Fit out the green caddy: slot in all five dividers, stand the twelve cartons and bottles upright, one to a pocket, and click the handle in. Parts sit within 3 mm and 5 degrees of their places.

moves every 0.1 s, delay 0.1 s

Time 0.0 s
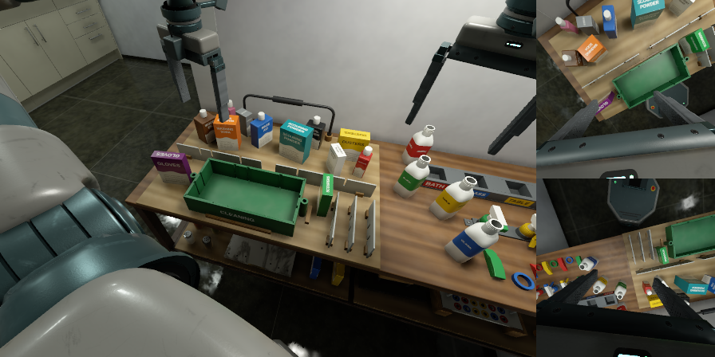C549 R582572340500600500421500562128e623517266 L459584380500600500579500438128e383517343 E538549

R500499498 L500499498
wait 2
L499499498
L498499498500501499500
L497500498e497504499
L496501497500502498500e496505498
L496502497500502498500e494506497
L496502496500502497500e494508497
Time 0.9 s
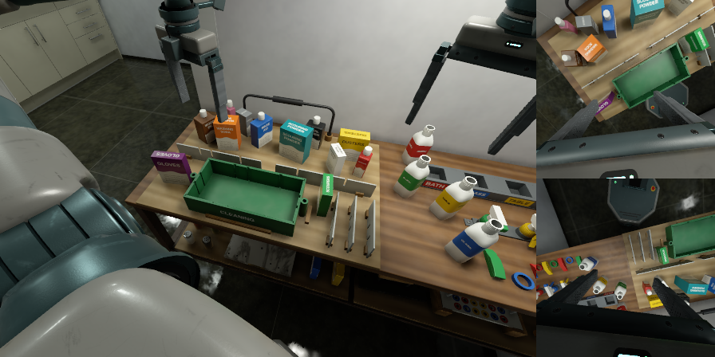C549 R582572340500600500421500562128e623517266 L458584380501600500578499437128e381519342 E538549

L495503496499502497500e493510497
L495503496499503497500e492512497
L496504495499504496500e492514497
L497505495500505496500e492515497
L498506494500506495500e492517497
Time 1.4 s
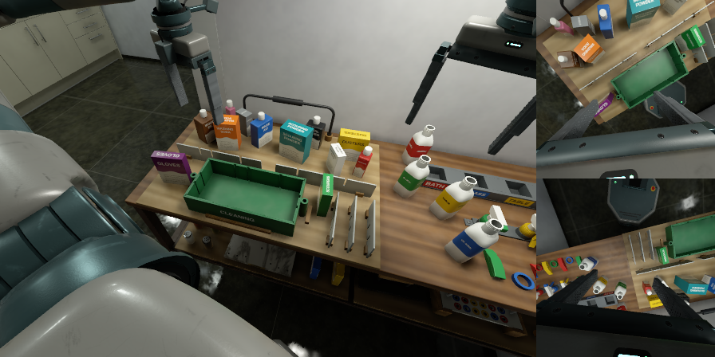C549 R582572340500600500421500562128e623517266 L457586379506600498575495435128e378524341 E538549

L500507494499506495500
L501507493499507495500e493521499
L503508493499507495500e493524500
L505509493500509494500e495526501
L508509492500510494500e497527503
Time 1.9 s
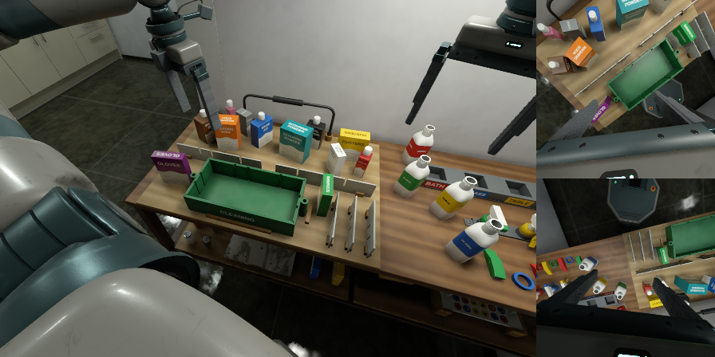C549 R582572340500600500421500562128e623517266 L457589377513599497569489428128e374532340 E538549

L511509492500511493500e499526504
L513509491500511494500e501527506
L514508491500512494500e503529508
L515508491500513494500e505530511
L517507491500514494500
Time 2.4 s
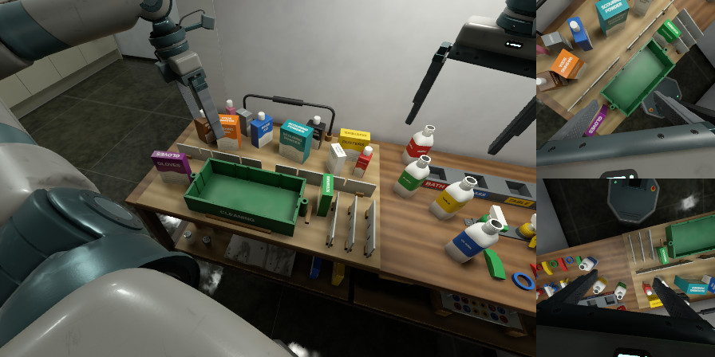C548 R582572340500600500421500562128e623517266 L462593375521598494556483419128e373542341 E538549

L518507491501515495500
Re499501501 L518506491501516496500e512527514
L518505491501516496500e514524515
L519503492501517497500e515520517
L520502492502518497500e517517517
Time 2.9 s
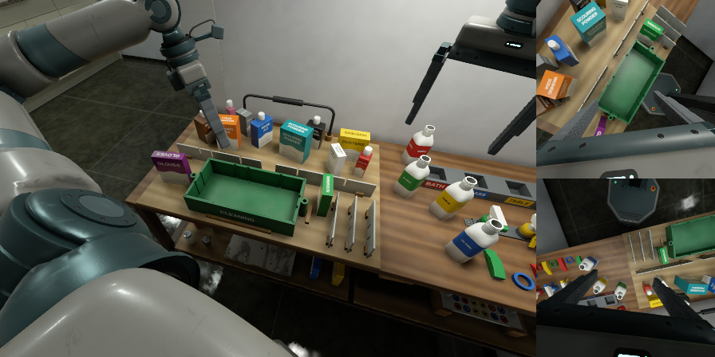C549 R582572340500600500421500562128e623517266 L469596372526596489534480408128e377554346 E538549

L519501493502518498500e517515517
L518501493503517499500e518509517
L518499493503517500500e520509518
L518498493503518500500e520505518
L518497493504518500500e520503517
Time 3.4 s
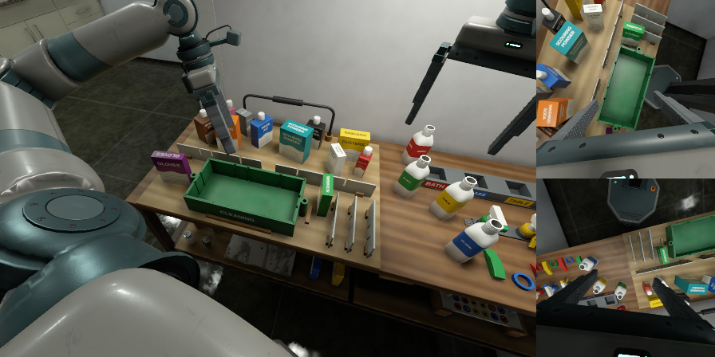C549 R582572340500600500421500562128e623517266 L476597370525596486512482402128e383557351 E538549

L517496494504518500500e521499517
L516494494504517501500e522497517
L515493495504517502500e522495517
L514493495505517502500e522492516
L513493496505517502500e521490515
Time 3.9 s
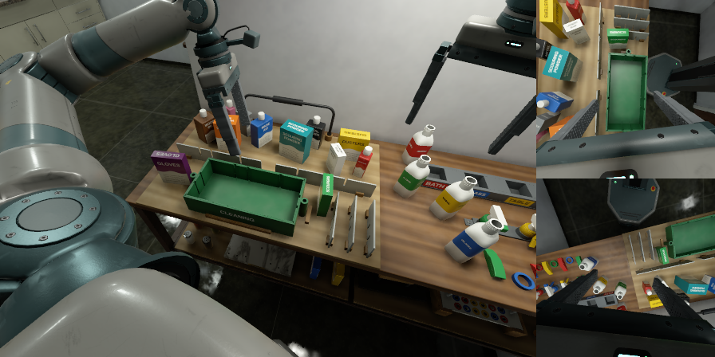C549 R582572340500600500421500562128e623517266 L483596368520597485485488402128e393557359 E538549

L512492496505516502500e518488513
L511490497505515503500e518488513
Re499500502 L510490498506514503500e519486511
L508490498506514503500e518486510
L507490498505513504500e516485509
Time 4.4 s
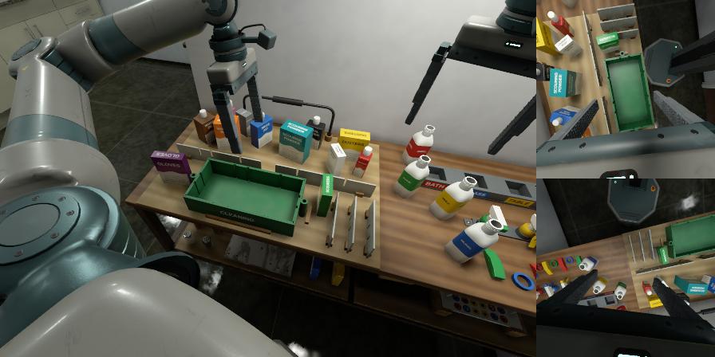C549 R582572340500600500421500562128e623517266 L488593367514598488466493406128e398553363 E538549

L506490499505512504500e514485508
L505490499505511504500e514483507
L504490500505510504500e512484506
L503490500504509503500e512486505
L502491500504508503500e511487504
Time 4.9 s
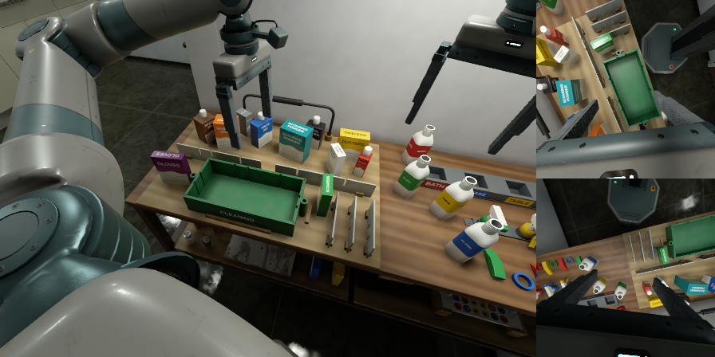C549 R582572340500600500421500562128e623517266 L490589367506600494449498414128e405544366 E538549

L502492500504507503500e509487503
L501492500503506503500e509488503
L501493499503506503500e508490503
L500493499502505502500e507492502
L500495499502504502500e506494502
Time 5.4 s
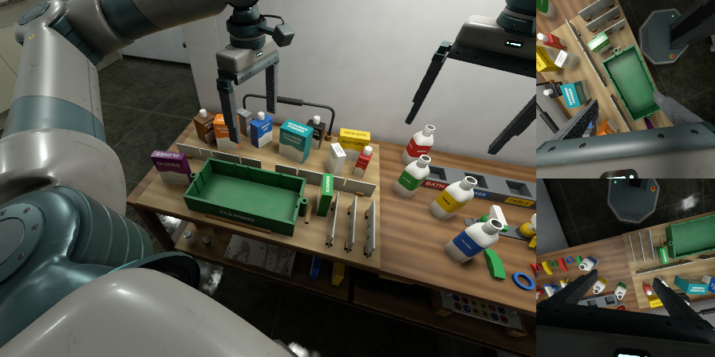C549 R582571340500600500421500562128e622517266 L491586368502600498442499419128e407540367 E538549

L500495499e504494501
L501496499501502501500
hold
hold
hold
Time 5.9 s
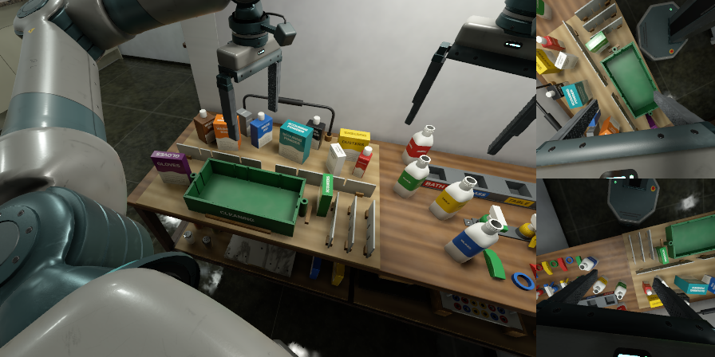C549 R582572340500600500421500562128e623517266 L491585368500600499438500421128e408538367 E538549

hold
hold
hold
L500498497
hold
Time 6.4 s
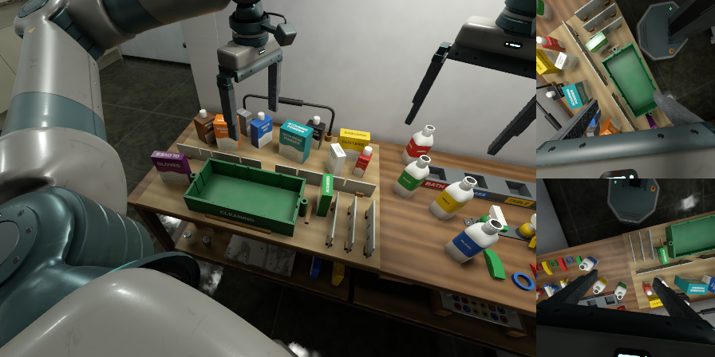C549 R582572340500600500421500562128e623517266 L491585368500600499438500421128e408538367 E538549

L500498497
hold
hold
B500502502
B500511512
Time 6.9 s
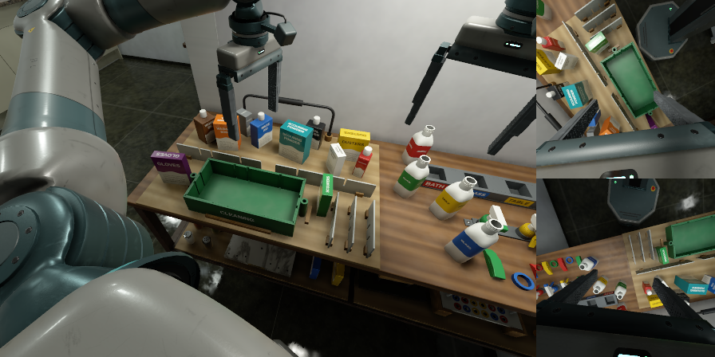C549 R582572340500600500421500562128e623517266 L491585368500600499438500421128e408538367 E538549

B501525527
B501539543
B501550554
B500556560
B500556561
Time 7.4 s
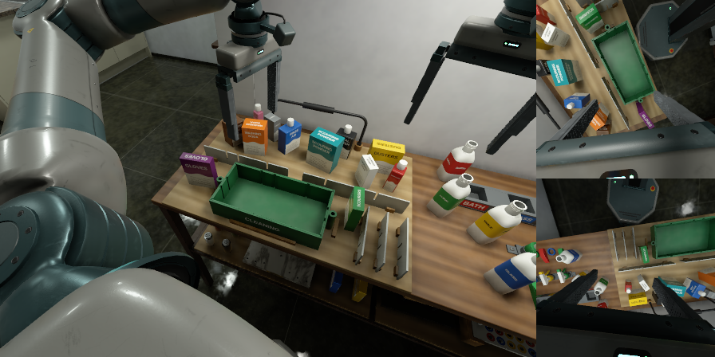C548 R581572341499600500421499562128e620517268 L490585368499600500438499421128e406538368 E538549

B500551557
B500542548
B500530534
L505498495501500501500 B500515518
hold
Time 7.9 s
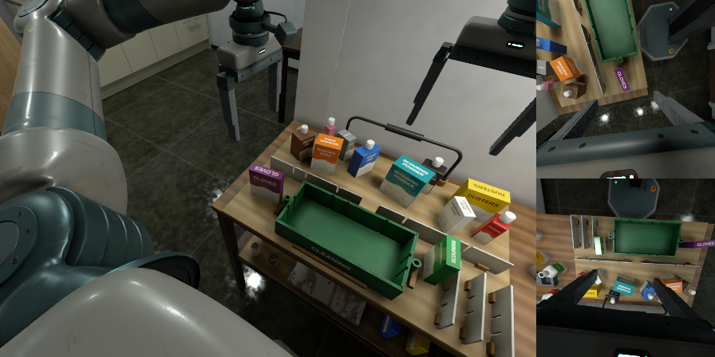C549 R582571339501600499421501562128e625517264 L492585367501600499438500421128e411538366 E538549

hold
hold
hold
hold
hold
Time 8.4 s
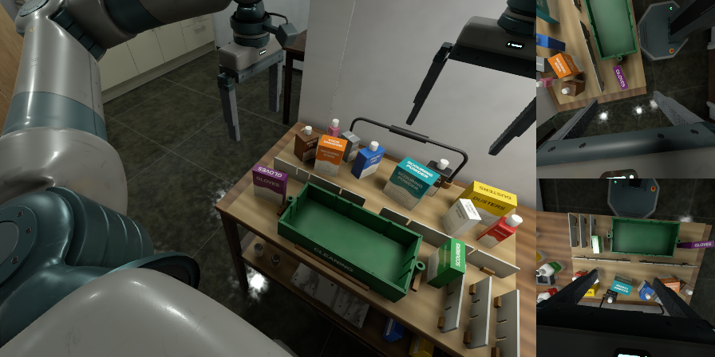C548 R582572340500600500421500562128e622517267 L491585368500600500438500421128e408538368 E538549

hold
hold
hold
hold
hold
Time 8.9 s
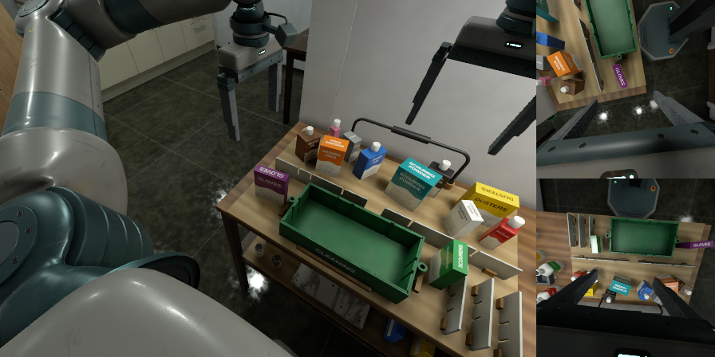C548 R582572340500600500421500562128e622517266 L491585368500600500438500421128e409538367 E538549

hold
hold
E488500
E461499
E428498
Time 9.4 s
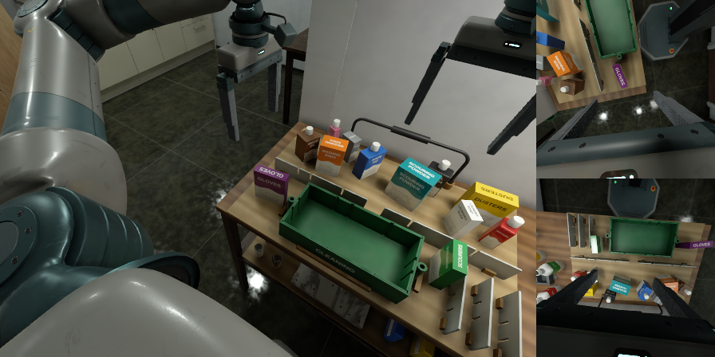C549 R580572342500600500420500560128e622517269 L488585367500600500440500420128e406538365 E537549

E402498
E394497
E408498
E439498
hold
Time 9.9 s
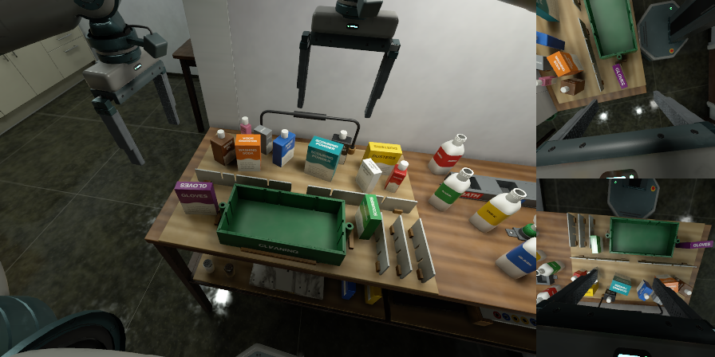C548 R527572365500600500402500522128e596517316 L433585351500600500478500402128e359538315 E513548

hold
hold
hold
hold
hold
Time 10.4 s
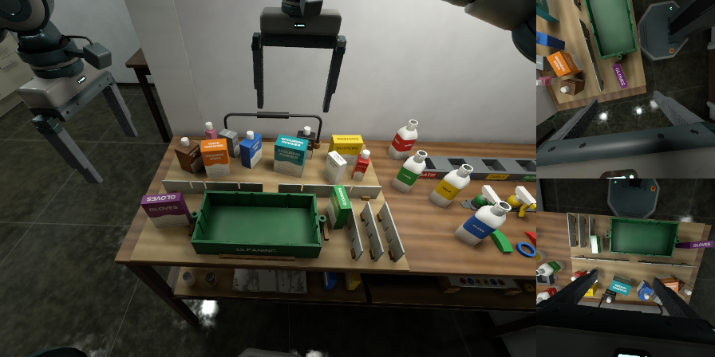C548 R512572368500600500401500511128e586517326 L420585343500600500489500401128e351538299 E506548

L506503502
L512510508
L523522517500499500500
L533532526500498500460
L541541533500497500460
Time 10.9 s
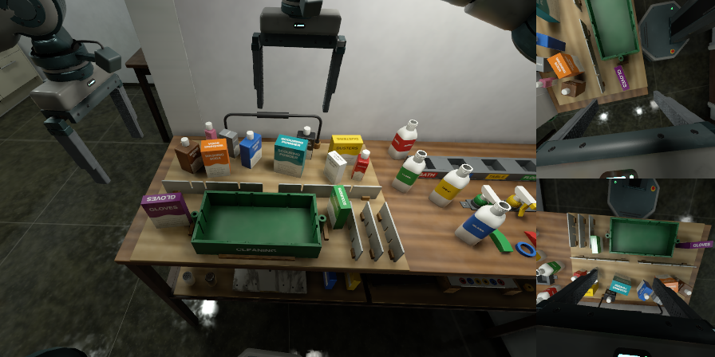C548 R512572368500600500401500511128e586517327 L424589346500600500490500401125e355539305 E506548

L546545537501497500460
L548548538501497500460
L548549538501497500460e542517543
L547552537501497500472
L544554536
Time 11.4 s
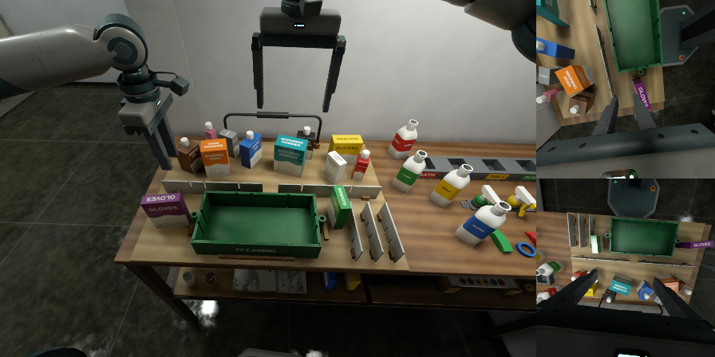C548 R512572367500600500401500511128e585517326 L442609361500600499494499400020e370546323 E506548

L537555530501498500500
L529553523
L518543513
L510530506
L503516501
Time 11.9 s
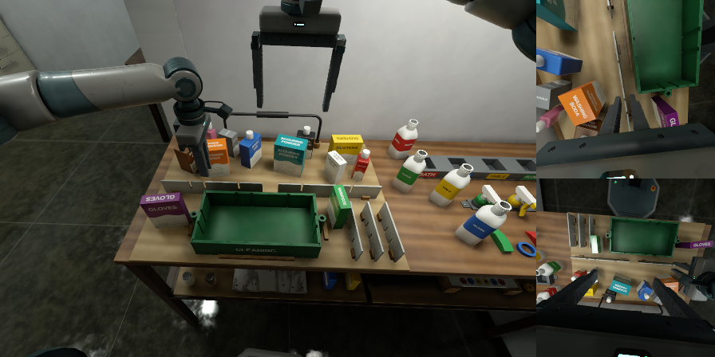C548 R512572367500600500401500511128e585517326 L455629372499600499496499400020e381556331 E506548

hold
hold
hold
L501499499
hold
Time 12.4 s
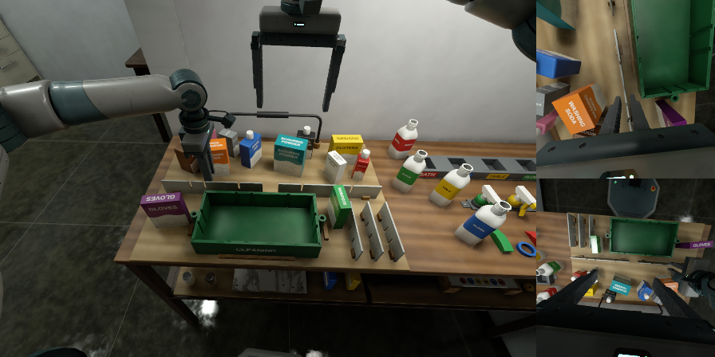C548 R512572367500600500401500511128e585517326 L455632372500600500496500400020e382557331 E506548

R502500499500504500500 L501504499
R504503499500510500500 L501512500501499499500
R508507499500523500500 L501522500e503511501
R513513499500539500500 L501530500e502514500
R517517499500553500460 L501530499
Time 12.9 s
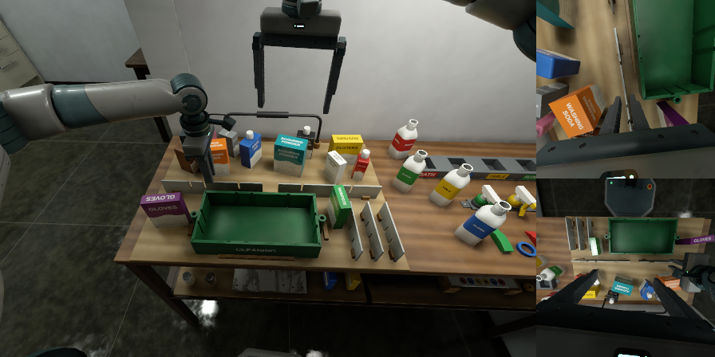C548 R512573368500600500402500521128e586517326 L455636373500600500497500400020e381559331 E506548

R520520499500562500460 L502524499
R520520499500565500460 L501515499
R521521499501567500460e516500494 L501507499
R520521499501567500460e515499494 L500503498500500500480
R520521499501568500461e514499494
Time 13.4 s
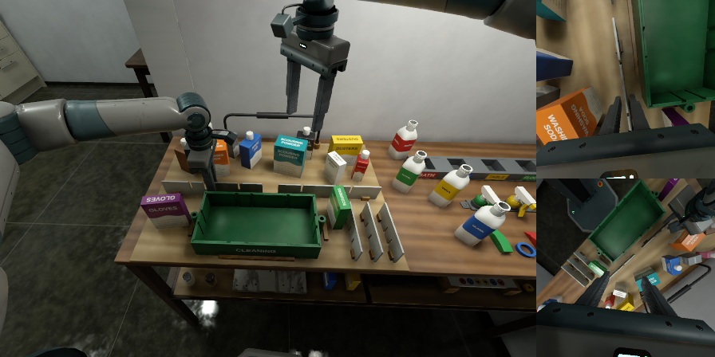C548 R520582368500600500457500591049e594517323 L456646373501600500497500400020e382564331 E506548

R520521499500568500500e514500494 L501498498
R520521500500568501500e512500495 L501497499
R521522500500568501500e512500495 L501493499
R521522500500567500500e511499495 L501486499
R521522499500567500500 L501472499
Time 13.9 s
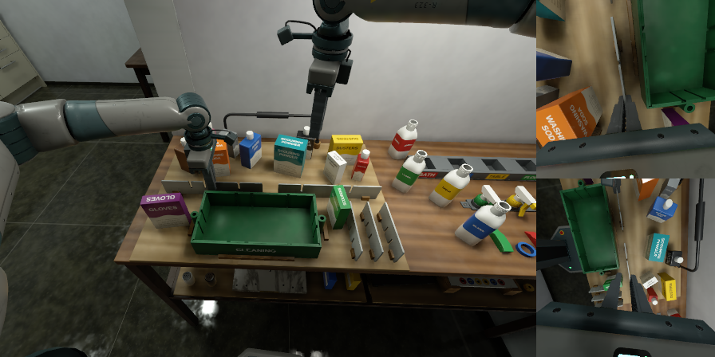C548 R527590368500600500541500591020e599516321 L456645372501600500497500400003e382563331 E506548

R521521499500567500500 L501455499
R520522499500568500500 L509444492
R520522499500568500500 L524442481e510471508
R520522500500568500500e506498496 L538447469e521472513
R521523500501568500500 L547451462e527473516
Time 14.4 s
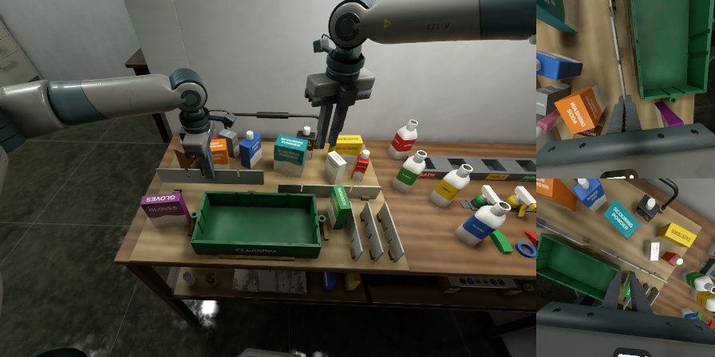C548 R535600368500600500598500519020e603516319 L458629371501600501497501400003e382556332 E506548

R521523500501567500500 L551457457e534477518
R520524499500567500500 L554462455e539479519
R520525499500567500500 L555476454e545485520
R520526500500568500500 L555494454
R519527500500566500500 L547516460
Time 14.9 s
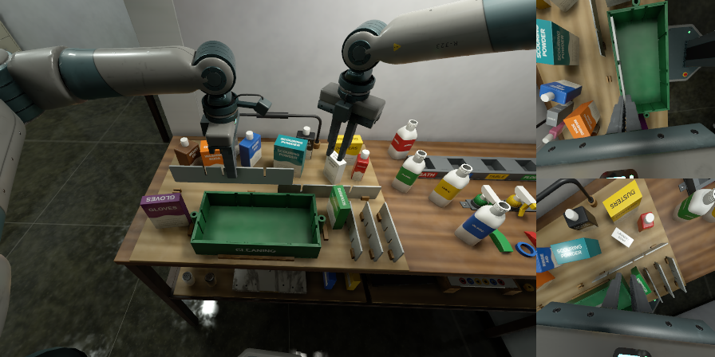C548 R544611369500600500565500424020e606514317 L480612353500600501497501400003e398545340 E506548

R518529500500562500500 L534535471
R514529499500549500500 L519541483
R508527499500531500500 L508536492500500500500
R503520499500515500500 L503524496
R500512499
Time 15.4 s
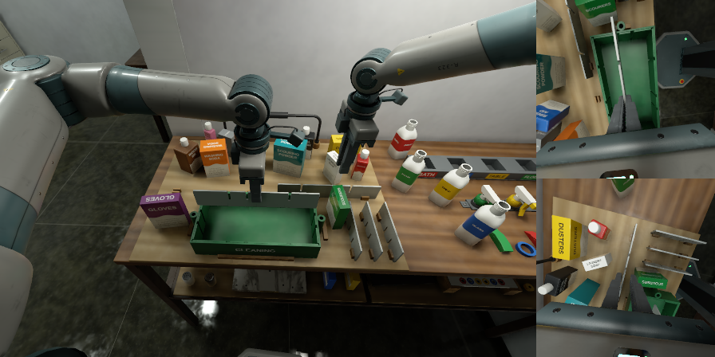C548 R550622369499600500501500400020e606516317 L491624343500600500497500400003e407552344 E506548

L500504498
hold
R500499498
hold
hold
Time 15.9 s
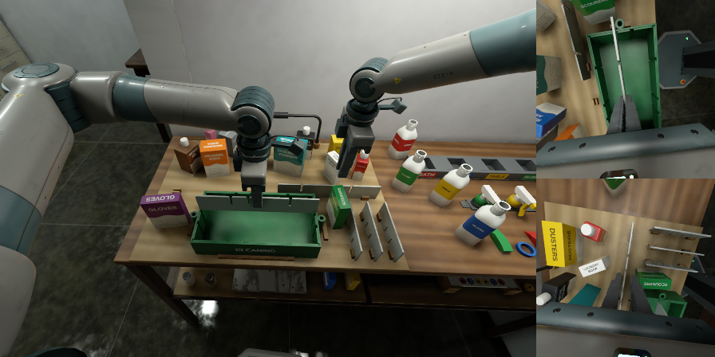C548 R550625369500600500496500400020e606517318 L492627343500600500497500400003e407554344 E506548

R500499499
L499499500
R500498498 L498499500
hold
hold
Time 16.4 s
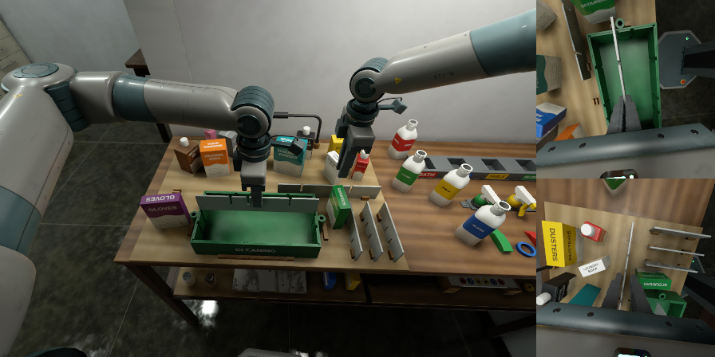C548 R550625369500600500497500400020e606517318 L492627343500600500497500400003e407554344 E506548

hold
hold
R499507500500500499500 L500501498
R498517500 L501503498499501500500
R498531500e497527511 L501508498
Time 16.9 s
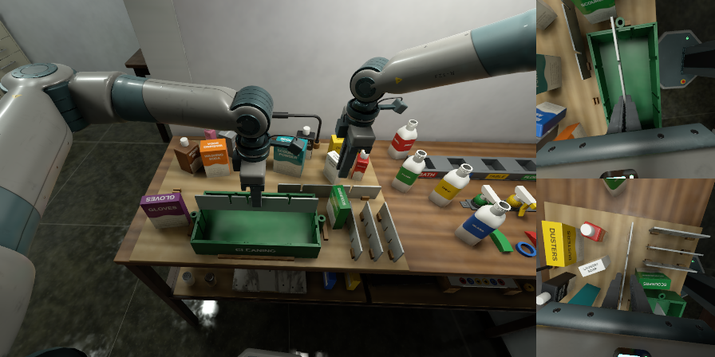C548 R550626369500600500497500400020e606518319 L491627343500600500497500400003e407554344 E506548

R498540499e500536512 L500514499
R500543499 L500526499
R500540499 L500535499
R500530499 L500538498
R499520499 L500533498
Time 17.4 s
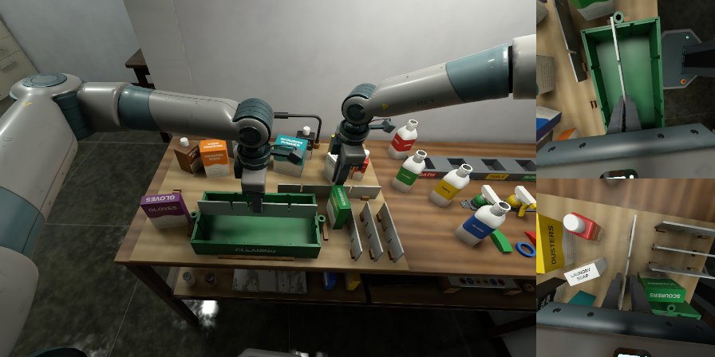C548 R550642369500600500497500400020e605530322 L492636343500600499496499400003e407561343 E506548

R499510499 L500523498
R499504499500500500480 L500514499
hold
L500503499
hold
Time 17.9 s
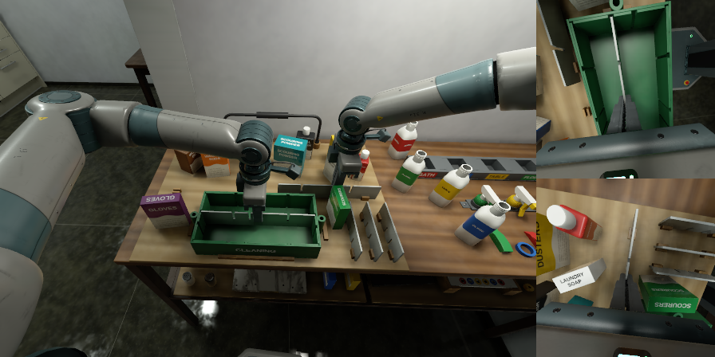C548 R550646369500600500497500400003e605532323 L492645343500600500496500400003e408566343 E506548

L500500499500500500512
R500499499
R500497499 L499498499
R500490499 L499491499
R500480499 L500480499e500484502
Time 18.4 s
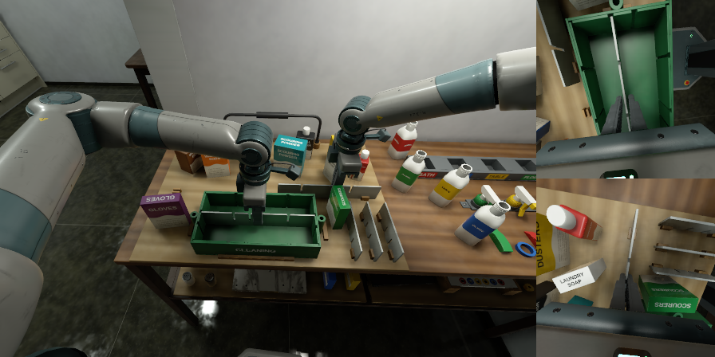C548 R550646369500600500497500400004e605532323 L492645343500600499496499400015e408565343 E506548

R499461498 L499460500500499500500
R498444497501497500500 L497442504501497500500
R492431494500489500500 L491432515501492500500
R484427490500478500500 L484432530502485500524
R473433484499463500500 L475444547503476500500
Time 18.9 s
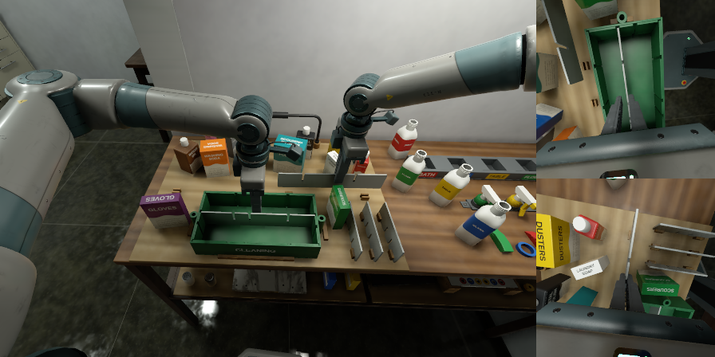C548 R548627368500600500503500400004e607520318 L490626346500600500501500400017e404551343 E506548

R465444480500451500500e488475496 L468457559504470499500
R459459477499443500500 L463471568504466499500
R457472476500439500500 L461480572505464498500e482491492
R456483474499438500500 L460488574505464498500e487494494
R456491474500438500500 L460492575505463497500
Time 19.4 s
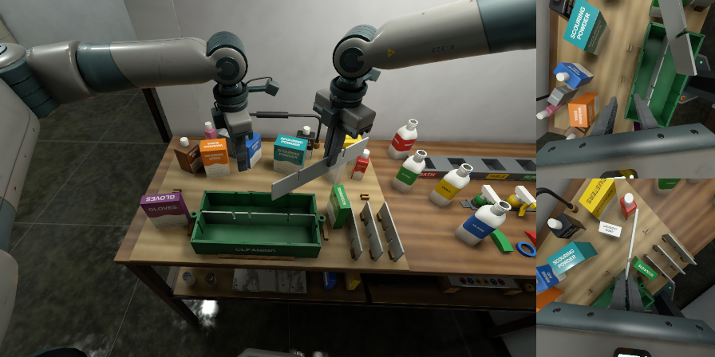C548 R536608362501600500561500421004e603513318 L479611369500600504538504408039e397545340 E506548

R457497474499438500500 L460495576505463497500
R457500475500438501500 L460496576506463496500
R457503475499438501500 L460497576506463496500
R457506474500438501500e472514516 L460498576506463496500e514503505
R456508474500438500500e468515516 L461500575506462495500e520503509
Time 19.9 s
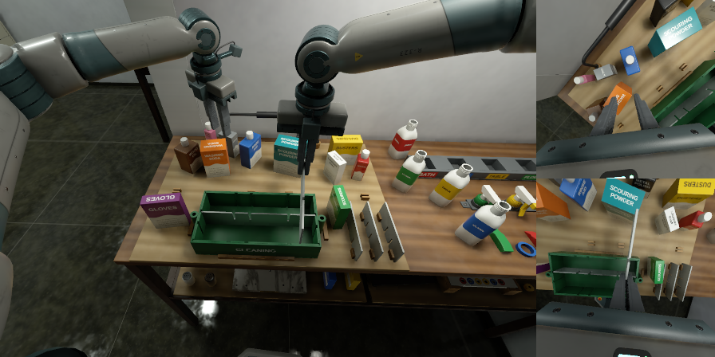C548 R516607351501600500600499506004e592517324 L461609403502599511583505444039e396545339 E506548

R457510474500438500500e467517516 L462504573506463495500
R457511475499438500500e467518515 L466512566506467495500
R457512475499437501500e465519514 L471521555505473496500
R457513474499437501500 L482525536504483498500
R459517475500440501500 L492524518502491499500
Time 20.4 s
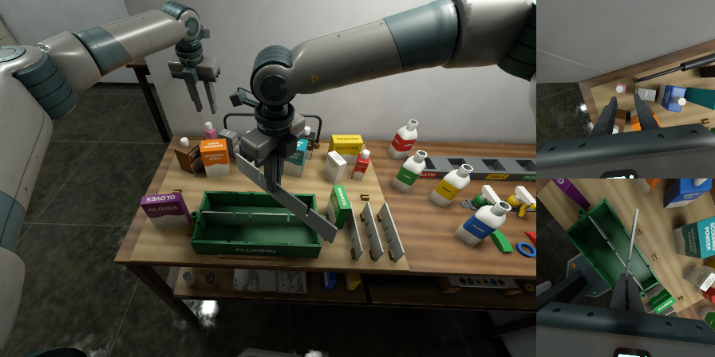C548 R498612341501600500558500582004e577523330 L446613430502598517599500488039e405549343 E506548

R467526479500451501500 L499516505
R476535484500465501500
R488535491500481500500
R495528496
R500516498
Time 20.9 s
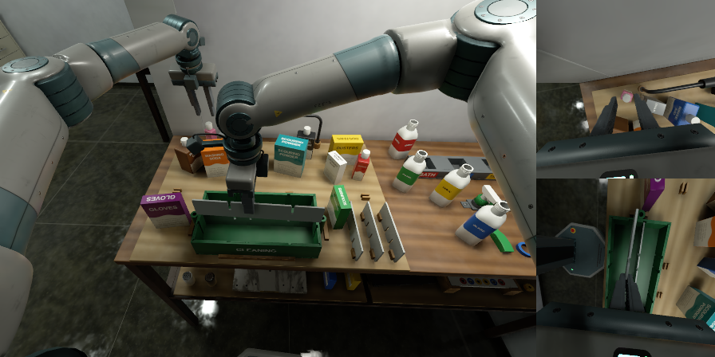C548 R487622334500600500506500600004e569531333 L445619433502598518600500493039e407551343 E506548

L501499498
R501502499
hold
hold
hold
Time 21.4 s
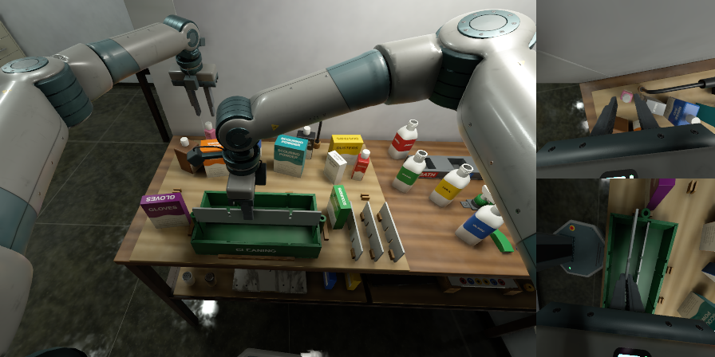C548 R487627334501600500504500600004e567534334 L445619433502598519600500493039e406551343 E506548

hold
hold
R502498498 L502498497
L503498497
hold
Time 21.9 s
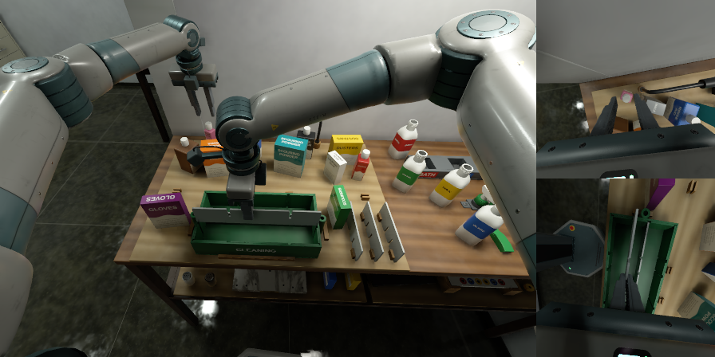C548 R487627334501600500504500600004e568534334 L445619433502598519600500493039e406551343 E506548

hold
hold
hold
R501501499500499501500
R500503499
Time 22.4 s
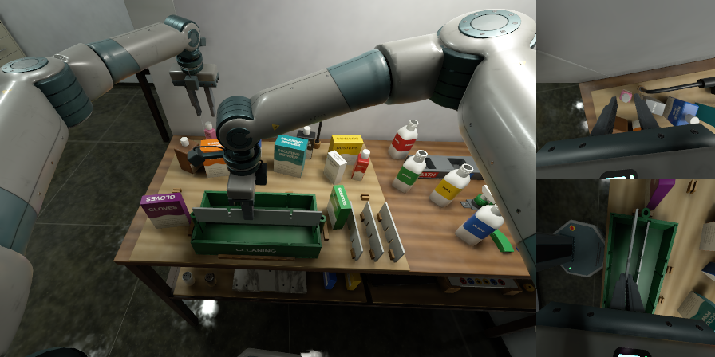C548 R487626334500600500504500600004e568534334 L446619433502598519600500493039e407551343 E506548

R500508499
R500514499
R500526499
R501535499
R501538499
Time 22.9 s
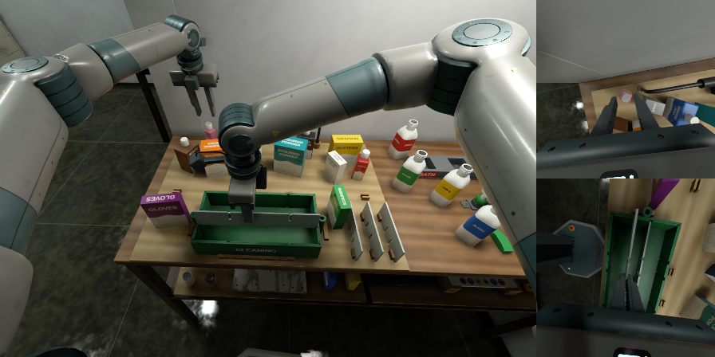C548 R486632334500600500503500600004e567540335 L446619433502598519600500493039e407551343 E506548

R501533499e495520502
R501523499e496515502
R501513499
R501506498
R501504498500500500512
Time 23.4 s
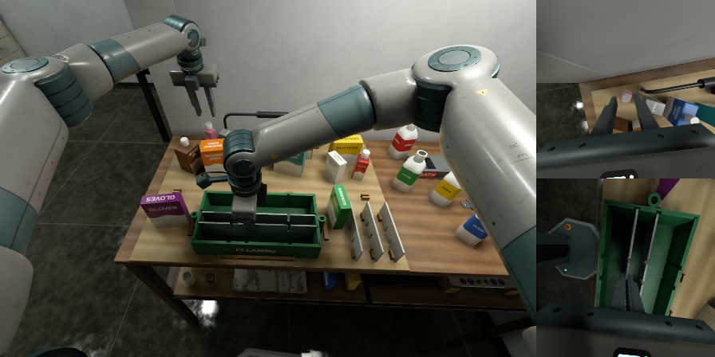C548 R487645334500600500503500600004e566547335 L446620433502598519600500493039e407552343 E506548

hold
hold
hold
R501497499
R501491499
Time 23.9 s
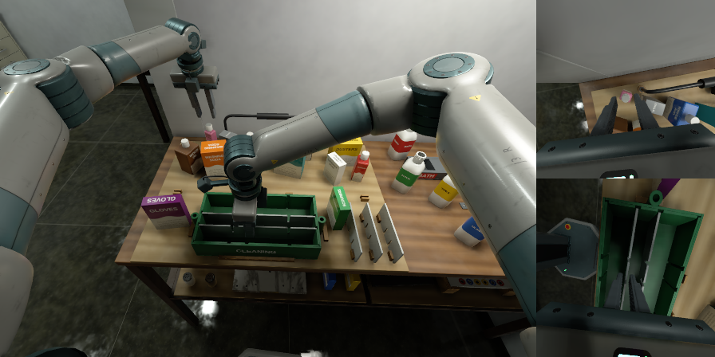C548 R487646334500600500503500600016e566547335 L446620433502598519600500493039e407552343 E506548

R501480499500499500500
R505462499500497500500
R512446499500492500500
R529440498500482500500
R546443498500472500505 L501498498
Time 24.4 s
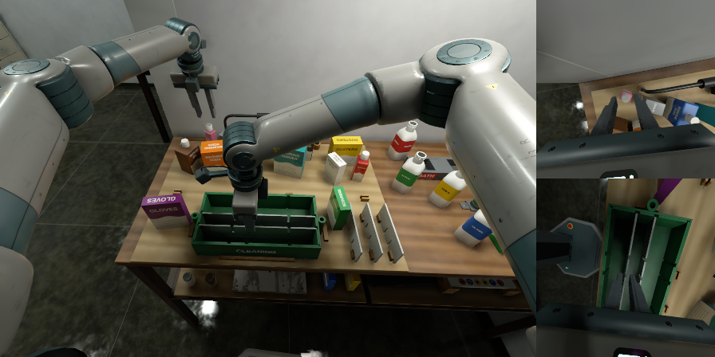C548 R489634334500600500498500600016e571538334 L446620433502598519600500493039e407552343 E506548

R564456498500461500500
R574469498500454500500e575485477
R581484498500450500500e580496472
R582494498500448500500e579503468
R583502498500447499500e578510465
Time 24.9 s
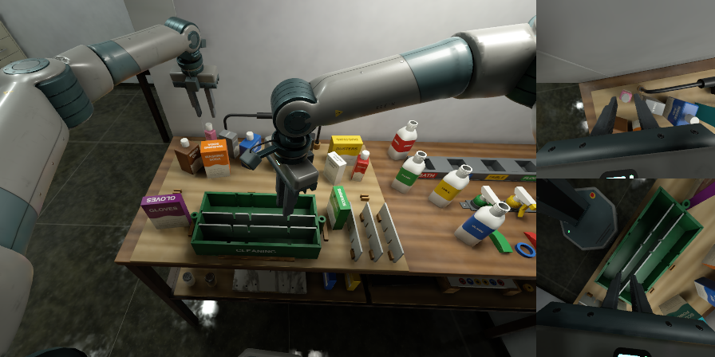C548 R515618334499600500444499583021e601530324 L445619433502598519600500493039e406552343 E506548

R583507498500447499500e575513461
R583511497500447499500
R579515497500449499500
R564524498500458499500
R545532498500470499500
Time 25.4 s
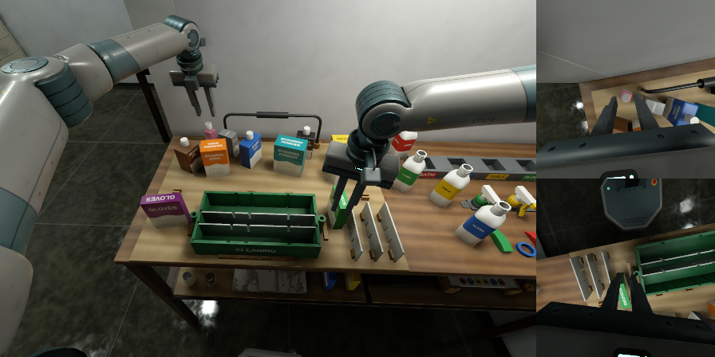C548 R548621334499600500403499523021e630537307 L445619433502598519600500493039e406551343 E506548

R525533499
R510527499500493499500e505515498
R502516500
R500508499
hold
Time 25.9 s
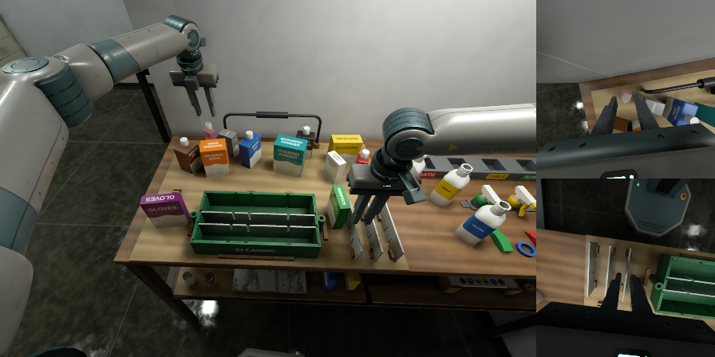C548 R557632334500600500400500504021e634543304 L445619433501598519600500493039e406551343 E506548

hold
hold
hold
hold
R499499499
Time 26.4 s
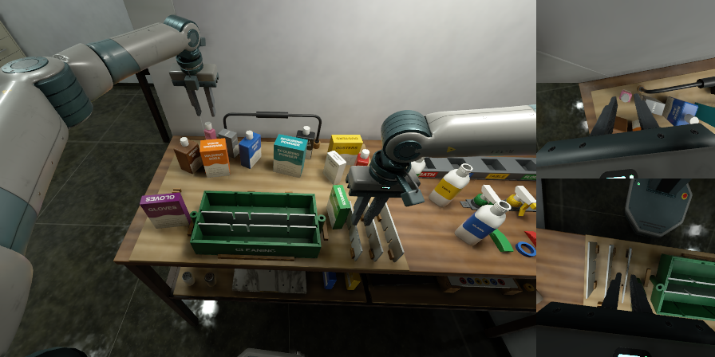C548 R557633334500600500400500504021e633543304 L445619433501598519600500493039e406551343 E506548

R498499499
hold
hold
hold
hold
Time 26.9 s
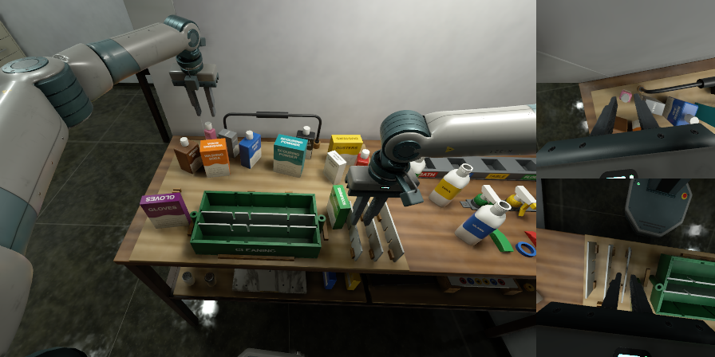C548 R556633334500600500400500504021e633543305 L445619433502598519600500493039e406551343 E506548

R499507500
R499517500
R499527500
R499531499500499500500
R499527499
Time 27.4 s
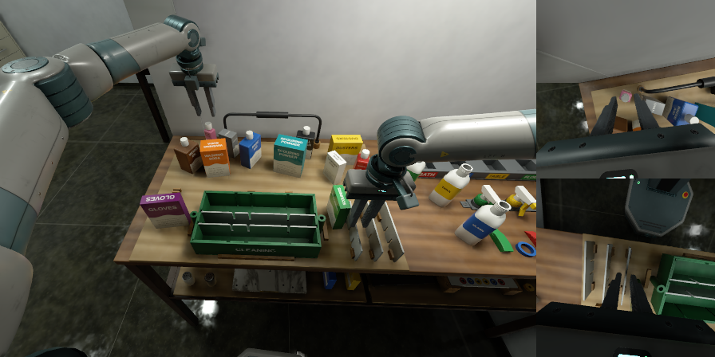C548 R556639334500600500400500504021e632547306 L445619433502598519600500493039e406551343 E506548

R500520499
R500511499501500500500
R500505499501500500480
hold
hold
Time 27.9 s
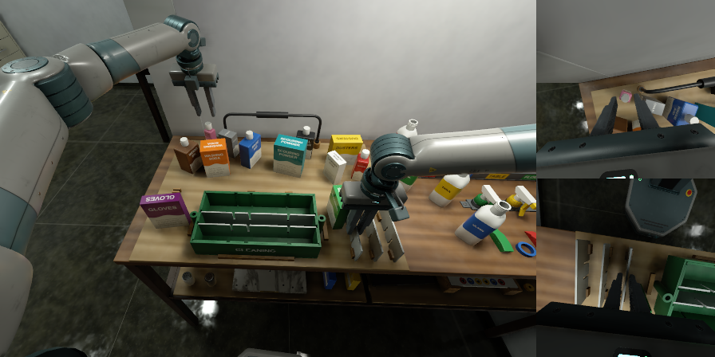C548 R556645334500600500400500503003e632551307 L445619433501598519600500493039e406551343 E506548

hold
hold
R500499499
R500497499
R500490499
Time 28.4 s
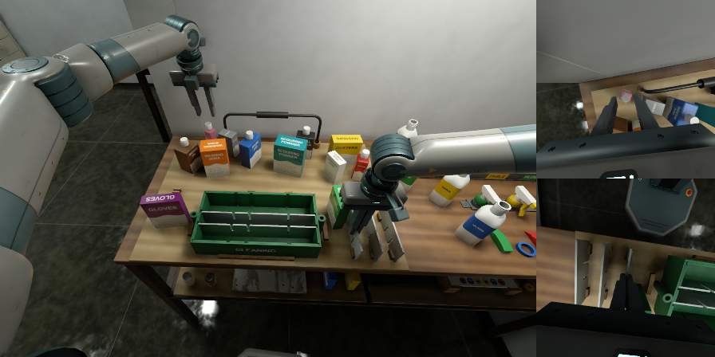C548 R556645334500600500400500503003e632551307 L445619433502598519600500493039e406551343 E506548

R500479499e499485500
R499461499
R499443499
R498429499
R494422499e497456494
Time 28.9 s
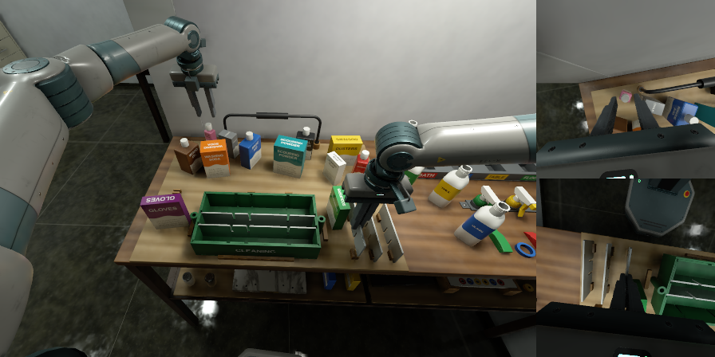C548 R556633334500600501400500503003e633542305 L445620433501598519600500493039e406552343 E506548

R482424500e487455502
R467432500e473457513
R447453502e457468528
R432475503e441481540
R423497504e431494546
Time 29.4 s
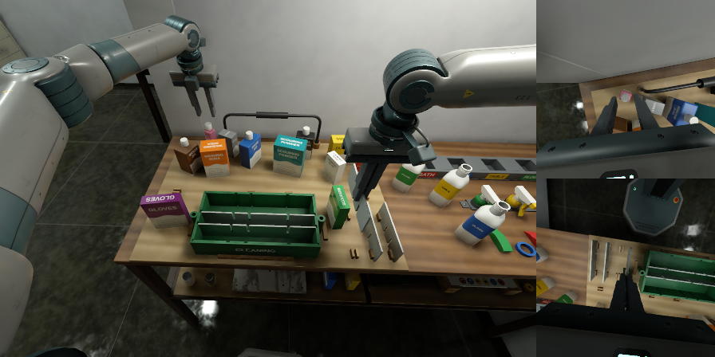C548 R544606335500600501400500503003e621525311 L445619433501598519600500493039e406552344 E506548

R420510504e427501545
R419517503e426506541
R420519503e424509536
R420520503
R420520503
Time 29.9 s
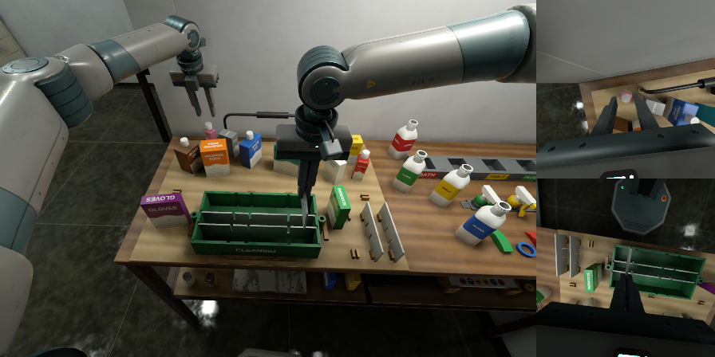C548 R512610337501600500400501503003e591526327 L445619433502598519600500493039e406551343 E506548

R420520503
R422520504
R432523503
R446526503e446521507
R468527502
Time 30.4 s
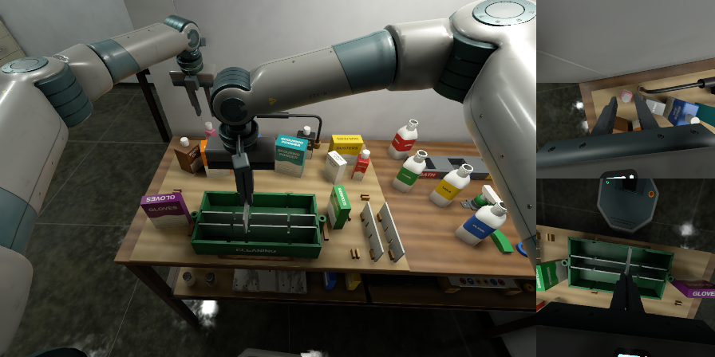C548 R481619338501600500400501503003e561533334 L446619433502598519600500493039e407551343 E506548

R485524501
R497516500
hold
hold
hold
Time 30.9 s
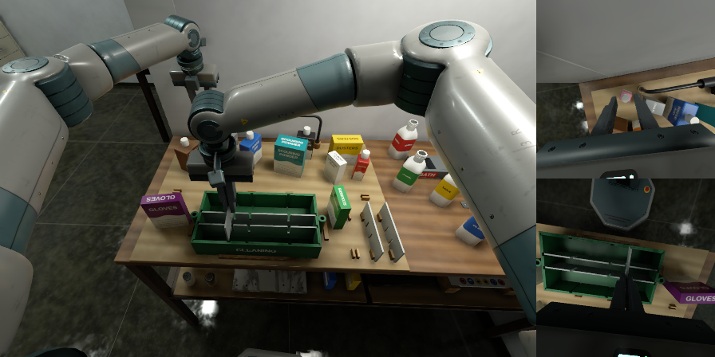C548 R475627339500600500400500503003e557537334 L446619433502598519600500493039e407551343 E506548

hold
hold
hold
R502499499
hold
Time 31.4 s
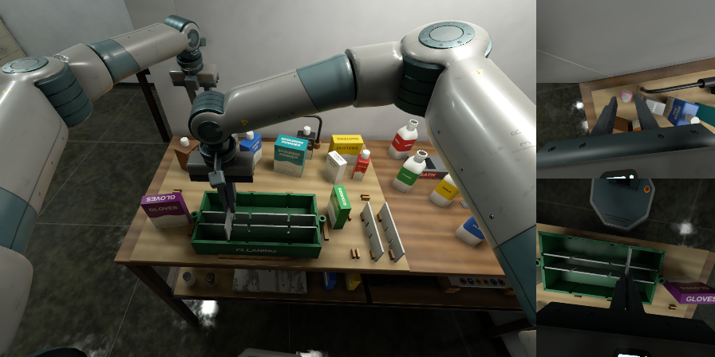C548 R475627339500600500400500503003e557537334 L446619433502598519600500493039e407551343 E506548

hold
hold
R501500499500501500500
R501503499
R501508499
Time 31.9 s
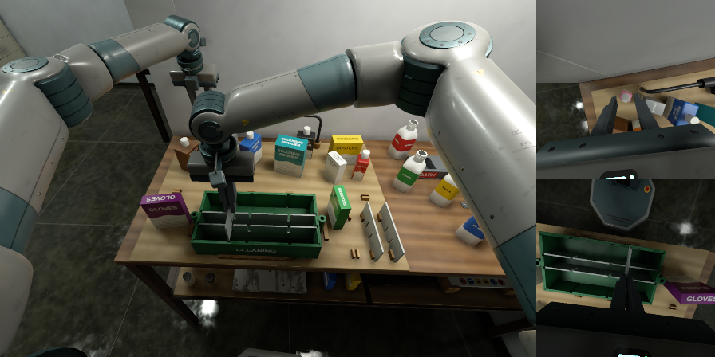C548 R475627339500600500400500503003e557537334 L446619433502598519600500493039e407551343 E506548

R501514499
R501525499
R501534499
R501537499
R501533499
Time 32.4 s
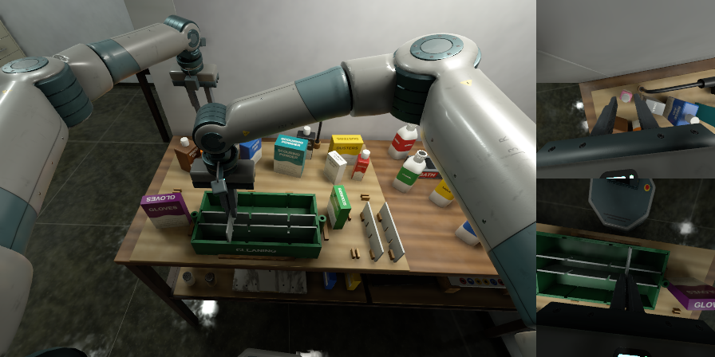C548 R475636339500600500400500504003e556545335 L446619433502598519600500493039e407551343 E506548

R501523499
R501514498
R501507498
R501503498500500500512
hold
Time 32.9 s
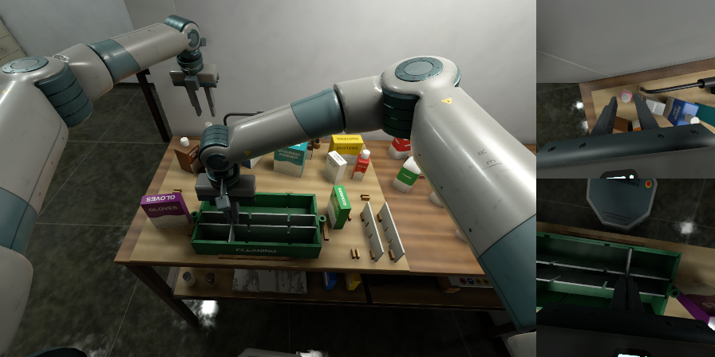C548 R475644339500600500400500504005e555549335 L446619433502598519600500493039e407551343 E506548

hold
hold
R501498499
R501491499
R501481499
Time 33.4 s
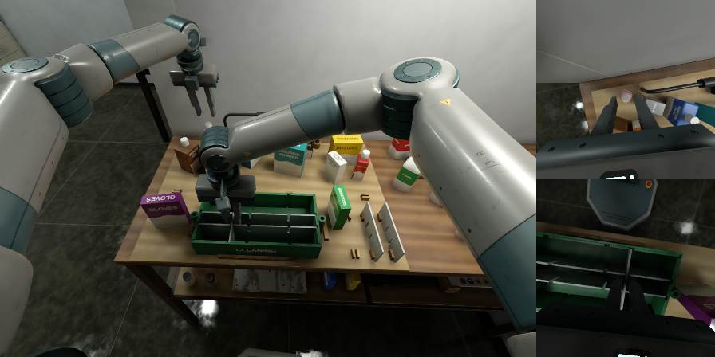C548 R475645339500600500400500504015e555549335 L446619433502598519600500493039e407551343 E506548

R501463499
R504449499e507466497
R518444498e522462496
R537450498500500500505
R558465497
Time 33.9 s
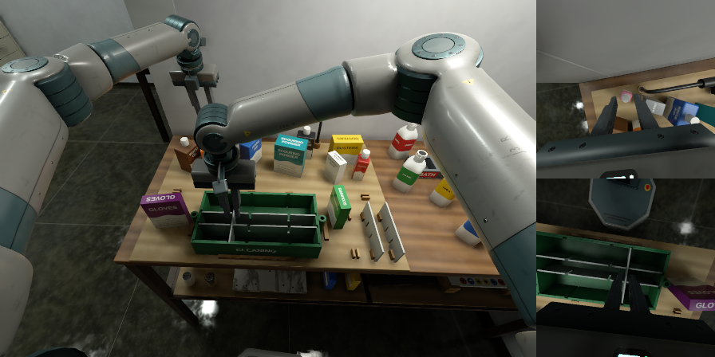C548 R476630339500600500400500504015e558539335 L446619433502598519600500493039e407551343 E506548

R572479497
R578489496
R580493496e576495482
R580495496e575496477
R580496496e575496472
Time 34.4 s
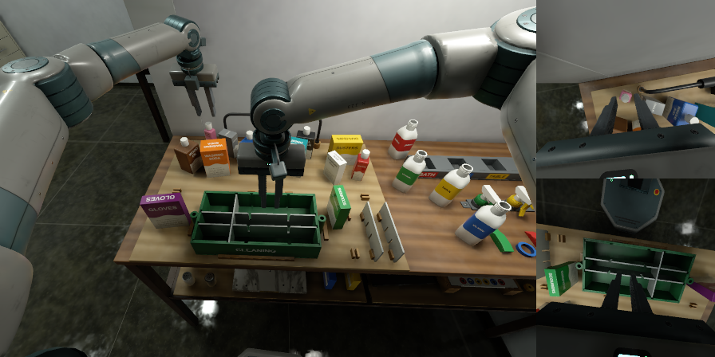C548 R503621338499600500400499504020e585532330 L445619433502598519600500493039e406551343 E506548

R581498496
R581499496
R581501496
R580503496e566507456
R580506496e560508454
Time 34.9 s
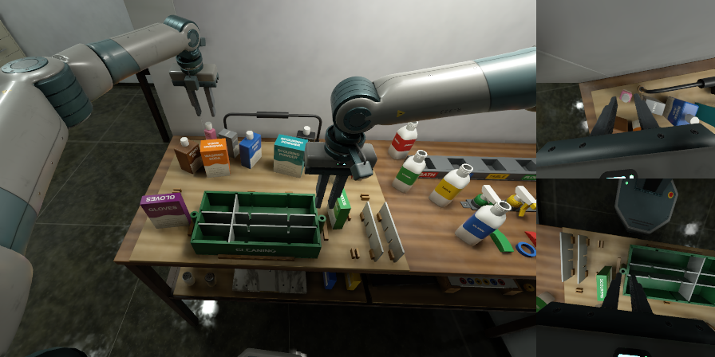C548 R539620337499600500400499504020e622533313 L445619433502598519600500493039e406551343 E506548

R577511497e556512453
R567520496e546517459
R553527497
R533528498
R516524499
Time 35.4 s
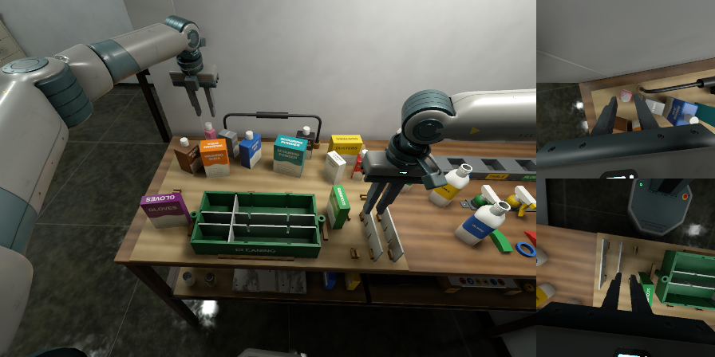C548 R565626337499600500400499504020e638537298 L445619433501598519600500493039e406552344 E506548

R504515499
R500507499
hold
hold
hold
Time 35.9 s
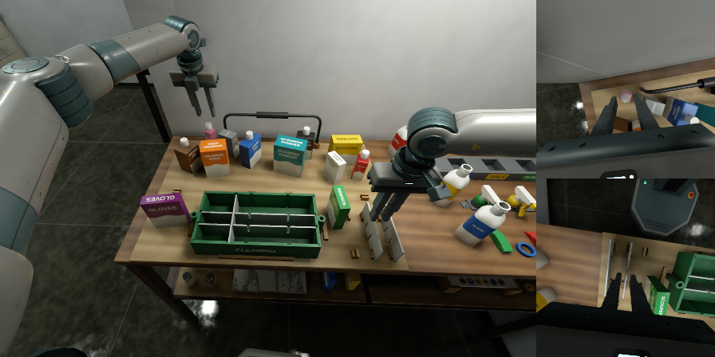C548 R569633336500600500400500504020e641541296 L445619433501598519600500493039e406552343 E506548

hold
hold
hold
R498499499
hold
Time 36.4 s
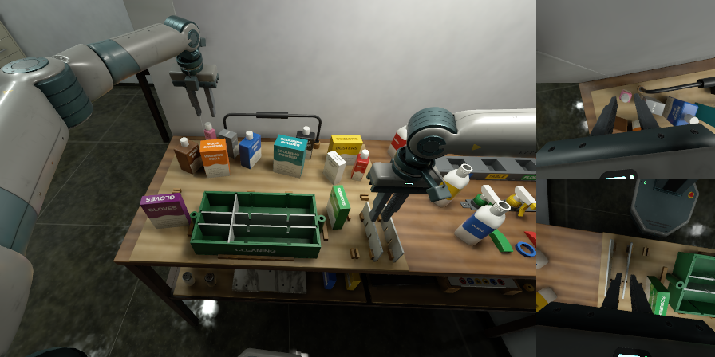C548 R569633336500600500400500504020e641541296 L445619433501598519600500493039e406552343 E506548

hold
hold
hold
R499508500
R498517501
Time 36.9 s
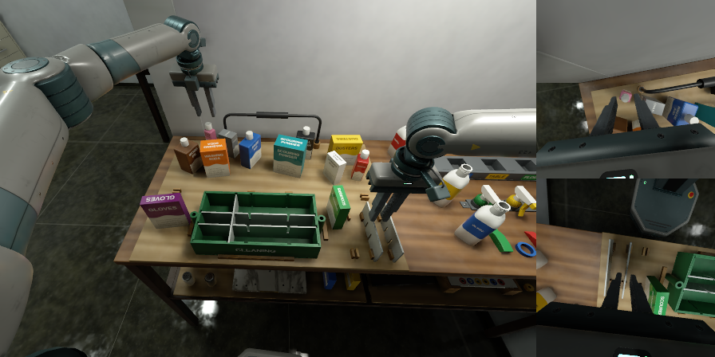C548 R569633337500600500400500504020e640542297 L445619433501598519600500493039e406552343 E506548

R498527501
R499531501
R500528499e496514506
R500520499
R500511499
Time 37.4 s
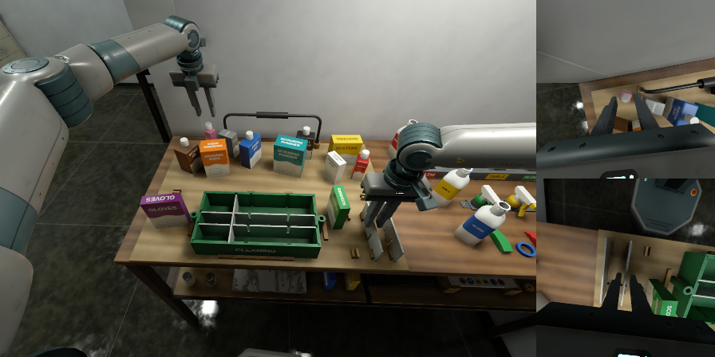C548 R569643337500600500400500504020e639547299 L445619433501598519600500493039e406552343 E506548

R499504499500500500480
hold
R500500499
hold
hold
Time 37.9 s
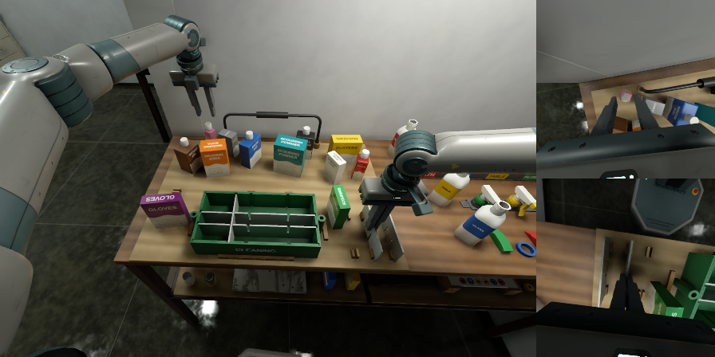C548 R569645337500600500400500504003e639548300 L445619433501598519600500493039e406551343 E506548

R500499499
R500497499
R500490499
R499480499
R498462499500501500500
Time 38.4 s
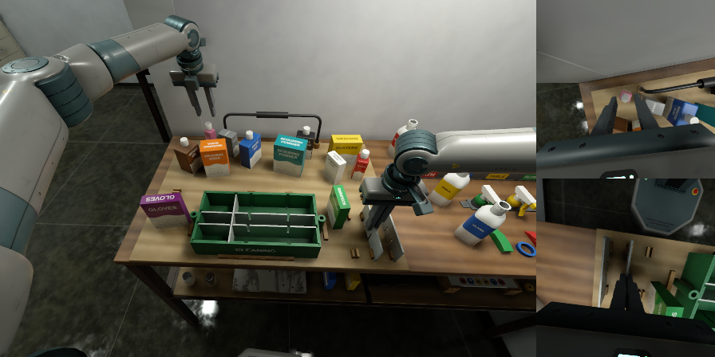C548 R569644337500600500400500504003e639547299 L445619433501598519600500493039e406551343 E506548

R496445499500503500500
R490432498500510500500e496463498
R482426499500519500500e489458503
R468431499500533499500e478458514
R456440500500546499500e467460523
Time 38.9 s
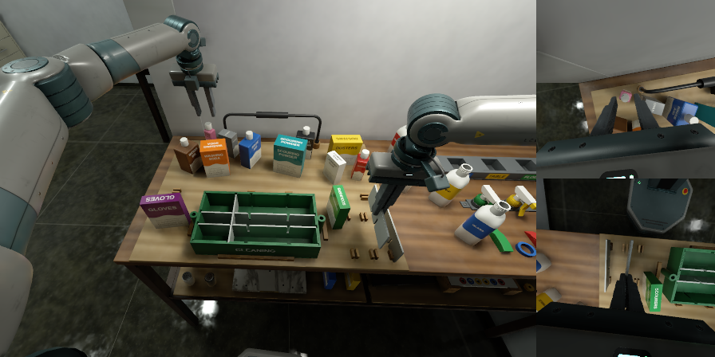C548 R565621337500600500401500517003e637532298 L445619433501598519600500493039e406552343 E506548

R448457500500555500500e459466529
R444471500500560500500e455470531
R443485500500562501500e453477531
R443493500500563501500e451481531
R443500500501563501500e449485530
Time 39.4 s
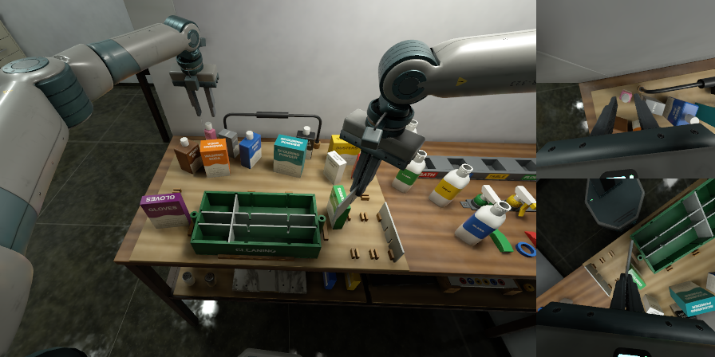C548 R544606338501600500442501582003e619520310 L445619433502598519600500493039e406551343 E506548

R443505499501563501500e447488529
R443509500501563500500e445489527
R442511500501563501500e442492525
R442513500500563501500e441494523
R443514500501563501500
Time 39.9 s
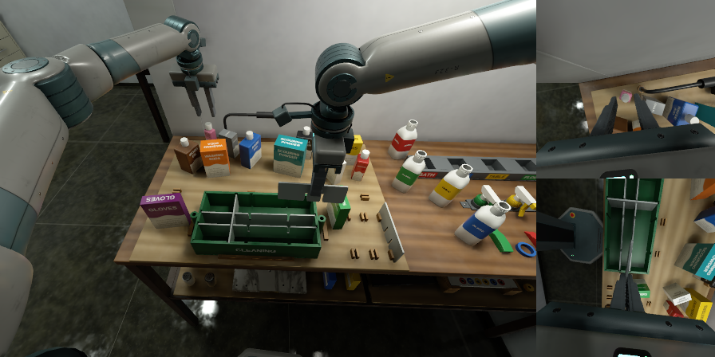C548 R523609338501600500519500598003e601515319 L445619433501598519600500493039e406552343 E506548

R443515500501563501500
R443514500501563500500
R444515499500563501500e437498512
R446515499500561501500
R454521500501551501500
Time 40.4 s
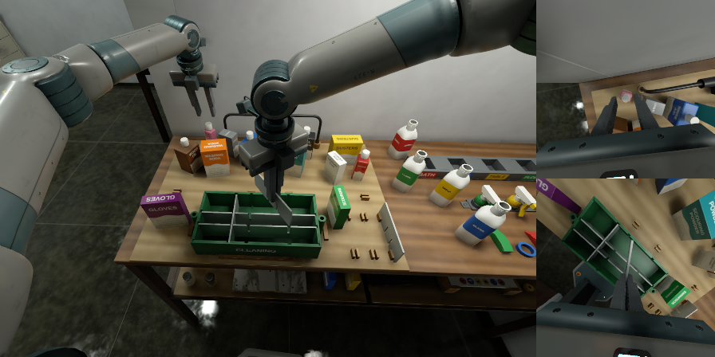C548 R499615338501600499588500547003e576513327 L445619433502598519600500493039e406551343 E506548

R466526499501539500500
R480527499501523500500
R492524499
R498515499
hold
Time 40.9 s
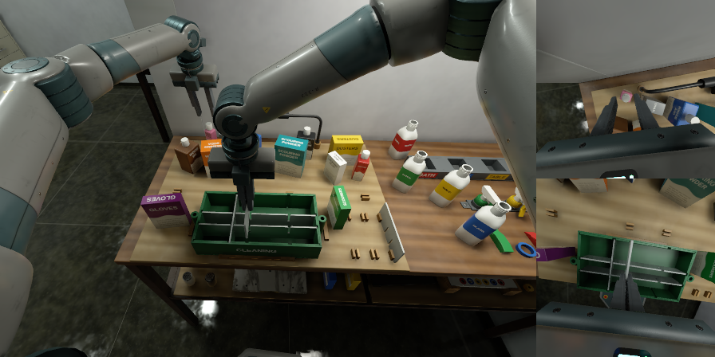C548 R486626339501600500600499496003e559516329 L446619433502598519600500493039e407552343 E506548

hold
hold
hold
hold
R502499499
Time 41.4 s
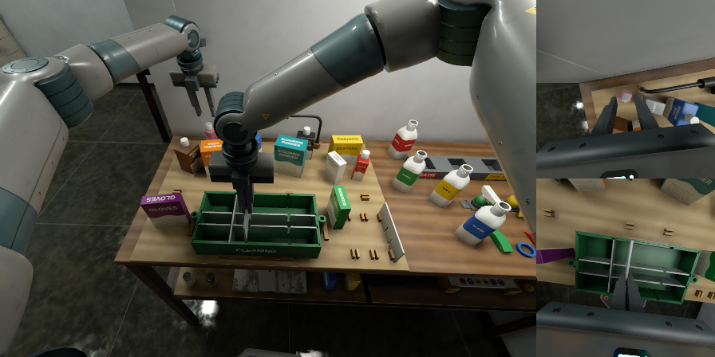C548 R486627339500600500600500496003e558517329 L446619433502598519600500493039e407552343 E506548

R503499499
hold
hold
hold
hold
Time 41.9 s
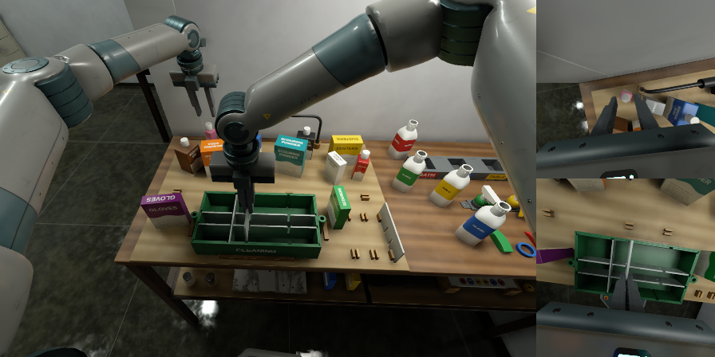C548 R486627339500600500600500496003e559517329 L446619433502598519600500493039e407552343 E506548

R501500498
R500503498500500501500
R500508498
R500514499
R501525499
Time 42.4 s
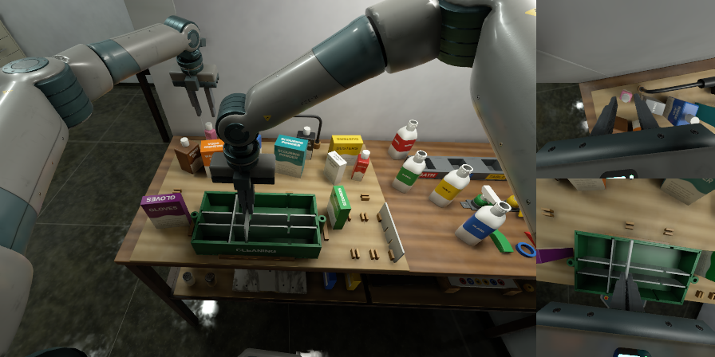C548 R486629338500600500600500496003e559518330 L446619433502598519600500493039e407552343 E506548

R501535499
R501538499
R501533499
R501523499
R501513499
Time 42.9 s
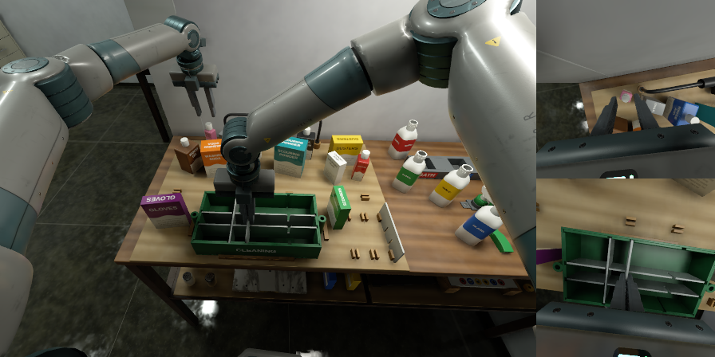C548 R486641339500600500600500496003e557526332 L446619433502598519600500493039e407552343 E506548

R501507498
R501503499500500500512
hold
R501500499
hold
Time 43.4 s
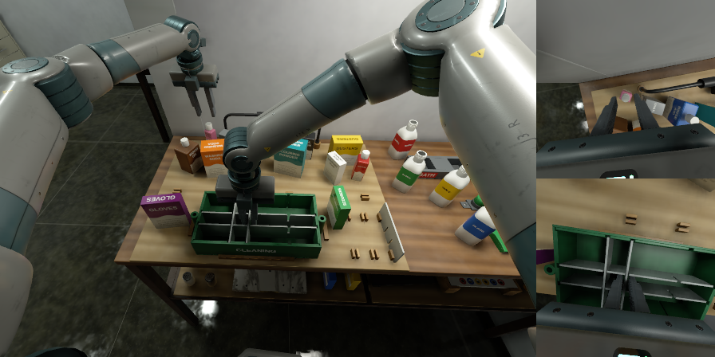C548 R486645339500600500600500496015e556529333 L445619433502598519600500493039e407552343 E506548

R501497499
R501491498
R501481499
R501463499
R504448499e512466490
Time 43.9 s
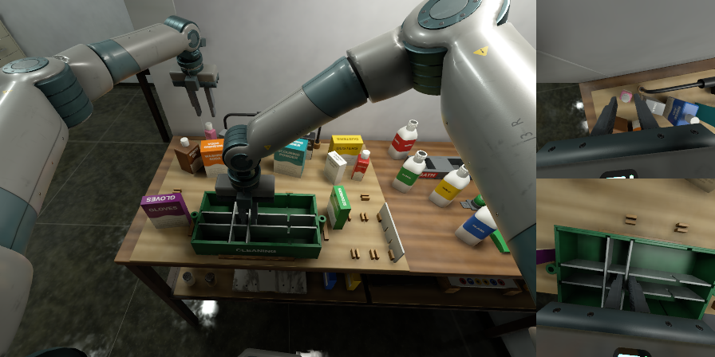C548 R486642339500600500600500496015e557526332 L446619433502598519600500493039e407552343 E506548

R520444497e527463488
R540450496500500500505
R560465494
R573479494
R579491494
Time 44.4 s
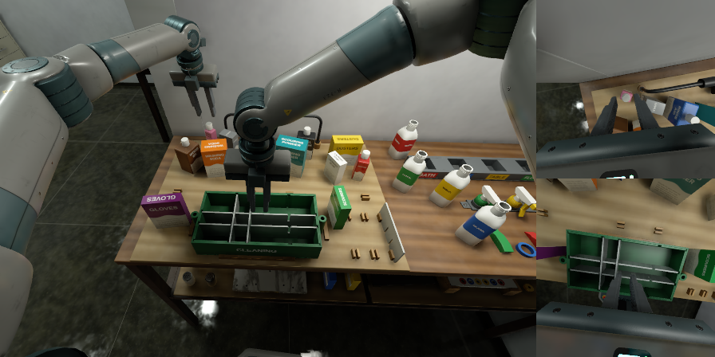C548 R499623338499600500600501496020e575512326 L446619433502598519600500493039e407552343 E506548

R580497494e571495479
R580500493
R580502493500500499500
R580503493
R580504493e575520465
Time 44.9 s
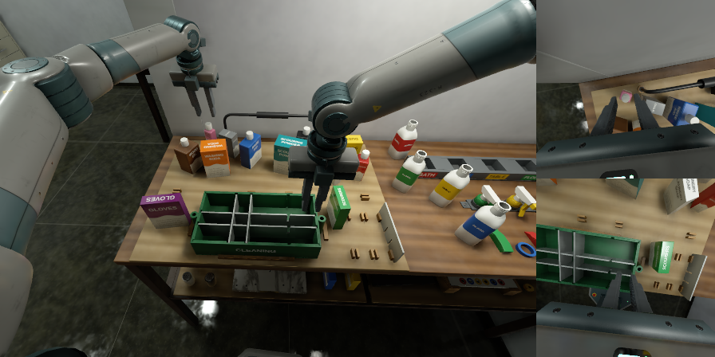C548 R528622336499600500600501496020e599510318 L445619433502598519600500493039e406552343 E506548

R581505493e576525460
R580506493e576536456
R580506493e571535451
R578508493e565541449
R569513494e552538454
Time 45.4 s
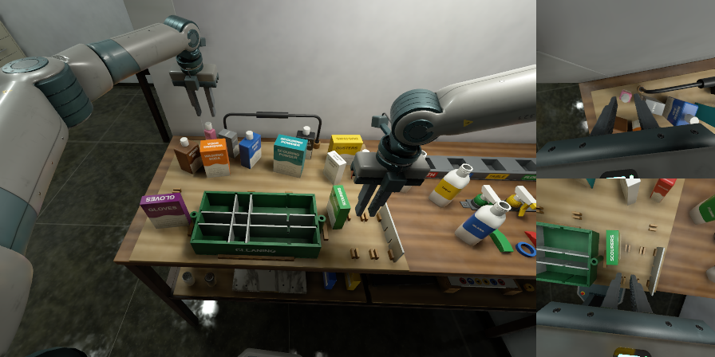C548 R560624334499600500600501496020e630520301 L445619433502598519600500493039e406551343 E506548

R556519495
R535522497
R517520499
R504513499
R500506499
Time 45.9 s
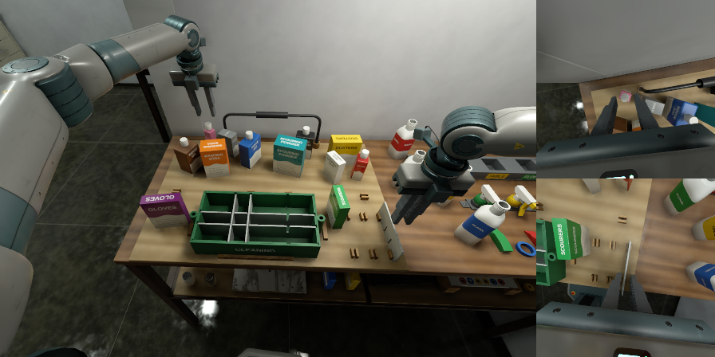C548 R581631333499600500600501496020e646532287 L445619433501598519600500493039e406551344 E506548

hold
hold
hold
hold
hold
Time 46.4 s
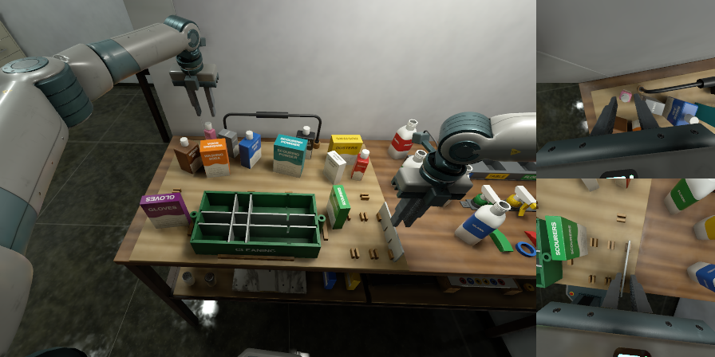C548 R582633333500600500600500496020e646533287 L445619433501598519600500493039e406551343 E506548

hold
R497499500
hold
hold
hold
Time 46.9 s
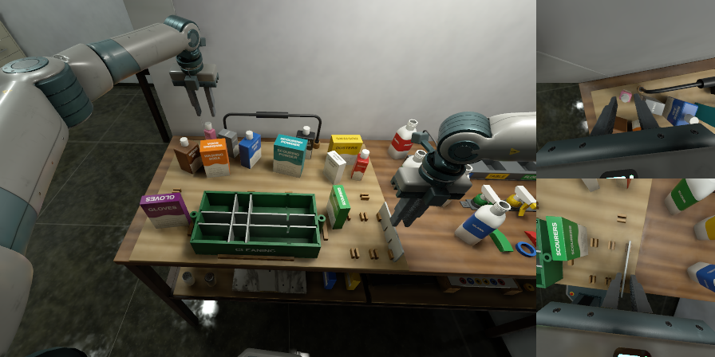C548 R581633333500600500600500496020e646533287 L445619433501598519600500493039e406551343 E506548

hold
R499508499500500499500
R499517499
R499528499e499523509
R500531500e499529508
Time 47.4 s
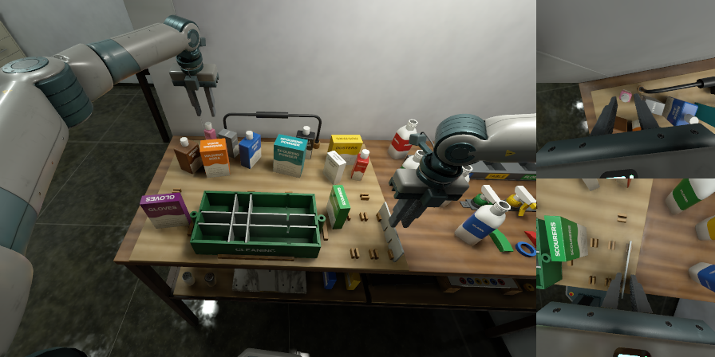C548 R581636333501600500600499496020e645535289 L445619433501598519600500493039e406551344 E506548

R500528500
R501520499
R500510499
R500505499501500500480
R499501499
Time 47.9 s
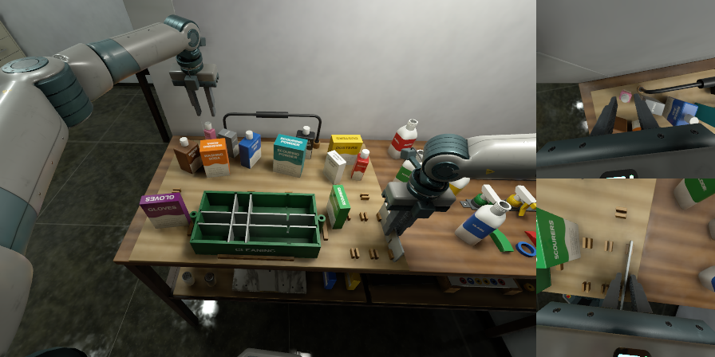C548 R581645333501600500600499496018e645542290 L445619433501598519600500493039e406551343 E506548

hold
hold
hold
R500499499
R500497499
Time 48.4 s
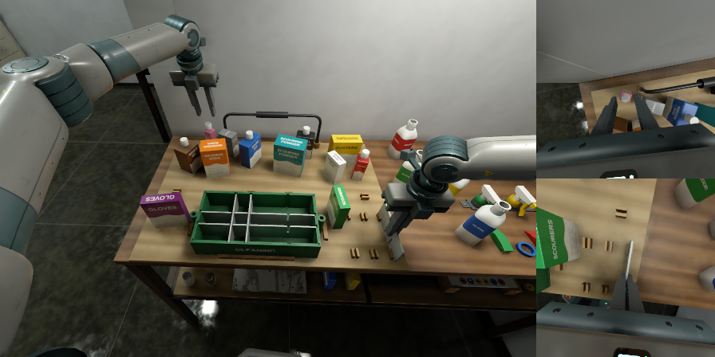C548 R581645333501600500600499496003e645542291 L445619433501598519600500493039e406551343 E506548

R500490499
R499480499
R497461499
R493446499e499472495
R480435500e490465504
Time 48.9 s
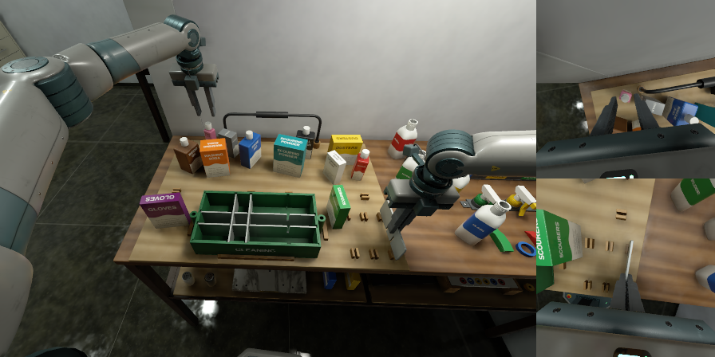C548 R581640333501600501600499496003e646540289 L445619433501598519600500493039e406551343 E506548

R465436501e480463516
R447447503e467466532
R434462504499500500500e456471543
R424478505e445479552
R420489504e439486554
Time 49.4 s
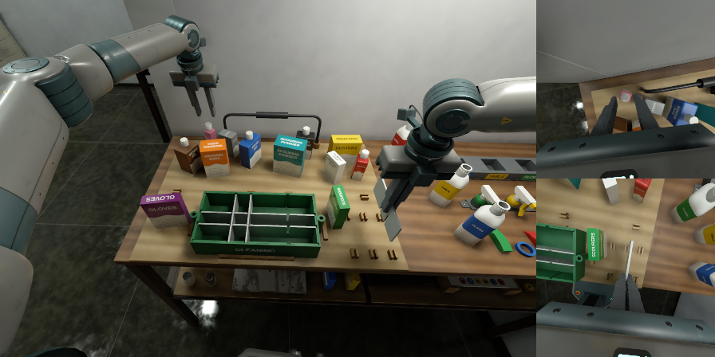C548 R566618334501600501600499496003e638526296 L445619433501598519600500493039e406552344 E506548

R418498504e435492553
R418504504e431497550
R418509503e428502547
R420511504e428506542
R430517503e435512535
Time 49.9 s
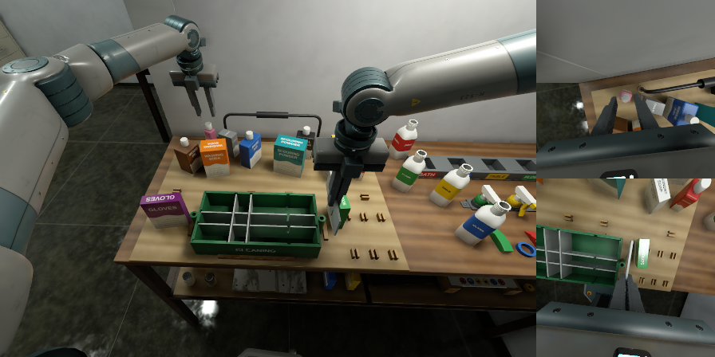C548 R534616336501600500600499496003e611521317 L445619433501598519600500493039e406551343 E506548

R443522502e448516527
R465524501
R483522500
R496515500
hold
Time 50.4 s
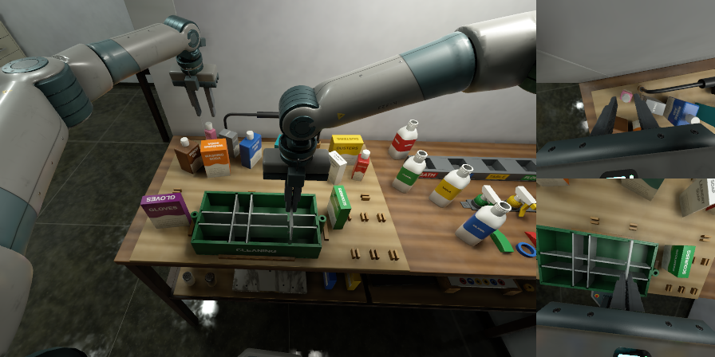C548 R512625338501600500600499496003e590526327 L446619433502598519600500493039e407551343 E506548

hold
hold
hold
hold
hold
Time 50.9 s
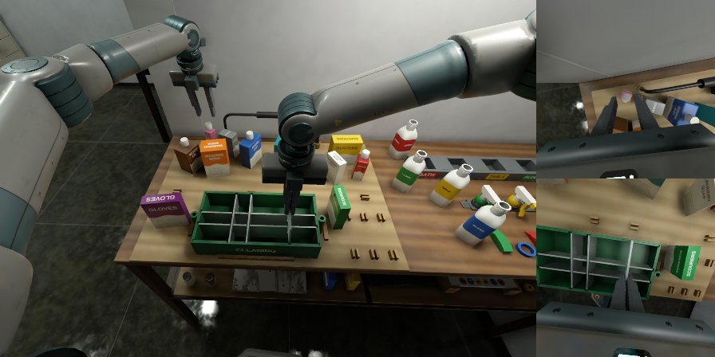C548 R512627338500600500600500496003e590528328 L445619433502598519600500493039e406551343 E506548

R503499498
hold
hold
hold
hold
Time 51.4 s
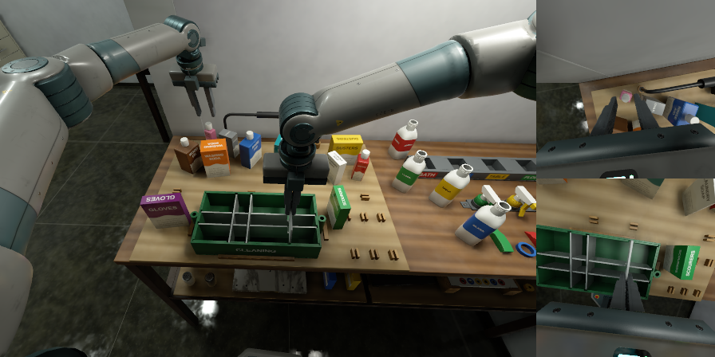C548 R512627338500600500600500496003e590528328 L445619433502598519600500493039e406551343 E506548

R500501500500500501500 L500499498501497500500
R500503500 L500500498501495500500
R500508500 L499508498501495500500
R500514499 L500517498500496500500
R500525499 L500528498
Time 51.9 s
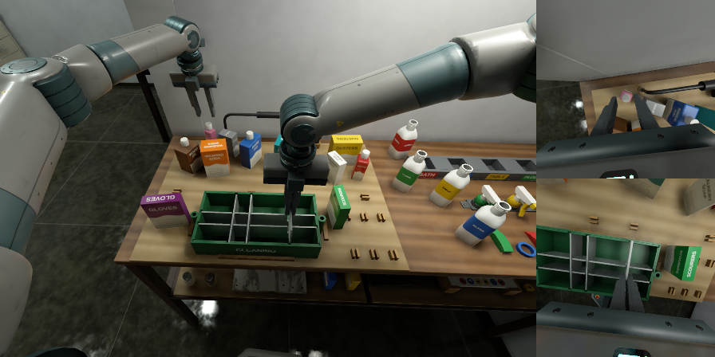C548 R512629338500600500600500496003e591530328 L445620433501598520600500497039e406553343 E506548

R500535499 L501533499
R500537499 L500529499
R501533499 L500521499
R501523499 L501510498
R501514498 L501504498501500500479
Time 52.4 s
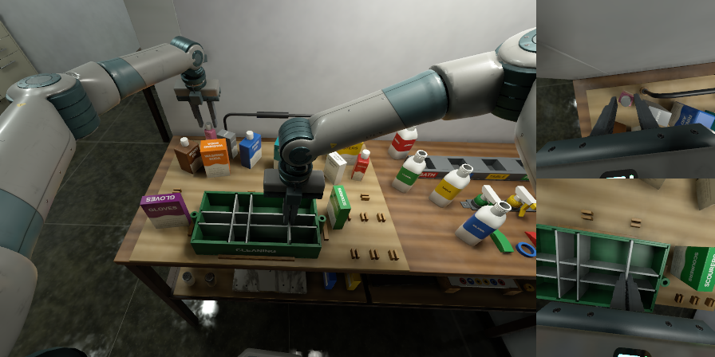C548 R512642338500600500600500496003e589539330 L445632433501598519600500499039e407559343 E506548

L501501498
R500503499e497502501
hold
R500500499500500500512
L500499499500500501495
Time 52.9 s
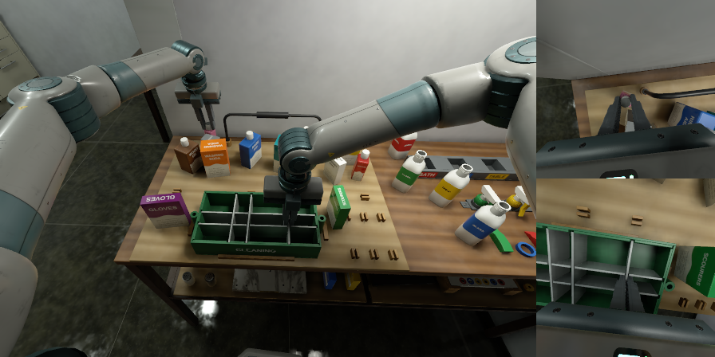C548 R512645338500600500600500496003e588540331 L445632433501598520600500499022e406559343 E506548

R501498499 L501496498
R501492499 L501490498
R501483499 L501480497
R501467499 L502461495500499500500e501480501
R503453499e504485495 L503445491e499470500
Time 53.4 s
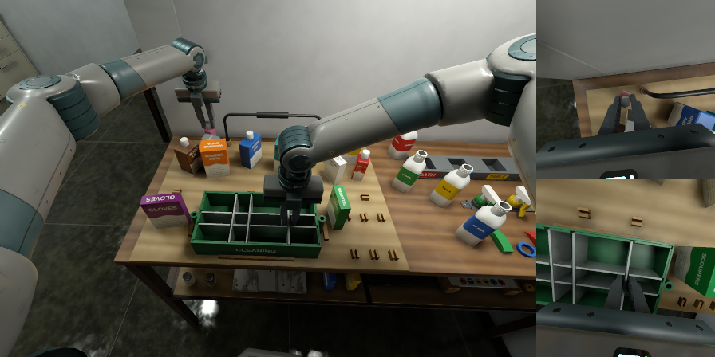C548 R512642338500600500600500496015e589537330 L445629432500598520600500499022e406556343 E506548

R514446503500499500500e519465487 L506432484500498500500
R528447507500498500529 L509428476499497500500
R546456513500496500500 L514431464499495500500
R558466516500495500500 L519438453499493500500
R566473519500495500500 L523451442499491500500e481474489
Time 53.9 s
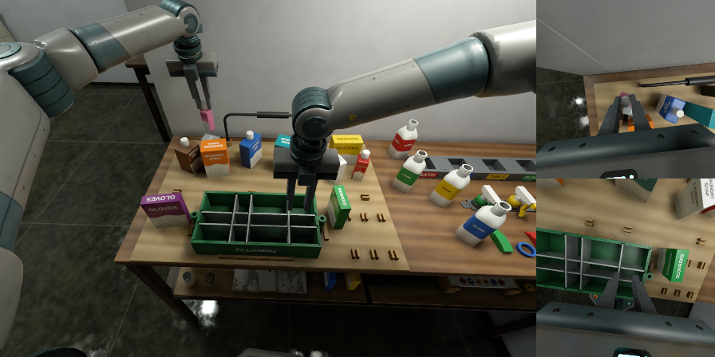C548 R522622341500600500600500499044e602525323 L448603424499598520600500503022e400542340 E506548

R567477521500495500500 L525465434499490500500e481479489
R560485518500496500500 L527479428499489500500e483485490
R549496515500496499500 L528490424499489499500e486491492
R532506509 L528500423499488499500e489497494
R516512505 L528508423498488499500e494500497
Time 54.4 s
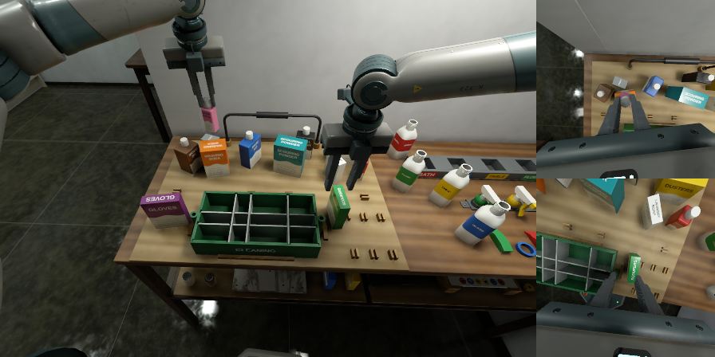C548 R545616349499600500600501506044e620525312 L458591398496598520598500517022e391535336 E506548

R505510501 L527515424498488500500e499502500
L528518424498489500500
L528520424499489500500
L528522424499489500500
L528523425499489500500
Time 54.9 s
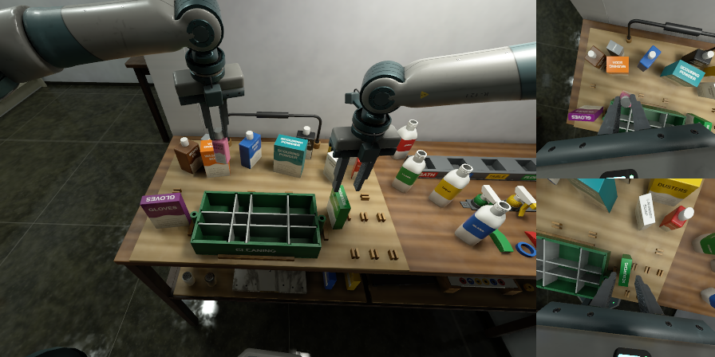C548 R548619350500600500600500506044e620527312 L469596371494598519595500532022e391535336 E506548

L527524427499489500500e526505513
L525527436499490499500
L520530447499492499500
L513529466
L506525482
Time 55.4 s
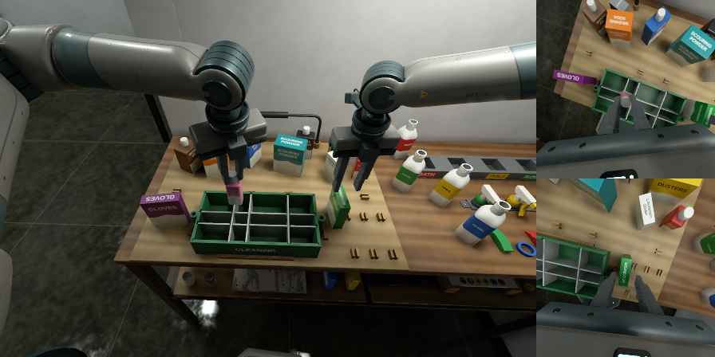C548 R548619350500600500600500506044e620526312 L479606344491598518589500545022e400537340 E506548

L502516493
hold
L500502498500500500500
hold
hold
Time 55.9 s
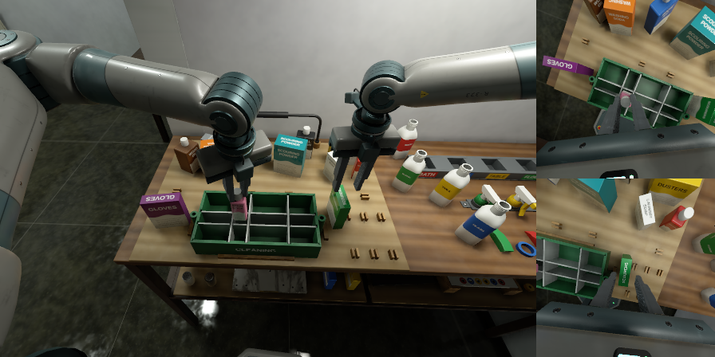C548 R548619350500600500600500506044e620526312 L480613339491598517588500547022e403542342 E506548

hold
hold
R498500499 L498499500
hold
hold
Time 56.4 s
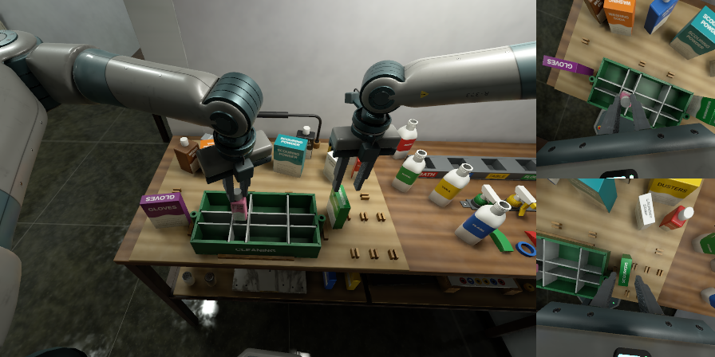C548 R548619350500600500600500506044e620526313 L480613339491598517588500547022e403542342 E506548

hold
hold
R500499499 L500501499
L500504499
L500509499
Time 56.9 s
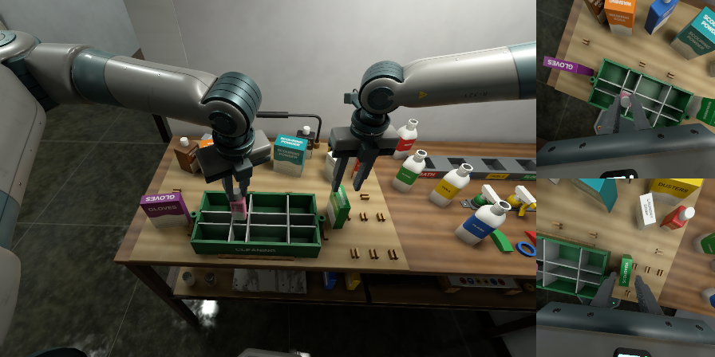C548 R548619350500600500600500506044e620527313 L480614340491598517588500547022e403542342 E506548

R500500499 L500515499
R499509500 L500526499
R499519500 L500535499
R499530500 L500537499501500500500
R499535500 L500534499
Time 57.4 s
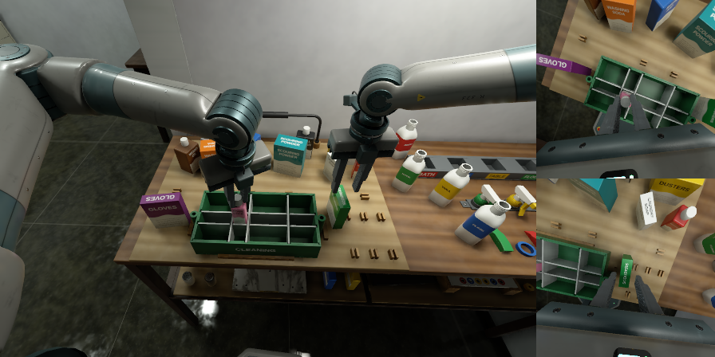C548 R547621350500600500600500506044e620528313 L480621340491598517588500547022e403547343 E506548

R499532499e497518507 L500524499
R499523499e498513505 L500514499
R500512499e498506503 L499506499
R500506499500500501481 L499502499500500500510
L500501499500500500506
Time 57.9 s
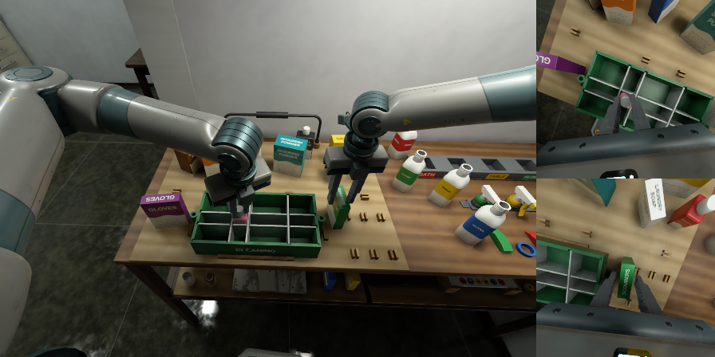C548 R547633350500600500600500506044e618535316 L480631340491598517588500547022e403555343 E506548

L500501499
hold
L500498499
R499499499 L500491499
R500497499 L500481499
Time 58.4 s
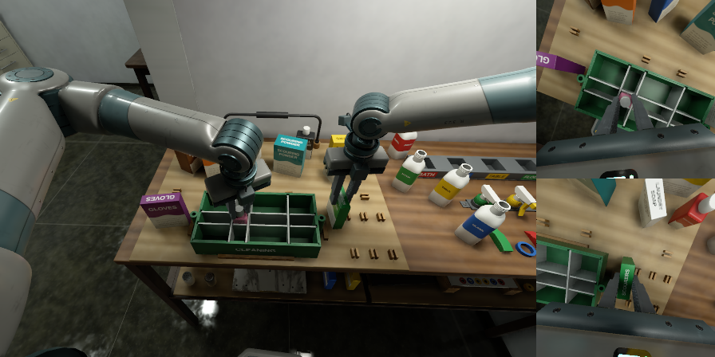C548 R547634350499600500600501506027e619535316 L480632340491598517588500547028e403555343 E506548

R500490499 L499464499e496473499
R499480498 L497450503500499499500
R495462498501498500500 L486448517499495498500
R489447497501495500500 L474456534498491497519
R475438496500488500500 L462470549497488497500
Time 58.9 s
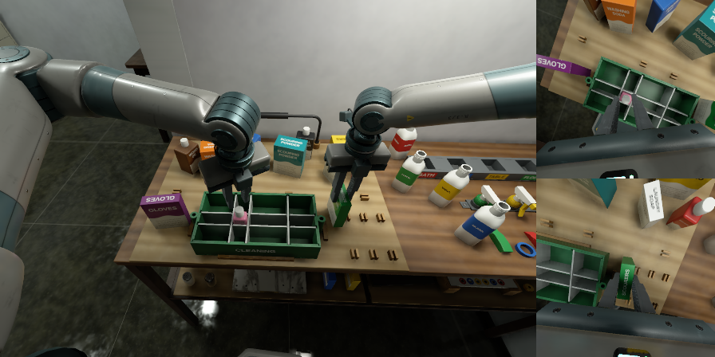C548 R547627350499600500600501507027e619530314 L478617343492598517587499549028e397544340 E506548

R461438495500481499500 L455482558497486496500
R445447493500473499500e460471515 L453491562497485496500
R436456491500468499500e450476520 L452497563497485496500
R429466489500464500500e442483523 L453500563497485496500
R426473488500462500500e438489524 L454501562497485497500
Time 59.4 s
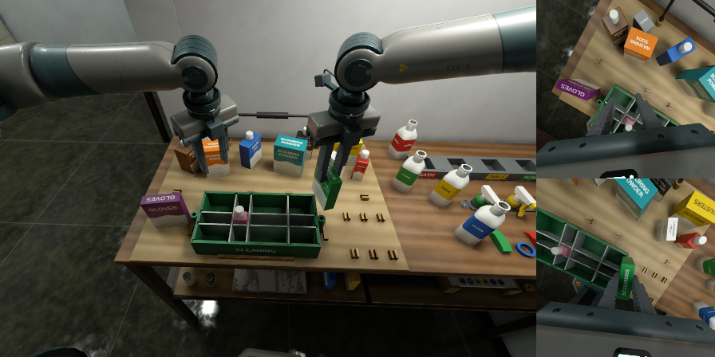C548 R531606349500600500594500533027e609519318 L463610364494599511577498564047e385544333 E506548

R423481489500461500500e435496524 L454502562498485497500
R422486488500461500500e432501523 L454503562498485497500
R421491489500460501500e430505521 L454503563498485497500
R421493488500460501500 L455503562497485498500
R421495488500460501500 L459502558498486499500
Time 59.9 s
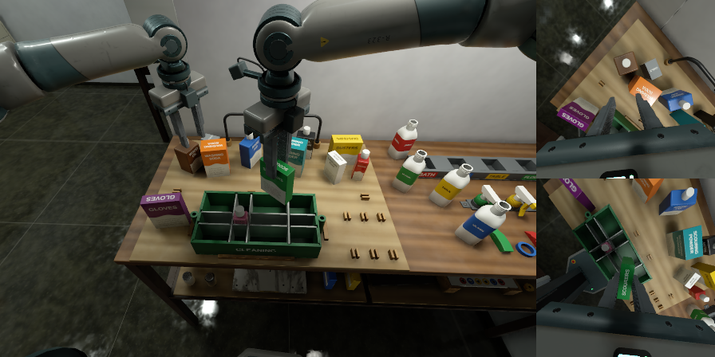C548 R500598344501600500563500578027e582516327 L443611390498600504562498579047e381546331 E506548

R423498488500460501500 L464502551498487499500
R429507489500463501500 L473502539499490499500
R439518490500468500500 L482501526500493500500
R459534493500479501500 L491500513
R479545496501489501500 L498499505
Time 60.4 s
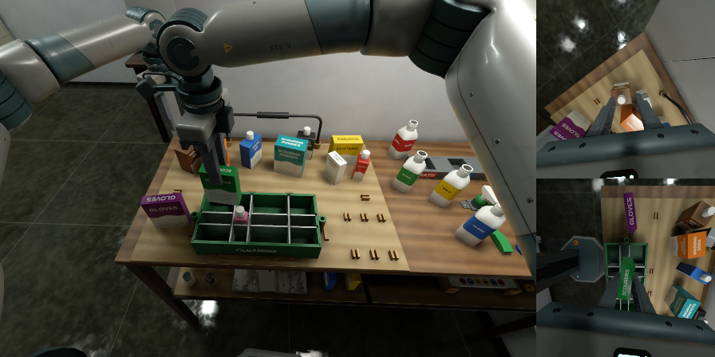C548 R468601340501600499509501600027e550524331 L429613410501600500547500588047e388548335 E506548

R495543498
R501533498
R502518499 L502499499500500500500
R501508498
hold
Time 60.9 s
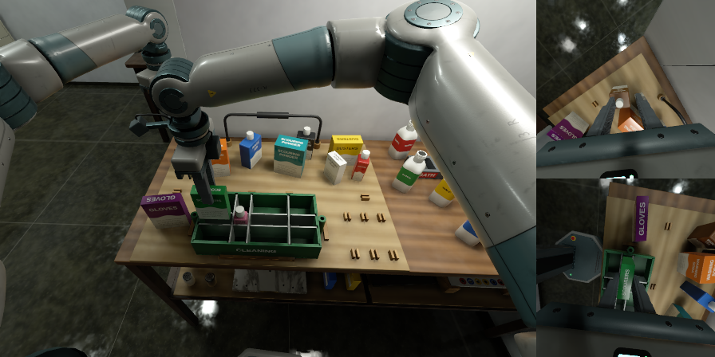C548 R464615339500600500503500600027e548532333 L428613411500600500546500589047e388548335 E506548

hold
R501499499
hold
hold
hold
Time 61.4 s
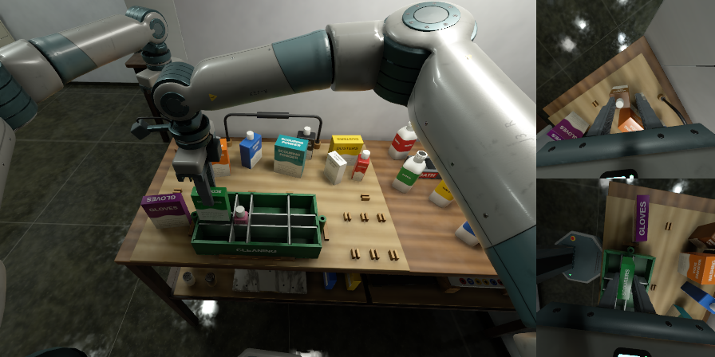C548 R464615339500600500504500600027e548532333 L428613411500600500546500589047e389548335 E506548

R502498499 L502498498
hold
hold
hold
L501498499
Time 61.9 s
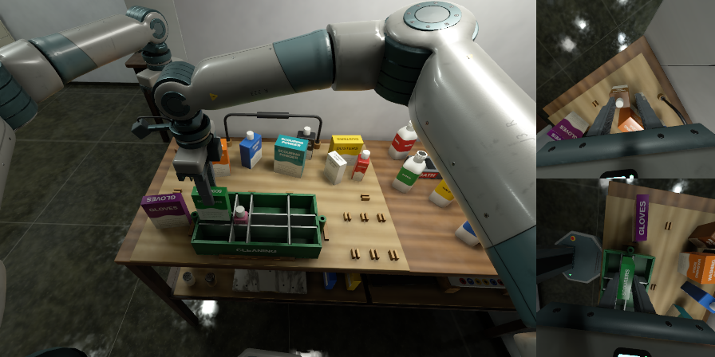C548 R464615339500600500504500600027e548532333 L428613411500600500546500589047e389548335 E506548

hold
hold
R500501499500500499500 L509501500500499500500
R500503499 L519504501500497500500e515500507
R500508499e495505500 L538510504500494500500
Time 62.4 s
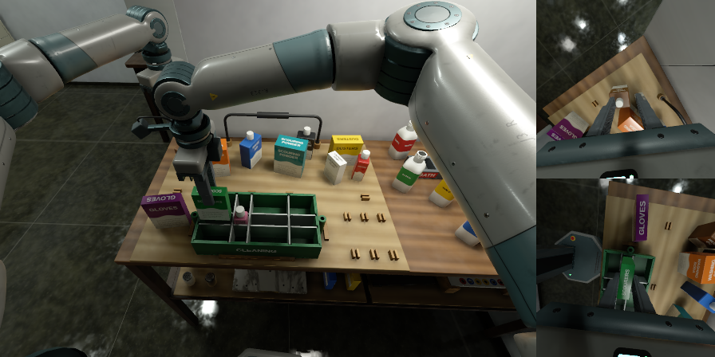C548 R464615340500600500504500600027e547532333 L430613412500600500546500589047e390548336 E506548

R501514499 L551514506500492500500
R501525499 L555515506500492500500
R501535498 L547515505500493500500
R501538498 L530514503
R500534498 L514517501
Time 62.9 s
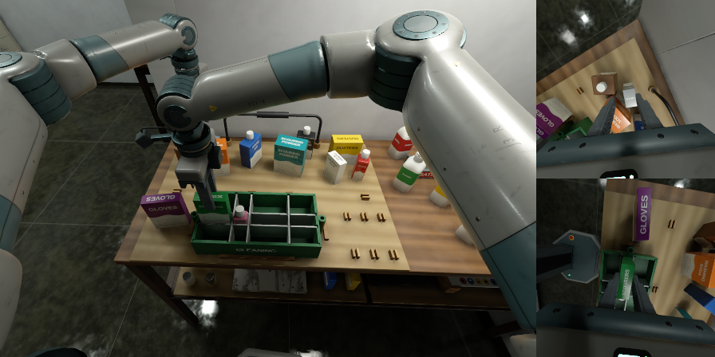C548 R464624340501600500504500600027e546537334 L447618414500600500537500593047e403550342 E506548

R500524498 L504523499
R500514499 L501529498
R501506499 L501531498
R501503499500500500506 L501530498
L501522499
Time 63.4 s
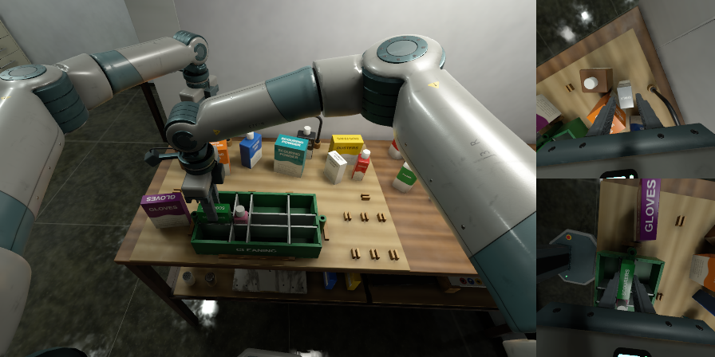C548 R464632340501600500504500600027e545542334 L450629415500600500536500593047e404556342 E506548

R501499499 L501515499
R501490499 L501507499
R501479499 L501503498500500500485
R502459499
R505443500500503500500
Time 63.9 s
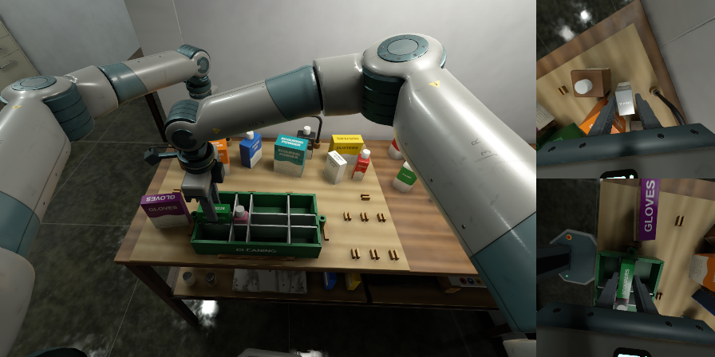C548 R464629340501600500504500600033e546539334 L450635415500600500536500593034e405559342 E506548

R519436509500515500500 L501498499
R536442518500529500540 L501496499500500501496
R554458529500545500540e550469495 L501490499
R566474535500555500531e557478495 L501480499
R573488539500560500500e559485494 L501461498
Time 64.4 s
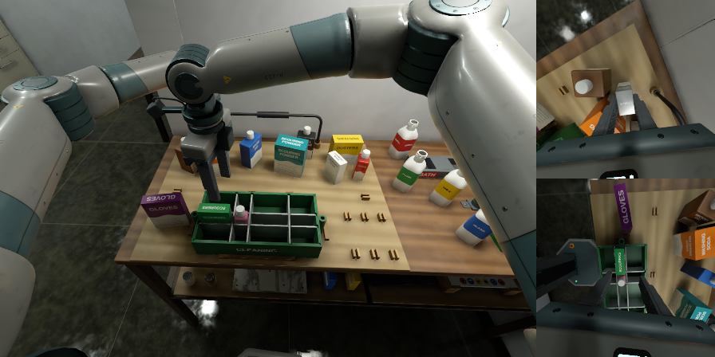C548 R476608346501600500537500593079e561524332 L450634415500600500536500593035e405558342 E506548

R574496539500562500500e557491493 L501444498
R575500539500563500500 L501429498
R574501540501563500500 L501423497e506461500
R575501541501563499500 L502420495500502500500e507459499
R575502541500563499500 L505422489500505500500e506460498
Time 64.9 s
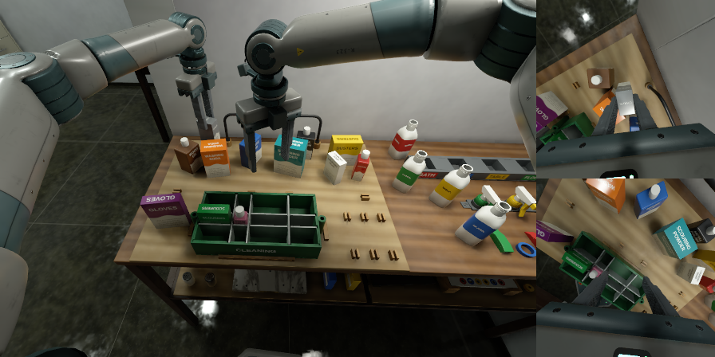C548 R505607363500600500595500530079e583521328 L449610414500600500536500593035e404544342 E506548

R575503540500563500500 L514440472500515500500e496470495
R575503540501563500500 L523463454500525500500
R575505540501563499500 L530488439500533500500
R573508539501562499500 L534505432499537500500
R566516535500556499500 L535514429499539500500
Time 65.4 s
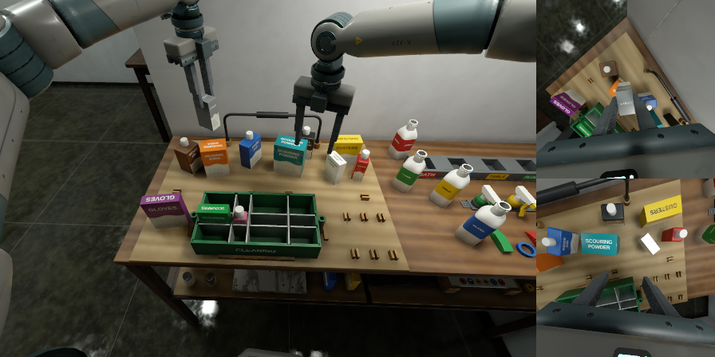C548 R532608379500600500588500452079e596521324 L455592403500600501556499583035e399536339 E506548

R556524530501547500500 L535518428499540500500e490510497
R537527519501530500500 L536520428499540500500e495509499
R519524509 L535521428499540500500
R506515502501505499500 L535523428498539500500
L534526431498538500500
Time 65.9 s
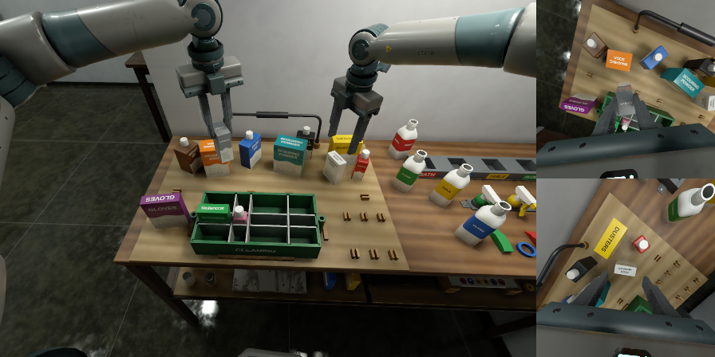C548 R553618390499600500544500410079e602528323 L470599372499600501593500536035e393540337 E506548

R499502499 L529532440498533500500
L523537453499526500500
L515535470499516499500
L508528484
L503516493
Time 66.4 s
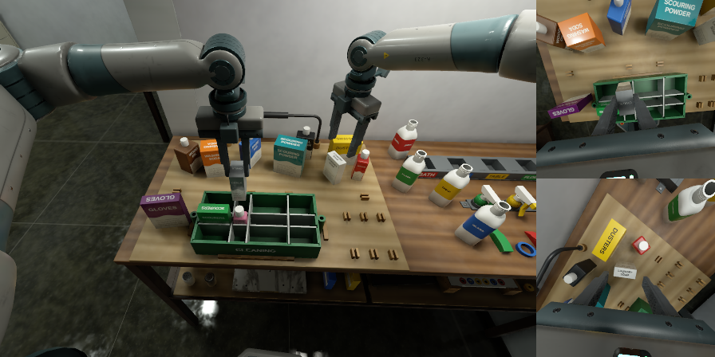C548 R553619390500600500544500410079e602528323 L480613352499600500600501498035e397548340 E506548

hold
L500501498
L500499499
hold
hold
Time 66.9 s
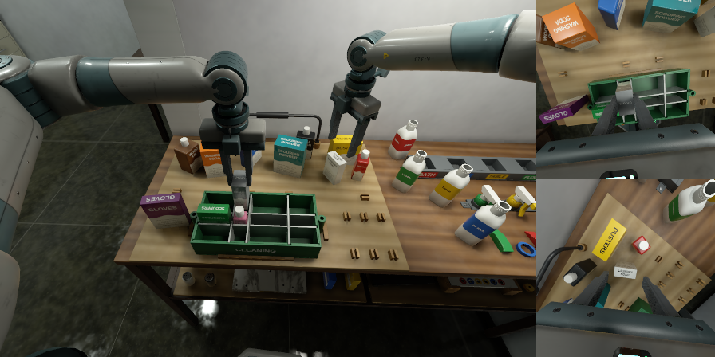C548 R553619390500600500544500410079e602528323 L481616352500600500600500497035e397550340 E506548

hold
hold
R499499498 L499499499
hold
hold
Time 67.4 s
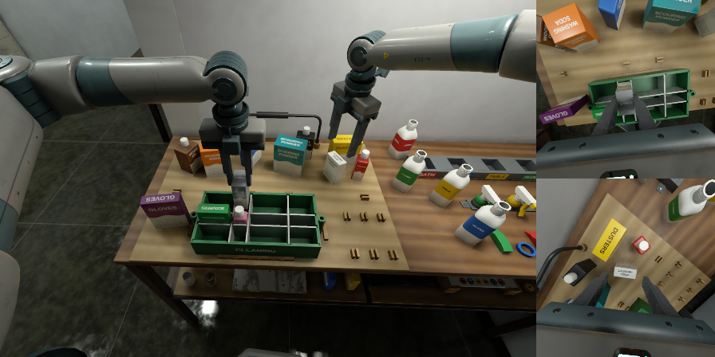C548 R553619390500600500544500410079e602528323 L481616352500600500600500497035e397550340 E506548

hold
hold
R500506499 L500500498
R499514499499500500500 L500502498
R499526499 L500508499500501500500
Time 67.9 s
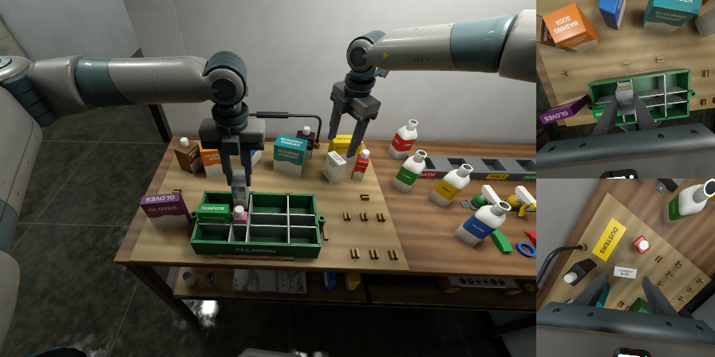C548 R553619390500600500544500410079e602528323 L481616352500600500600500497035e397550340 E506548

R499533499 L500514499
R500536499 L500525500
R500533499e494518506 L500535499e501519502
R501525498e495514504 L500538498e503520500
R500516499 L500533498
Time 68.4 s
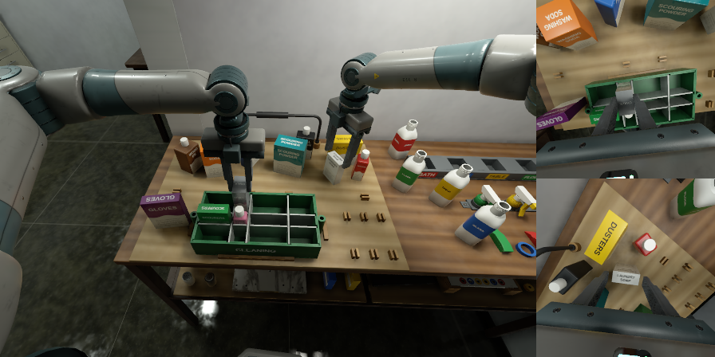C548 R552633390500600499544499410079e600536326 L480626352500600500600500496035e397556340 E506548

R500508498 L500523498
R500504499501500500481 L500513499
L500506499
L500502499
hold
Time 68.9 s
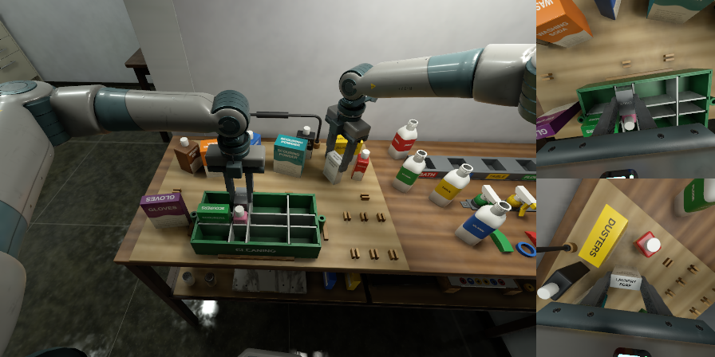C548 R552636390500600500544500410063e600537326 L481634352500600500600500496035e397559340 E506548

L500500499500500500510
R500498499500500500496 L500500499500500500505
R500496498 L500499499
R500490498 L500492499
R499482497500499500500 L500482499
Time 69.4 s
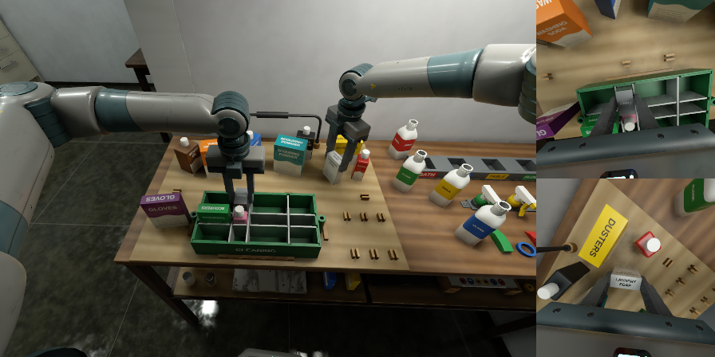C548 R552636390500600500544500410063e600537326 L480634352500600500600500496040e397560339 E506548

R494470488500494500500 L501465498
R487461477500487500500 L498452498500502500500
R478459461500478500500 L484450496500513500500
R470462448500471500500 L466458494500526500504
R464468439500466501500 L447472492500541500500e454484475
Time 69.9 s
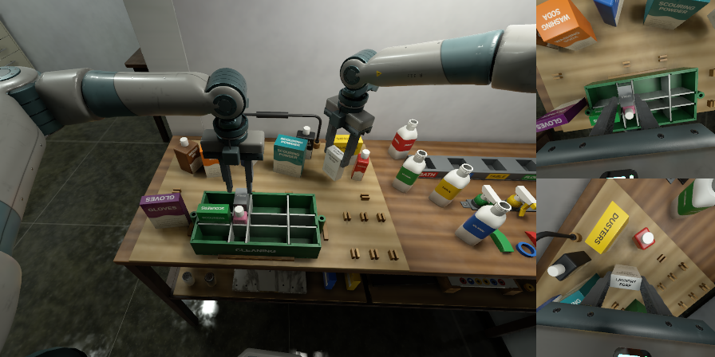C548 R548624382500600500558500418063e603527322 L478619351500600500599500489040e392551338 E506548

R462472436499463500500 L434484491500551500500
R461474435499462500500 L428491490500557501500
R462476435499462500500 L426494490500559501500
R462478435499463500500e493482497 L427494490500558501500
R464483436499464500500e488484500 L430495490500557501500
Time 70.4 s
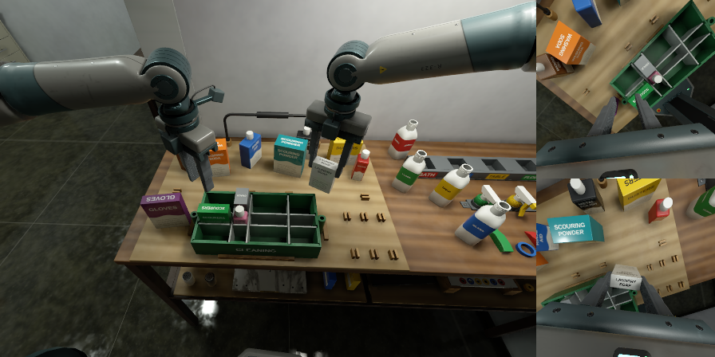C548 R533613357500600501591500458063e604518319 L452613348500600500567500425044e368549321 E506548

R468496443499468500500e485492504 L439500491500550501500
R474510454499473500500e486502508 L451507492500541501500
R484519470499483501500 L469513495500526501500
R492521484499491501500 L485516498
R499514494 L496512499
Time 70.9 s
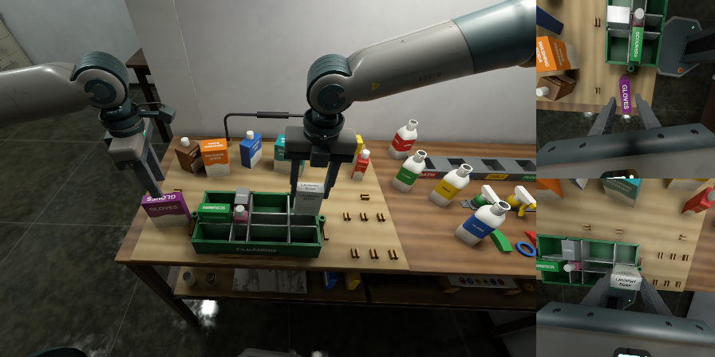C548 R522614339500600500600500495063e600517322 L430615346500600500513500401044e355552307 E506548

R501507498
hold
hold
hold
hold
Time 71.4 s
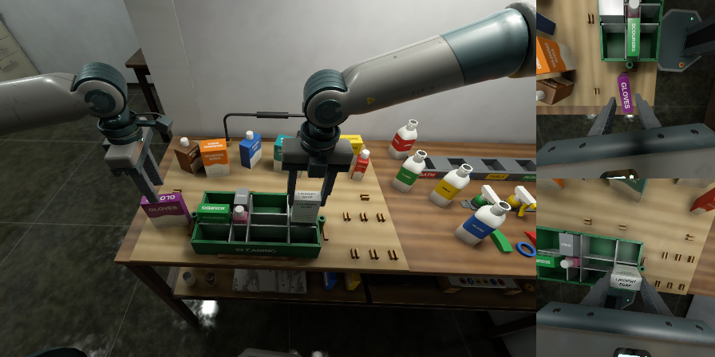C548 R521617338500600500600500496063e599519322 L429618346500600500511500401044e354552306 E506548

R501501499 L502507499
R501503500501499500500 L503516499500501499500
R501508499 L503526499
R500514499 L502530499
R500526499 L501526499500500500500
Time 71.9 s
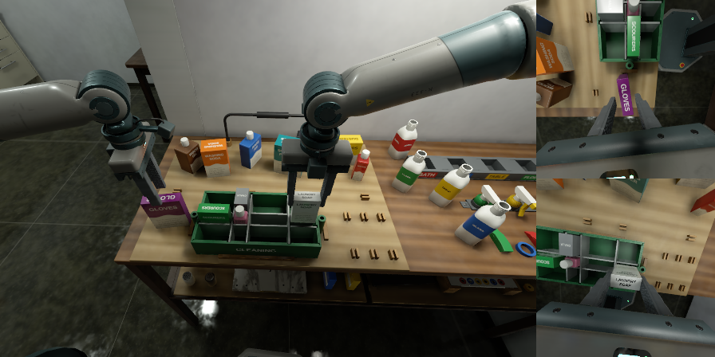C548 R521619338500600500600500497063e599520323 L430624346500600500511500401044e354556306 E506548

R501536499 L501519499
R502538499 L501510499
R502534498e494522508 L501505499500500500482
R501523498
R501514498
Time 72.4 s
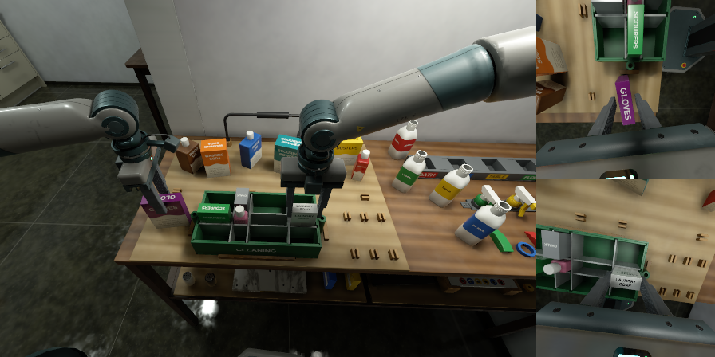C548 R521632338500600500600500497063e597528326 L430630346500600500511500401039e355558306 E506548

R500506499 L500498499500500500497
R501503499500500500510 L500496499
R501501499500500500505 L501488499
R501499499 L501478499e501489502
R501491498 L502459499e501481503
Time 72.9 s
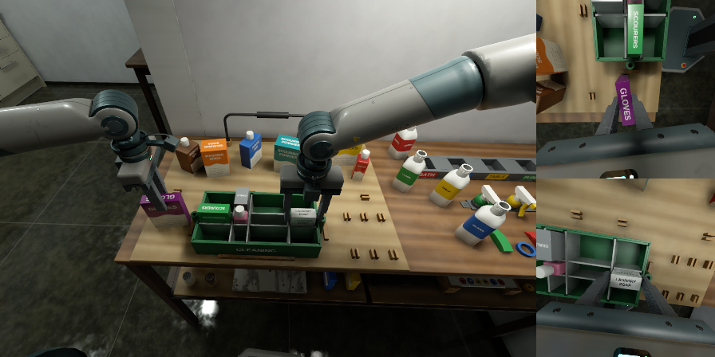C548 R521636338500600500600500497068e597530327 L430630346500600499511499401027e355558306 E506548

R501479499 L504441498e504473504
R501459502500501500500 L511427498
R500443509500502500500 L521423496500501500500
R499437526500504500500 L538431494500502500500
R498443545500506500540e493475495 L555444493500504501500
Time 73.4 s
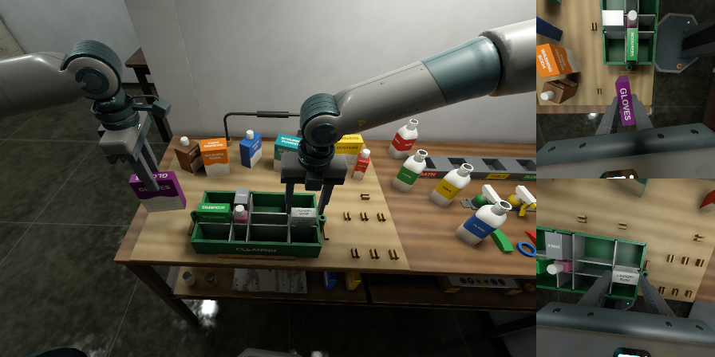C548 R521622340500600500600500496068e599520323 L434603345501600500510500401027e358544311 E506548

R496458564500508500540e484488503 L570462492500504501500
R495473576500510500528e475500510 L579476492500505501500
R495487582500511500500e468513516 L583486490500505500500
R495495584500511500500e461520519 L584490489500505499500
R495499583501511500500 L583494488500505499500
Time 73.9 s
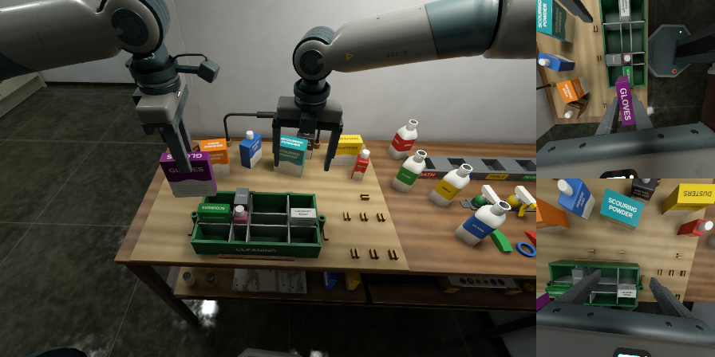C548 R519609364500600499599500485113e592519325 L459591343499600500505500400027e377536327 E506548

R496502580501511500500 L582498489500505499500
R496508571502510500500 L579510490500505500500
R497515558502508500500 L573523491500504500500
R498521537502505500500 L553541493e550520519
R500522519 L530553495501502499500
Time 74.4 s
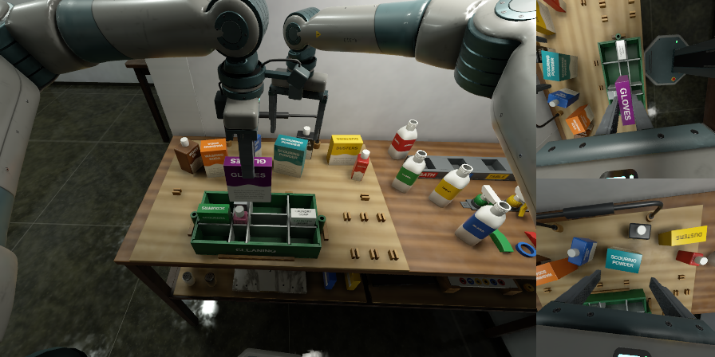C548 R517611397500600498595500470113e570532333 L494594339499600500497500400027e413535344 E506548

R500516506 L510550497
L501539498
L500521499500500499500
R500501498 L500510499
hold
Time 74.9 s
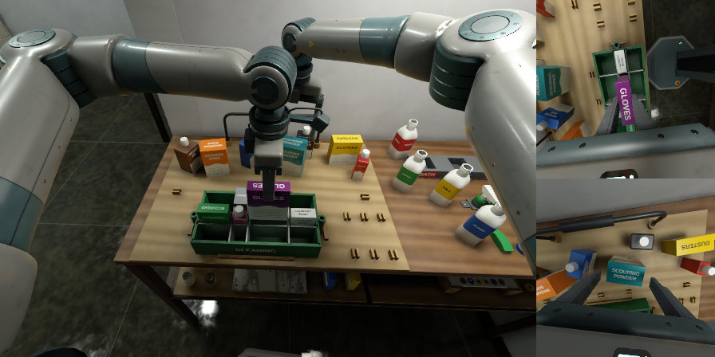C548 R517616400500600500595500469113e570534334 L499610338500600500496500400027e415543345 E506548

hold
hold
hold
L500500499
L500503500
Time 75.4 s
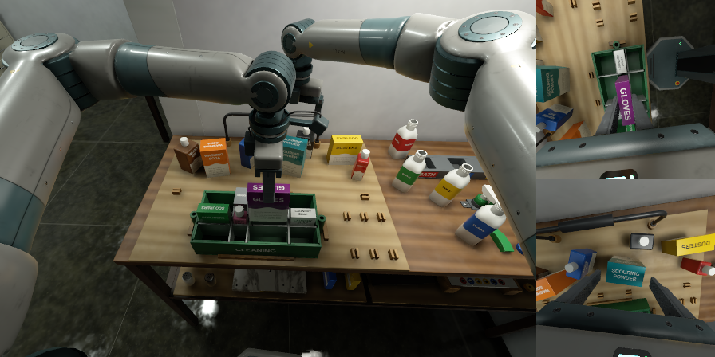C548 R517616400500600500595500469113e569534334 L499611338500600500496500400027e415544345 E506548

L500508500
L500514500
L500526499
L500535498
L500538498
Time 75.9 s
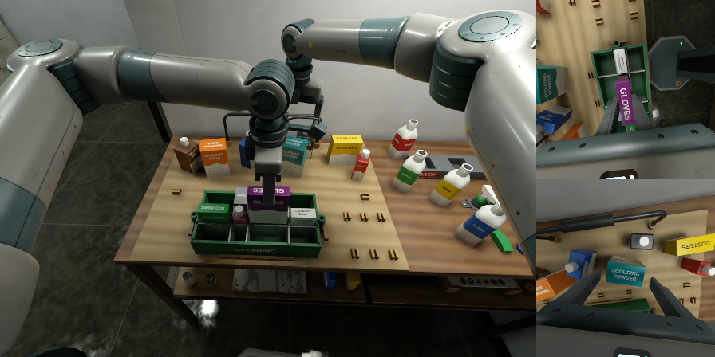C548 R517616400500600500595500469113e569535334 L499617338500600500496500400027e415549346 E506548

R500500499 L500533499
R500507498 L501524499
R500516498500501500500 L501515499
R500525498 L501507499
R500530498 L500503499500500500506
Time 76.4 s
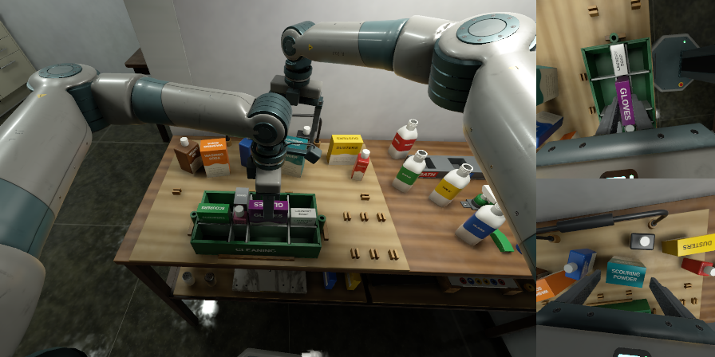C548 R517619400500600500595500468113e569537334 L499628338500600500496500400027e415556346 E506548

R500526499
R500519498 L500498499
R500510499 L500490498
R501504498501500500479 L500479498
R501501498 L500458498
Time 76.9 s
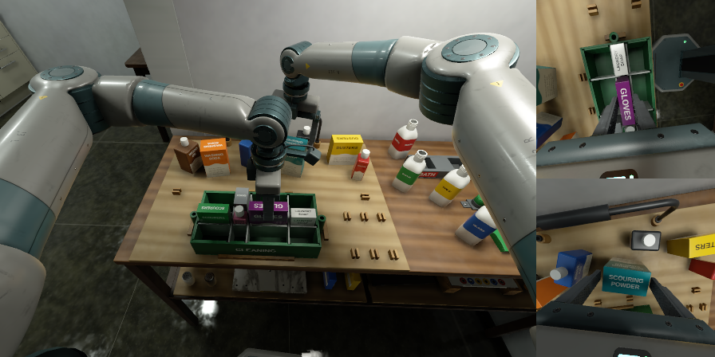C548 R517628400500600500595500468113e569541334 L499629338500600500496500400033e415556346 E506548

L497442502e495462498
L484440516
R501496499500500500500 L467450532500499500505
R501490499500500500495 L451469546
R499480497 L442484554500498500500
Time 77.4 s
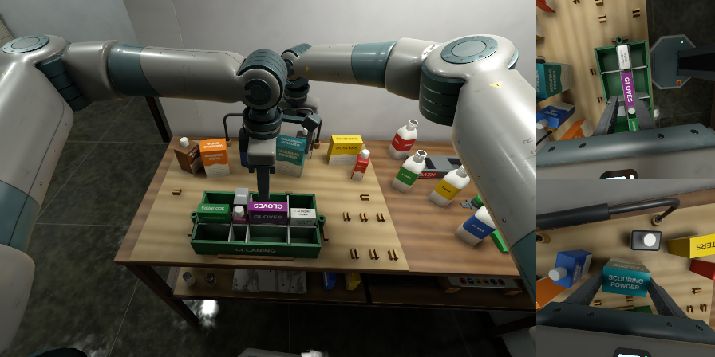C548 R517629400500600500595500468096e569542335 L493608345500600500497500400038e406542343 E506548

R495466486500498500500 L438496557
R490456472500495500500 L438501558501498500500
R485454454500492500500 L438503558
R481459439500490500500 L438503558501498501500e472505486
R477466429500489500500 L438503558e478503488
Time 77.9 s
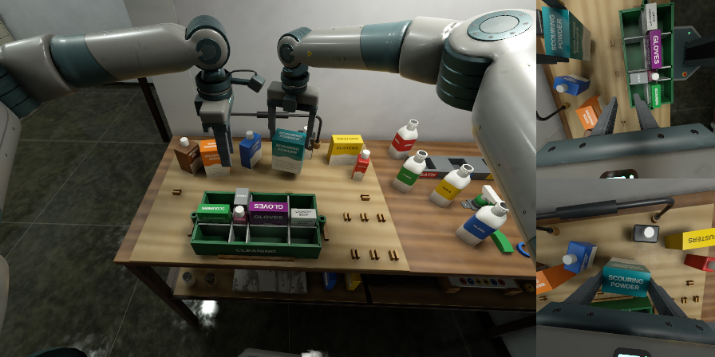C548 R513616391500600500596500473096e575529331 L468607368501600499499499400038e388545335 E506548

R476470426499488500500e512466489 L438504559501498501500e485503490
R475474425499487500500e506469489 L438505559e489505494
R476477426499488500500e502472491 L439506559e496506496
R478488434499489500500e499482494 L443510555501499501500e501507501
R483499446499492501500e496492498 L450514548501498501500
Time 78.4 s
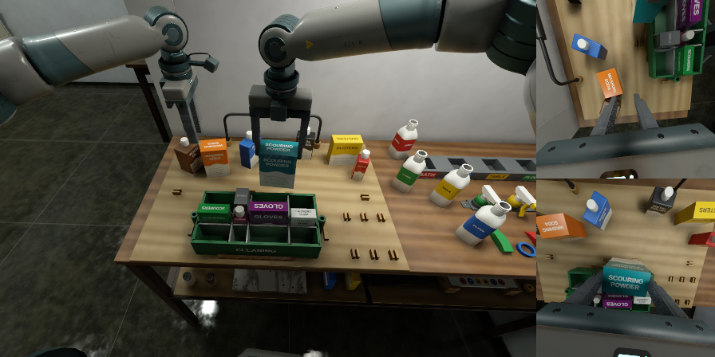C548 R504606365501600501599500489096e579518328 L445609390501600499501499400038e383546332 E506548

R490510466499494501500 L467519532
R496515482 L483520518502499501500
R499512493 L496515506
R500505497500500500500
hold
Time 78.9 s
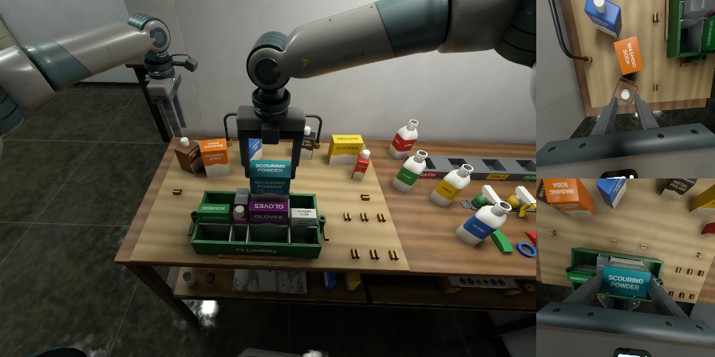C548 R500609351500600500600500497096e578516327 L431616403500600499502499400038e384549332 E506548

hold
hold
R501498499
L501499499
hold
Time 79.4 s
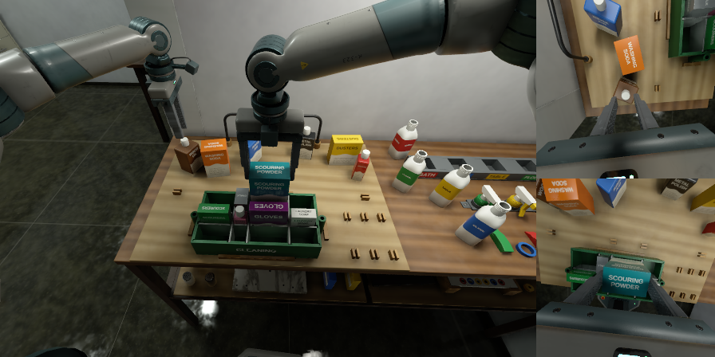C548 R500610351500600500600500496096e578517328 L431616404500600500502500400038e383550332 E506548

R502498498
R502498498 L502498498
hold
hold
hold
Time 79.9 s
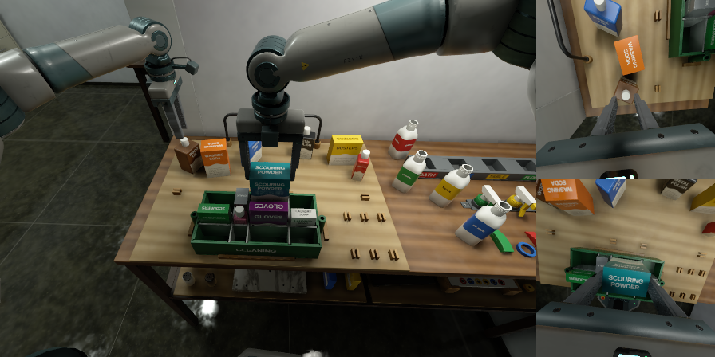C548 R500610351500600500600500496096e578517328 L432616404500600500502500400038e384550332 E506548

hold
R500499499 L500506499500501500500
R500502499499500500500 L500514498
R500507499 L500523498
R501513499 L501527498
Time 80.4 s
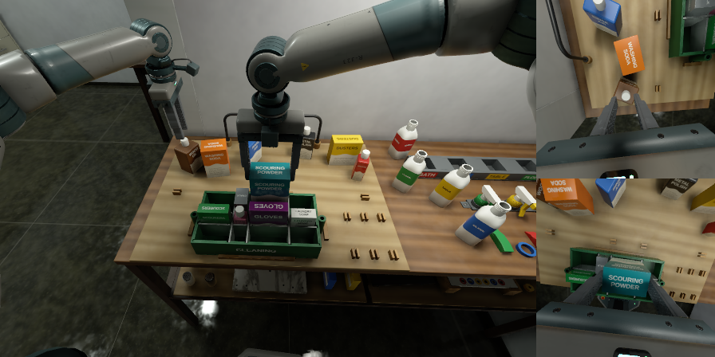C548 R500610351500600500600500496096e578517328 L431618404500600500502500400038e383551333 E506548

R501525499 L501523499
R501535498 L501517498
R501537498 L501508499500500500500
R501532498 L501504498500500500479
R501522498
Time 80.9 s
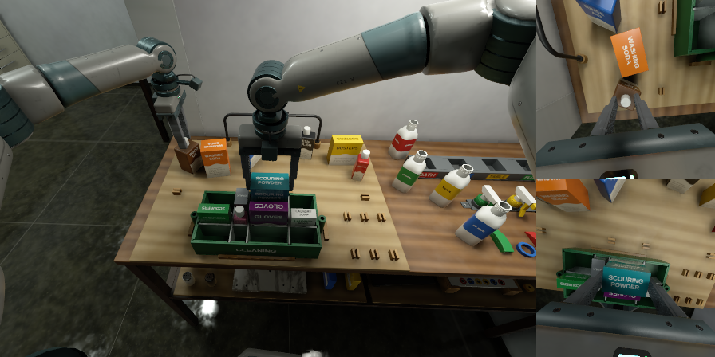C548 R500623351500600499600500496096e576525331 L431627403500600500502500400038e384556332 E506548

R501513498
R501505498 L501498498
R501503499501500500510 L501495499
R501501499501500500506 L501488499500500500492
R501500499 L501477499
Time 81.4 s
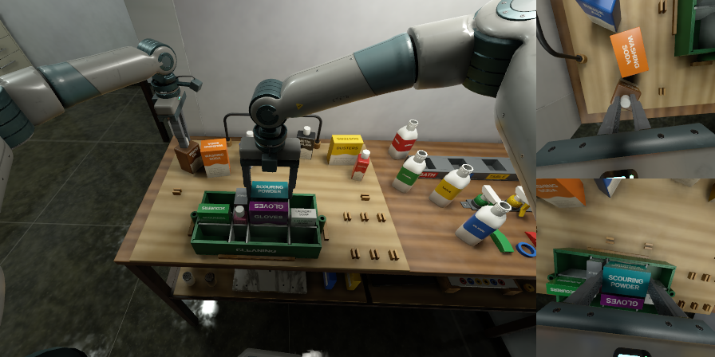C548 R500628351500600500600500496105e576528331 L431627403500600500502500400022e384555333 E506548

R501492498e499503501 L501458499e504479503
R501480498e500489497 L501439498e505470503
R502460499e502477494 L501423498e508463502
R505445502 L503417497500501500500e510462503
R520446515 L512418492500504500500e513461503
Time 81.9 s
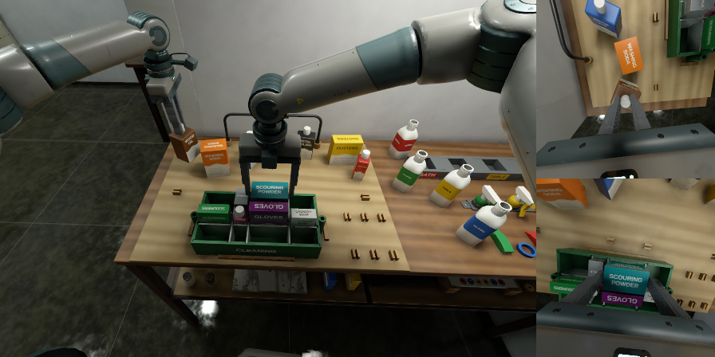C548 R500621351500600500600500496102e577521329 L431607403500600500502500400022e384544332 E506548

R538458531499499500511 L523424486500508500500
R553475545 L541438476500514500500
R561488553 L556453468500518501500
R563496555 L566469461500522501500
R563501555501499500500 L570478457500524500500e526488511
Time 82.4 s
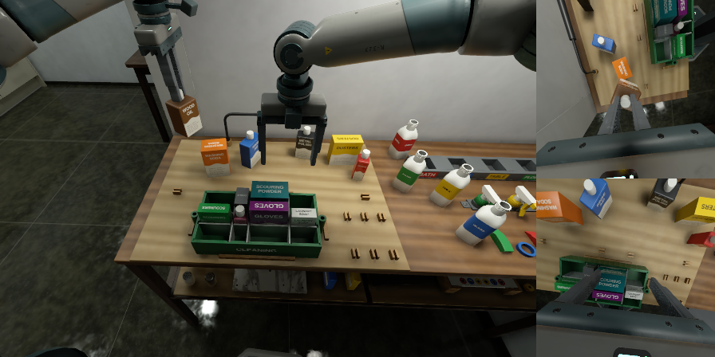C548 R516607366500600499600500497113e590520326 L445581396500600500486500401022e390532334 E506548

R563503554 L572486455500525499500e528492512
R562505554 L572491455500525499500e532492513
R563506554501499499500 L574495455500526500500e538496515
R563507554 L574497455499526500500e544496516
R563507555 L574498455499526500500e548497516
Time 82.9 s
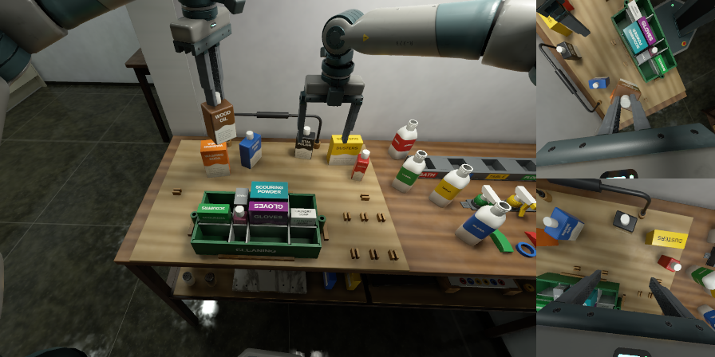C548 R541609389500600499600500499113e597528326 L473577379500600501452500412022e403529339 E506548

R561508553 L574499455499525500500e550496514
R553512546 L573500455500525499500e554496513
R542518536502499499500 L573502455500525499500
R526521522 L571507456500525499500
R512521511 L568516457500524500500
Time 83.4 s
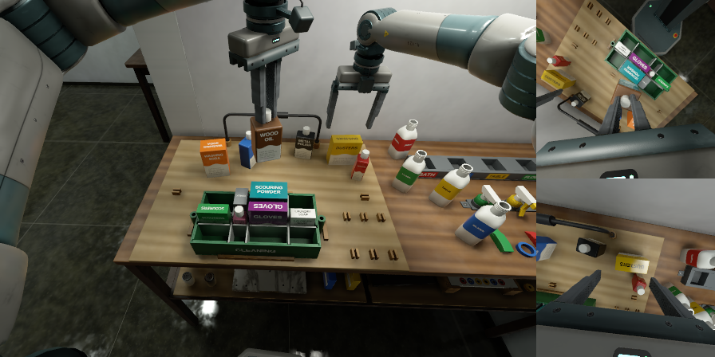C548 R562613407499600499600501499113e593536328 L500577363500600500427500432022e419527343 E506548

R503514503 L554535466500519500500
L537553476500513500500e532531508
L518565487e513538507
R497499499500500500500 L506566494
L500553498
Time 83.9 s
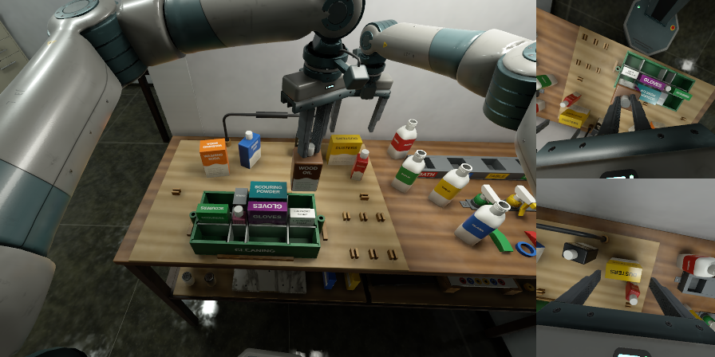C548 R565619411500600500600500500113e591541330 L521595350500600500412500453022e437538347 E506548

L499537499
L499519499
hold
hold
hold
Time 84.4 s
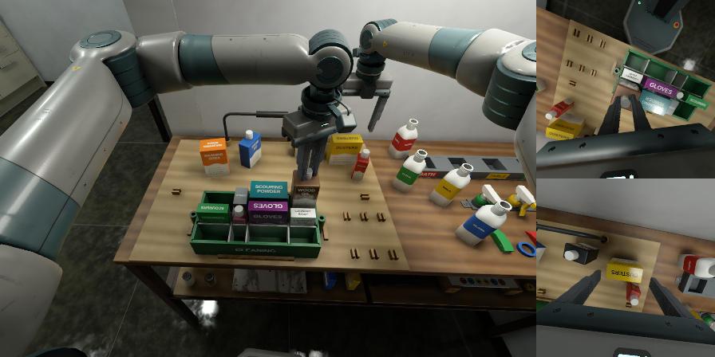C548 R565619411500600500600500500113e591540329 L522608350500600500412500453022e437544348 E506548

hold
L499498499
hold
R498498497 L498498498
L497498498
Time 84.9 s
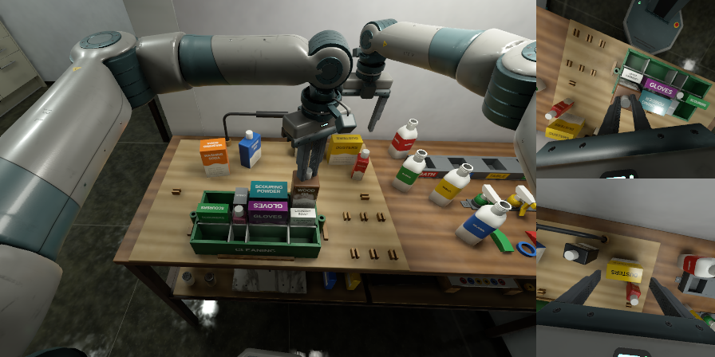C548 R565619411500600500600500500113e591540329 L522608350500600500412500453022e437544348 E506548

hold
hold
L499498499
hold
R499499498
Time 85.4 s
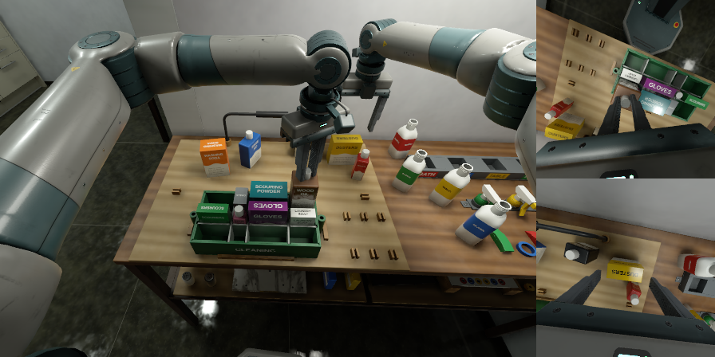C548 R565619410500600500600500500113e592540329 L521608350500600500412500453022e437544348 E506548

hold
L500500499
L500504499
L500510499
R499502499 L499518499
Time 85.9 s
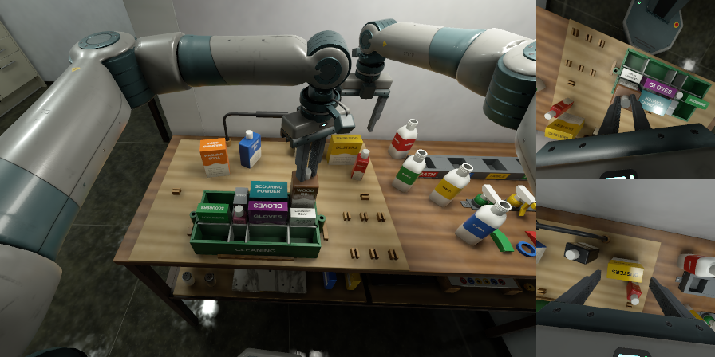C548 R564619410500600500600500500113e592540329 L521609350500600500412500453022e437545348 E506548

R498511499 L499529499500500499500
R497523499 L499537499
R497533498 L499538499
R498536498 L499531499
R499529498 L500521499
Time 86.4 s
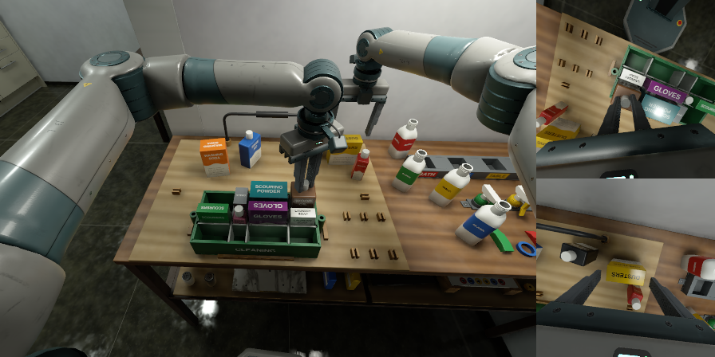C548 R564625411500600500600500500113e591544330 L521620350501600500412501453022e436552348 E506548

R500520498 L499511499
R500510498501500500500 L499504498
R500504498501500500481 L499502498500500500510
L499501498500500500506
hold
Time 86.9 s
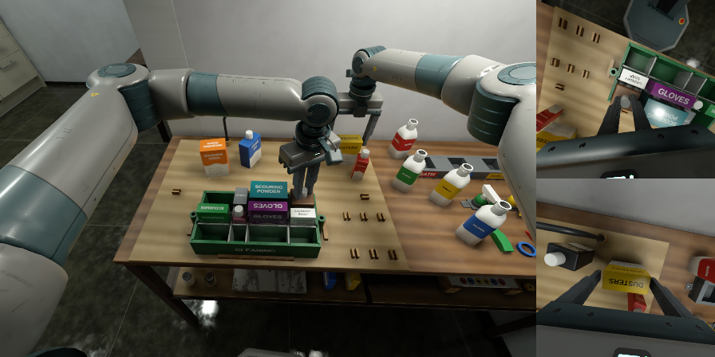C548 R564633410500600500600500500104e591549330 L521626350501600500412501453032e436556348 E506548

L500499499
L500496499
R499498498 L500489499e501492500
R499494498 L499476499e501484501
R499486498 L499458500e502474500
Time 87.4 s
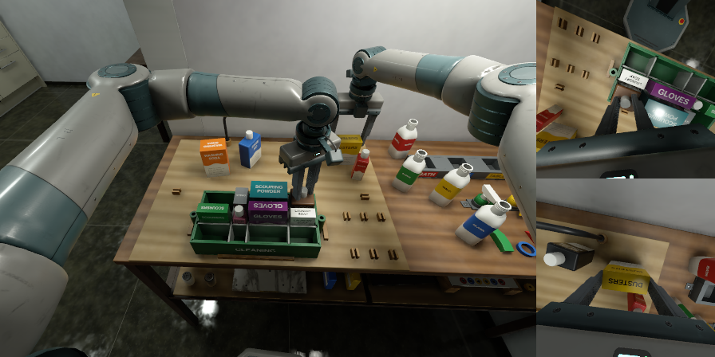C548 R564634410500600500600500500096e591549330 L521626350500600500412500453028e436554348 E506548

R498472497 L494449506500498500500e496469499
R497451495e499474498 L483451524500493500500e487471499
R494433491 L471464542500488500511e479482498
R489421486 L462479557500485500500e475492498
R482420478 L458492563500483500500
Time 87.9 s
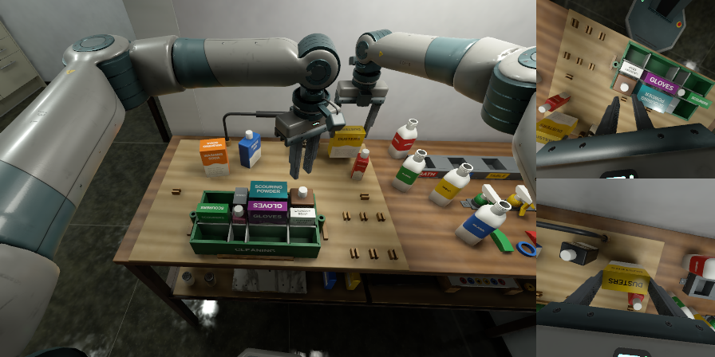C548 R563618409500600501600500500096e593536329 L516608359500600500416500446039e430544348 E506548

R475425469 L456499566500482500500
R468433459 L456501567500482500500
R461445449 L456502567501482500500
R455459441499501500500 L457502566501482501500
R450473435 L457502566501482501500e502502500
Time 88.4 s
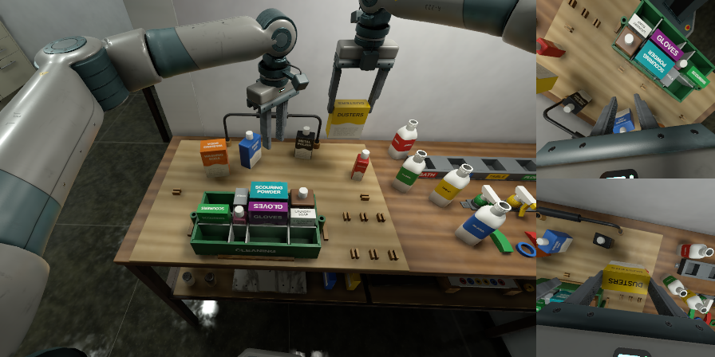C548 R552591395500600501600500500096e599518321 L499608386501600499432500427039e423546347 E506548

R447484432 L459504563501483501500e507501500
R446491430499501501500 L465508554502485500500
R446495430 L473513541502489500500
R446495429499501501500e486480496 L484517524
R445496429499501500500e479479498 L493516510
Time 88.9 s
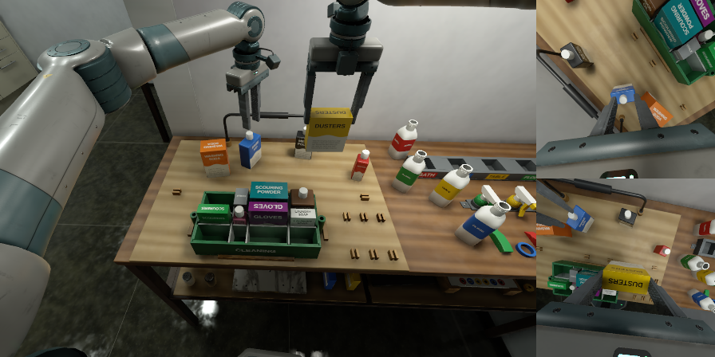C548 R530585368500600501600500498096e599508317 L484611409501600499449500414039e425548347 E506548

R445497429e474479499 L499511502
R445502429499501500500e469482502
R446510431
R450523436499501501500
R457541445
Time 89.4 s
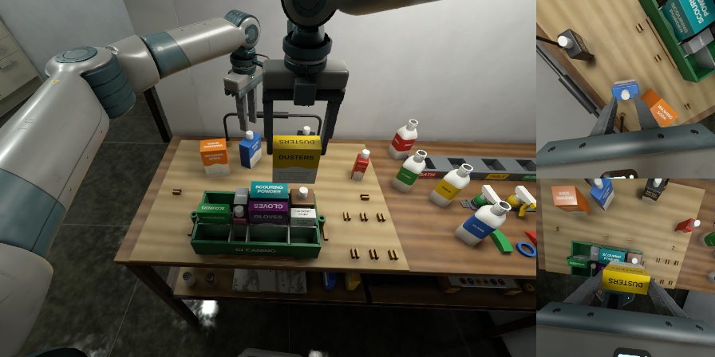C548 R509585340501600501600499497096e586499317 L483615411500600500450500413039e425549348 E506548

R468557458
R481566474
R491564487
R498551494e489529516
R500534497e493519510
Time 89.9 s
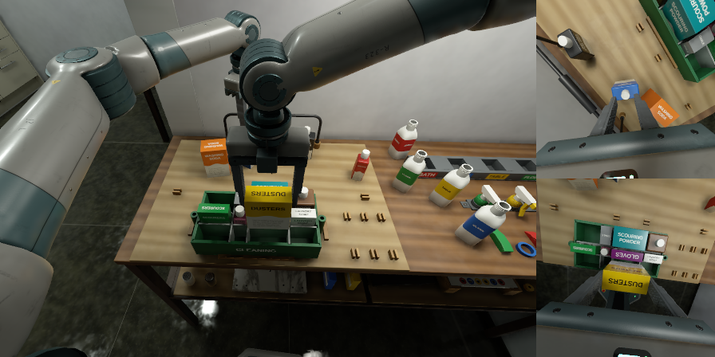C548 R499606328500600500600500497096e577506324 L483615411500600500450500413039e425549348 E506548

hold
R500506498
hold
hold
hold
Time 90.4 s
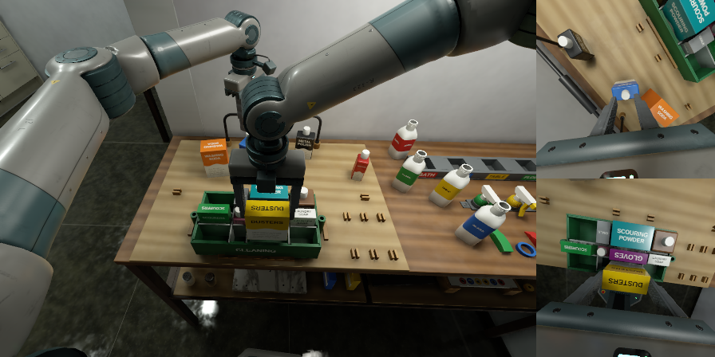C548 R498615327500600500600500497096e575511326 L483615411500600500450500413039e425549348 E506548

hold
hold
R501498499 L501499498
R502499499 L502499498
hold
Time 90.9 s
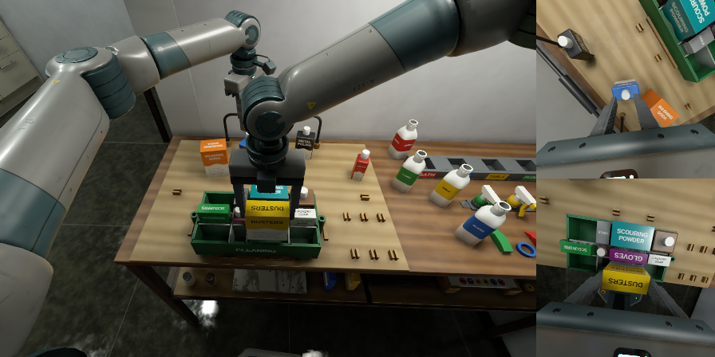C548 R498615327500600500600500497096e575511326 L483615411500600500450500413039e425549348 E506548

R502499499
hold
hold
R500499499
L500499498
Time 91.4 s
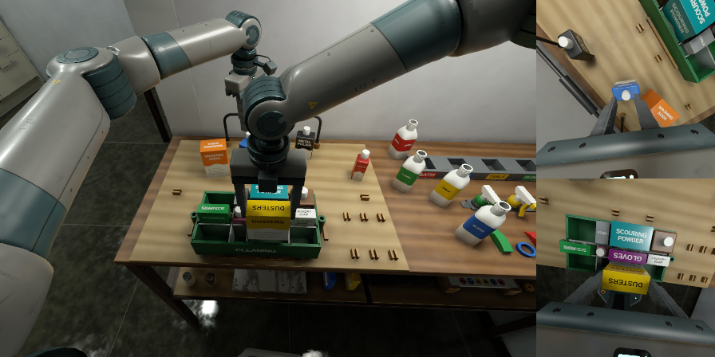C548 R499615327500600500600500497096e575511326 L484615411500600500450500413039e425549348 E506548

R500500499 L500505498
R500502499 L499512498500499501500
R500507499 L500521498
R500513499 L500526498
R500524499 L500525498
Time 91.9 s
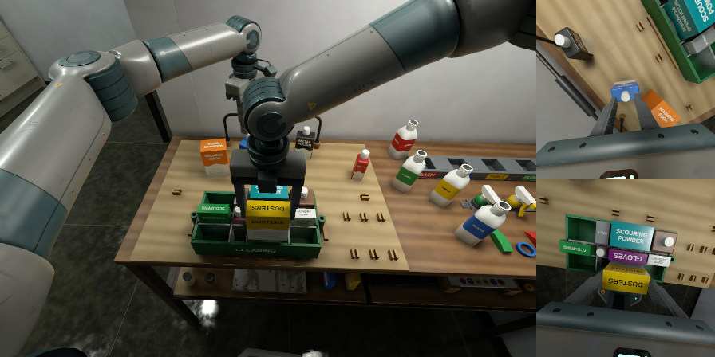C548 R498616327500600500600500497096e575511326 L483619411500600500450500413039e425551348 E506548

R500534499 L500519498
R500537499 L500510499
R501534499 L500505498500500500479
R501525499
R501516498500500500500 L501500498500500500493
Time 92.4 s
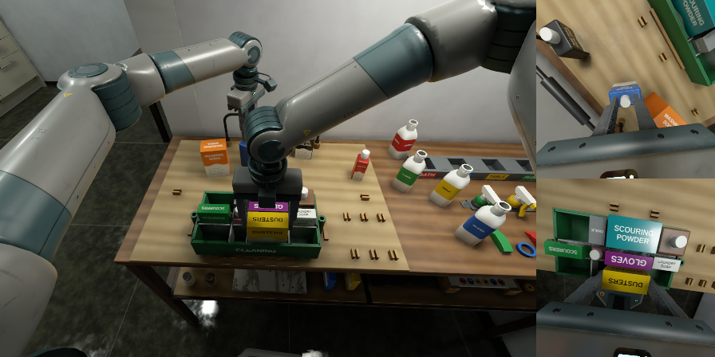C548 R498628327500600500600500497096e572520329 L483626410500600500451500413022e426556347 E506548

R500508498
R500504499500500500506 L501498498
L501491498500500500504
R501499499 L500482497
R501492498e502503500 L499463495500502500500e500479500
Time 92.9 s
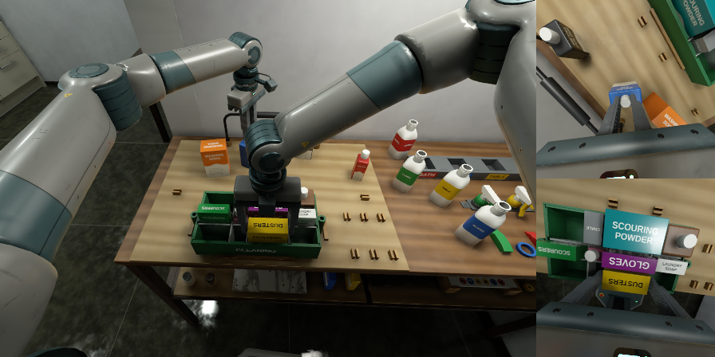C548 R498633327500600500600500497102e572523331 L484626410499600500451500413022e426555347 E506548

R501483498e503489496 L498444491500503500500e496469499
R501465498 L497429483500506500500e491462497
R502447500 L495424472500509500500e484461495
R514440510500493500500 L491428459500515500500e472465491
R530445524500485500460 L488436447500520500500e465470489
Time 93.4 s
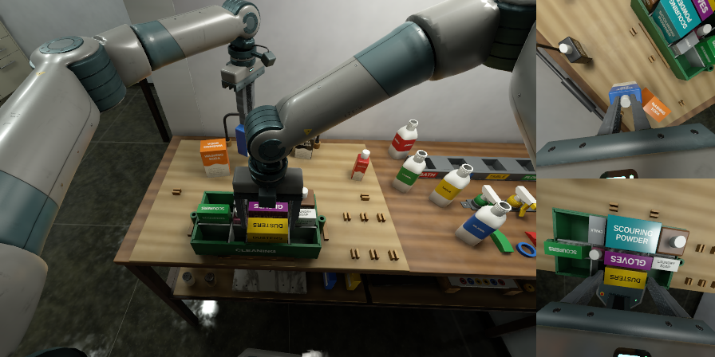C548 R499622327500600500600500497102e575513327 L482602405499600500444500417022e419540346 E506548

R547460538500477500460 L485450436500524500500e457478486
R557474546500473500460 L484462429499527500500e455483484
R563487551500470500467 L483475423499529500500
R565494552500469500500 L481485419499530500500
R565498552500468500500 L480492417499531500500
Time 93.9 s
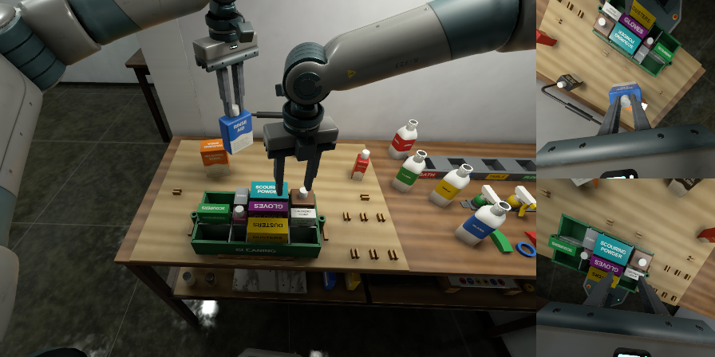C548 R518608344499600500595501530039e598515321 L476585379500600501419500441022e400533339 E506548

R565500552501468499500 L480496416499531500500e461502482
R565502552501468499500 L480500416498531500500e466503483
R565503552501468499500 L480504416499531500500e468504483
R565504553501468499500 L481516420498530500500e473512486
R565504553501468500500 L483528426499528500500e476517488
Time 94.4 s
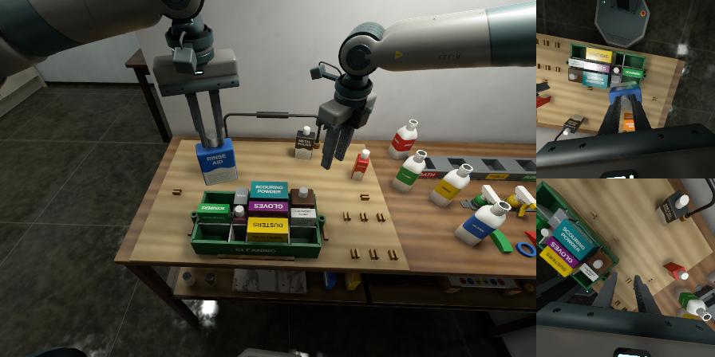C548 R545608366500600499573501568039e613524317 L467585345500600501402500481022e384535332 E506548

R565504553501468499500 L487544446498520500500e483527493
R564505553501468499500 L493554467499512500500e490534498
R555511546501472499500 L497551485e494533500
R543519536501478500500 L499539494499502500500
R527524522501486500500 L500522498
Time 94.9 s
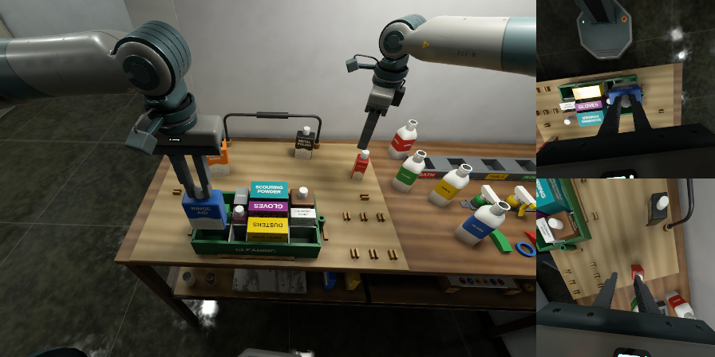C548 R568611386500600499541501591039e616531317 L464601329500600501400500503022e380544330 E506548

R513522510
R504516502501497499500
hold
hold
hold
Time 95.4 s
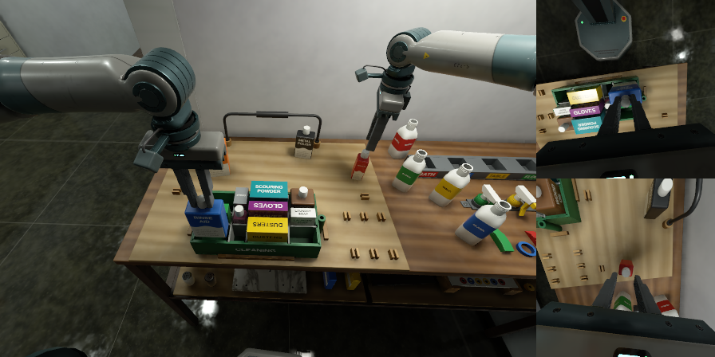C548 R575618392500600500529500596039e616537318 L463606328500600500400500504022e379547330 E506548

hold
hold
R499506499500501500500 L500500499
R498514500 L499503499501501500500
R498524500 L499508499
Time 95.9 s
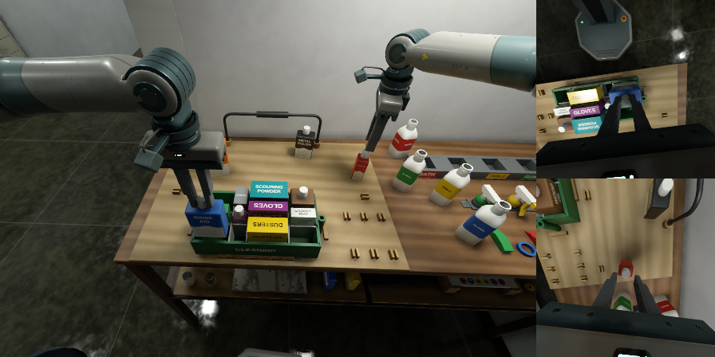C548 R575619392500600500529500596039e616538318 L463607329500600500400500504022e379547330 E506548

R499528500500501500500 L499514499
R500524499 L500526499
R501517499 L500535499
R501509499 L500538499
R500504498500500500479 L500534498
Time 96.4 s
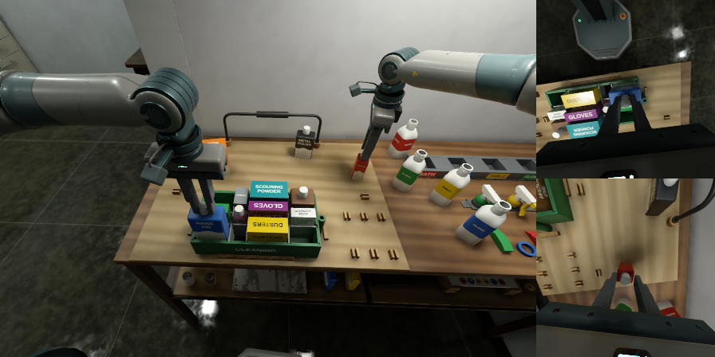C548 R574629392500600500530500595039e615543319 L463616329500600501400500504022e379555330 E506548

L500524498
L500514499
L500506499
R500496498500500500494 L501502499500500500510
R500489498e497493501 L500501499500500500505
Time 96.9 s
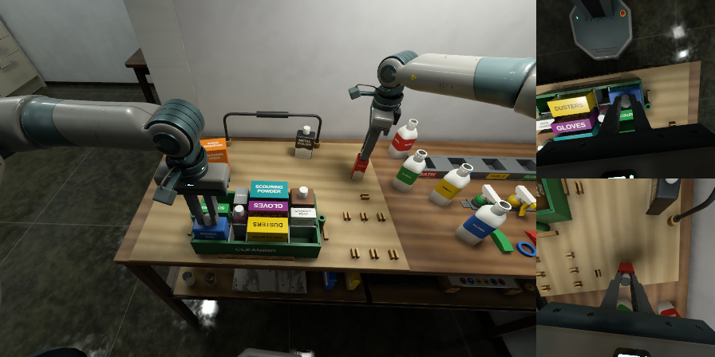C548 R574630392500600500530500595022e615543319 L463625329500600501400500504027e379559330 E506548

R498478498 L500500499
R492459494500499500500 L500492499
R484443488 L500483499
R472433480500498500500 L500465501
R461433472500497500500 L499451507500499500500
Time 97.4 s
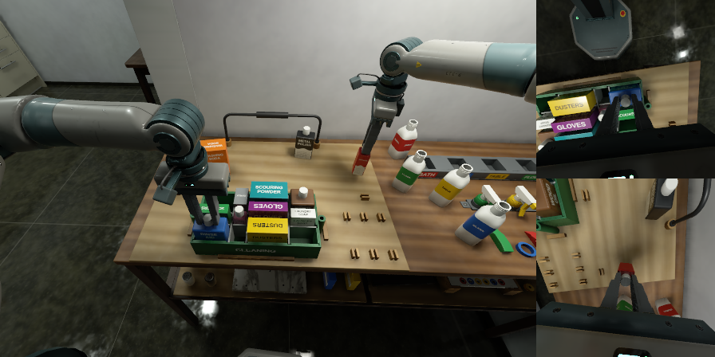C548 R571617390500600500530500595022e615534317 L463623329500600500400500504027e379557329 E506548

R451439466500496500500 L497447524500498501500
R445447461500495500500e485465499 L495453543500496500540
R440455458500495500500e481468501 L493468560499495500540e502482501
R436462456499495501500e477470503 L492482570500495500540
R433468454499495501500 L491495575500495500528
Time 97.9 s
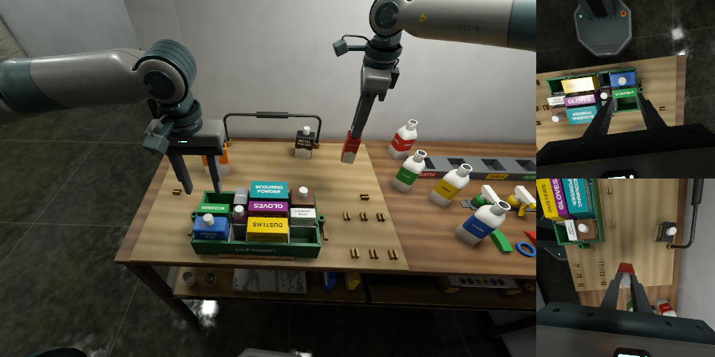C548 R551594376501600501524499597022e610519316 L462605344500600500400500500078e379547330 E506548

R432472453499494501500 L491504576501494500500
R431475452500494500500 L491510576501494500500
R431478452500494500500 L491513576501494501500
R430480451500494500500e456479509 L491515576502494501500
R431482451499494501500e452479509 L491516574502494501500e529506516
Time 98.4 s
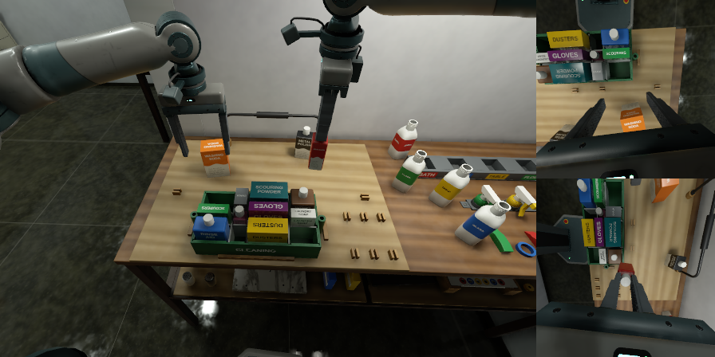C548 R526585359501600501517499599022e600511318 L459606372500600499400500493095e384549333 E506548

R430486451499494501500 L492518565502495500500
R430491451499494501500 L494520552502496500500
R431502451500494500500 L496522533
R434515453500495500500 L498521516
R444536460500496501500 L500514505
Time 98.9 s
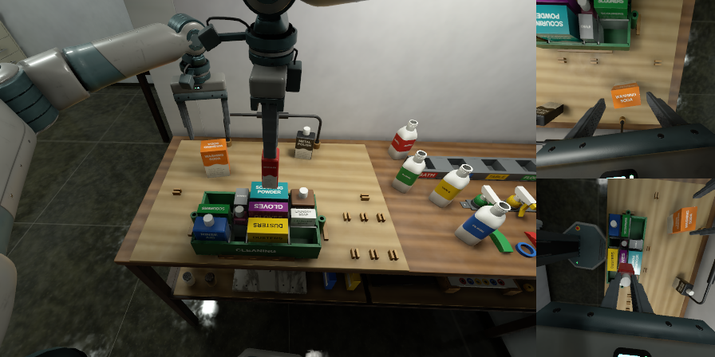C548 R494581338501600500508500600022e574503322 L455615397500600499401500486095e394553338 E506548

R458554469500497501500e456523515 L501507500
R475566480e470533517
R489567490e480535516
R497554496e490531513
R501538498e494523509 L501499499
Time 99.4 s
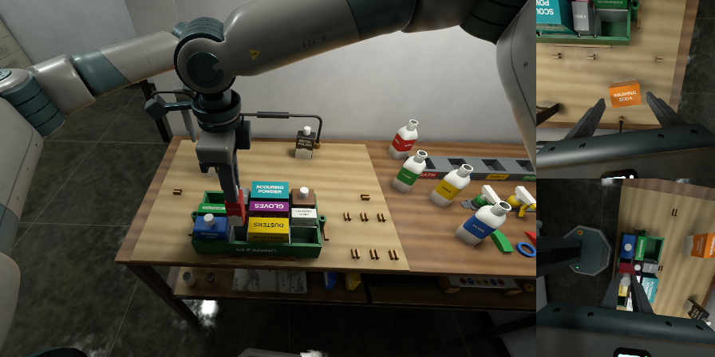C548 R480601328501600500504500600022e562511327 L456618398500600500401500486095e395554339 E506548

R501520498500499500500e497514505
Re499507503
hold
hold
hold
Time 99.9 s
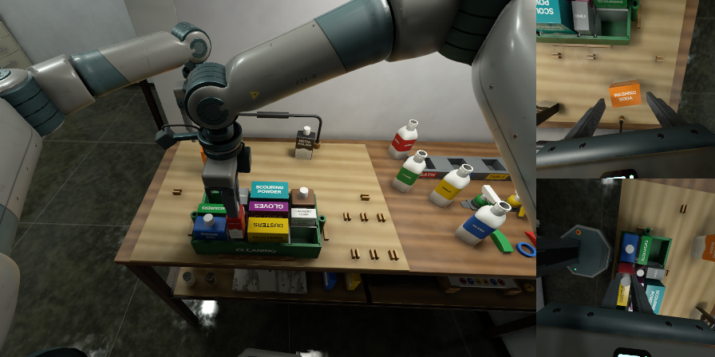C548 R480611328500600500504500600022e560516329 L455618398500600500401500486095e394554339 E506548

hold
hold
R501501499
R502503499500501501500
R502508499
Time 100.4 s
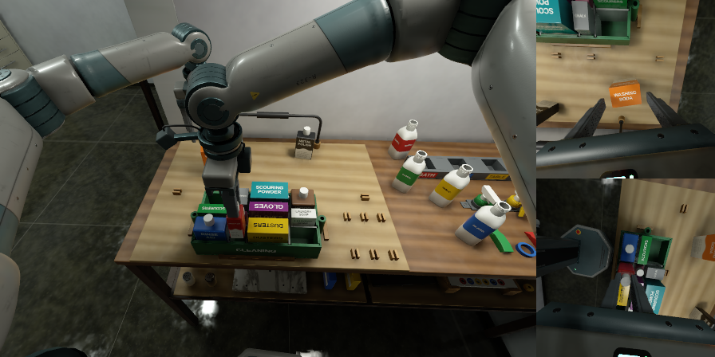C548 R480611328500600500504500600022e560516329 L455618398500600500401500486095e394554339 E506548

R502514499
R501525499
R500535499
R500538498
R501534499
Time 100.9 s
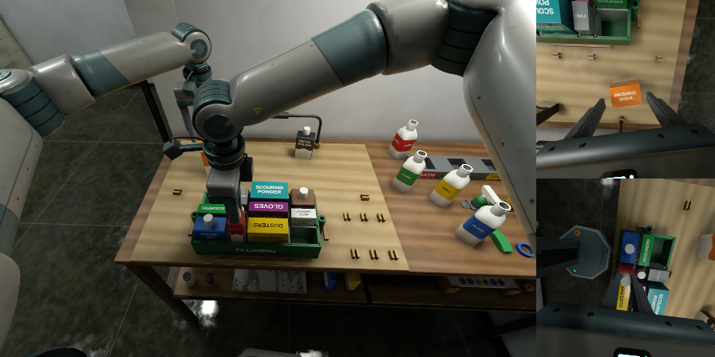C548 R480619328500600500504500600022e560521331 L455618398500600500401500486095e394554339 E506548

R501523498
R501514498 L501500498
R501506498 L501506498
R501503499500500500510 L501514498500499500500
R501501499500500500506 L501522498
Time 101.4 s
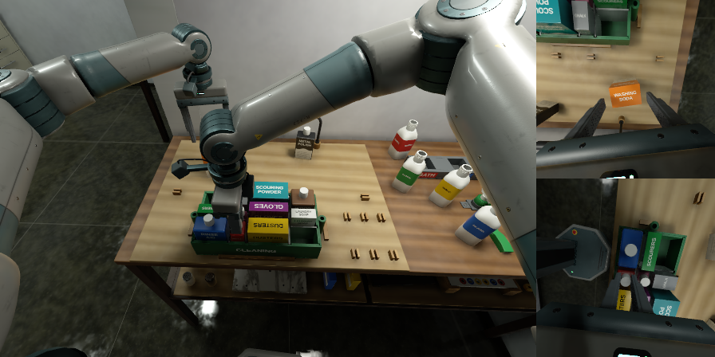C548 R480629328500600500504500600022e558528333 L455619398500600500401500486095e394555338 E506548

R501499499 L501526499
R501491499 L501523499
R501479499 L501517499
R501459499e505475493 L501508499
R503442502e510464489 L501503498500500500480
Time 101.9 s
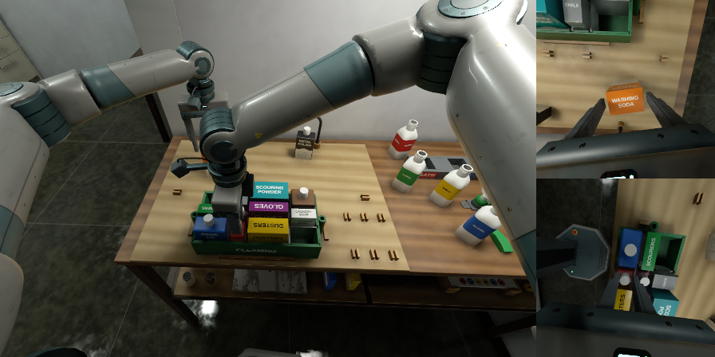C548 R480627328500600500504500600028e559527332 L456628398500600500401500485095e395560338 E506548

R511436517501504501500e521465488
R521442534502508502511
R532459553502512502500
R539475564502514503500 L501497499
R542489571502516503500 L501490499500500501496e502493501
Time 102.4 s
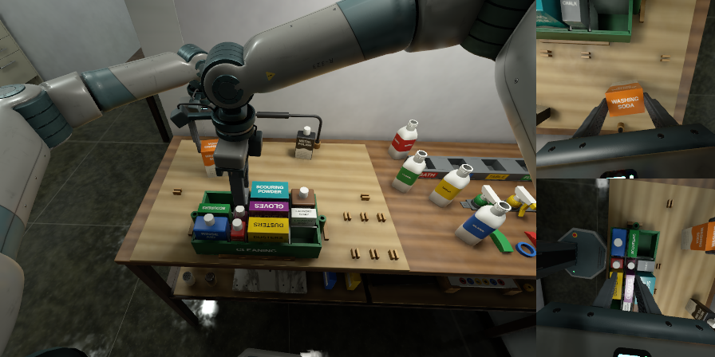C548 R487604340498600502513499599039e571514328 L456629398500600500401500485078e395560339 E506548

R543497573503516504500 L501481497e503489502
R543503573503517504500 L503466489500501500500e498482500
R544505572503516504500 L505455477500503500500e492478497
R544508572503516504500 L509452460500505500500
R544508573503516504500 L512455445500506500500
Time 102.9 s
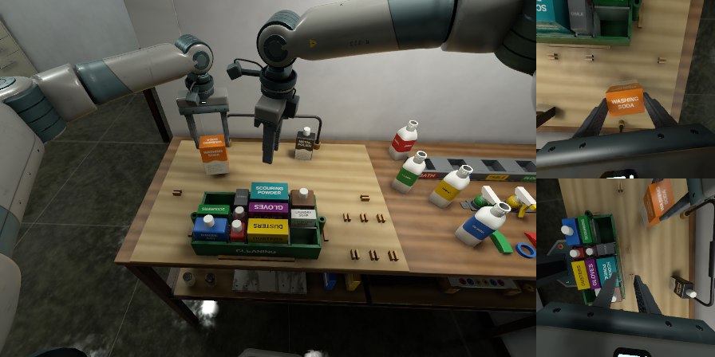C548 R502604367493600505533498594039e582520327 L456622395500600500401500486077e393556337 E506548

R543508574503517504500e505525506 L513459435500507500500
R543508574503517504500e499525507 L514463430500508500500
R542508573503517504500e491526509 L514469427499508500500
R542509572503516505500e485530511 L515476427499508500500
R538514565502514504500 L513492436499507500500
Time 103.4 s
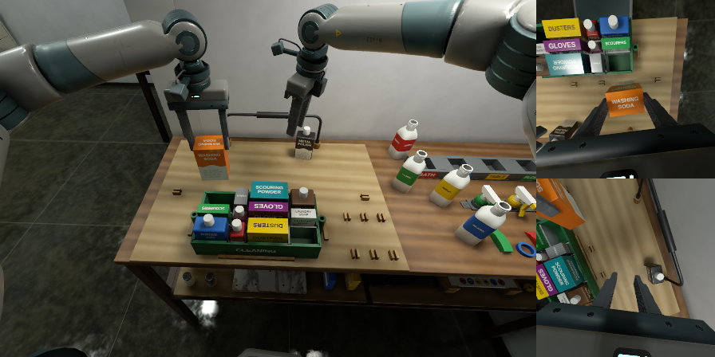C548 R521607401489599509557499582039e584531330 L461604368500600501400500497077e384547333 E506548

R533518556502512504500 L511508448499506500500
R521522537502508502500 L507518467
R511522519 L504519483
R503515505 L502512493
R501507499 L501505497
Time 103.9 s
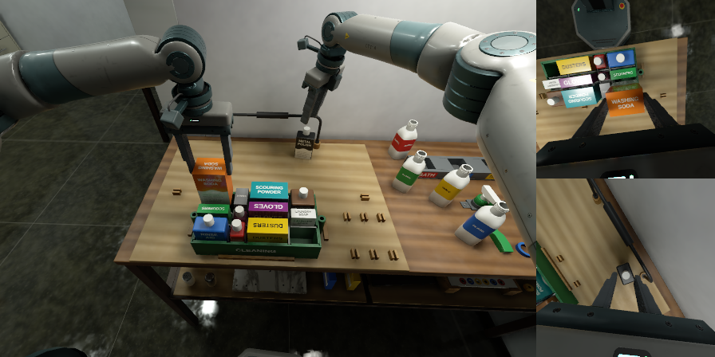C548 R531615418486598512567501574039e578540333 L464608352500600500400500503077e383549332 E506548

hold
hold
hold
hold
hold
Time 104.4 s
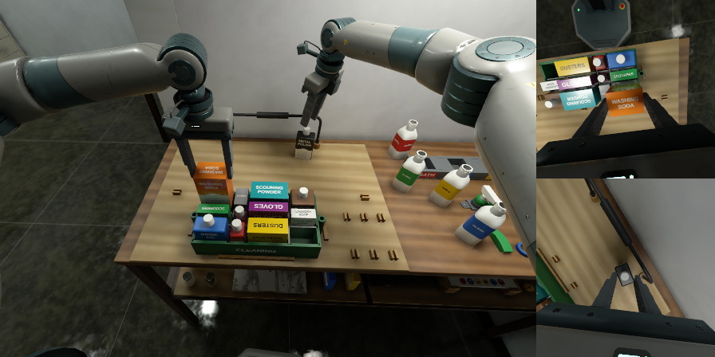C548 R531617419486598513567500574039e578541333 L464610352500600500400500503077e383551332 E506548

hold
hold
hold
R500506497 L501500498
R499514497500500501500 L501502498
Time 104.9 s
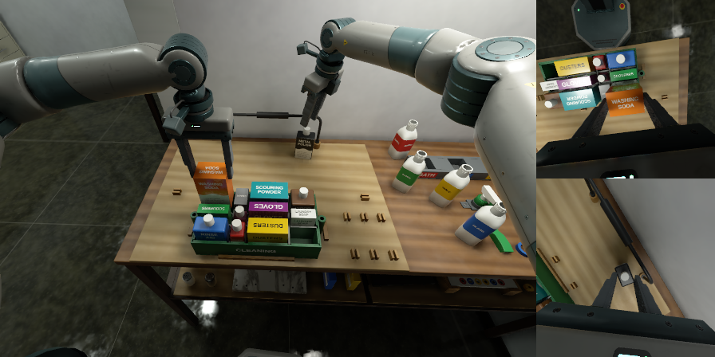C548 R531617419486598513567500574039e578542333 L464610352500600500400500503077e383551332 E506548

R500524497 L501508498500501500500
R500527498 L501514499
R501523498 L501525499
R500517498 L501535499
R501509498 L500538498e499520499
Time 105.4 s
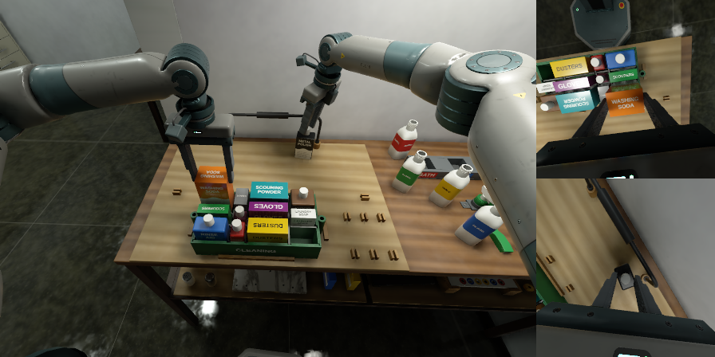C548 R531626419485598512567501574039e578547334 L465616352500600500400500504077e382555332 E506548

R501504498500500500479 L500534498
L500523499
L501513499
R500498498 L501505499
R500496498 L501502498500500500510
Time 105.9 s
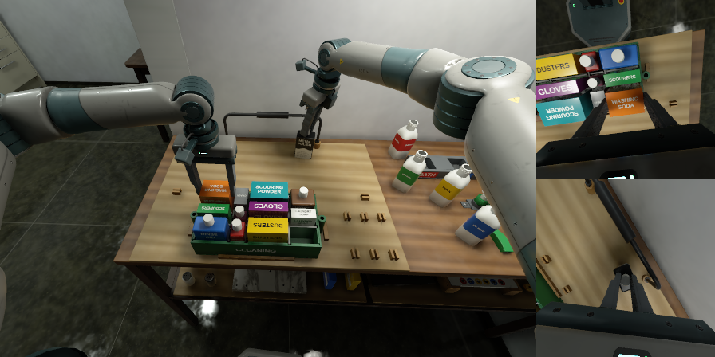C548 R531627419485598512567501574022e578548334 L464628352500600500400500504077e382560331 E506548

R501489498500500500495 L501501498500500500507
R501479496 L501500498
R500464484500499500500 L501492499
R498453469501498500500 L501481499
R495448451501497500500e540455484 L501463499
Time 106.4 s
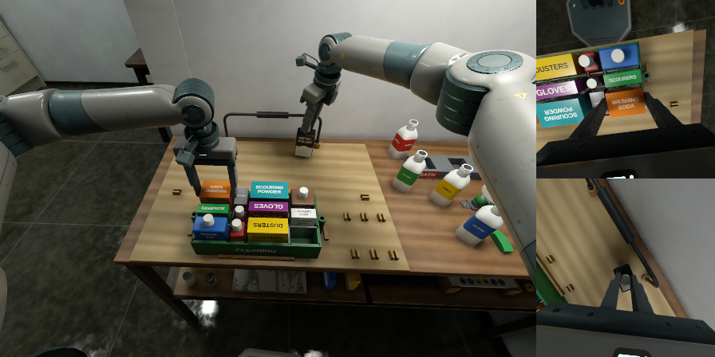C548 R531623417486598512567501574022e579545333 L464628352500600499400500504084e382560331 E506548

R495451437500497500500e543454480 L503448502501497500500
R493456428499496500500e542457477 L512448520504487500500
R493461423499496500500e539462476 L522457541506475499460
R493465422499496500500e535466476 L531474559507465498460
R493467422499496500500e531468475 L535485569508460497462
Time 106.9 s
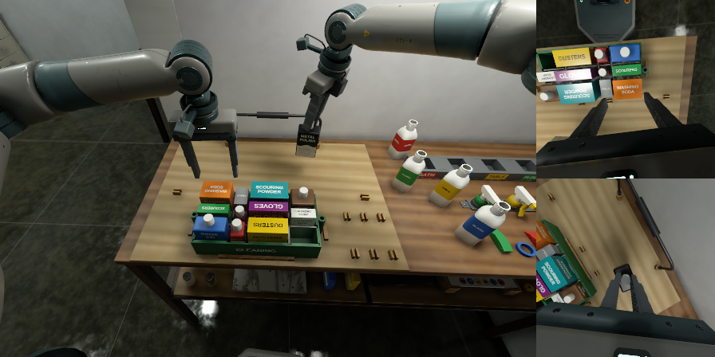C548 R528603392485598513563499578022e600523323 L469610360501600504401501488061e389550336 E506548

R492467422499496501500e527471476 L536492573509458496500
R492467421499495501500e522470476 L536494573510457495500
R491468420499495500500 L536495573511457494500
R491470419499495500500 L537495573511457493500
R491477418499496500500 L537496574511457492500
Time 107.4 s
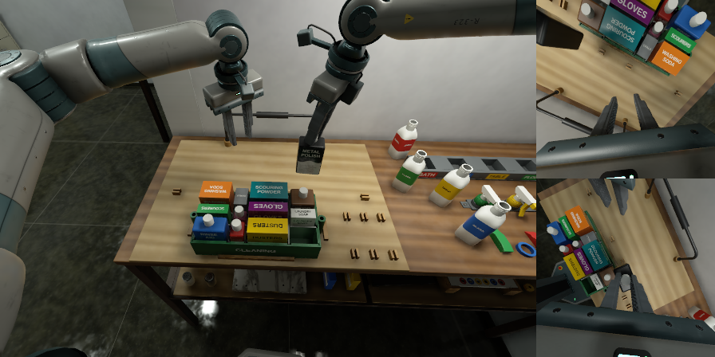C548 R525591363484598512559499581022e609512314 L481607387501599514421509439038e403548342 E506548

R491488419499496500500e510480482 L537496574511457491500
R492509425499496500500e506490490 L537496574511457489500e563501511
R493531435499496500500e500502501 L536497572511459488500
R495549455e497517512 L530504562510465489500
R497557475e495527518 L523513548508473491500
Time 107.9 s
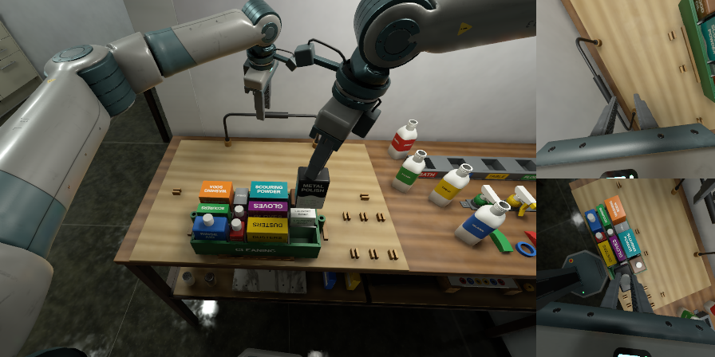C548 R521592331484598511554499584022e612506309 L498605420501596529477528407038e432549349 E506548

R499549490 L513520529
R499535496 L505520514504492497500
R498518497 L500514504
hold
hold
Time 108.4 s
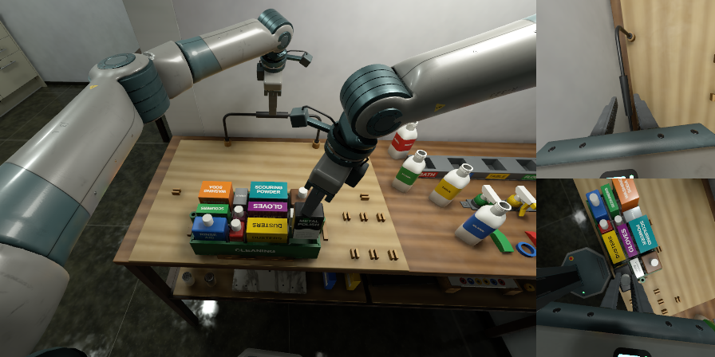C548 R520608326483598510553500585022e611513313 L502611430501594534497534406038e439552348 E506548

R500499499
hold
hold
hold
hold
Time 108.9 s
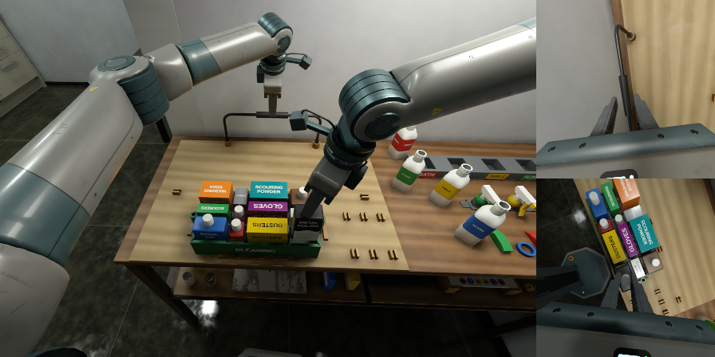C548 R521608326484598510553500585022e611514313 L502612430501594535497535406038e439553349 E506548

R498498499 L499498498
hold
hold
L499499499
R499499499
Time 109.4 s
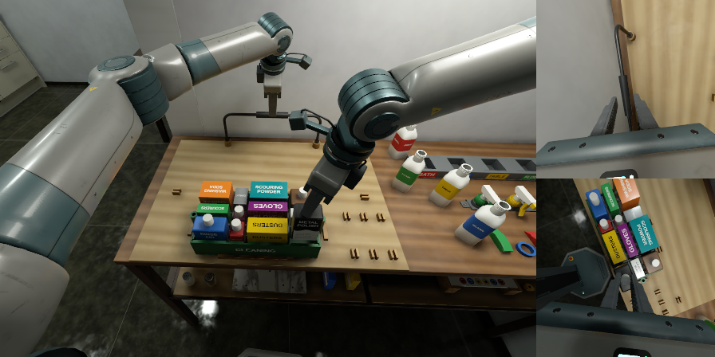C548 R520608327484598510553500585022e611513314 L502612430501594535497535406038e439553349 E506548

hold
hold
R499500499 L499507501499500500500
R499503500 L499516504
R499508500 L499526507
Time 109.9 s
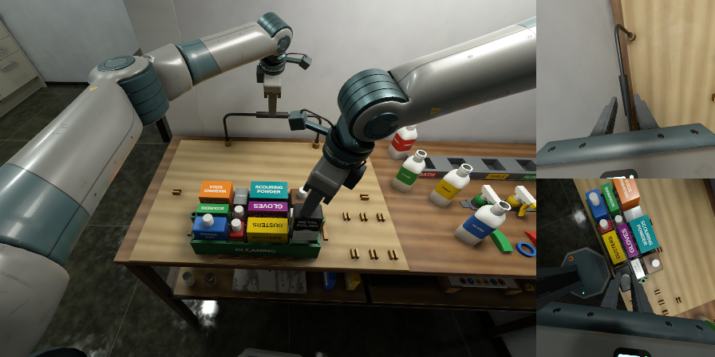C548 R520609327484598510553500585022e610514314 L502613430501594534497534406038e440554349 E506548

R499514500 L499531509
R499525499 L499527508
R499535498e494522512 L500519506
R500538498e494524512 L499510503
R500533498e494524511 L499504501501500500462
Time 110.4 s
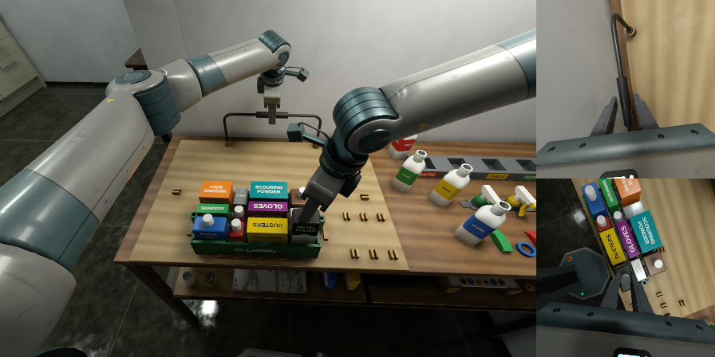C548 R520616327484598510553500585022e609519316 L502623434501594533497533406038e443559348 E506548

R500523498
R499513498 L499499498500500500500
R500506499 L499498498
R500503499500500499510 L499496498
R500501499500500499505 L500489498
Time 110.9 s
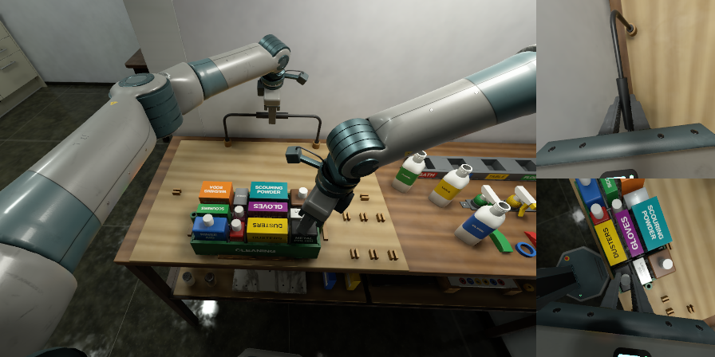C548 R520627327484598510553500585022e608526320 L502625434501594534497534406021e443560348 E506548

R499498499 L500477499
R499492499500500500500 L500458498
R499482499 L499441494
R500464499 L497434478e483465499
R504450500e510467482 L495436459e468466499
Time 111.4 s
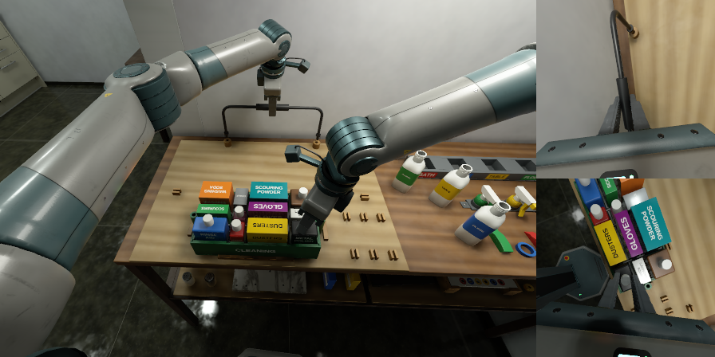C548 R520625327484598510553500585027e608525319 L502614434501594534497534406021e443555348 E506548

R520447508499500498500 L492449440e455473497
R540454517498500496503 L490460427
R558468526496500494500 L489473420
R568480531495500493500 L490481417
R572488533495500493500e534506475 L491485415
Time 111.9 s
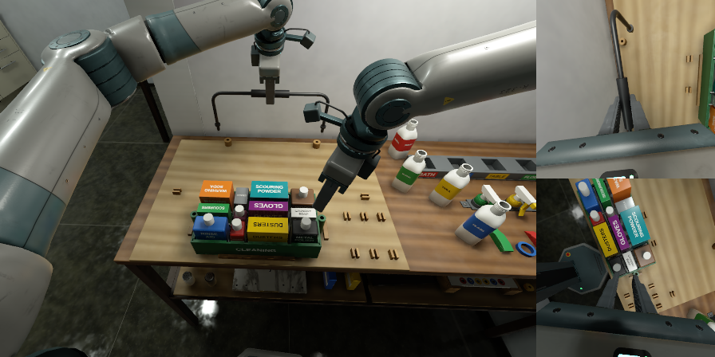C548 R530606332487599508553500585030e618513309 L500593412501594535497535406021e426543348 E506548

R572493532495500492500e529506478 L490486414
R567494530496500493500e523505482 L489487414
R560495526497500493500 L488488413499500500500e479486493
R546496520498500494500 L489489414e483475492
R532498514 L489494414e488473492
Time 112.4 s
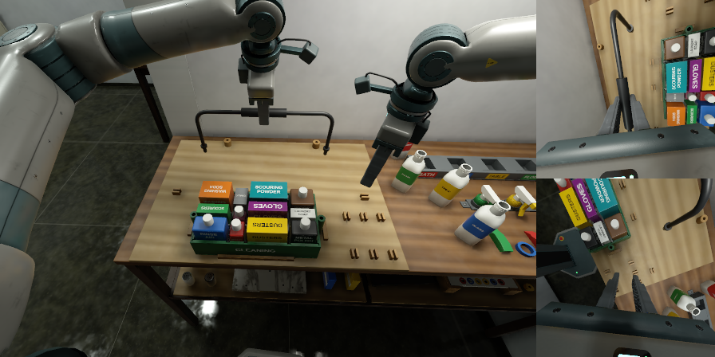C548 R560603346497600501553501585030e632516298 L495587375501594535497535406021e410538344 E506548

R517499507499500497500 L490507417
L490523424
L492541442
L495552462
L497549480
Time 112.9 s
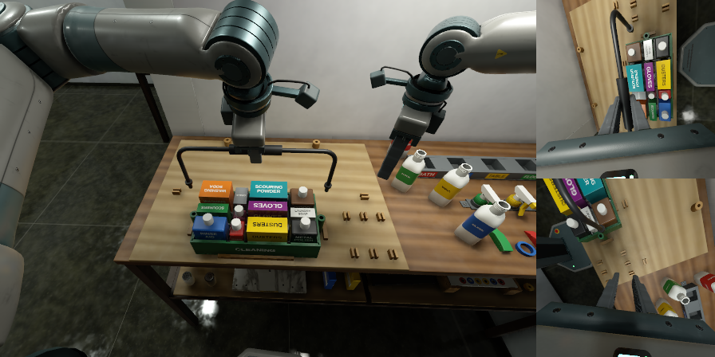C548 R567602349500600500553501585030e632517298 L492591347501594535497535407021e409535343 E506548

L499537490
L499520495
L500509497
hold
hold
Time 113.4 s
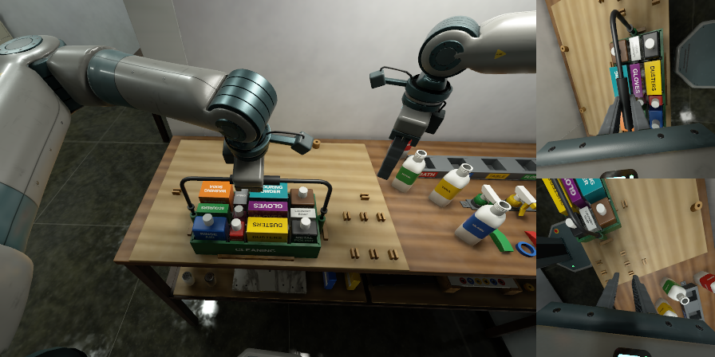C548 R567603349500600500553500585030e632517298 L491606342501594534497534406021e410545345 E506548

L499499499
hold
hold
hold
L499500499
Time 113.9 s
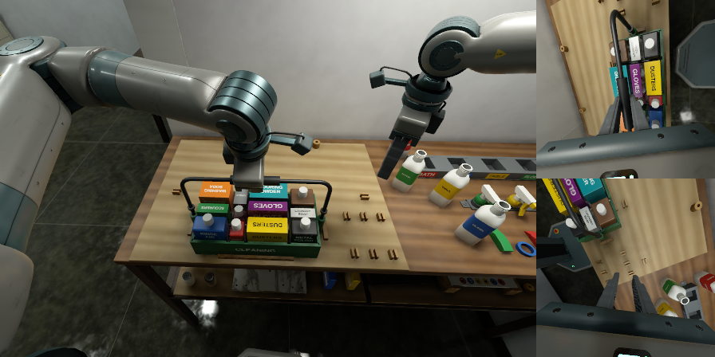C548 R567603349500600500553500585030e632517298 L491606342501594534497534406021e410545345 E506548

hold
L498503500
L499504500
L499506499
L499506499
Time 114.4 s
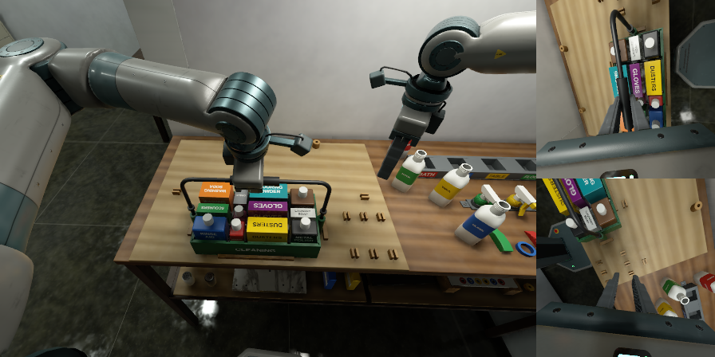C548 R567603349500600500553500585030e632517298 L491607343501594534497534406021e410546345 E506548

L499507498500500500500
L499507499
L500507499
L499507499
L499506499
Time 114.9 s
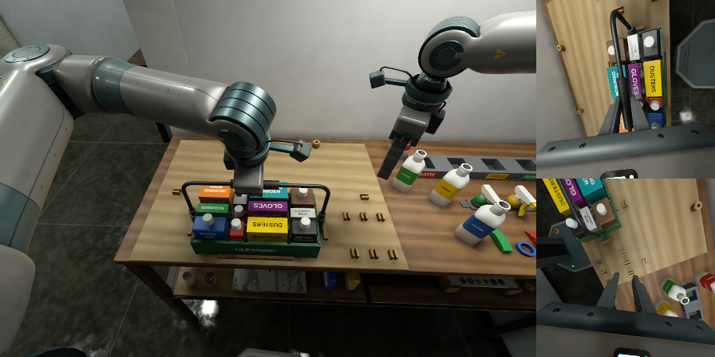C548 R567603349500600500553500585030e632517298 L491610342501594534497534406021e410548345 E506548

L499506499
hold
hold
hold
hold
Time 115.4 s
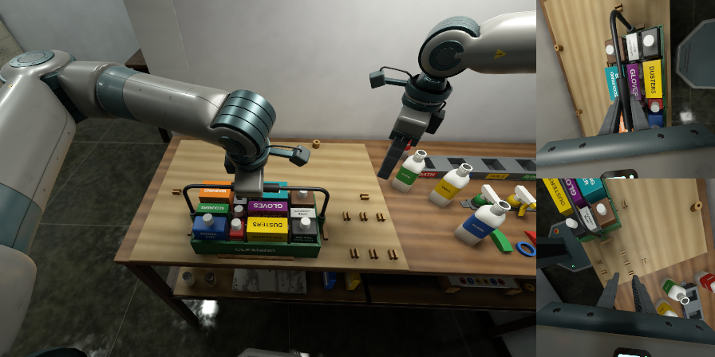C548 R567603349500600500553500585030e632517298 L491613343501594534497534406021e410549345 E506548

L499505499
L499510499
L499513499
L499515499
L499515499
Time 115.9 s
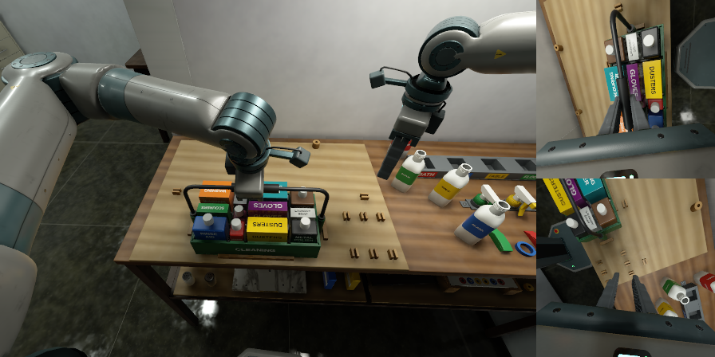C548 R567603349500600500553500585030e632517298 L491613343501594534497534406021e410550345 E506548

L499514499
L499509499
L499503499
L499500498
L499497498
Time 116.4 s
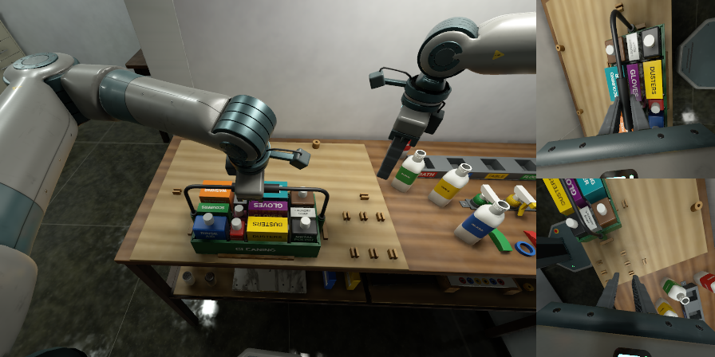C548 R567603350500600500553500585030e632517299 L491613343501594535497535407021e410550346 E506548

hold
L499496499
hold
hold
hold
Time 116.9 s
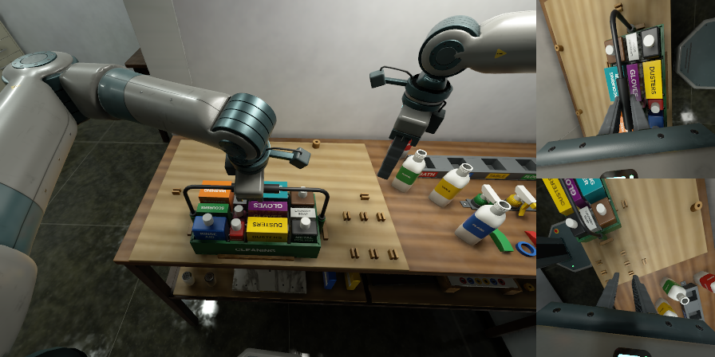C548 R567602349500600500553500585030e632516298 L491613342501594534497534406021e410550345 E506548

L499498499
L499499499499500500519
hold
hold
hold
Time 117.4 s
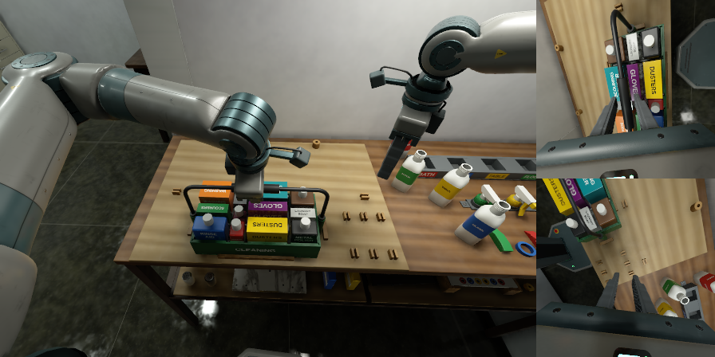C548 R567602349500600500553500585030e632517298 L491613343501594534497534406040e410550345 E506548

L499499498
L499493496
L499485493
L499474489
L497466486499500500500
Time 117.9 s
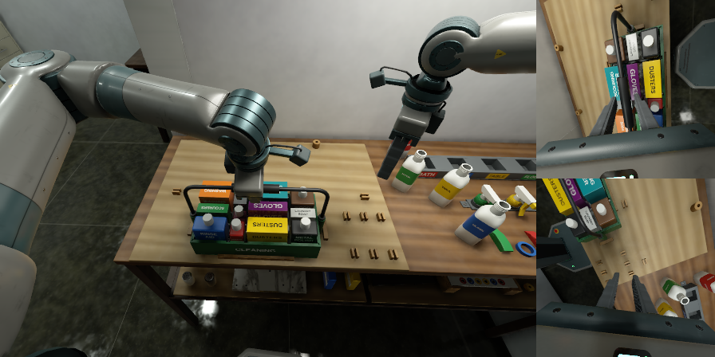C548 R567603349500600500553500585030e632517298 L491611342501594534497534406040e410549345 E506548

L485466487494500500500
L470471488489500501500
L455474490483500501500
L448474490480500501500
L449475490480499500500
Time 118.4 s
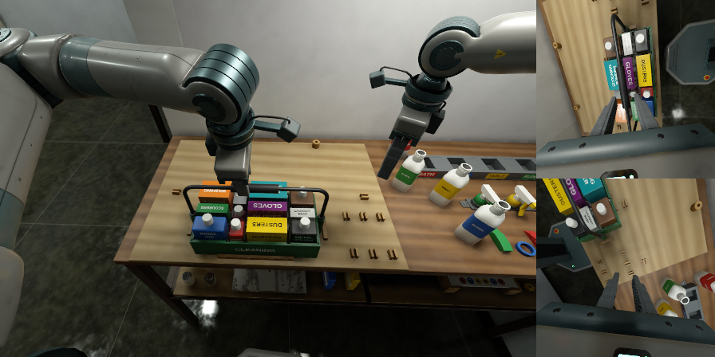C548 R567603349500600500553500585030e632517298 L481598337500598522496522402040e396541339 E506548

L456478491483500500500
L468484492487500500500e468497482
L479489495491500501500
L489494496
L495497498
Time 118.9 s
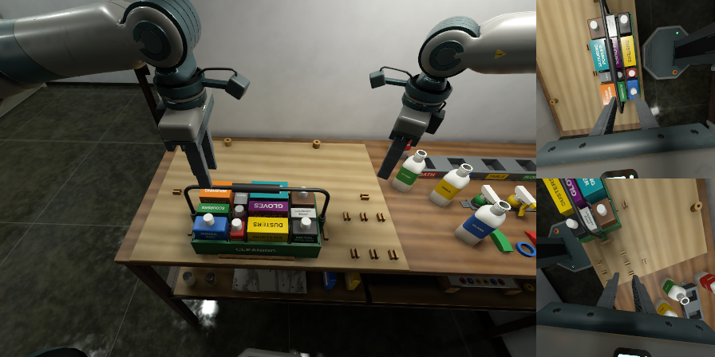C548 R567603349500600500553500585030e633517298 L467591335501600502496502400040e384539333 E506548

hold
hold
hold
hold
hold
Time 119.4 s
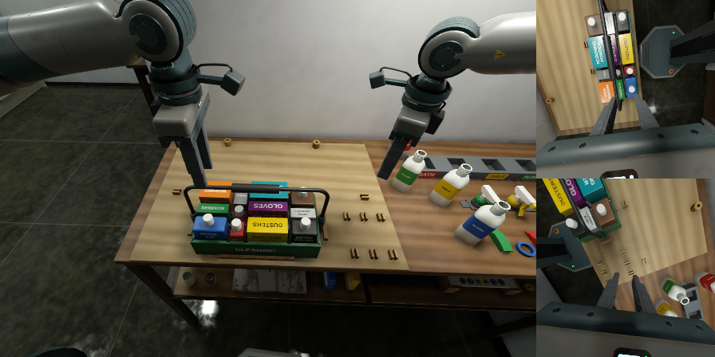C548 R567603349500600500553500585030e632517298 L466591334500600500497500400040e383539332 E506548

hold
hold
hold
hold
hold
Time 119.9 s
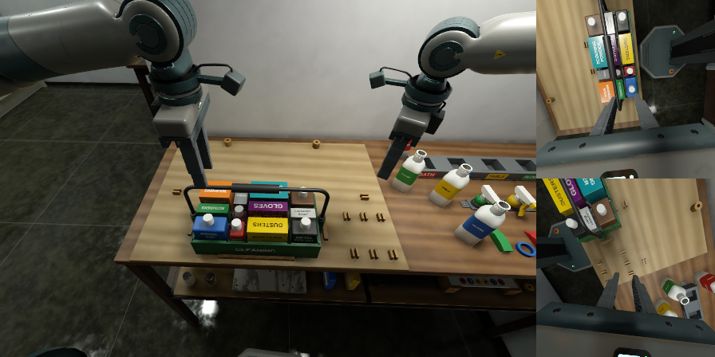C548 R567603349500600500553500585030e632517298 L466591334500600500497500400040e383539332 E506548

hold
hold
hold
hold
hold
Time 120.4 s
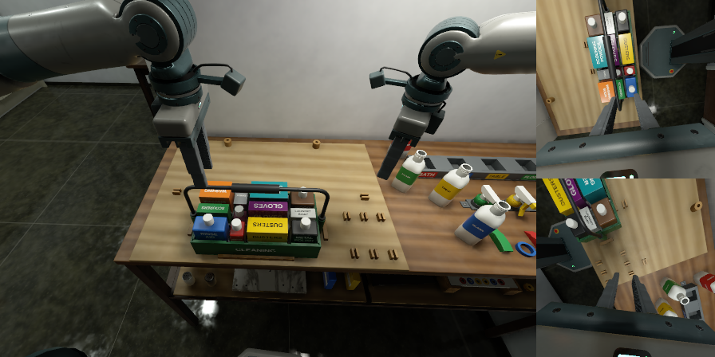C548 R567603349500600500553500585030e632517298 L466591334500600500497500400040e383539332 E506548

hold
hold
hold
hold
hold
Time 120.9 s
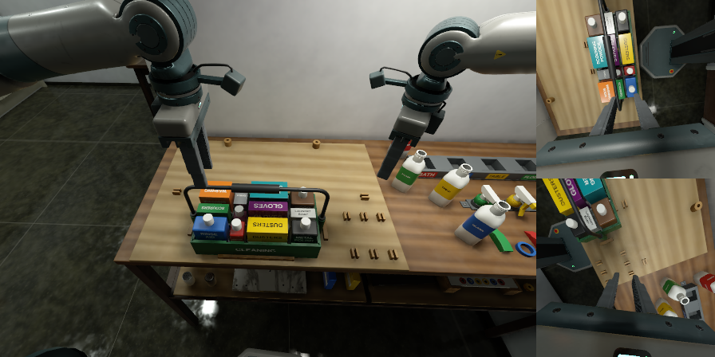C548 R567603349500600500553500585030e632517298 L466591334500600500497500400040e383539332 E506548

done
